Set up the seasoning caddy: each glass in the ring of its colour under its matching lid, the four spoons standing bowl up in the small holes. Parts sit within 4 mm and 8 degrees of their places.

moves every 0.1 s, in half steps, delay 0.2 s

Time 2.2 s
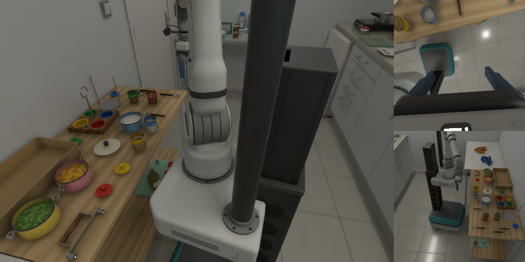C537 R488589471500600500536500593110e501486390

hold
B500500498
B500500493
B500500484
B500500473
R502500500 B500500463
B500500453
B500500443
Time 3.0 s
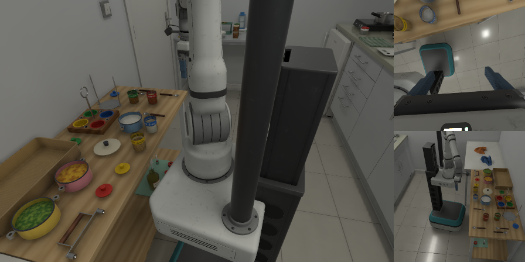C537 R490589471500600500538500593110e502486390

B500500433
B500500424
R502500500 B500500415
B501500405
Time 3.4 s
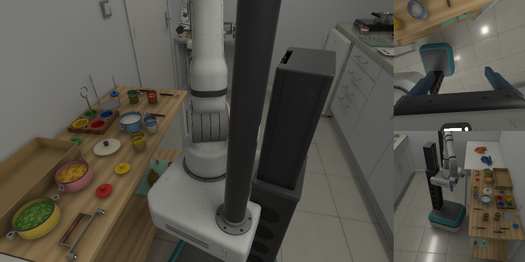C537 R503589474500600500548500587110e505486392

B501500399
B500500392
R502498498500502500500 B501500386
B501499380
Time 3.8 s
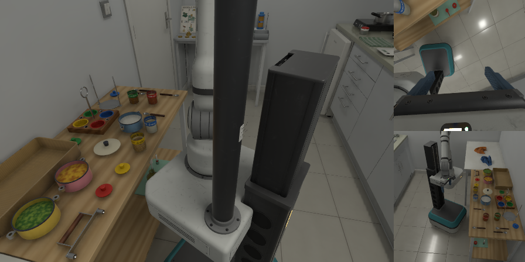C537 R522589475500600500563500577110e510486394

B499502377
R500498492 B499501375
B502496380
B500500382
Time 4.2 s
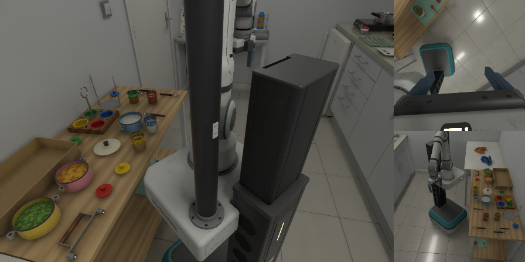C537 R548588469500600500581500559110e517486395

B498502384
B501497388
B501498390
B499503396
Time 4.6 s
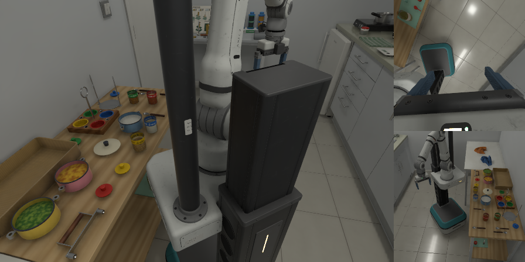C537 R571588459500600500592500538110e522486395

B501499399
B502497403
B498502412
R488492489 B498501413
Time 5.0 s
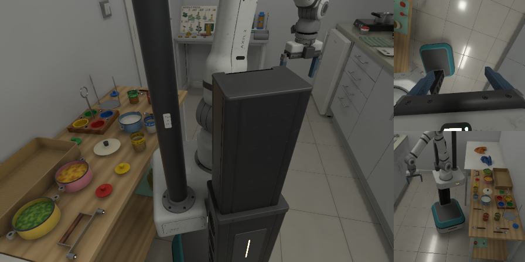C537 R596589443500600500599500511110e531486393

B500497422
B499499426
B499501431
B502498439
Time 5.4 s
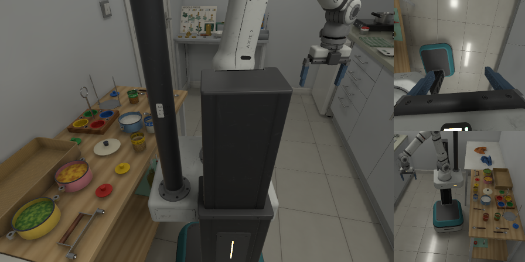C537 R609590428499600500600501493110e534486390

B501499447
R500502502500498500500 B500501457
B500499466
R502500502 B500499475
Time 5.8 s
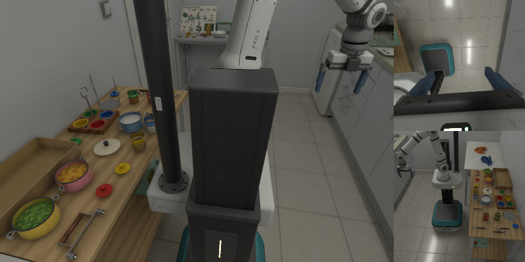C537 R614589416499600500598501480110e537486388

hold
R496498499 B504499489
B511499493
B520500496
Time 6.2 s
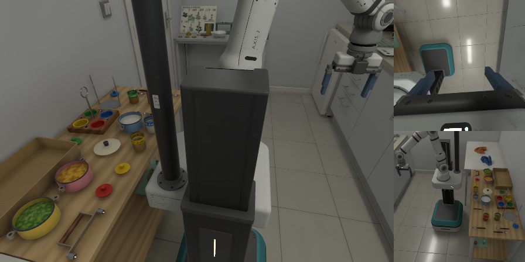C537 R616588411500600501597500477110e538486388

B528500498
B535500499
B541500500
R501500504 B546501501
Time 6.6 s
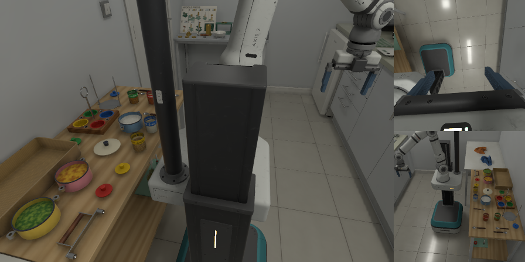C537 R619589419500600501597500476110e541486398

B551501501
B554501501
B556501501
B556501501
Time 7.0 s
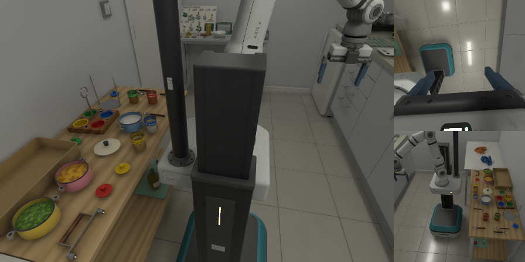C537 R623588438500600501597500476110e545486418

B555501501
B553501502
B549501502
B545501502
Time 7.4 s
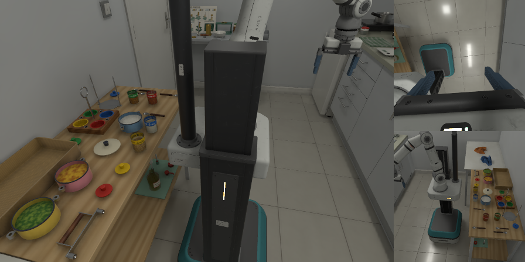C537 R629589461500600500597500476110e551486440

B539501502
B532501502
B524501502
B516501501
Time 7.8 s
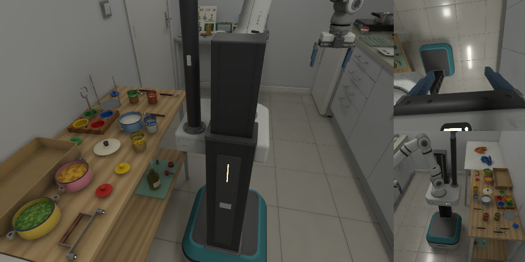C537 R633589478500600500597500476110e554486456

B508501500
B503501504
B500501511
B500501522
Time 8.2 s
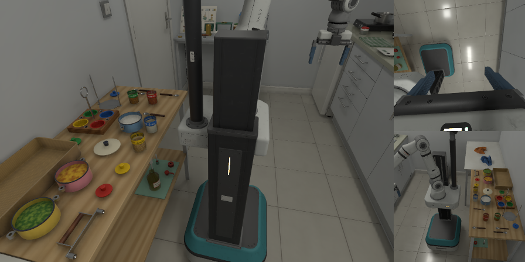C537 R634589484500600500597500476110e555486460

B499501535
R500500502 B500501547
B500501560
R498500502 B500501572
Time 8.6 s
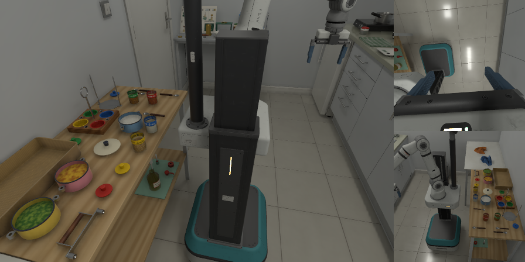C537 R633589487500600500598500479110e555486461

B499501582
B499501593
R500500500 B500502602
B500501610
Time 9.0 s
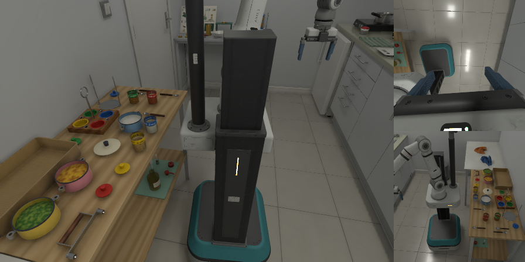C537 R626589499500600500600500492110e552486463

B499500615
R502500498500498500500 B500502619
B500502620
B498499620
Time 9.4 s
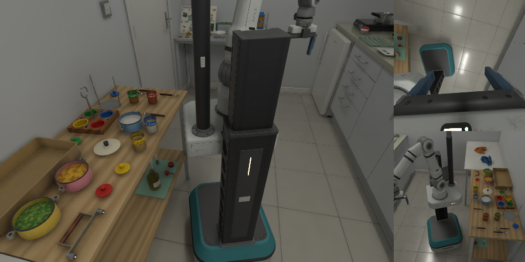C537 R612589516499600500599501513110e547486466

B500503618
B501504612
B498499604
B499501600
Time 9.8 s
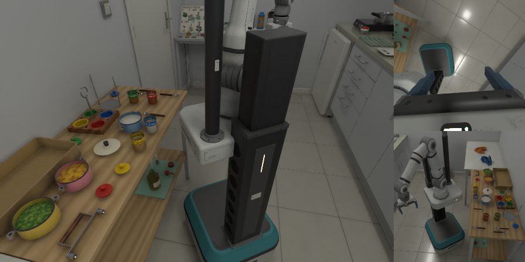C537 R585589536500600500591500542110e538486469

B502505590
R484498501 B499501579
B498500573
B499504562
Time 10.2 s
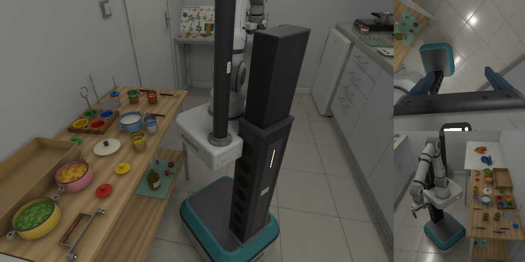C537 R561588545501600500579500561110e532486469

B498503557
R504500501500502500500 B498501549
B499503538
B499503526
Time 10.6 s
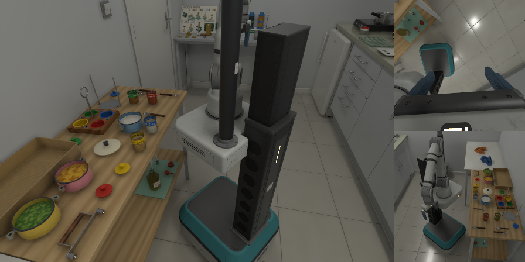C537 R550588547500600500571500570110e529486468

R498500500
hold
R500500500
hold
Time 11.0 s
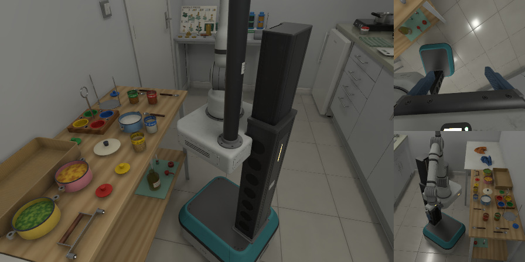C537 R545589548500600500567500574110e528486468

hold
hold
hold
hold
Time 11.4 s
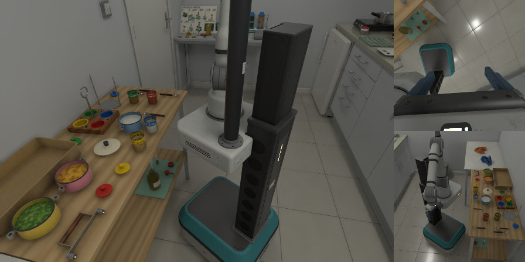C537 R545589548500600500567500574110e528486468

hold
hold
R496500499500498500500 B500500500
R488502498500496500500
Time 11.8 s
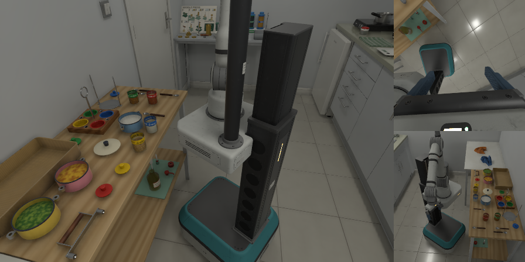C537 R545589548500600500567500574110e528486468

R461510492498488498500
R434518485498478498488
R408526479498468498500
R396530479498464500472
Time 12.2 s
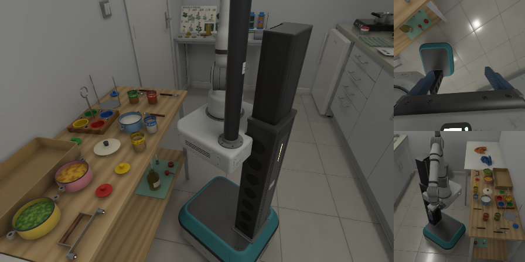C537 R537591547501600499561500579110e526485467

R388534479500464502500
R385536483501466504480
R383536482503466507500
R383536482502466509500
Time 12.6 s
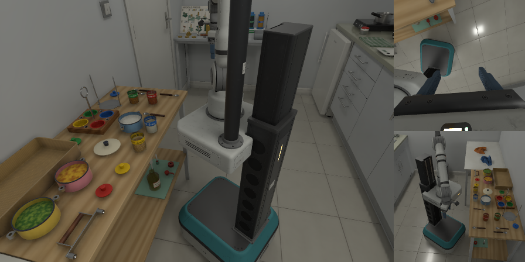C537 R515597543501600499539500592074e523485467

R383538482502466511500
R383540482500468508500
R385538483499468504500
R387538481500468500500
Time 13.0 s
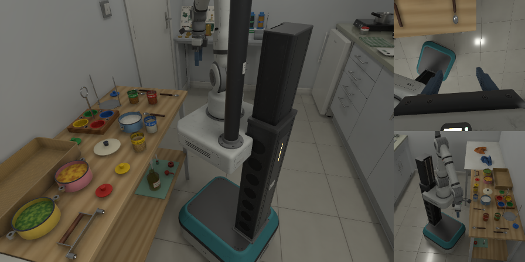C537 R491605539496600500516500599072e517486471

R388540479501470496500
R388540477502470492500
R388540477500470490500
R390540478500470488500
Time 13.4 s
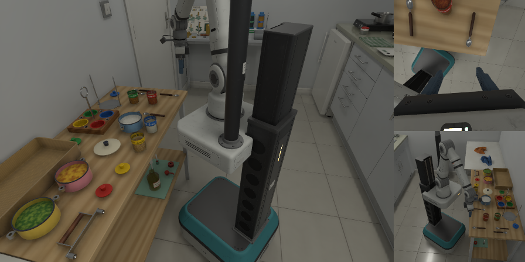C537 R469613535500600500494500600072e506490479

R390542478503470486500
R392544478505470487500
R396546477504472489500
R408548481504476489500
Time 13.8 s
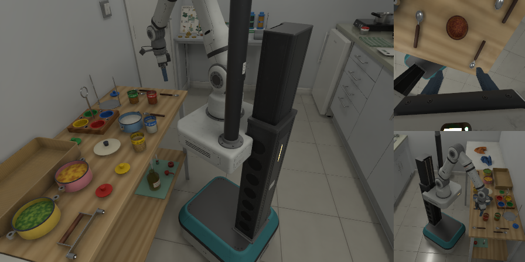C537 R449621531509600502476500597072e493495483

R431542486504482493500
R459534492501488496500
R482518496500494498500
R494510499
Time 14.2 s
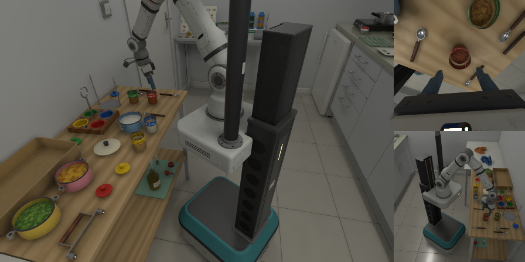C537 R431631527516599506460500592072e475505486

hold
hold
hold
hold
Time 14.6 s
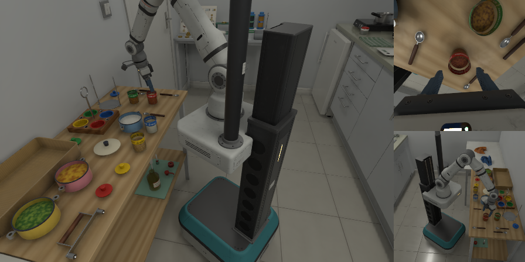C537 R431632527516598507459501591072e473506486

R502506500
R502514500
R500526500
R500536500
R500538502
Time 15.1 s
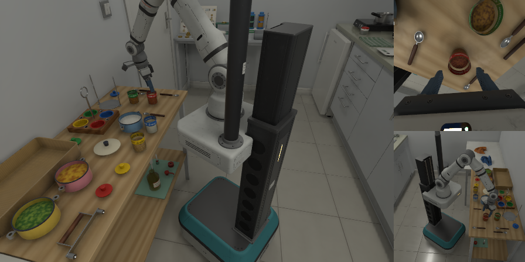C537 R431634527516598507459501591072e472507487

R502534500
R500522500
R500512500
R500506500
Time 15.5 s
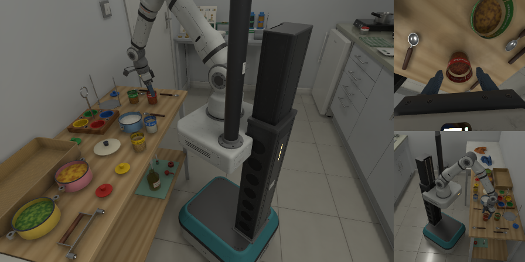C537 R431641528516598506459501591072e469510490

hold
hold
hold
R500498500500500502460
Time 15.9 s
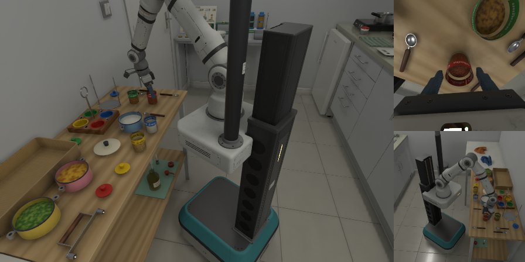C537 R431642528516598507459501591072e468511490

R500498500500500500460
R500498500500500500460
R500500500500500500460
R500500500500500500460
R500500500500500500490
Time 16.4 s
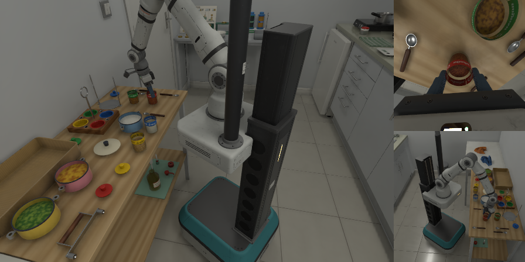C537 R431642528516599506459501591055e468511490

R500496500502500500490
R500488500502500500490
R500472498
R498454498
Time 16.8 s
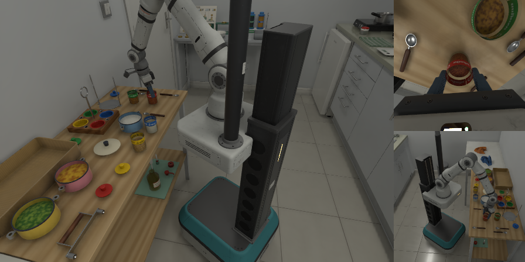C537 R431642528516598507459500591055e468511490

R491448484500490500500
R476452458500476498500
R462462433503462495500
R453470421506454493500
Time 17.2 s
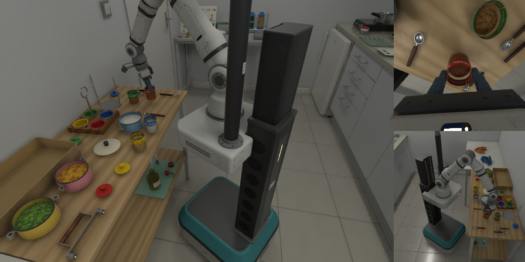C537 R430633526515598508455500589055e472507486

R450474416506450491500
R445476418508450491500
R443476417512450490500
R443476419514448491500
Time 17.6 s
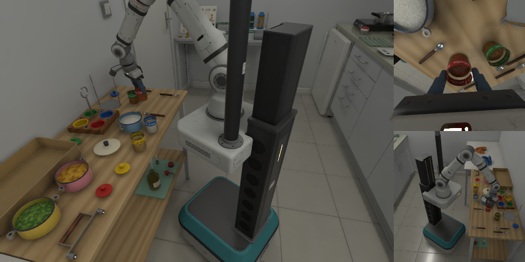C537 R418627507517597519426500567055e469503472

R443478419514448491500
R437480420513450495500
R430488423509452498500
R423496425502452500500
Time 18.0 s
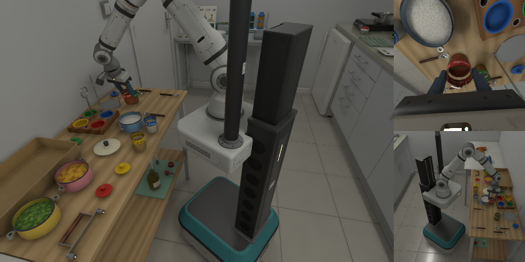C537 R406622491513593534407500536055e466504460

R416506430494454501500
R409516435484458501500
R410528441475464501500
R416536450473468501500
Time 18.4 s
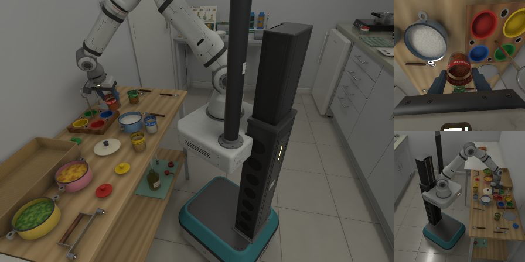C537 R389623476502594533400501504055e460508453

R432538462478476500500
R456536475484484499500
R478530487492492500500
R493518496496496501500
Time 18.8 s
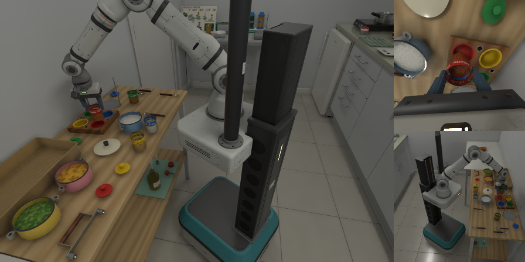C537 R375631468498598518401500486055e451517453

R498508500
hold
hold
R502498500
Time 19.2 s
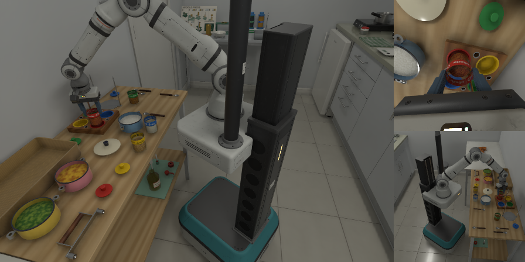C537 R374634467497599516401500484055e449518454

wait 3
R500502502
R500506502
R500508502
R502508502
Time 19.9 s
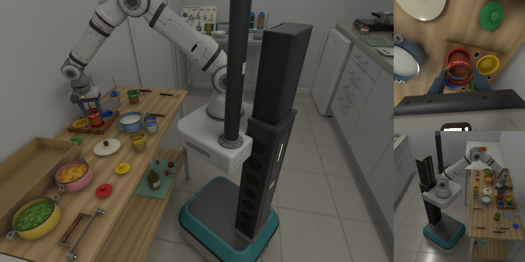C537 R374634467497599516401500484055e449519454

R502510500
R502510500
R500510498
R500510500
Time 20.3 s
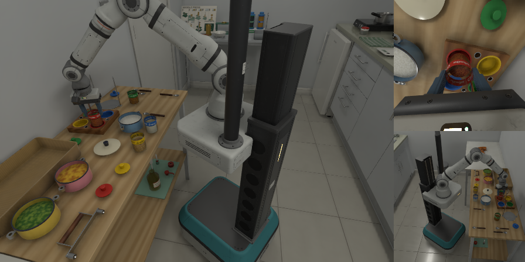C537 R374636468497599516401500484055e448519454

R500510500
R500510500
R500510500
R500510500
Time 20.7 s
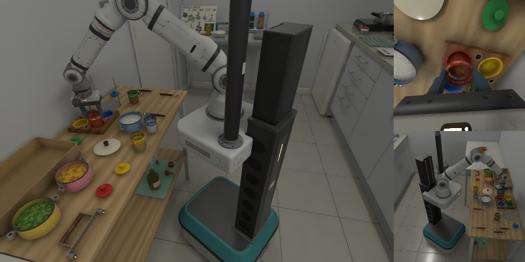C537 R374638468497599517401500484055e447520454

hold
hold
hold
R500500498500502498511
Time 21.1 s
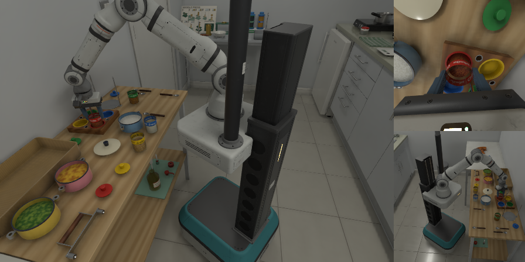C537 R374640468497599516401500484055e446522454

hold
R500500500500500500500
R502500500
hold
hold
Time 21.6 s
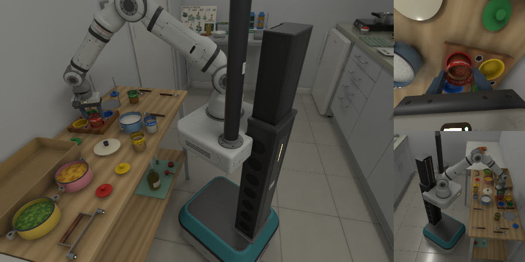C537 R374640468498599517401500484066e446522454

hold
hold
R500488498
R500478498
R507466495498500500500
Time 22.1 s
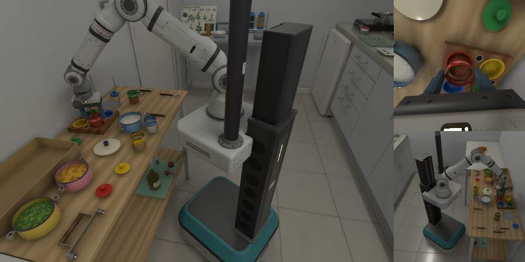C537 R374640468498599517401500484066e447521454

R520460494496500499500
R555460491486498497500
R593464486475496495504
R618472483467494493500
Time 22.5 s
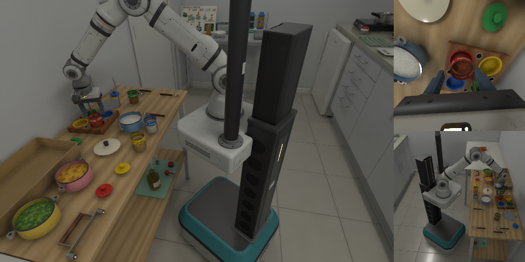C537 R379632466498599513401500484066e452515454

R624480482467494493506
R628488483469494494500
R629492485471496494500
R631496486473502492500
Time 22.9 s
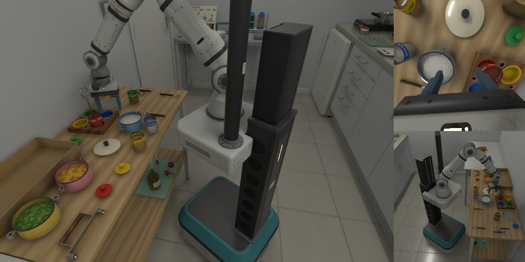C537 R403628463502600490402500480072e467503459

R629498487475504493500
R623504488477506493500
R612510490480506496500
R579518493486504497500
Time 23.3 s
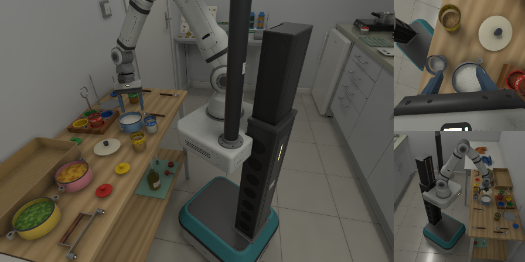C537 R429627460505596473402500482072e479495462

R544520497493502496500
R518516500
R506510499
R502504498500500500500
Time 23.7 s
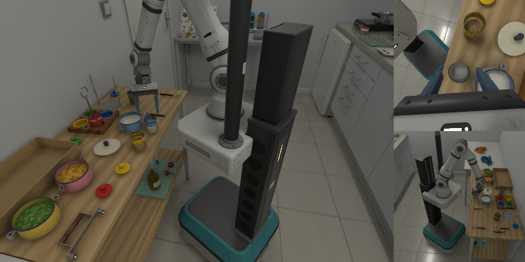C537 R440631459506594466401500484072e481495464

hold
hold
hold
R500506502
R498514502
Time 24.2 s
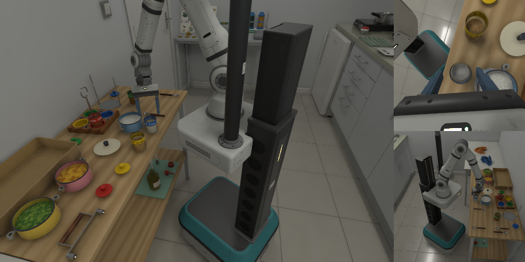C537 R441632459506594466401500484072e481495464

R498526502
R498534500
R500538500
R500534500
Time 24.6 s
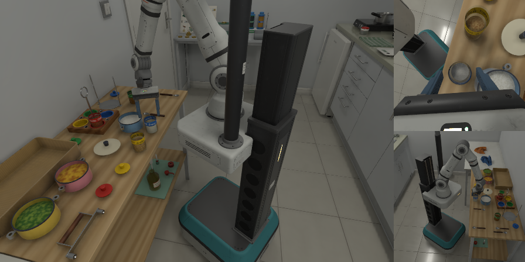C537 R440635459506594466401500484072e478496465

R500524500
R500512500
R500504500
hold
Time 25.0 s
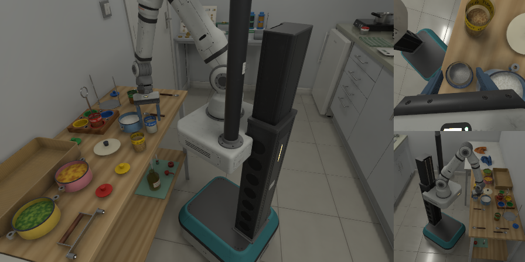C537 R440641459506594466401501485072e472500467

hold
R500500500
R500500500500500500460
R500500500500500500460
R500500500500500500460
R500500500500500500460
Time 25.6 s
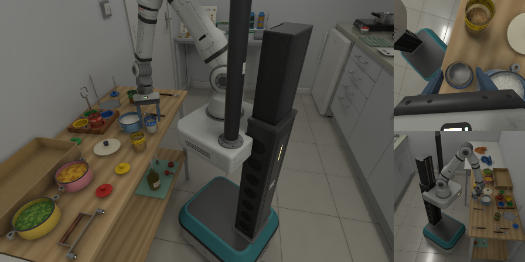C537 R440642459506594466401500485061e472501467

R500500500500500500490
R500500500500500500490
R500498500500500500490
R500490500
R500478500
R500458500
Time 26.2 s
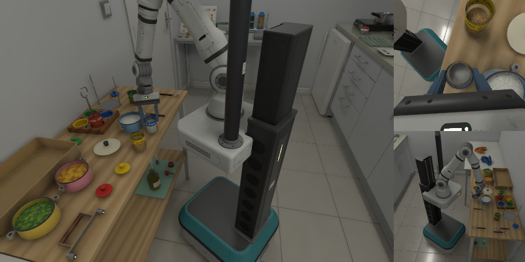C537 R440642459506594466401500485055e472500467

R491440502498504502500
R469432512492514500500
R443434521486524499500
R418446534490532498500
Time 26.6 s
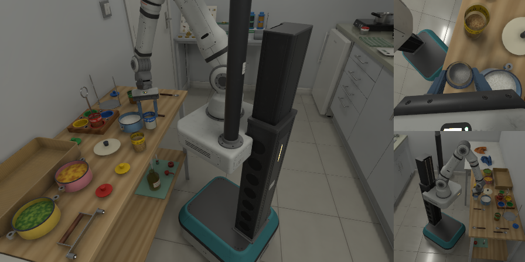C537 R439632459504594465401500486055e480495466

R402460541496538499500
R394478548500538500500
R392492550502536500500
R392502552504532499500
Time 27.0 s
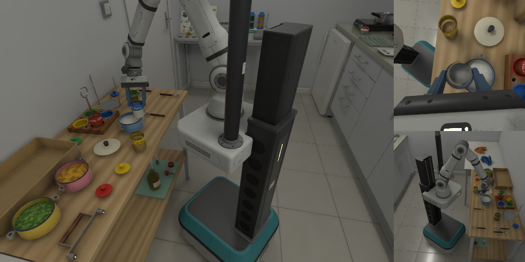C537 R422622467496591460401500510055e478497469

R392508552506532499500
R392516552506530499500
R394522552506528501500
R400528549504526501500
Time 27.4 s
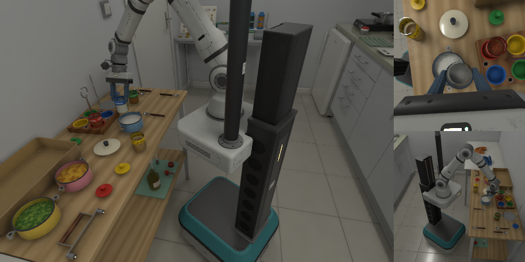C537 R400623477489593464405501533055e467505474

R411530545504524499500
R436532532502518498500
R462530519502512500500
R484522509
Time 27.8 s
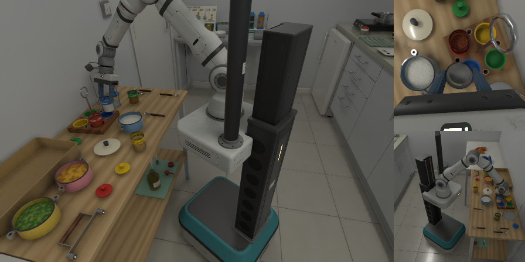C537 R380629487484594469413501549055e456516478

R495512503
hold
hold
hold
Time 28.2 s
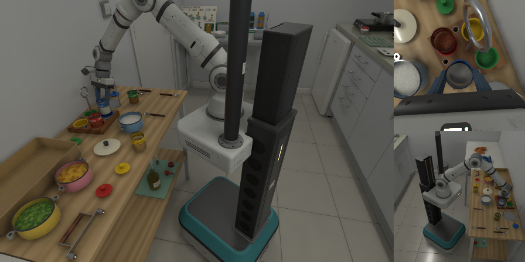C537 R377633489483594470415500552055e454519479

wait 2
R500504500
R500508500
R500510500
R502510498
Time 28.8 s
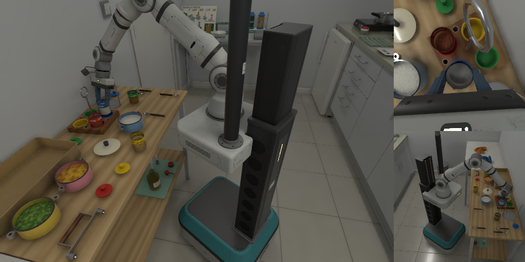C537 R377634489482594470414500552055e453519479

R502510498
R500510500
R500510500
R500510500
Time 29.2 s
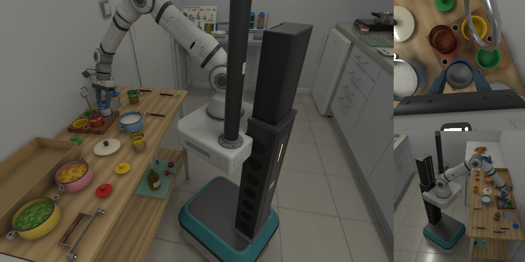C537 R377636489483594470414500552055e453520479

R500510500
R500510500
R500510500
R502508500
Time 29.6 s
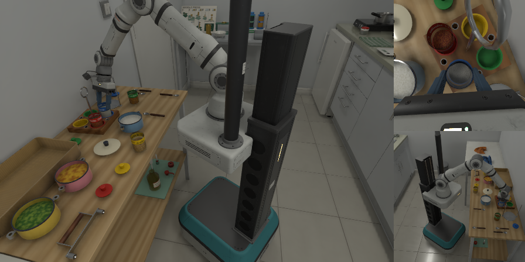C537 R377639489483594470414500552055e452521479

R502504500
hold
hold
R500500500500500500511
hold
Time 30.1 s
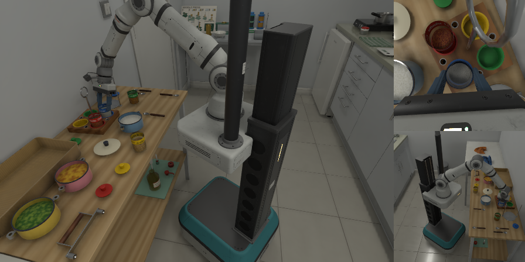C537 R377640489482594470414500552055e451522480

hold
hold
hold
hold
hold
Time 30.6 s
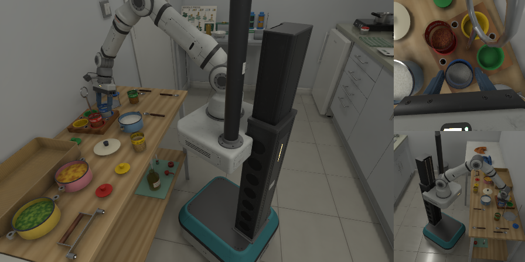C537 R377640489482594470414500552066e451522480

hold
R502490500
R504478503
R509466508502502500500
R517462516502508498503
R545464538507522493500
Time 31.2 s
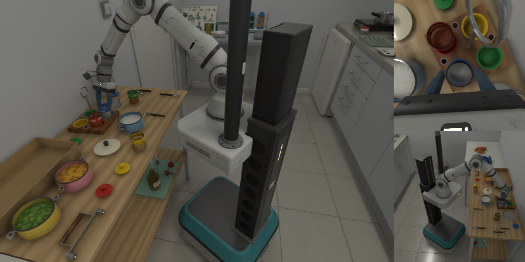C537 R377636490482594471415500552066e453520479

R574470560515536489505
R587474575517544485500
R585478583518546483500
R568486595517540479500
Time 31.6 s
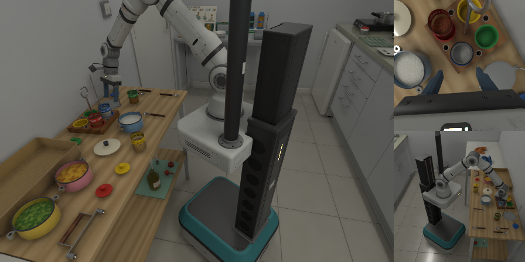C537 R390630500483597482428500569071e463511480

R550490606517536479500
R531498608514534480500
R519506600512532482500
R510514571507522487500
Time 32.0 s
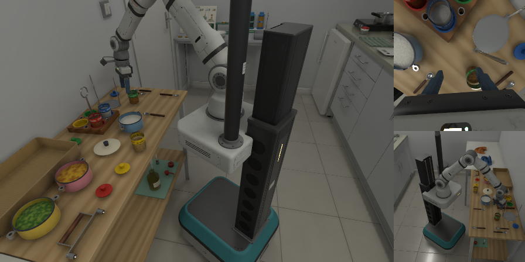C537 R401628520494600496449500586071e467510485

R504520540504512493500
R503518515
R501512504502502498500
hold
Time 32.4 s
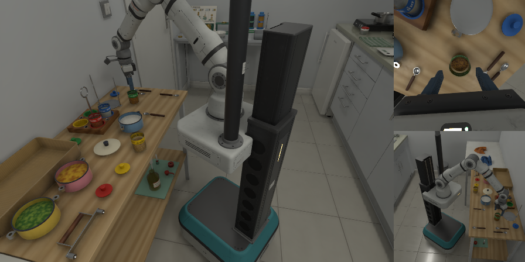C537 R403631530500600499459501591071e464514490

hold
hold
R500506498
R500514498
R500528498
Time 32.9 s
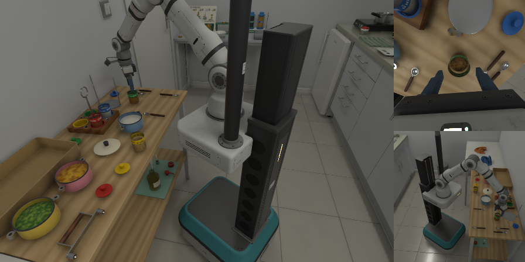C537 R403632531500600500459500591071e463515490

R498536500
R500538500
R500534500
R500522500
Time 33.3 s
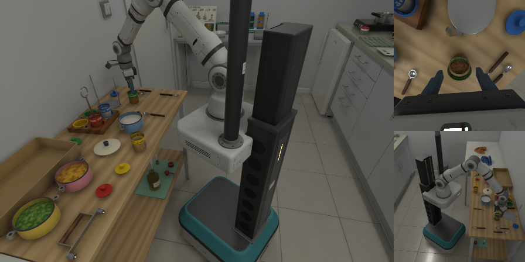C537 R403638530500600500459500591071e461518492

R500512500
R500506500
hold
hold
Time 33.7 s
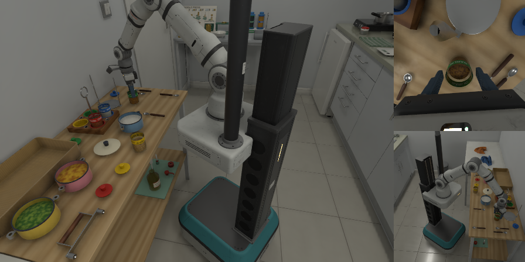C537 R403642530500600500459500591071e460520492

hold
R500498500500500500460
R500498500500500500460
R500498500500500500460
R500500500500500502460
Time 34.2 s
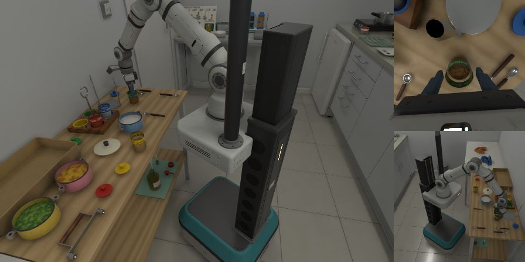C537 R403642530500600500459500591065e460520492

R500500500500500502460
R500500500500500500490
R500496500500500500490
R500486498500500500490
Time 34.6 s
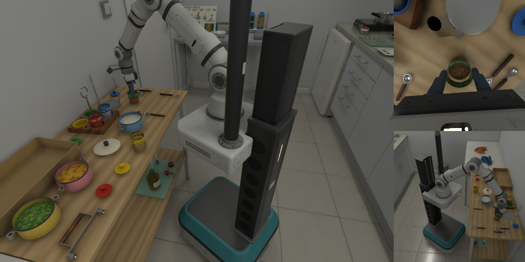C537 R403642530500600500459500591055e460520493

R500466498
R501444496500502498500
R498422487501508494500
R495406474505516487500
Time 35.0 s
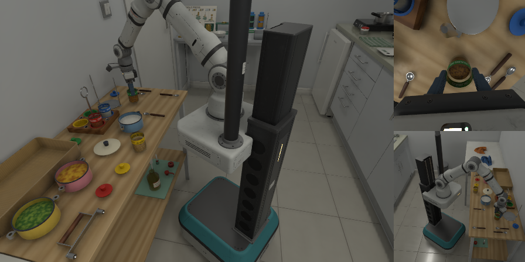C537 R403636530500600500460500592055e462517491

R491394462508522481500
R489390455506526479500
R485394454504532480500
R474402456504538482500
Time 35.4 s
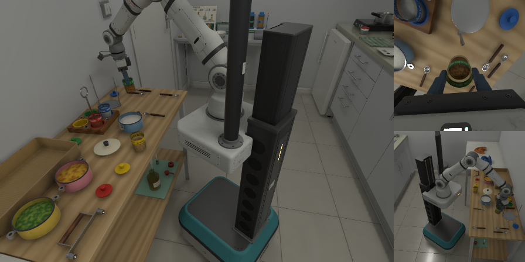C537 R401616523512599503473500596055e465510483

R458414457503546486500
R440430461499552494500
R427450469500558502500
R413468474501562506500
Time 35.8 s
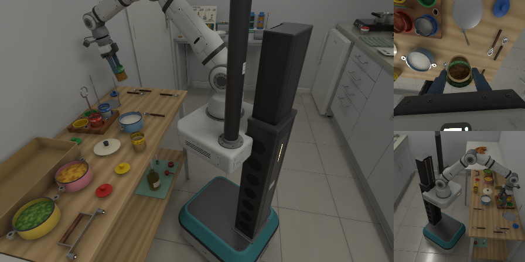C537 R395599515522598500499500600055e463510479

R407490475502558511500
R406514471504548513500
R413540466505530513500
R424562460507510514500
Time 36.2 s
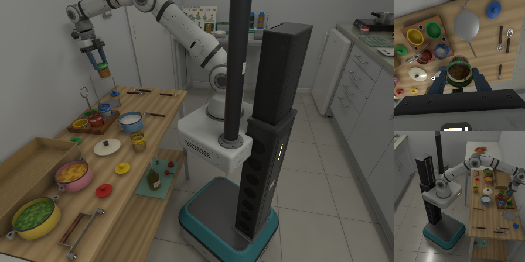C537 R374595509514599493543500590055e452521479

R437582457505490513500
R452596456506474511500
R462602458504466511500
R468602459502466509500
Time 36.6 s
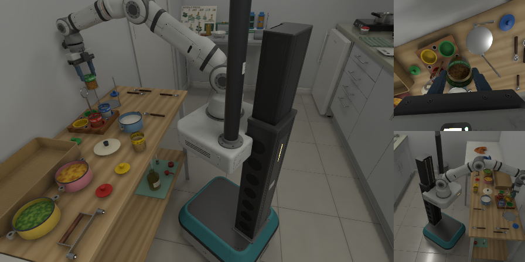C537 R361610501506600497541500591055e444530475

R474590466502472509500
R483576474501478506500
R491552484501486504500
R497530493
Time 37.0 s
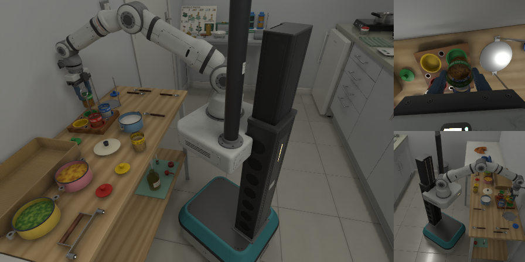C537 R356628494501600499523500597055e440535472

R500512498
hold
hold
R500498500
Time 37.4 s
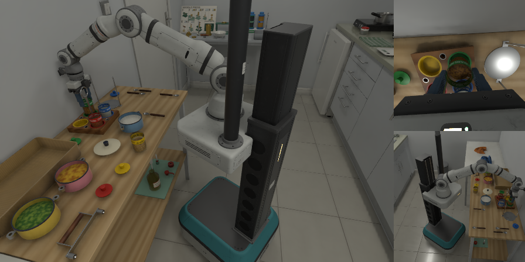C537 R355634493500600500519500598055e438538472

hold
R500500500
R500504500
R500508500
R500510500
R502510498
R502508498
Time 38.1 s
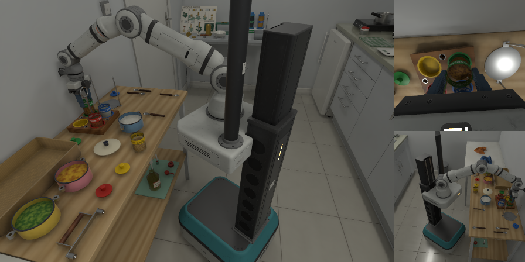C537 R355635493500600500519500598055e437539472

R500508500
R498508500
R500510500
R500510500
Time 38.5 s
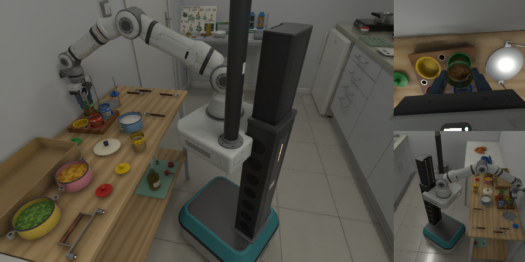C537 R355637493500600500519500598055e437540472

R502510500
R500510500
hold
R500502500
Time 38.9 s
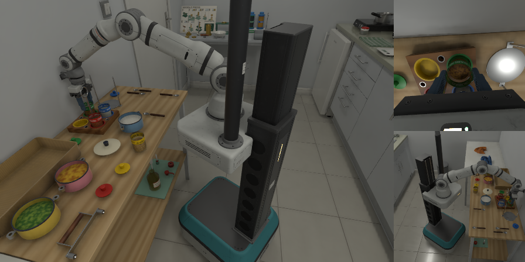C537 R355639493500600500519500598055e437541472

hold
hold
R502500500500500498511
hold
hold
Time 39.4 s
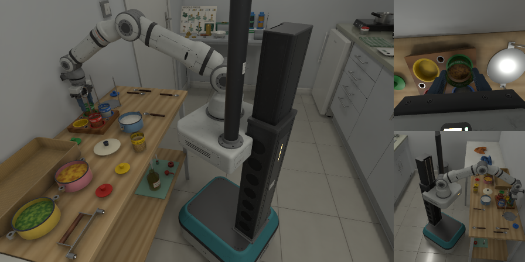C537 R355640493500600500519500598055e436541472

hold
hold
hold
R500488500
R500478500
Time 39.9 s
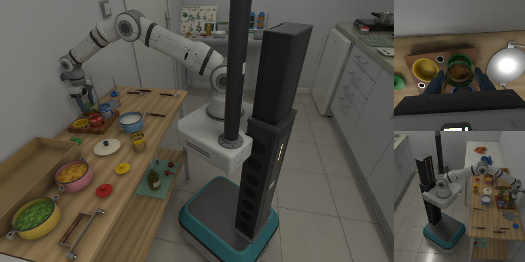C537 R355640493501600500519500598066e436542472

R501466504500502500500
R507460516498508500490
R519456549499522496500
R530458582497536493476
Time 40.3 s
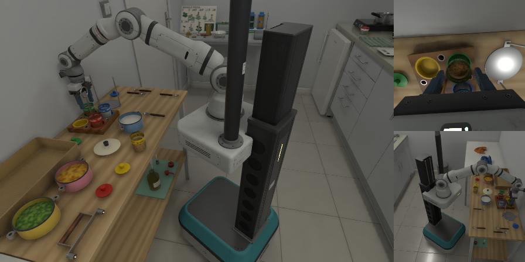C537 R355634494501600499521500598063e438539472

R545470603496538489500
R554480607495530487478
R565492603493512482500
R574504601491498482500
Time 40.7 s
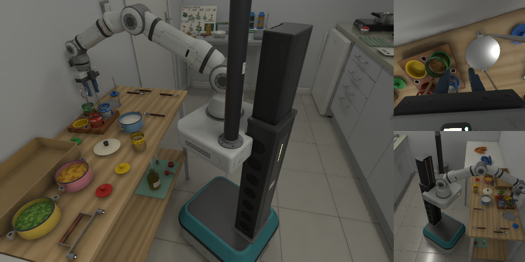C537 R362628510506600497541501591034e440538479

R578514599492486480500
R578522599492482480500
R576526599494482480500
R576530599493484482500
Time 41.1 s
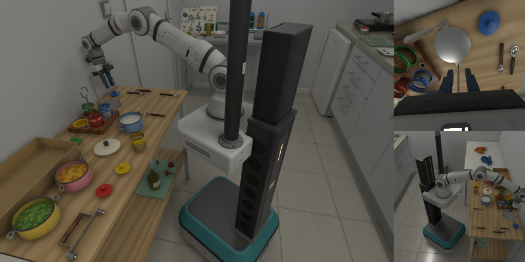C537 R379630533521597491538501593025e444544495

R574532601495486483500
R572538600495488483500
R566542595497490485500
R560542586498490487500
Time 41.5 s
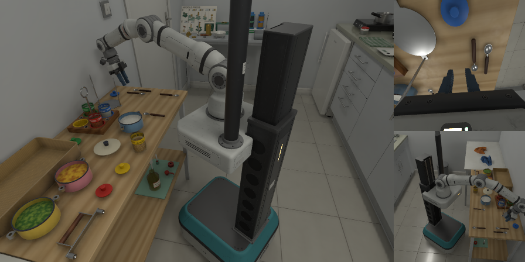C537 R394637554533594489528501596025e446555507

R545538560500492490500
R527532536499496494500
R511520516501498496500
R505510507
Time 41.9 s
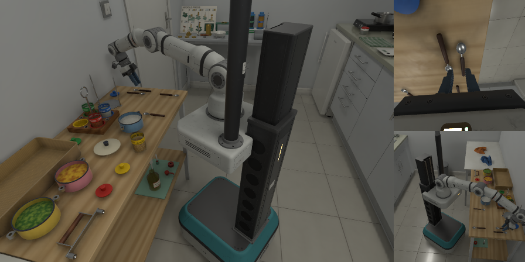C537 R404645567541591490523501597025e448567514

hold
R498500498500500500500
hold
hold
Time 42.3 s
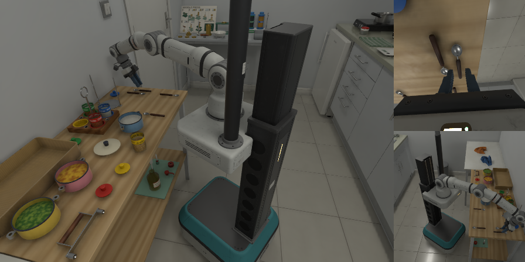C537 R405646568541591490523500597025e448569515

R500504500
R500512500
R500522498
R500526498
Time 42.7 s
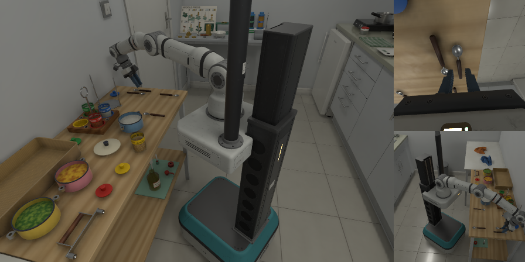C537 R404647568541591490523501597025e448570515

R500528498
R500526500
R500518500
R500510500
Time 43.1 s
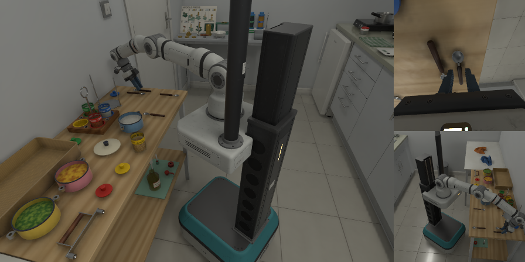C537 R404653568541590490523501597025e448573515

hold
hold
R500500500500500500475
hold
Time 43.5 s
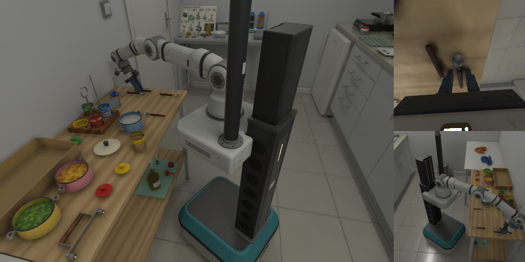C537 R404654568541590490523501597025e448574515

hold
hold
R502498500
hold
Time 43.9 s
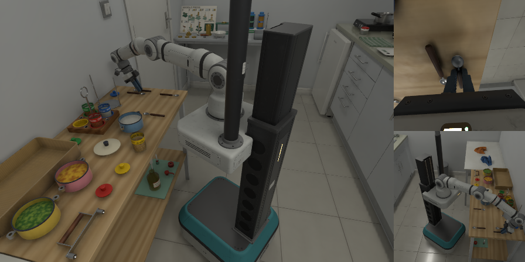C537 R404654568541590490523501597010e448575515

hold
hold
R500490500
R498476498500500502500
R491456492501506504500
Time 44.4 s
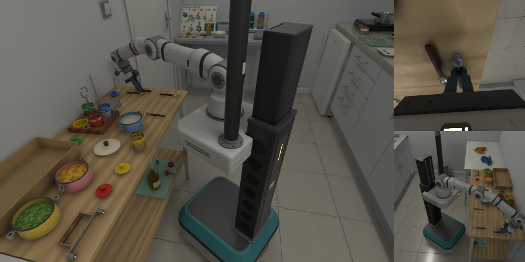C537 R404654568541590490523501597010e448574515

R483438484501516506500
R469414473502528509500
R460396465504536511500
R455384460507540514500
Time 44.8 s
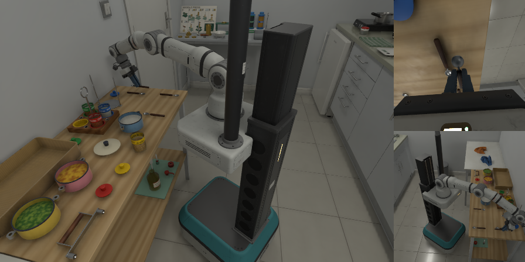C537 R402644566538592488530501596010e448568514

R455384458507542516500
R452386456509542516500
R451392451511544515500
R446402444515544517500
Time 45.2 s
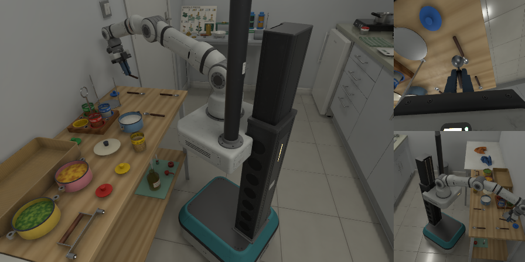C537 R391618557522596484559500581010e450549508

R446416436518542520500
R444432425522540521500
R442446415527540520500
R443462409531538520500
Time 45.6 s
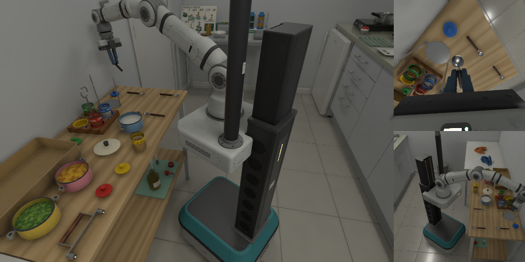C537 R381602546508599490578500563010e452535501

R446474405535534519500
R448486404537532518500
R448498402538530516500
R451508400540528514500
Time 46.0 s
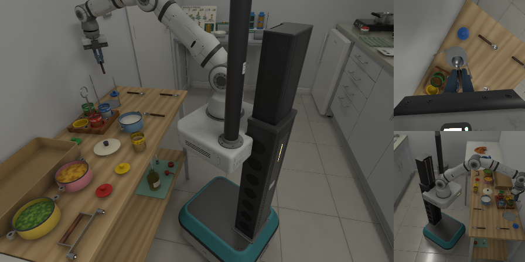C537 R368595525494598516593500538010e456517479

R455512399540526512500
R455518399543526511500
R456524403543524509500
R456530405545522507500
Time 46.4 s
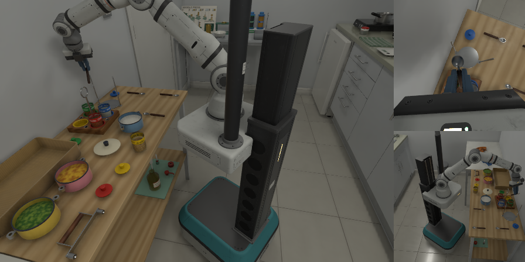C537 R360597507491591541598499522010e453515467

R459536412548518506500
R466550426548512506500
R472562445546504505500
R481578472542494504500
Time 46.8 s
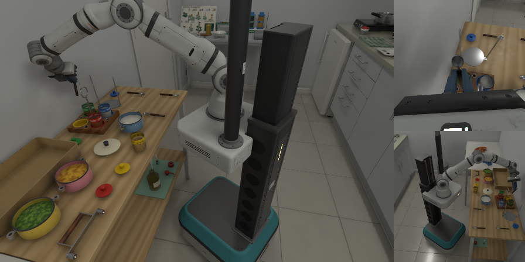C537 R350605486496569572600499507010e440531447

R486588491538486504500
R491588502530486504500
R496574501520488504500
R498548500510494502500
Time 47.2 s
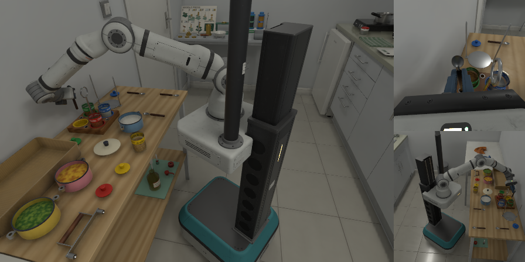C537 R347622483489547588599499513010e433546440

R500526500
R500510502500500500500
hold
hold
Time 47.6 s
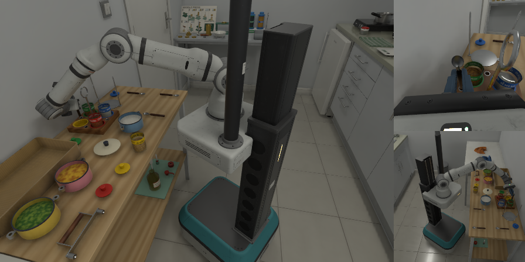C537 R347629483486543589599499516010e431551439

hold
R500502500
R500506500
R500510500
R500510500
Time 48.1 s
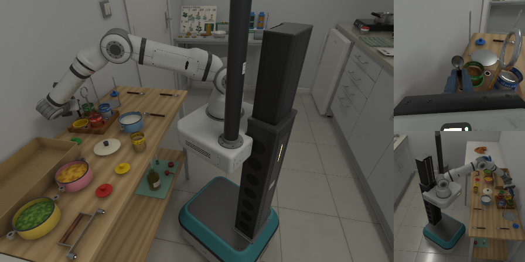C537 R347630483486543589599499516010e431551439

R500510500
R502510500
R502512500
R500512500
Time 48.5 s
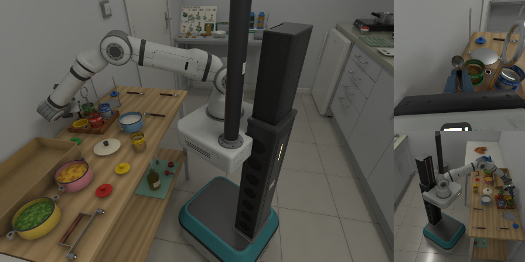C537 R347632483486543589599499516010e430552439

R500510500
R500510500
R502510500
R500510500
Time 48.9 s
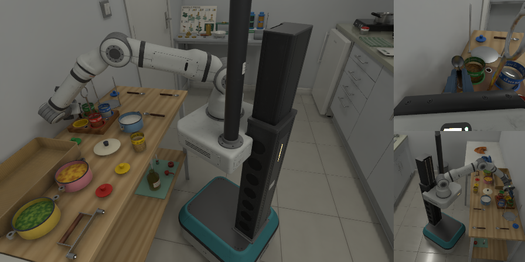C537 R347634483486543589599499516010e430554439

R500508500
hold
hold
hold
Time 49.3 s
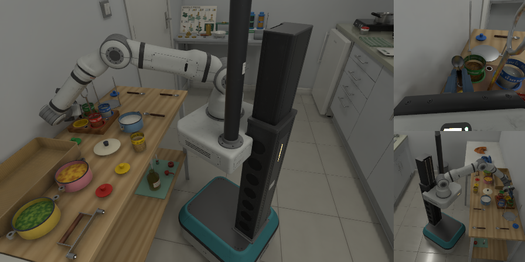C537 R347636483486543589599499516010e429555439

R500500500500500500510
hold
hold
hold
hold
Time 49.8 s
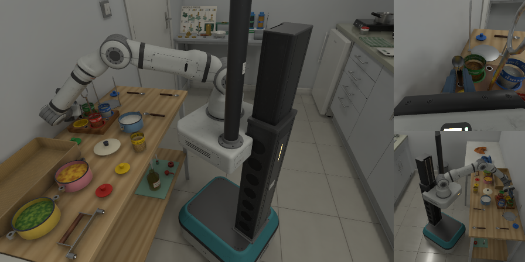C537 R347636483486543589599499516020e429555439

hold
R502494490
R506490481
R519484475492500498500
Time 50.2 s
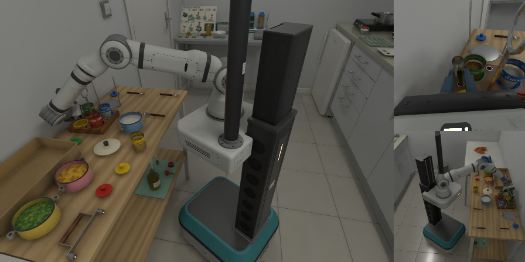C537 R347636483486543589599499516020e429555438

R538480473480498496512
R564470468464498495500
R586464460453498492533
R601462453451502492500
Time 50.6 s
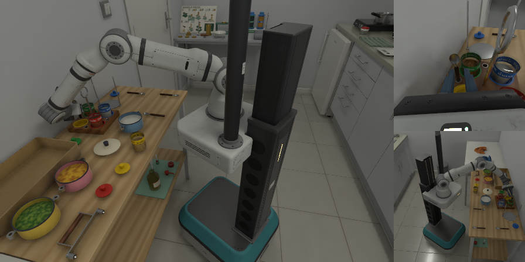C537 R352633478486551585599499517026e435542438

R608466448453504490533
R612476439463510492500
R615482434475514495500
R617494428486518497500
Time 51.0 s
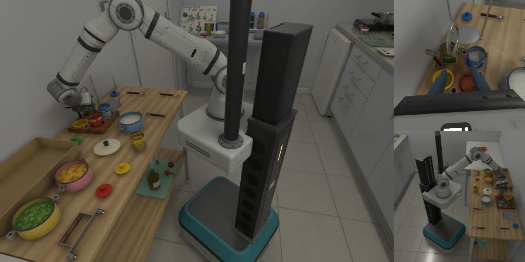C537 R370626469489574567599500516057e446523439

R617500426492520498500
R617506426490520498500
R617506426484518499500
R617508424480514500500
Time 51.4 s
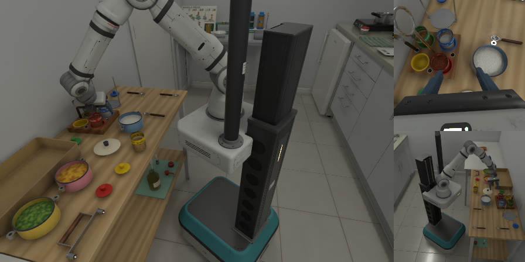C537 R393624455497582558600500505072e459510435

R615510423476512499500
R611516426474510499500
R599520434476510499500
R573522452482508500500
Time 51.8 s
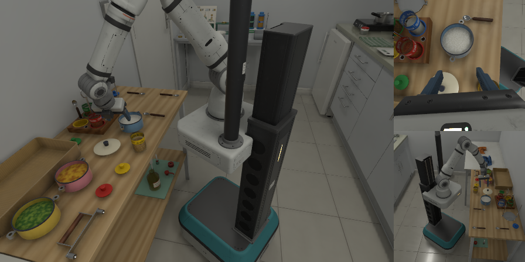C537 R417626439502588547600500495072e471502432

R543522470488504500500
R519518486
R507512495
hold
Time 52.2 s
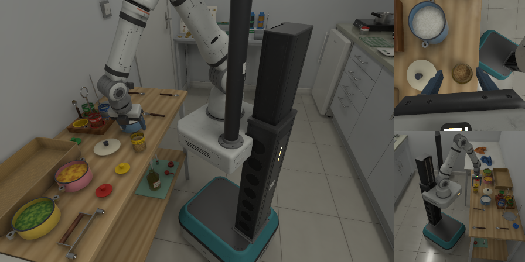C537 R432630429503594535600500490072e478498430

hold
hold
R498506500
R498516500
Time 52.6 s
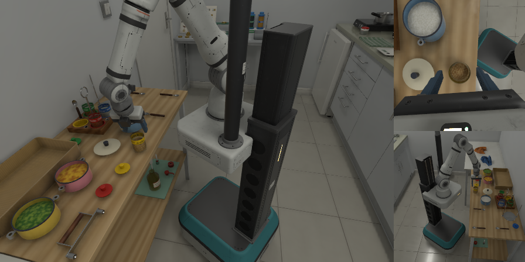C537 R433631429504594534599499490072e478498429

R500528500
R500536500
R500538500
R500534500
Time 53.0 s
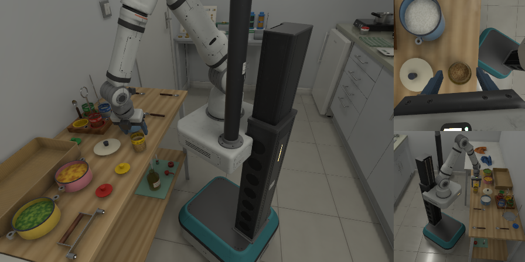C537 R433636429504594534599499490072e474501428

R500524500
R500514500
hold
hold
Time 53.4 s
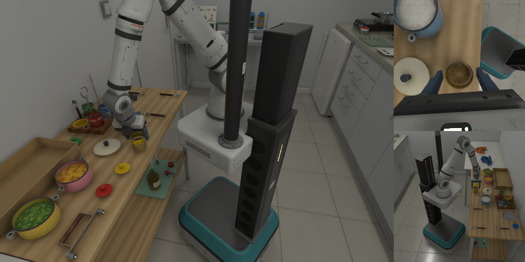C537 R433642429504594534599499490072e471504426

hold
R500500500500502500460
R500500500500502500460
R500500500500500500460
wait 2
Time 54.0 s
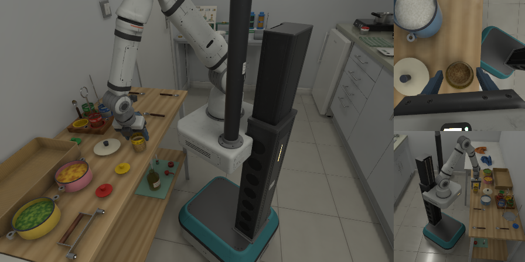C537 R433642429504594534599499489072e470504426

hold
R500500500500500500460
R500500500500500500460
R500500500500500500490
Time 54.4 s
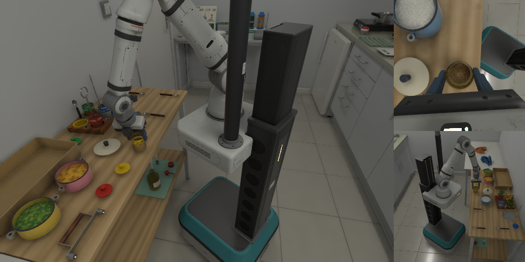C537 R433642429504594534599499490056e470504426

R500500500500500500490
R500494500500500500490
R500486500
R500472502
R500458502
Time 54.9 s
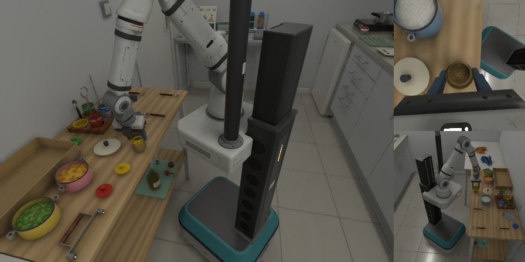C537 R433641429504594534599499489055e471503426

R482452507500508500500
R456458516500518500500
R427468526498526500500
R412476533498530502500
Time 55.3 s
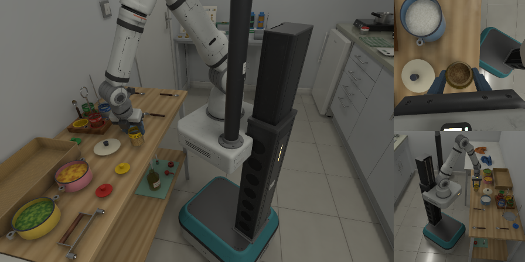C537 R429632430506594534599499484055e474500430

R403478534498530502500
R400480531496524501500
R398482528493514503500
R398482528491504504500
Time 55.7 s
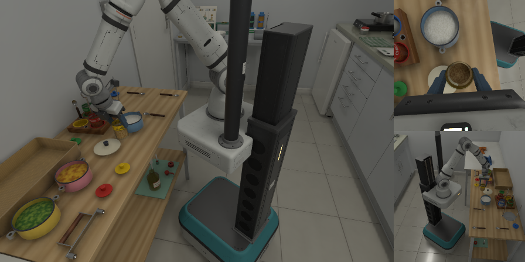C537 R412628436512595530594499466055e468503434

R397480524491494506500
R393478523489486506500
R395480524487480505500
R398484528487478504500
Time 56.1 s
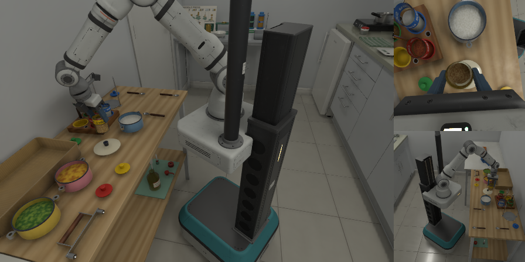C537 R388624442509597523594499467055e457511440

R403490537493480505500
R407498548500484502500
R418506561506490501500
R430516576513494498500
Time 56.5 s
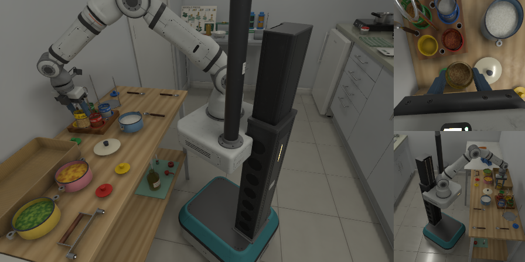C537 R368622450504598518598499480055e448520445

R441524582517498497500
R449534580519502498500
R460538565517504497500
R477536542513502498500
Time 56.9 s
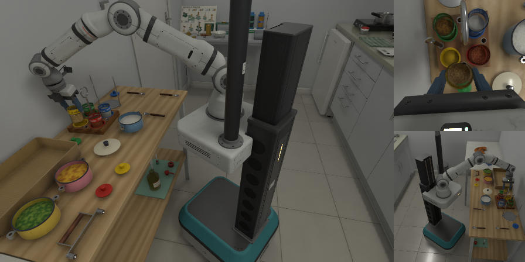C537 R355627466506596527598499482055e438534450

R490526520508500500500
R496516507
hold
R500502500
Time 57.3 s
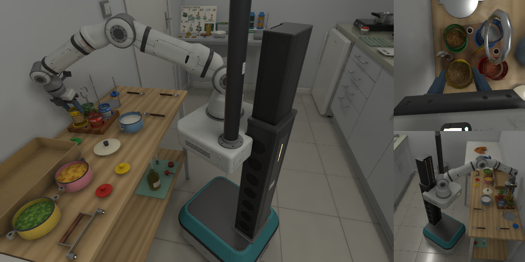C537 R352633472507594533598499481055e434541451

hold
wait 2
R500500498
R502504498
R502508498
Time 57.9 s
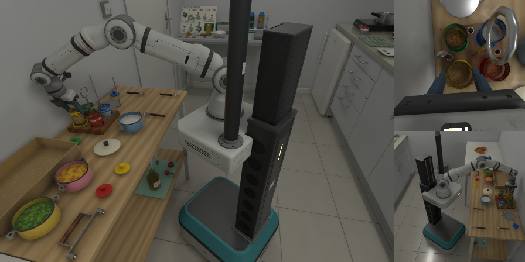C537 R352634472507594533598499481055e433542451

R502510500
R500510500
R500510500
R500510500
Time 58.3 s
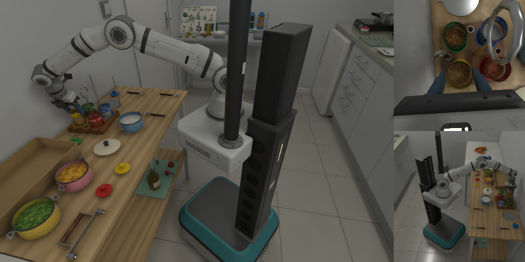C537 R352636472507594533598499481055e433543451

R500510500
R502510500
R500510500
R500510500
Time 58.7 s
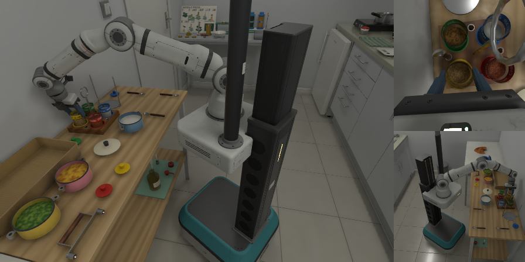C537 R352638472507594533598499481055e433544451

R500510500
hold
R500502498
hold
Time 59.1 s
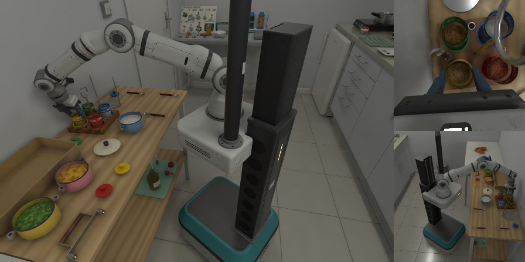C537 R352640472507594533598499481055e432545451

hold
R500500500
R500500500500500502511
hold
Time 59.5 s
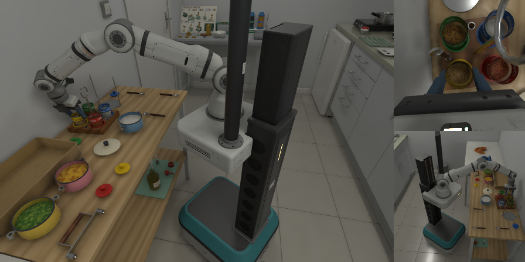C537 R352640472507594534598499481055e432545451

R500500500500500500500
hold
hold
hold
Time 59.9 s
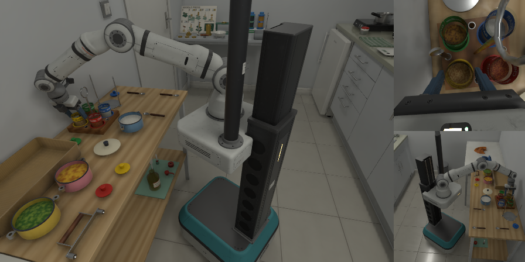C537 R352640472507594533598500481066e432545451

R500490498
R501480496
R502466490
R506460479502500500492
R522462449508500500500
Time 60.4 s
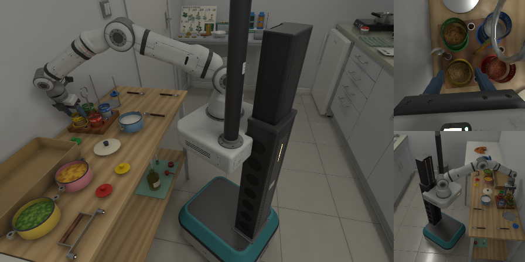C537 R352637471507594533598500481066e433543450

R543468421513500496477
R557476401513504496500
R563484399511508498481
R570492398506514499500
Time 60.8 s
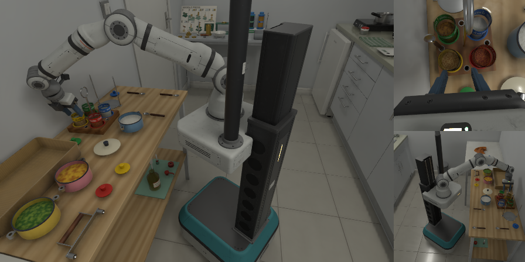C537 R359630457508591540598500480043e438535441

R574496397502516498500
R576500399498516498500
R574504399496514499500
R572508398496510501500
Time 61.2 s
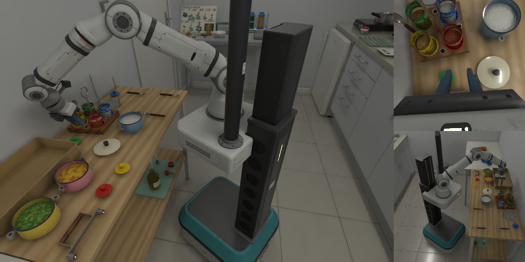C537 R374629435513590542596500470032e444528430

R570512396496504501500
R570514396496496501500
R568514397496492501500
R566516395494488501500
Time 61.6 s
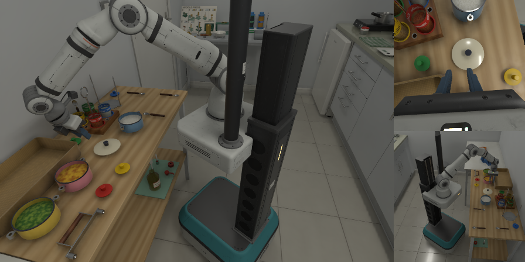C537 R388631414513591539595500468032e451524420

R565518393494484501500
R563520392494482501500
R562522394494482501500
R561528402494484499500
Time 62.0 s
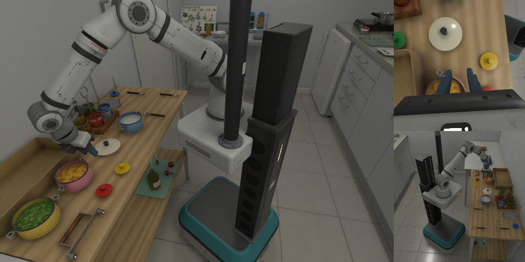C537 R401635392508593537597500478032e459522409

R555530411494484499500
R540528435496488499500
R524524460
R509516484498498500500
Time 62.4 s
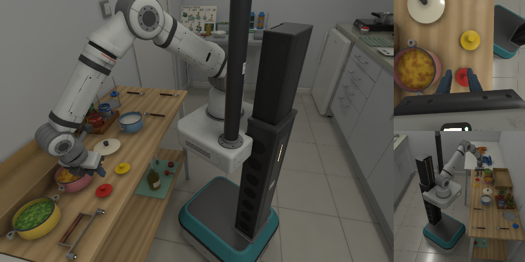C537 R411640375505594535599500488032e463523401

R501510494
R500502500
hold
hold
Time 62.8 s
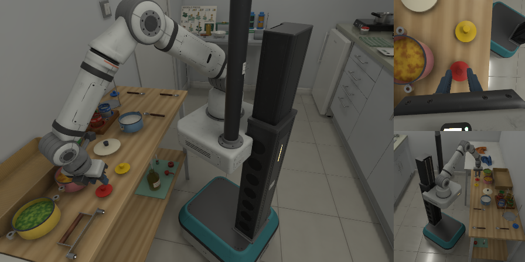C537 R413643372504594534599499489032e464525397

hold
R500506500
R498512500
R498520500
R498526502
R500528502
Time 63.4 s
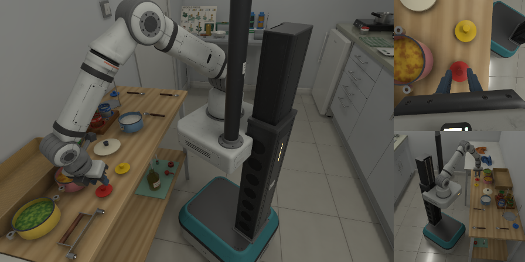C537 R413645372504594534599499489032e463527397

R500526500
R500518500
R502512500
hold
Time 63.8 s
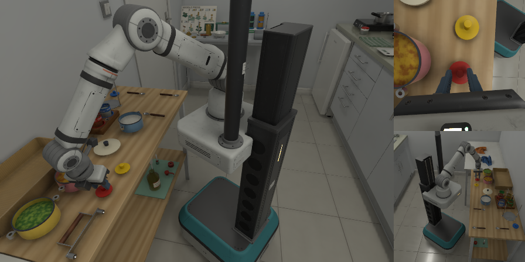C537 R413649372504594534599499489032e462529396

hold
hold
R500500500500500500468
hold
hold
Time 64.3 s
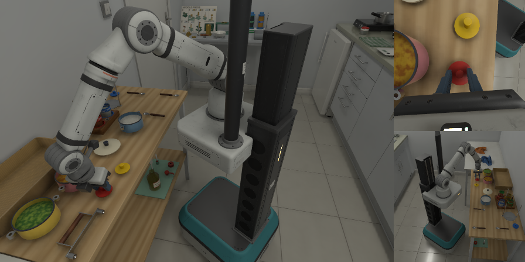C537 R413651372504594534599499489032e461530395

hold
hold
hold
R500494500
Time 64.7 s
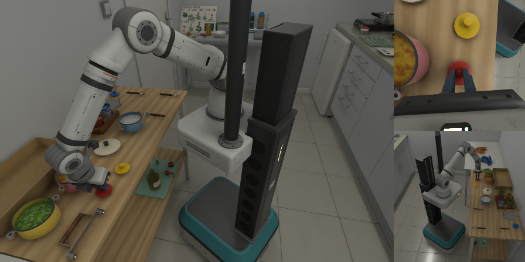C537 R413651372504594534599499489016e461530395

R500484500
R499472506
R495464513500498502500
R487456536496492501500
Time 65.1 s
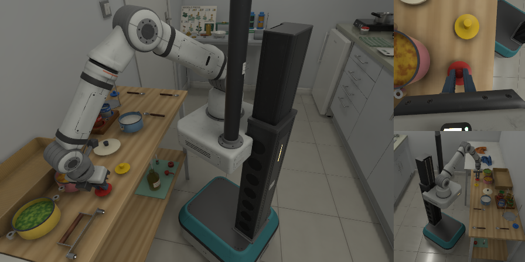C537 R413649372504594534599499489015e462529396

R474448568492486500500
R466444597492482500500
R462446609494482499500
R461454611502488500500
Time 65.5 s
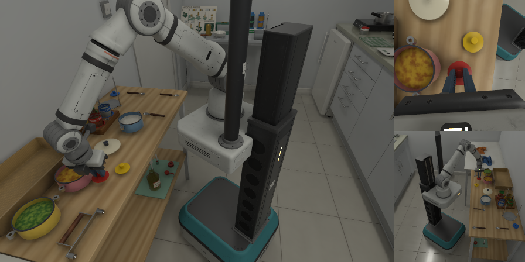C537 R409638385501596530600500498015e464518407

R459466612510498500500
R455476613514504501500
R452482615512506500500
R450484614508506500500
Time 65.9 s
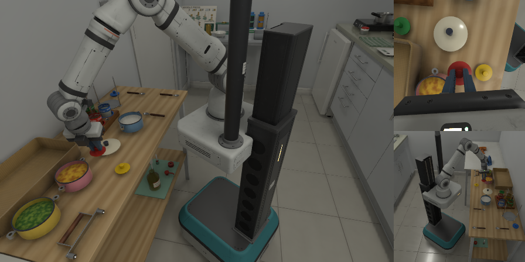C537 R400631408500594533600500502015e462512419

R450486616
R448486616502502500500
R446486616
R446486616500500502500
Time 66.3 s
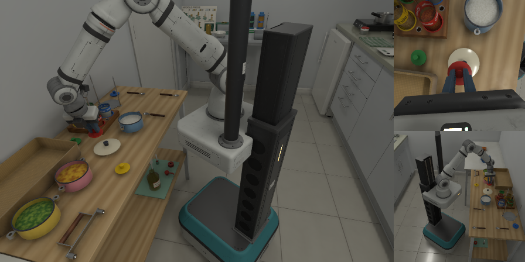C537 R391628429501593536600499499015e459512427

R446488614498500502500
R451492611
R452498605498500500500
R461508584
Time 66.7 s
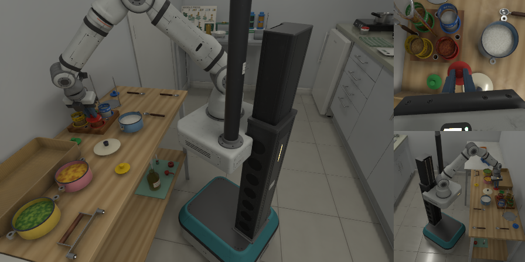C537 R381626452501594535600500499015e454514440

R475514554
R489514524500500502500
R496510507
hold
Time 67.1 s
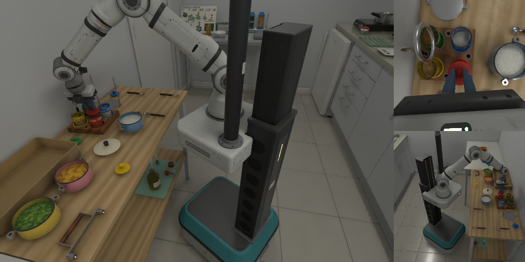C537 R374628468501594534600500499015e449518449

hold
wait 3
R500502500
R500508498498500500500
R500510498
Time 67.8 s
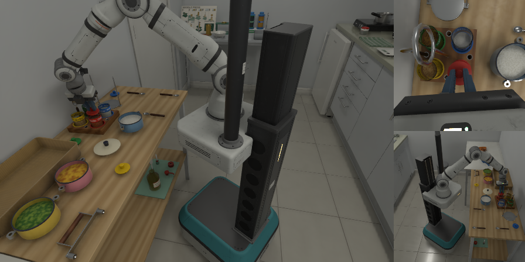C537 R374629468500594534600500499015e449518449

R500512500
R502512500
R502512500
R500508500
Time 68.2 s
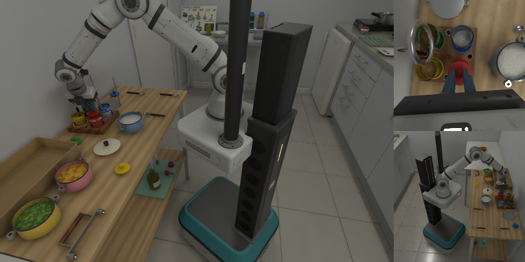C537 R374631468501594533600500499015e448520449

R500504500
hold
hold
R500500500500500500512
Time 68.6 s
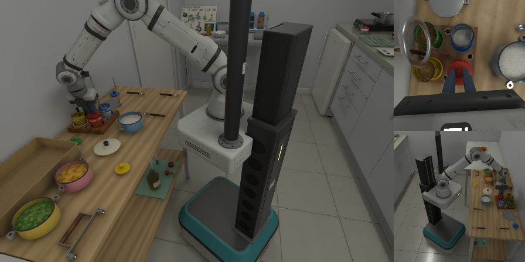C537 R374632468501594533600500499015e448520449

hold
hold
hold
hold
hold
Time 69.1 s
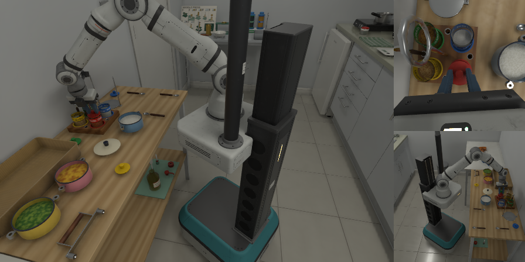C537 R374632468501594533600500499027e448520449

R500490498
R501480494
R509476484
R520482469502502500500
R541492439506504499500
R559500410508502500503
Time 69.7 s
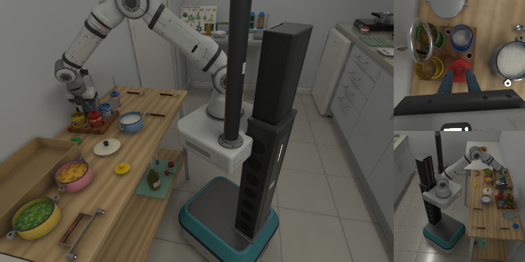C537 R375629466501594533600500499027e450517447

R572506394508502500500
R575508393508500500503
R574512397504496499500
R574516397500494498500
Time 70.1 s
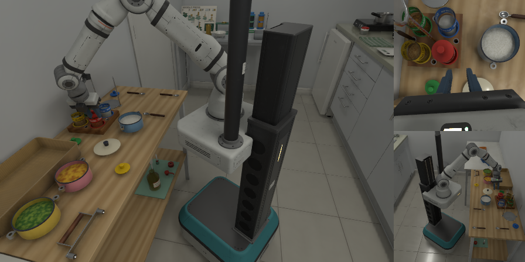C537 R385629450501593538600500497030e455514439

R576518399498496500500
R576520397496500499500
R576524395494506499500
R577526393492510498500
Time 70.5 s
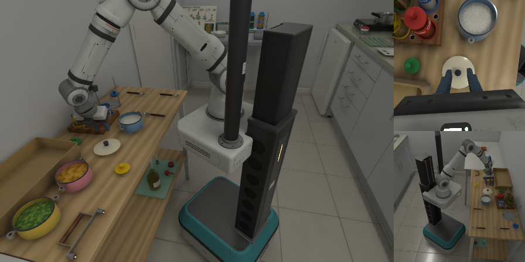C537 R400632429500592540600500500032e461510427

R574528399492512500500
R565532409494512501500
R546532436496510499500
R526528462
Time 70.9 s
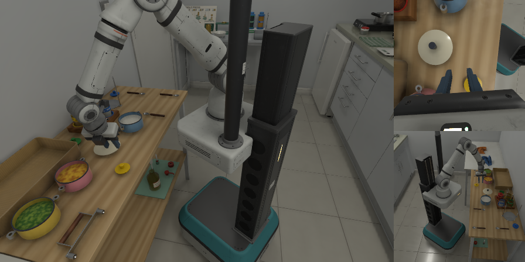C537 R417637405502593536600500493032e467511414

R511518484
R505512495498502500500
hold
hold
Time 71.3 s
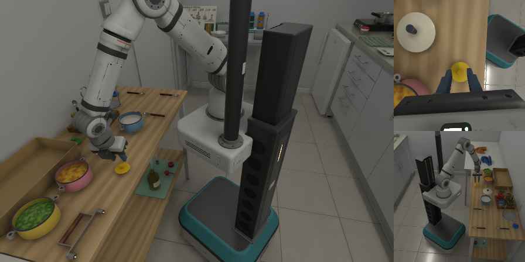C537 R423643398504594535599500490032e467513410

hold
hold
R500504500
R498512500
R498520500500498500500
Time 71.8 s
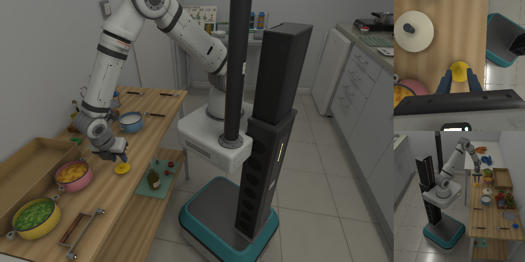C537 R423643398504594534599500489032e467513410

R500526500
R502528500
R500526500
R500518500
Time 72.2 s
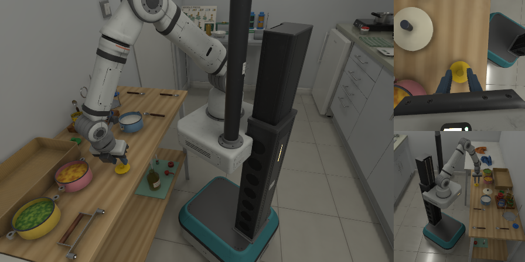C537 R422647398504594534599500490032e464516408

R500512500
hold
hold
hold
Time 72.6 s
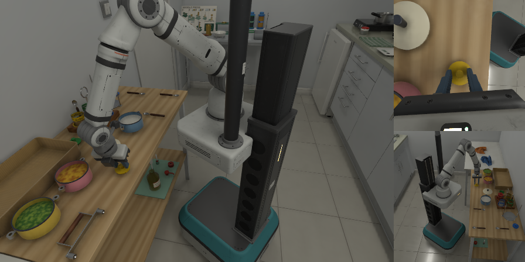C537 R422651398504594534599500490032e463518407

R500500500500500500468
hold
hold
hold
hold
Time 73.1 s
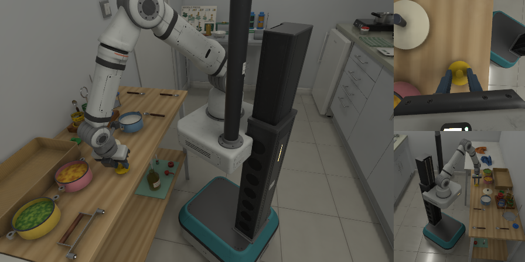C537 R422651398504594534599500490023e463518407

hold
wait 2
R500494500
R500484500
R497474504
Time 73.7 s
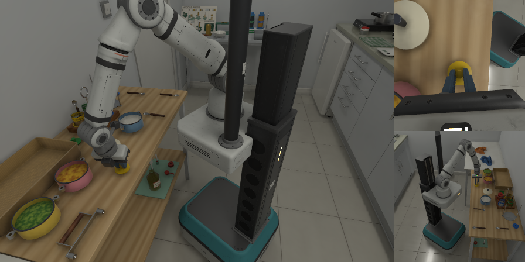C537 R422651398504594534599500490016e463518407

R492466509
R474460527502502500500
R445456552504504499500
R424456574509508498500
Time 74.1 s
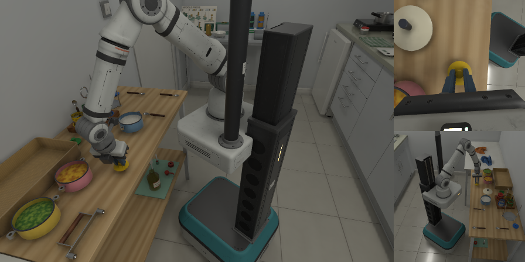C537 R421645399504594534599500490016e465515411

R414458585513508498500
R415458587521508498500
R417458587527508497500
R415460589529508496500
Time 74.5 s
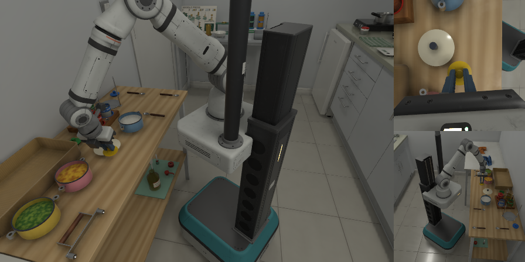C537 R406637414507592540599499485016e459516419

R415464589527508495500
R417468589521506498500
R417472589510504500500
R417478589500502500500
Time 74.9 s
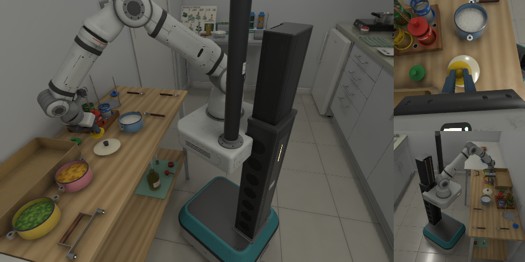C537 R389629432513582555598499479016e449523425

R415484589491500502500
R413490588483498505500
R415494589476496507500
R417500585474496507500
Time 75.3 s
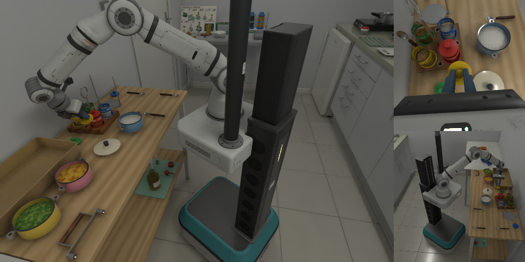C537 R371625451513584553597499477016e442529436

R423508578474496507500
R439514559478496506500
R463518540487496504500
R482516517493498503500
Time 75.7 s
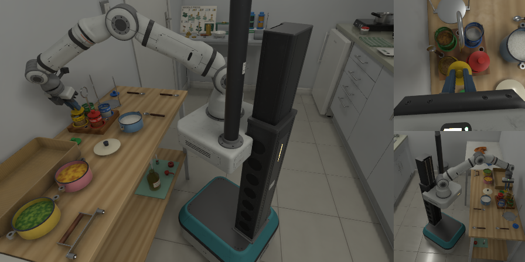C537 R355625468508592537598499480016e436537449

R493514505
hold
R502502500
hold
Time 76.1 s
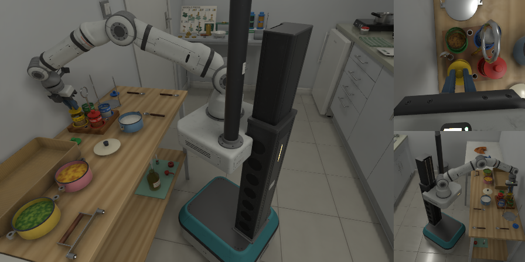C537 R351629471507594533598500481016e435540451

hold
hold
R500502500
R500506500498500500500
R502510500
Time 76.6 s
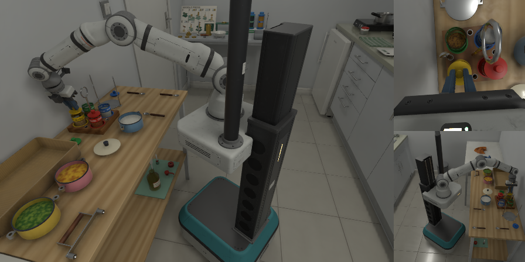C537 R352629471507594533598500481016e435540451

R502512500
R502512500
R500512500
R500508500
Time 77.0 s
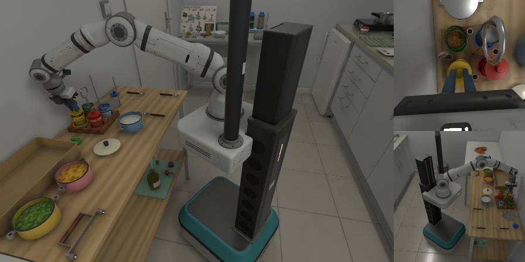C537 R352631471507594532598499481016e434540451

hold
hold
R500500500500500500511
hold
hold
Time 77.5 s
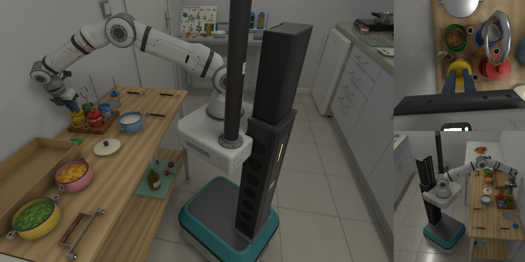C537 R352632471507594532598499481016e434541451

hold
hold
hold
R500490498
R499482496
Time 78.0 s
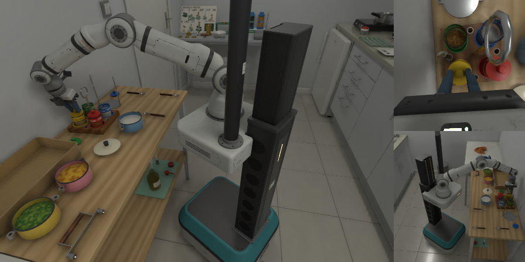C537 R352632471507594532598499481027e434541451

R500478492496496501500
R501482484489490502500
R507500456484482501500
R511522425479476502505
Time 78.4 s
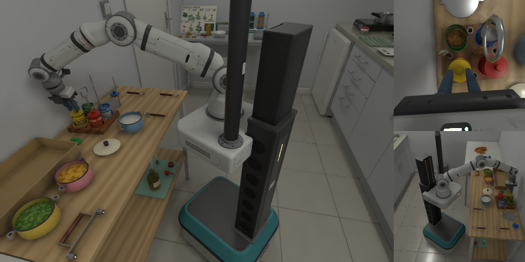C537 R352629470506595531599500483027e435540451

R514538403479472502500
R515538397482472500500
R517534404480474498500
R515534413476476497500
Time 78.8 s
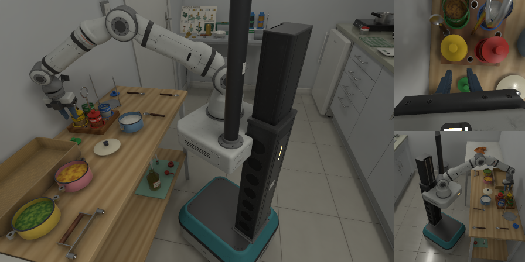C537 R354635452500599517600500502032e437535446

R509532445476484499500
R505532475480490498500
R501526494488496498500
R500518498
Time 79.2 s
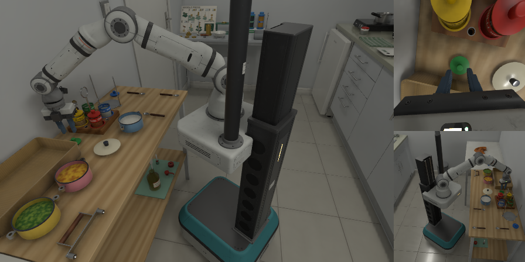C537 R356641440500600502599500515032e437536444

hold
hold
R500500502
hold
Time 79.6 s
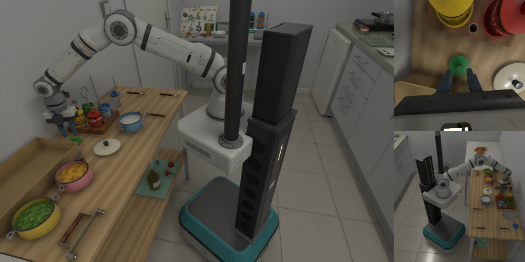C537 R356644440501600500599500516032e436537444

R500502500
R500506500
R500512500
R500520500
R502526500
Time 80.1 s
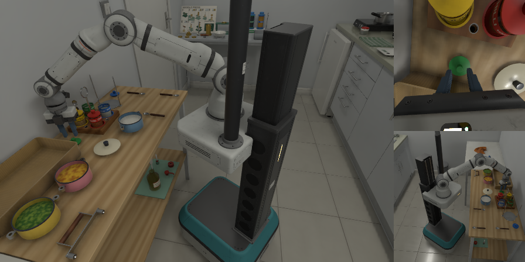C537 R356645440501600500599499515032e436538444

R502526500
R500524500
R500518500
R500512500
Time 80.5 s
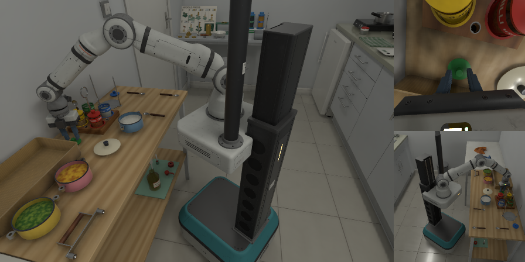C537 R356650440501600500599499515032e434541444

R500504500
hold
hold
R500500500500498500468
hold
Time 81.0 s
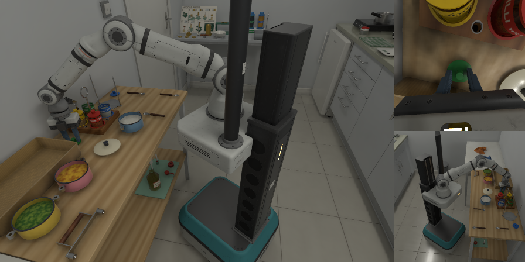C537 R356652440501600500599499515032e434542444

hold
hold
hold
hold
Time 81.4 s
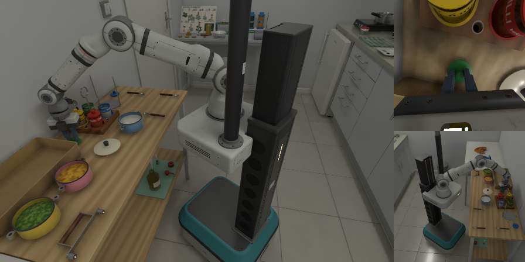C537 R356652440501600500599499516017e434542444

R500494500
R500484500
R499466506502498502500
R497450516504494501500
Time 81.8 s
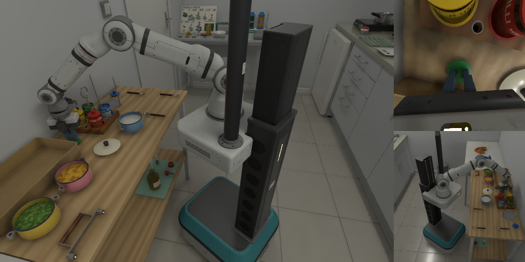C537 R356651440501600500599499516016e434541444

R491430533508484502500
R485410556514474503500
R481398574517466506500
R479396584519462508500
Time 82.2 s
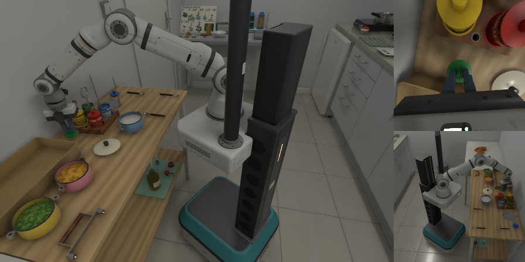C537 R354638446499600505596500527016e437535446

R480404590521464508500
R484414599520466510500
R492432609520470510500
R501454618520474512500
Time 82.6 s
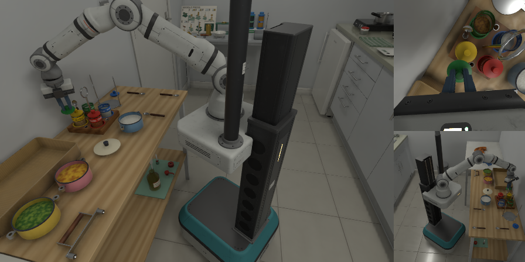C537 R350618465490598517586500551016e443526452

R505480617513480509500
R511504606502486502500
R515530578488492489500
R516552542476498479500
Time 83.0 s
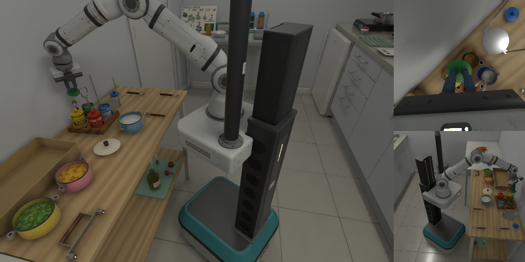C537 R351612488481596522578500563016e448521462

R514564513469500473500
R510568500470502476500
R509558498479502483500
R504538499
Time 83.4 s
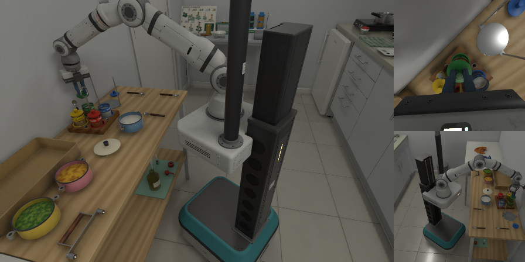C537 R354624493497600504577500564016e441532470

R502518498
R500504498500500500500
hold
hold
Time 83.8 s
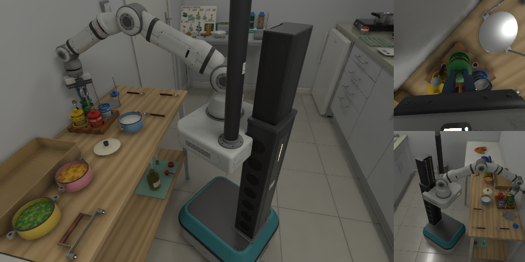C537 R355630493500600500577501563016e439536472

hold
R500502500
R500506500
R500510498
R502510498
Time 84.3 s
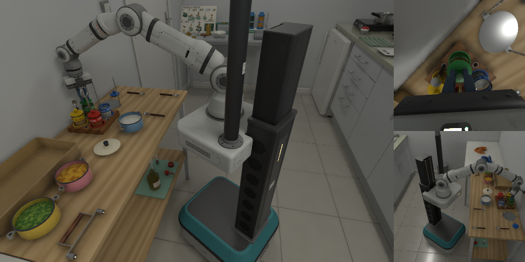C537 R355630493500600499577500563016e439537472

R502510498
R500510500
R500510500
hold
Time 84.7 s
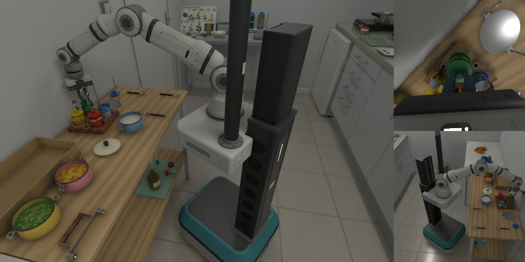C537 R355632493500600499577500563016e438537472

hold
hold
R500500500500500500511
hold
hold
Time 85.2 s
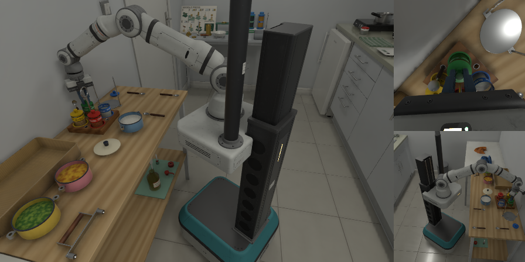C537 R355633493500600499577500563016e438538472

hold
hold
R500498500
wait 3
R500490500
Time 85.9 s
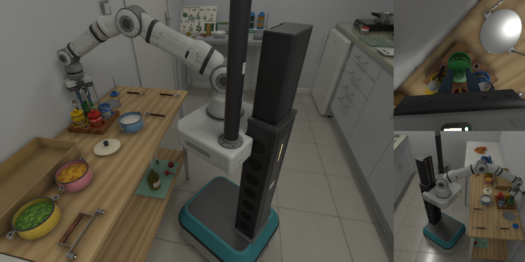C537 R355633493500600499577500563027e438538472

R502480502
R504474511500498500500
R511474529502494500500
R521476566504488503500
R531476600505482505504
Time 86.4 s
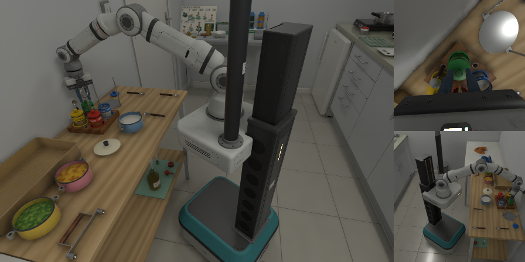C537 R355630494500600499577500564027e439536472

R535484619505478507500
R535492621505474505505
R533504619505472505500
R529514618505472505500
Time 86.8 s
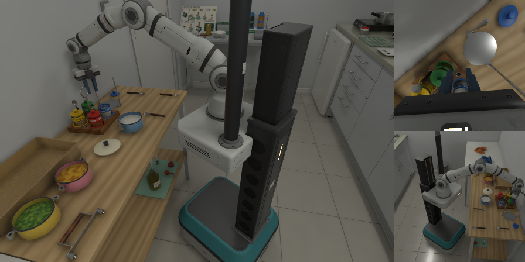C537 R360625511496600502569501572031e444532480

R521530618505480505500
R510542614505488507500
R499554606506500509500
R495558595506510509500
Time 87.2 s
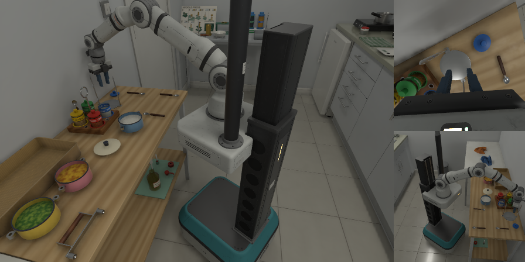C537 R367629539492600504554501584032e447538495

R495552566507510507500
R494544538505506505500
R497526516
R499514506
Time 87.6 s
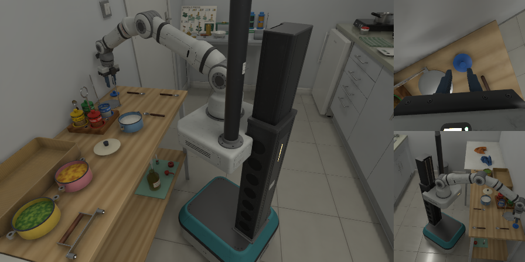C537 R366640555487599508557501582032e446547502

R500504502500502500500
hold
R500500498
R500500498
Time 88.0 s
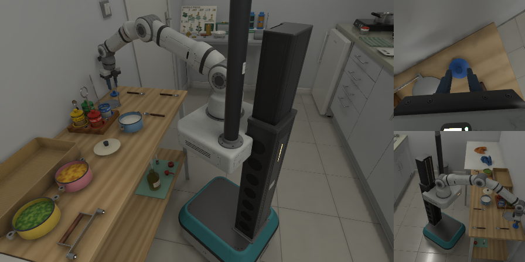C537 R366644557486599509559501581032e445551503

hold
hold
hold
R500498500
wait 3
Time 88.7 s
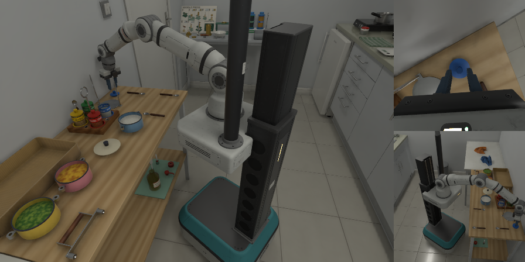C537 R366644557486599509559501581032e445551503

R500504498
R500510498
R500520500
R502526500
R502530500
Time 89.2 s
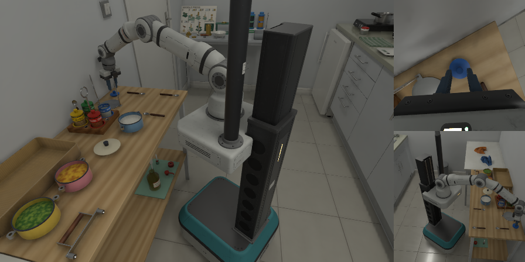C537 R366645557486599509559501581032e445551503

R502528498
R500518500
R500510500
hold
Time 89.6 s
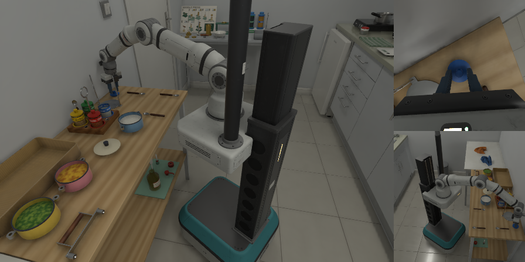C537 R366651557486599509559501581032e444554504

hold
hold
R500500500500500500468
hold
hold
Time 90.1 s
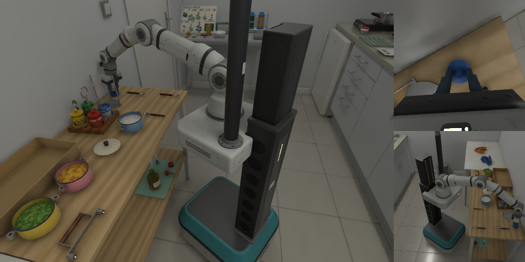C537 R366652557486599509559501581032e444555504

hold
hold
hold
R500496498
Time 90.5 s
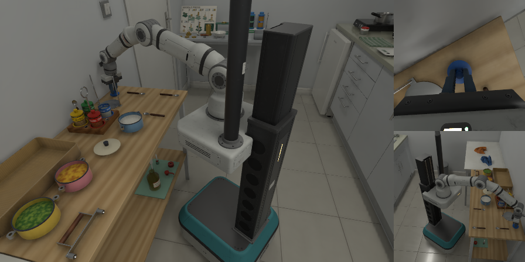C537 R366652557486599509559501581016e444555504

R500488498
R500478498
R502468492502496500500
R500458480502492500500
R502444449500480500500
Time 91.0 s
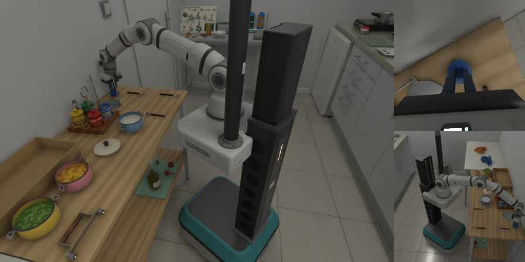C537 R366649557486599509559501581015e445552503

R504436421500470502500
R505432403500466502500
R507434395500466502500
R509442394500476502500
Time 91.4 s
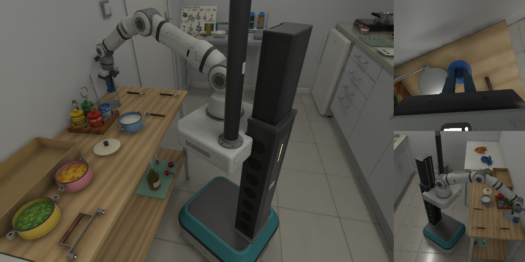C537 R366638545483598508545500589015e448537495

R514450393502488502500
R518460391502506502500
R522472390501518504500
R527482387500518502500
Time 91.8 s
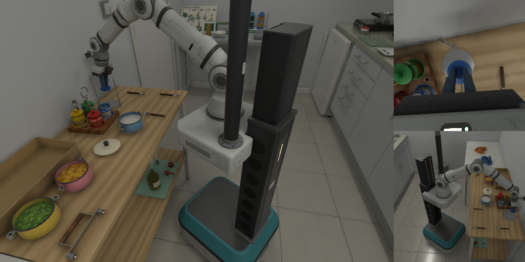C537 R368626523481598507532500595015e453521482

R531490388498512498500
R531502398497500493500
R526514413495488493500
R518524442497488495500
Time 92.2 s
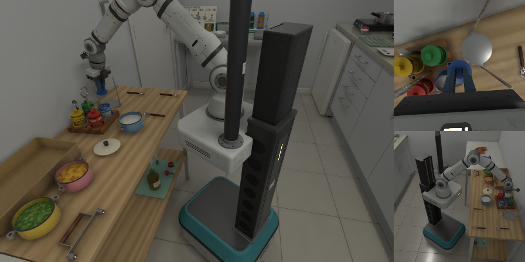C537 R374623500481598509542500591015e458512470

R510526469498492498500
R504522489
R501514496
hold
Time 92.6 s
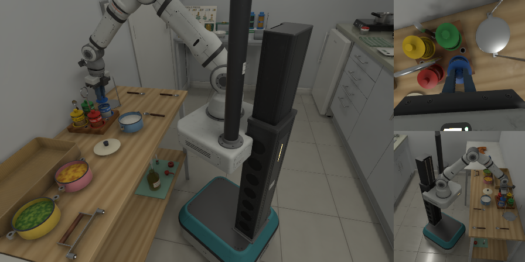C537 R377627490484598506536500593015e458511468

hold
hold
R500502500
R500506500498500498500
R500508500
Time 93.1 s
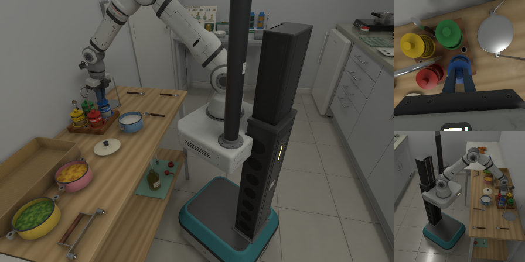C537 R377629489484598506536500593015e457512468

R500508502
R500508500
R500508500
R500508500
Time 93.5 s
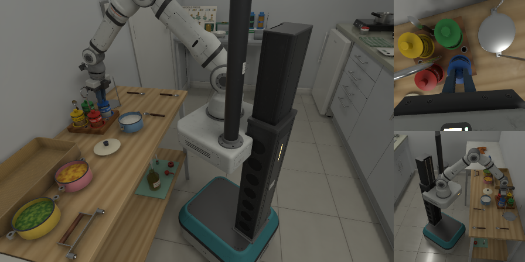C537 R377631490485599505536501593015e456513468

R500508500
R500506500
hold
hold
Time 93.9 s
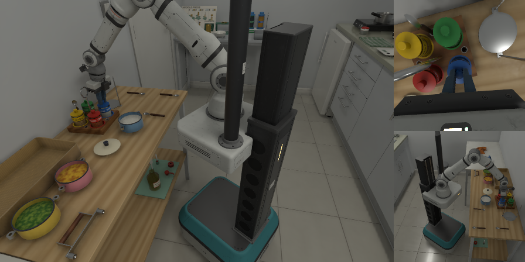C537 R377632490485599505536501593015e455514468

hold
R500500500500500500512
hold
hold
hold
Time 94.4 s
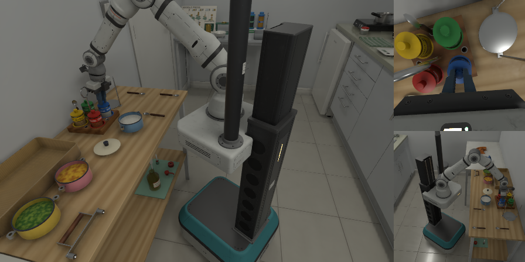C537 R377632490485599505536501593020e455514468

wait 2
R502490500
R504480499
R513476498499500496500
R529482500496498489500
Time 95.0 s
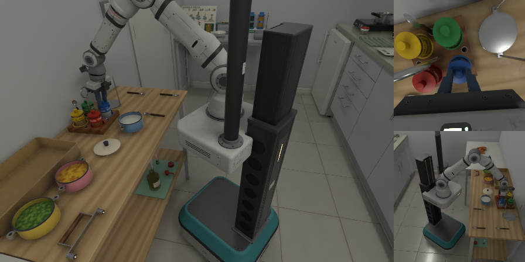C537 R377631490485599505536501593027e456513468

R560492504491494472500
R595500507486492456500
R612504510482492447500
R618508512482494445497
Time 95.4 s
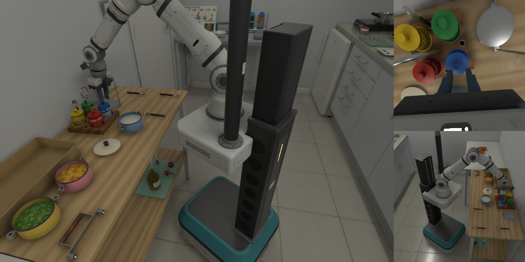C537 R386628490498600501533500594027e458512470

R618510514482496445500
R616514513483496443500
R609524514483496442500
R602534510484496440500
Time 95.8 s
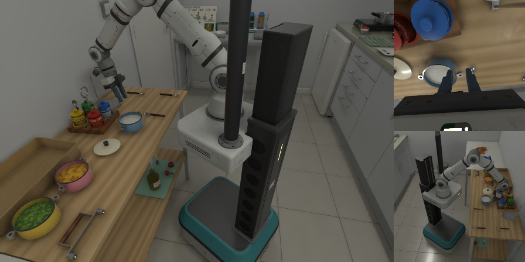C537 R409630492534593489530501596024e456516475

R590542508483496442500
R576546505484496446500
R555546503490498459500
R534540503495498474500
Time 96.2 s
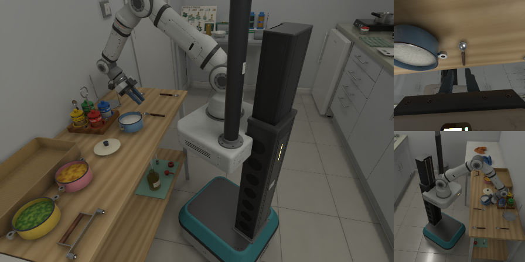C537 R429637494568570480527501596024e446529482

R518526502498498487500
R508516500
hold
R500502500500500500500
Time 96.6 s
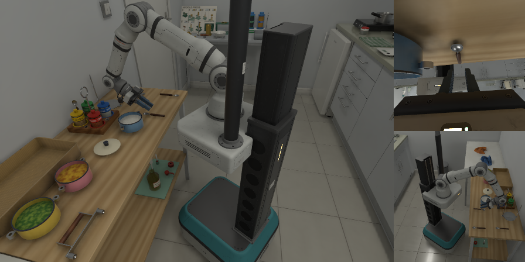C537 R435644494579557479526500597024e442537484

hold
hold
hold
hold
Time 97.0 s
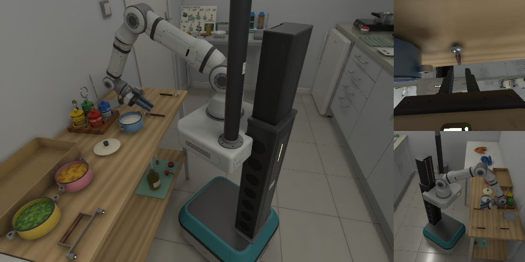C537 R435645494579557479526500597024e442538484

R500506500
R500512500
R500520500
R500524500
R500528500
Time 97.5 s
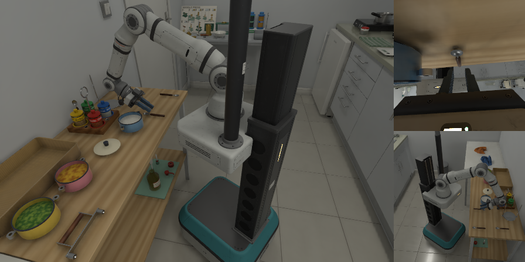C537 R435647494579557479526500597024e441539484

R500526500
R500518500
R500510500
hold
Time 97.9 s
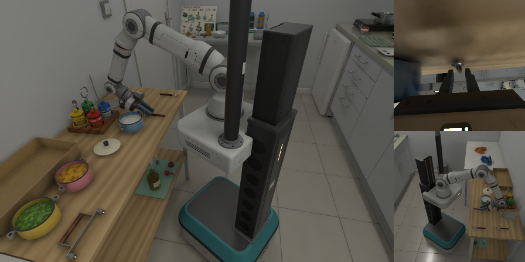C537 R435652494579557479526500597024e439543485

hold
R500500500500500500476
hold
hold
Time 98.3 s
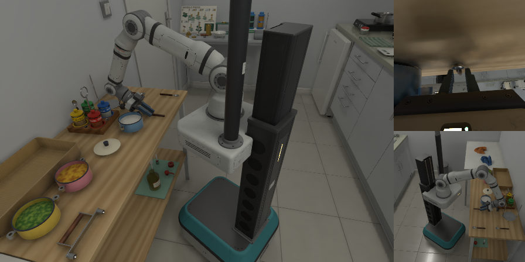C537 R435653494579557479526500597023e439544485

hold
hold
hold
hold
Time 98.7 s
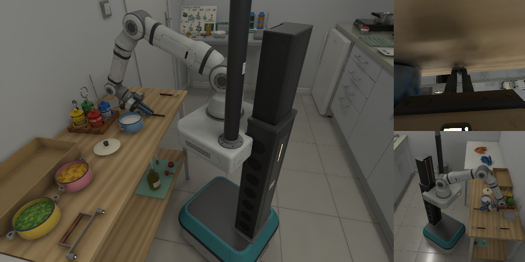C537 R435653494579557479526500597009e439544485

hold
R502490498
R500478500500498502500
R494468509501490506500
R488464520502480513500
R479460534503466523500
R469456545503454533500
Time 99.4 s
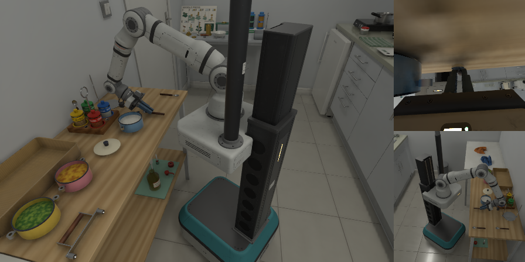C537 R435648496578559482521501598009e442538483

R456456544500446539500
R445460538496444538500
R431464529492446537500
R421468519488448538500
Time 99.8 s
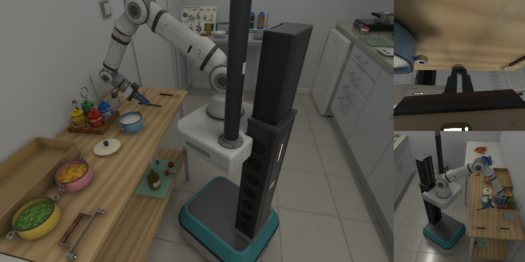C537 R428640504564577506488501599009e449524477

R408470510486448538500
R402472503483448535500
R395474495479448533500
R394478491475450532500
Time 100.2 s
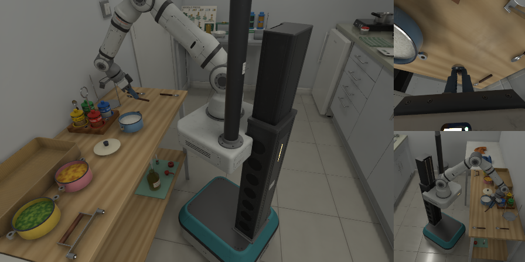C537 R413634508540590518457501590009e454517475

R395478487474450529500
R397478485472450527500
R406480483469452524500
R414484483465452522500
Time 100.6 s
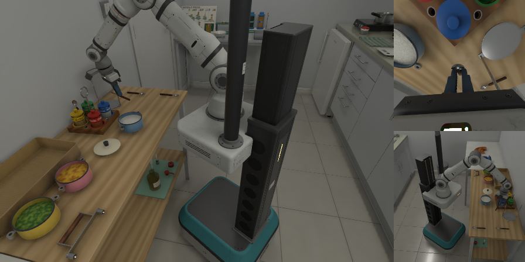C537 R391629506513598512427501568009e455516474

R424486483462452519500
R434488483460452516500
R452492484457452512500
R470496486455450509500
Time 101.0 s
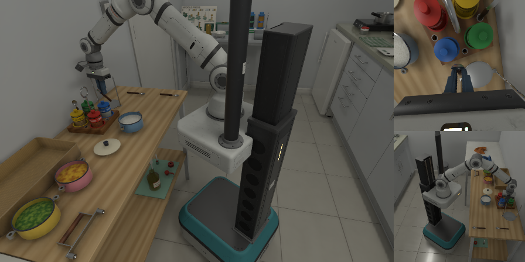C537 R373625503497600491408501539009e451522478

R488502489456452505500
R500508492458456504500
R507518493463464501500
R507524495472472498500
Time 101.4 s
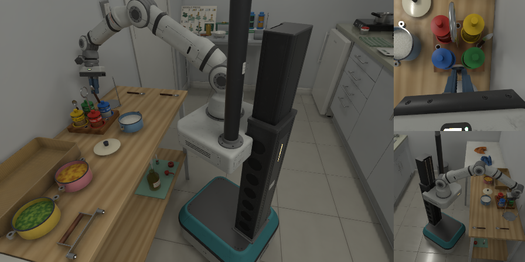C537 R366625500500590457400501501009e443539489

R505524497484484497500
R503518496
R502510498500498500500
hold
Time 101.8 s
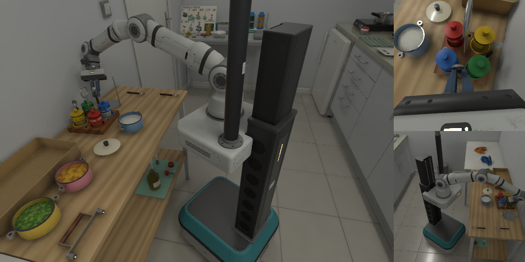C537 R367629499509582443401500484009e440550492

R498500500500500500500
hold
R500498500
R502500500
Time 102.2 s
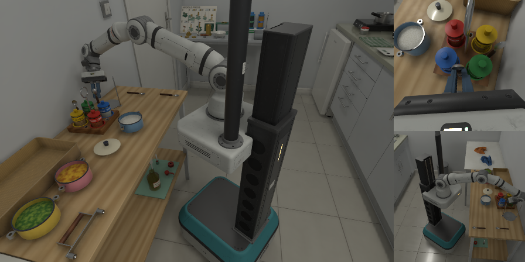C537 R367630499509582443401500484009e440550492

R500504500
R500508500
R500510500
R500510500
R500510500
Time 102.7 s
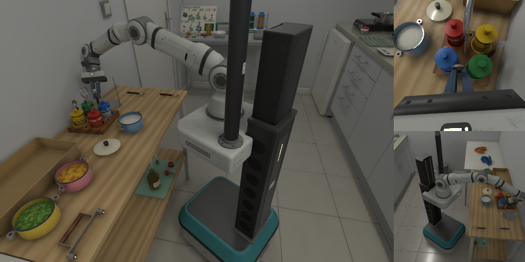C537 R367631499509582443401500484009e439550492

R500510500
R500510500
R502512500
R500512500
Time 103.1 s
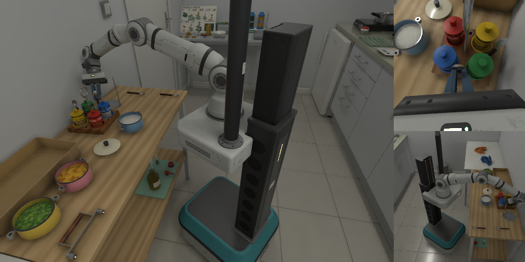C537 R367633499509582443401500484009e439552493

R500510500
R500510498
R500508498
R500506500
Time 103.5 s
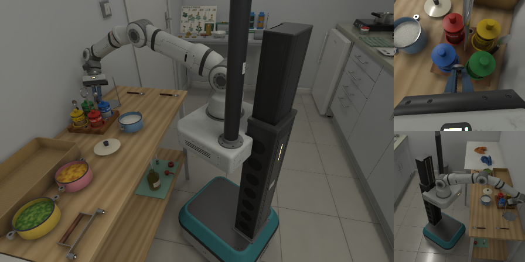C537 R367636499509582443401500484009e439553493

hold
hold
hold
R500500500500500500510
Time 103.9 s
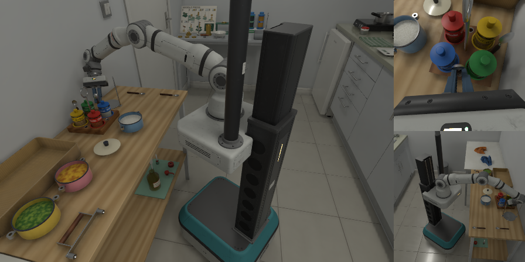C537 R367637499509582443401500484010e438554493

hold
hold
hold
hold
hold
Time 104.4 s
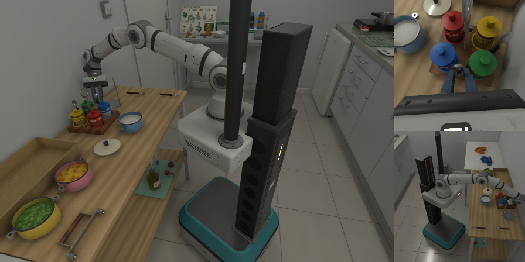C537 R367637499509582443401500484020e438554493

R501490506500502500500
R498478512500504500500
R490462520502516500500
R481448525506528501500
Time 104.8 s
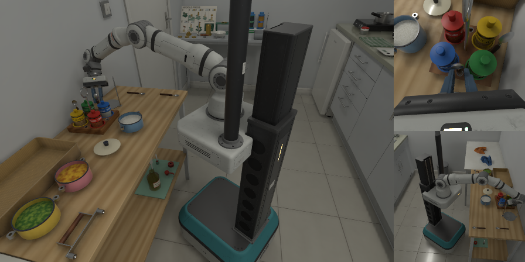C537 R367636500509582443401500485020e439553494

R474438527512544500500
R470436527516558499503
R480446537508564500500
R498462553498566502504
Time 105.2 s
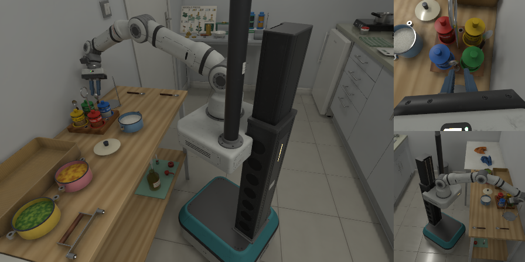C537 R362625505496585447400500508020e443543493

R516480571484564507500
R529490577477564512500
R540502584476562518500
R546510587478562520500
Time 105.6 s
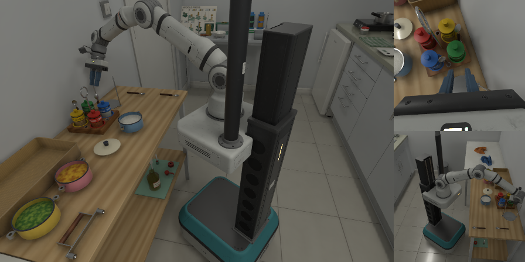C537 R363618516470582452415500552024e453532499

R552518586484562519500
R557526583489564516500
R562536578494564511500
R569546573499564506500
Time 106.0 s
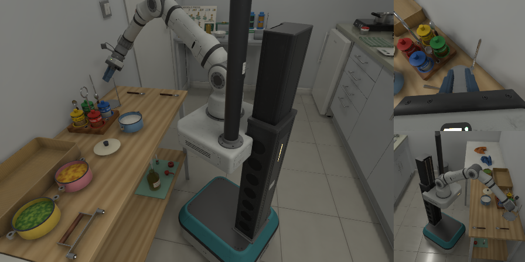C537 R373621534440570461446500584024e465525506

R574556568500562500500
R575558562501560496500
R572562555501556494500
R564560548502550492500
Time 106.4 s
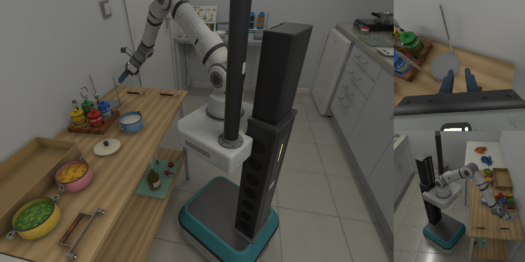C537 R387631549427567491488501599024e472521509

R548552536499538494500
R532542525499524496500
R516528513500512498500
R505514503
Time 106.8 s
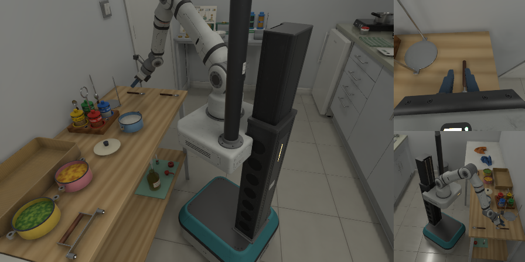C537 R398641557430570512517500598024e473522510

hold
hold
hold
R498504500
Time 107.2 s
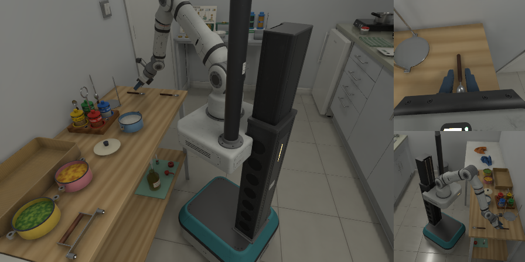C537 R401645558431571516522500597024e472524512

R498510500
R500520500
R500526500
R500528500
R500526500
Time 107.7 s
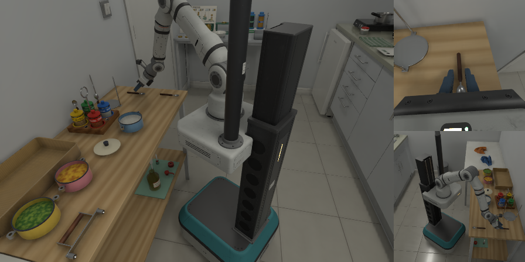C537 R400649558431571516522500597024e471526513

R500518500
R500510500
hold
hold
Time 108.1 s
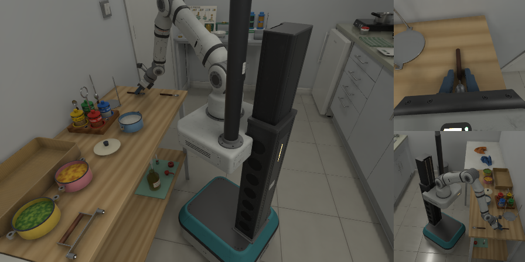C537 R400653558431571516522500597024e469529515

R500500500
R500500500500502500476
hold
hold
hold
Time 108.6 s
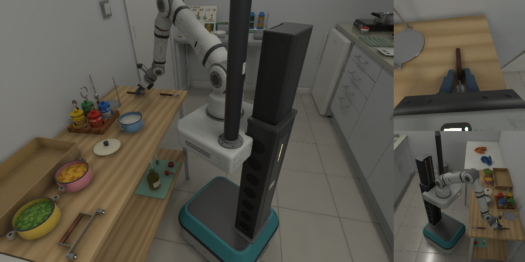C537 R400653558431571516523500597019e469530514

hold
hold
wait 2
R500490500
R502476500
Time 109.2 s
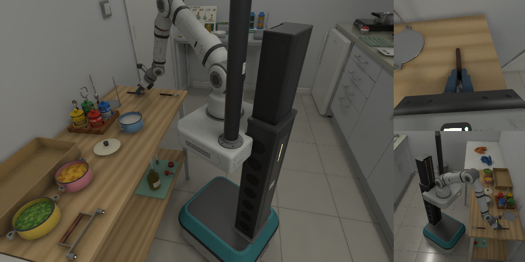C537 R400653558431571516523500597010e469530514

R507452497500498498500
R511432494499494496500
R518412493497492493500
R522402492498492491500
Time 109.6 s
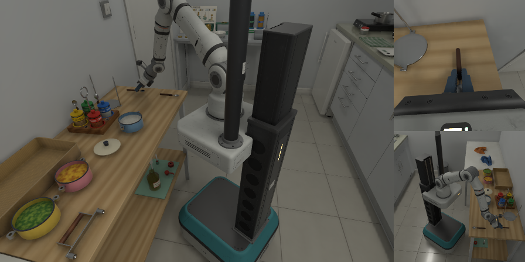C537 R401645558432572515522500598010e473523511

R524398491498492491500
R525402489498492489500
R523414486498496487500
R520426482497502485500
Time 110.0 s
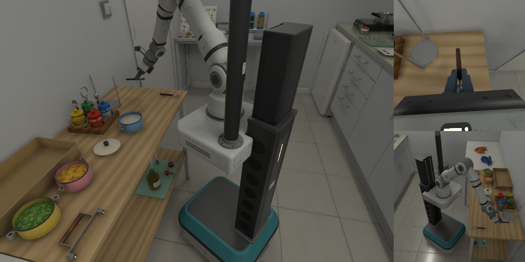C537 R406624556436576510516500599010e482509502

R518442473496508481500
R517456469494512478500
R513470464495514476500
R512478462495518476500
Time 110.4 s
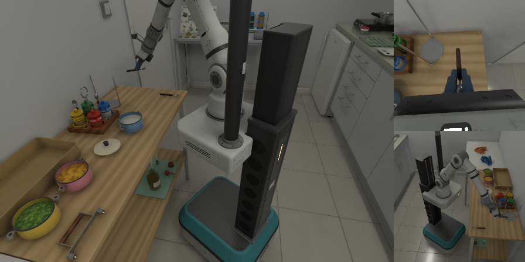C537 R410612551446584510520501598010e487501492

R511484457493522474500
R511490453491526474500
R512494449489530471500
R514500442486532469500
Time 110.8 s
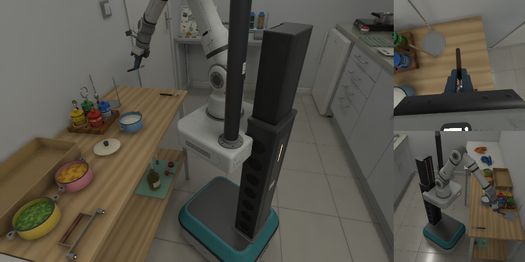C537 R412608542463592513534501594010e488497484

R513504433482538466500
R513510425477544463500
R509514416473548462500
R508520408469550463500
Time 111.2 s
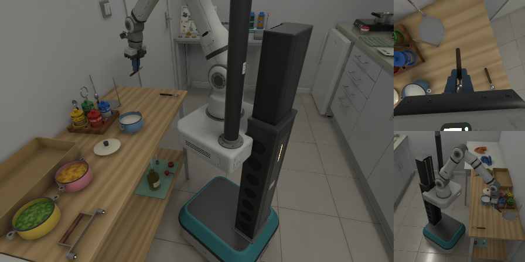C537 R414609529489599507557501582010e484497480

R505522405464552466500
R503522405461554472500
R496520407460554476500
R492520411461554480500
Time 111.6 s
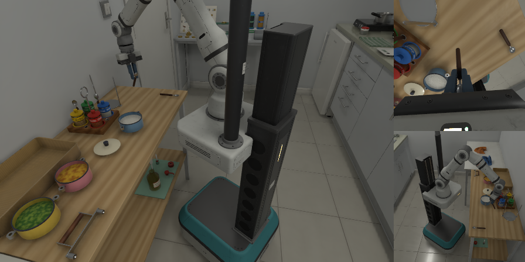C537 R415613510511598483583500556010e475502480

R486518416460556486500
R481518421461560492500
R476516426462562496500
R469516432465562499500
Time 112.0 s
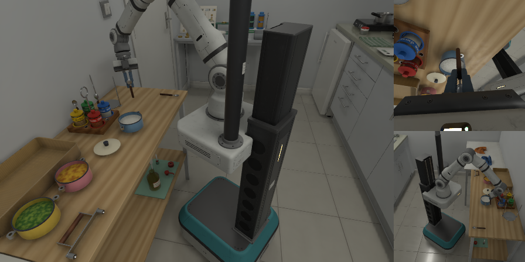C537 R413616494512589457597500525009e470506482

R462514443471564502500
R458512455476566505500
R452510466482568507500
R447510477486568507500
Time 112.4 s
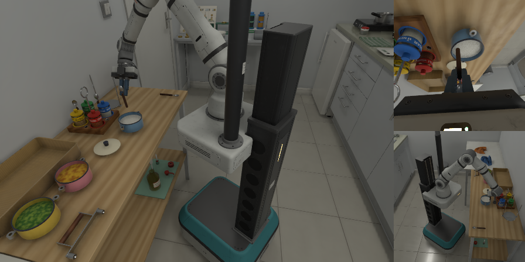C537 R406620480485576437597499476009e470507483

R443510489493568505500
R444512497497568504500
R445512501500566502500
R448514504500564502500
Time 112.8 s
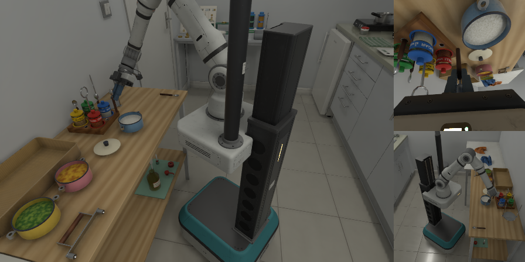C537 R394622477455572447576499435009e470505480

R454516505500558502500
R462520505502550502500
R473522505502536502500
R481522502500524500500
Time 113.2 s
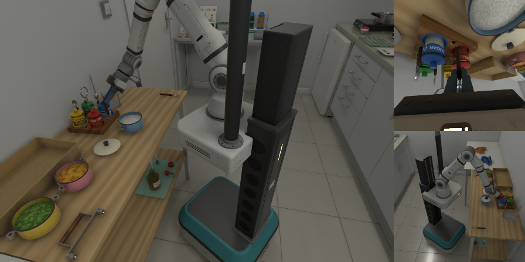C537 R385625477437571469544500410009e468505475

R489518502500514500500
R496512501
hold
hold
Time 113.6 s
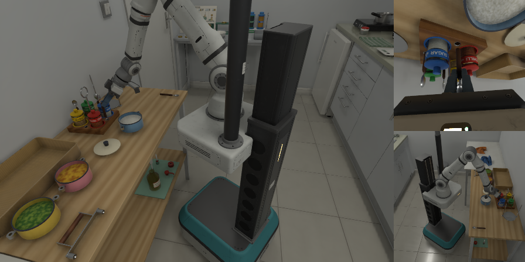C537 R382629478433571477533500405009e465507474

hold
R502502500500500498500
R502504502501500496500
R502508502
R502510500
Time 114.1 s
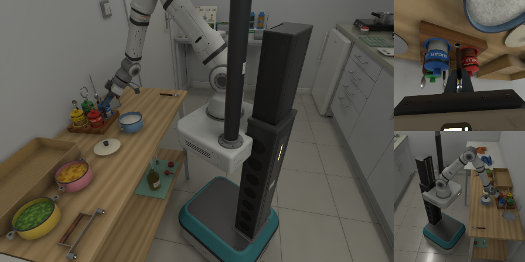C537 R383630478434572477533500405009e465507474

R502510500
R500508500
R500510500
R500510498
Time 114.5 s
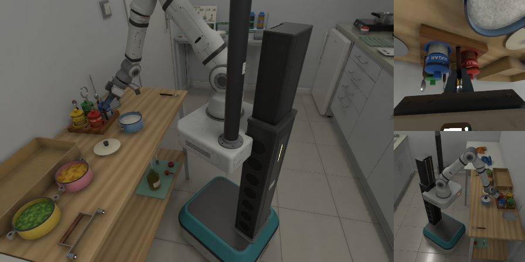C537 R383631478435572477533500405009e464508474

R500510498
R500510500
R500510500
R500508500
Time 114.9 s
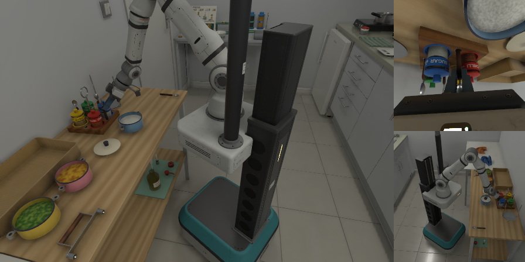C537 R383634478435572477533500405009e462509475

R500508500
R500510500
R500508500
hold
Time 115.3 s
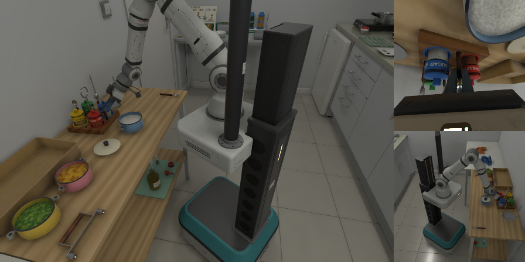C537 R383635478435572477533500405009e461510475

hold
R502500500500500500510
hold
hold
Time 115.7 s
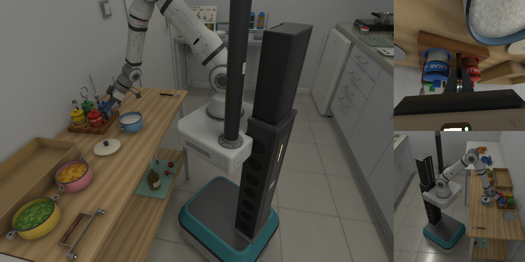C537 R383636478435572477533500405010e461511475

hold
hold
hold
R506492501
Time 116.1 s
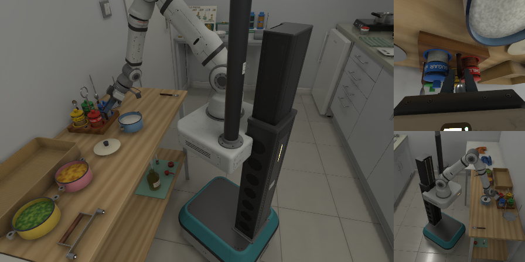C537 R383636478435572477533500406020e461511475

R515484505
R528476514500502500500
R540476526500504500500
R559484551500508502500
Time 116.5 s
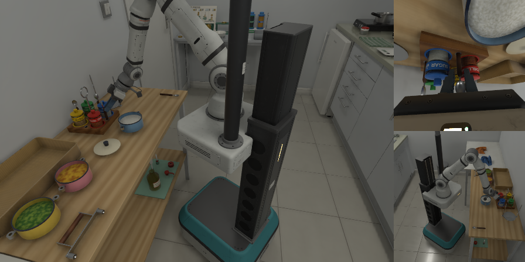C537 R386634479434572477532500405020e464508476

R579494575499512504504
R588502589500516502500
R589506594500516500505
R587510593501518496500
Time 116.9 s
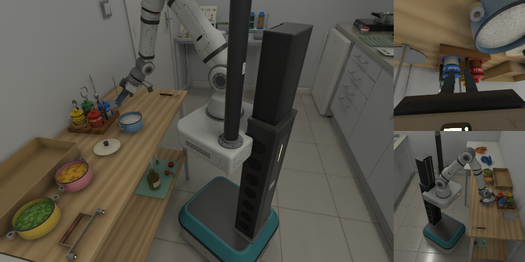C537 R400632493432571482525500403024e472505483

R587514595502522492500
R587516593502524490500
R587518593501524494500
R587518595500524498500
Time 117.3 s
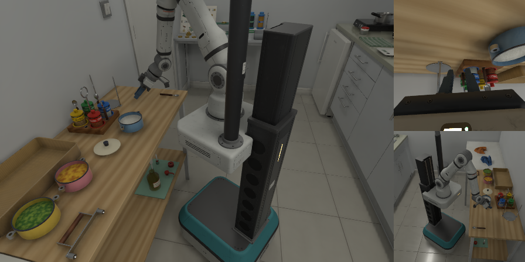C537 R416634509432573491513500401025e479504490

R585518597502524502500
R585516597502524502500
R587518595501524504500
R583522592501524504500
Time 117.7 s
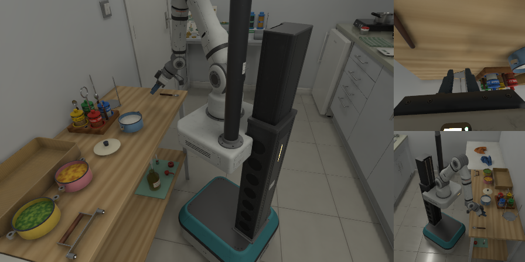C537 R436638531432573504494500400025e491506504

R575526583501522504500
R551526559502516502500
R532524535500510500500
R513516515
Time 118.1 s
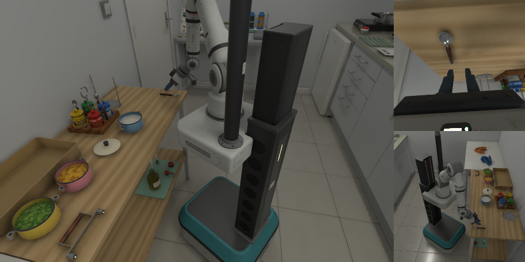C537 R452643547431571515479500402025e500511515

R505508505
R500504500
hold
hold
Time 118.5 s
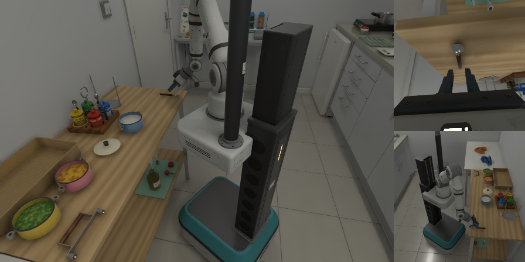C537 R453645549431571516477500403025e501513518

hold
R500504500
R500510500
R500520500
R500526498
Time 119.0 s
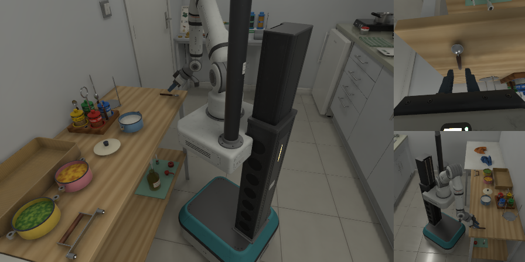C537 R453646549432571516477500403025e500514518

R500528498
R500526500
R502518500
R502510500
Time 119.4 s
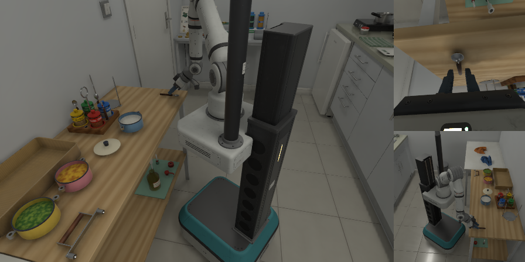C537 R453651549431571516477500403025e499518522

R500504500
hold
hold
R500500500500500500475
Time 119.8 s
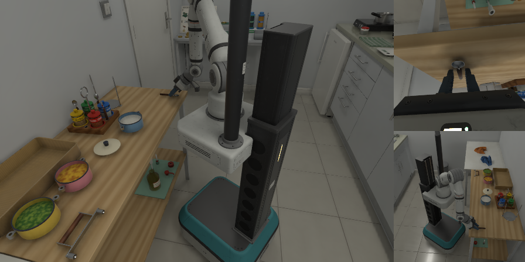C537 R453653549431571516477500403025e499520523

hold
hold
hold
hold
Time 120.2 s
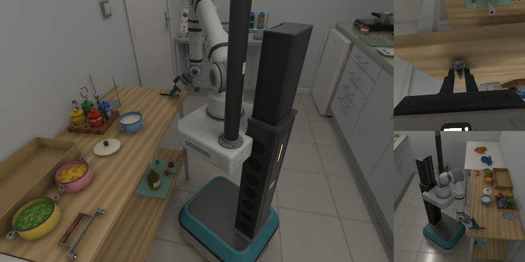C537 R453653549431571516477500403012e499520523

hold
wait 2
R500488500
R500478498
R492466488502494500500
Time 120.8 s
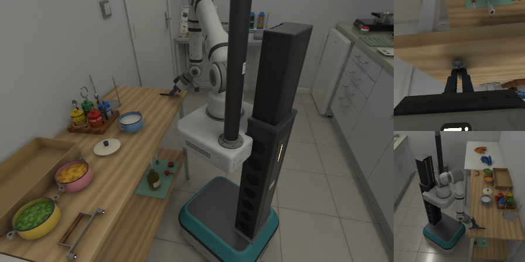C537 R453653549432571516477500403009e499519523

R481458474502484500500
R463444452500470500500
R448432432498460502500
R441424421500454502500
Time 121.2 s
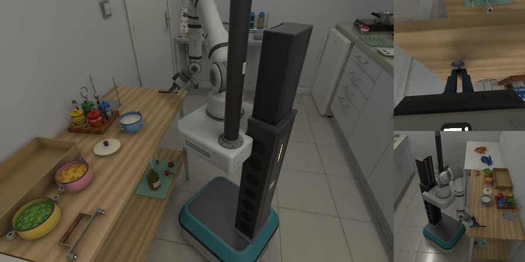C537 R451646546430571511484501401009e499512516

R439424416500450500500
R440426414500450498500
R438428414498450498500
R435434416501450494500
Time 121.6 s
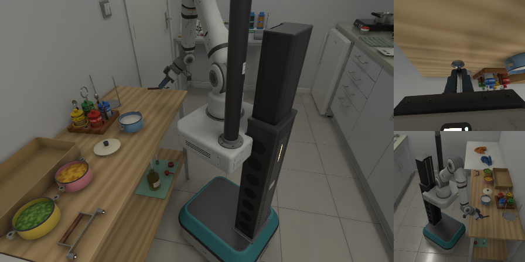C537 R438631530431571489517501401009e496502501

R433442415504452491500
R432454415507456485500
R430462414510458482500
R429470418515460478500
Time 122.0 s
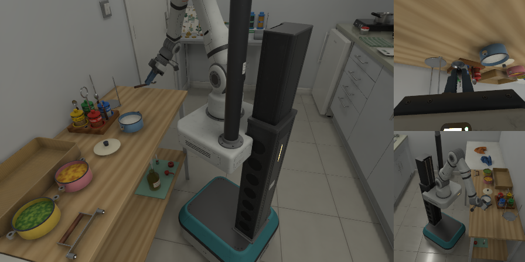C537 R425618513442575468549500413010e492497488

R428476422518462479500
R428484424523464478500
R426492424527466477500
R423496427531468476500
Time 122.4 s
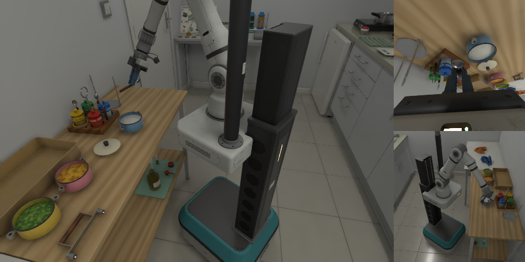C537 R410612496465586464571500430010e484496477

R422500429533470476500
R422504431537472479500
R422506433539472479500
R421508435543472480500
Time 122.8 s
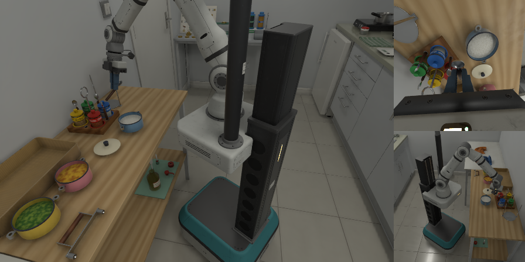C537 R394612481488597479586500448010e471501467

R421508439545474480500
R422512441548474483500
R423514446550474486500
R429518455554478486500
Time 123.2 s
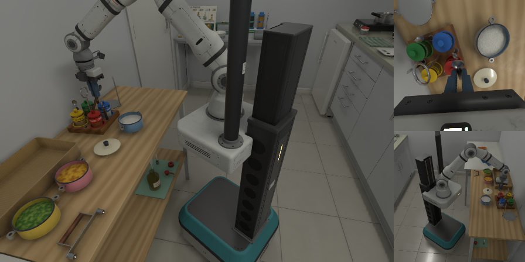C537 R378613468504600508594499466010e455512454

R439524469555482489500
R458534487555488489500
R477544503551494490500
R487552512542498492500
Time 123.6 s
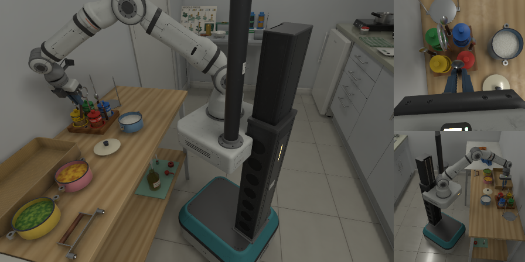C537 R364618460510589545598500480010e442529440

R494552511532500494500
R496540507519500498500
R499524504508500500500
hold
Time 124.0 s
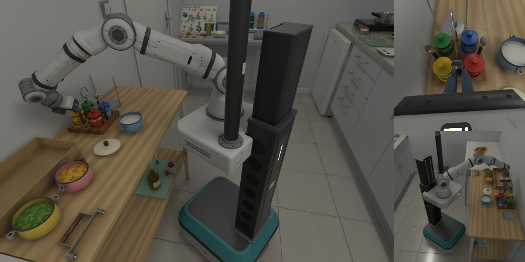C537 R362627461514573567598499481010e436541435

R502502500
hold
hold
R500500500
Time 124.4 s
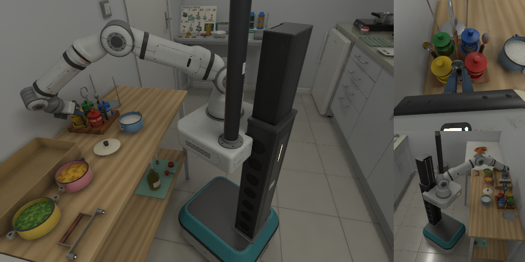C537 R362630462514571569598500481010e434543434

R500504500
R500510500
R500512500
R500512500
R500510500
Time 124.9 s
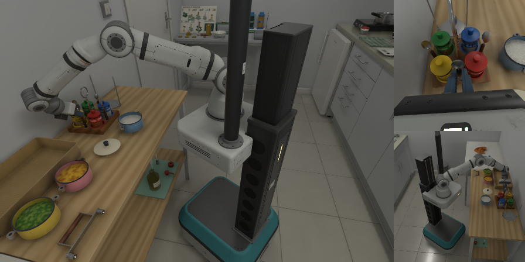C537 R362632462514571569598500481010e434545434

R500510500
R500510500
R500512500
R502512500
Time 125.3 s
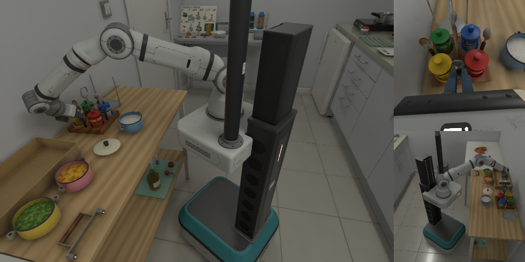C537 R362634462514571569598500481010e433546434

R500512500
R500510500
R500510500
hold
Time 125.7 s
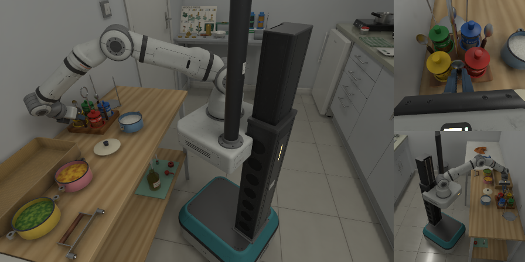C537 R362636462514571569598500481010e433547434

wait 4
R500502500
hold
hold
R502502500500500500510
hold
hold
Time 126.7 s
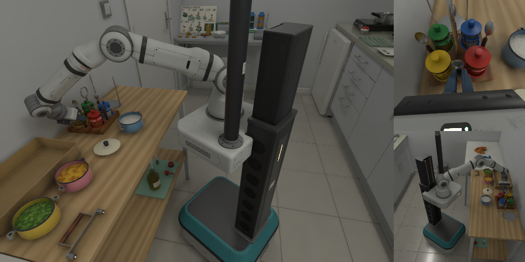C537 R362637462514571569598500481010e433548434

hold
hold
hold
R499494494
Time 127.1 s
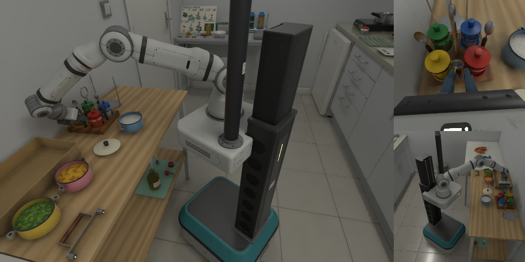C537 R362638462514571569598500481020e433548434

R496486487
R495472474
R494460468502500498540
R494440468502500498540
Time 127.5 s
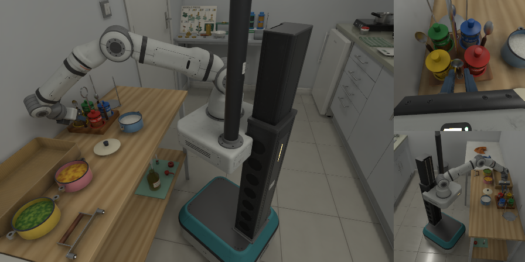C537 R361636460514571569598500481020e433547433

R495432473502498498540
R496432479500500500540
R498446481498500502538
R497466485
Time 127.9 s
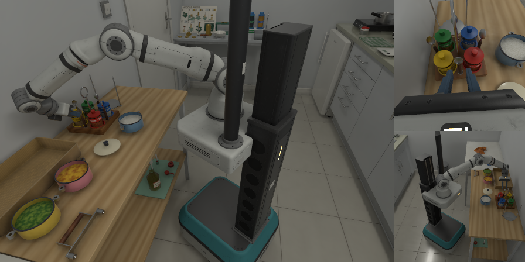C537 R360624454514570570598499482036e435543430

R498480491
R499490496
hold
R502500500
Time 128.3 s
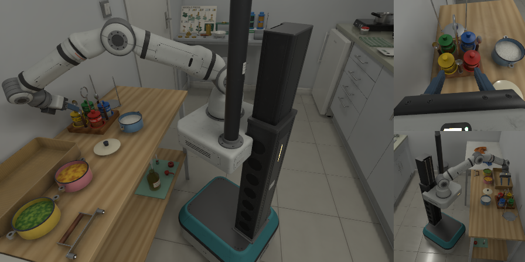C537 R360617451513571569598500482068e436541430

hold
hold
hold
hold
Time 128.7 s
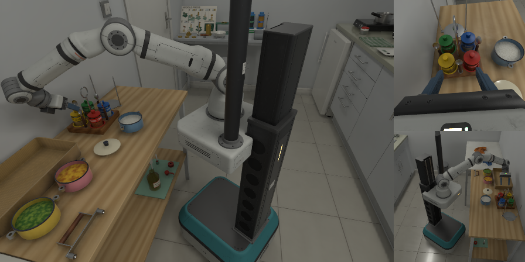C537 R360617451513571569598500482070e437541430

hold
hold
hold
hold
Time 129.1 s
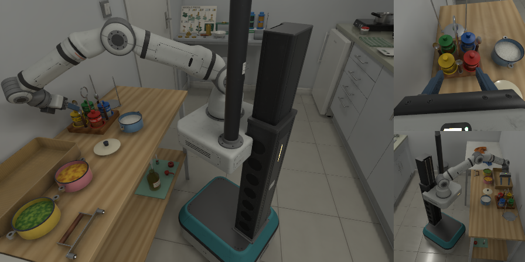C537 R360617451513571570598500482070e437541430

done
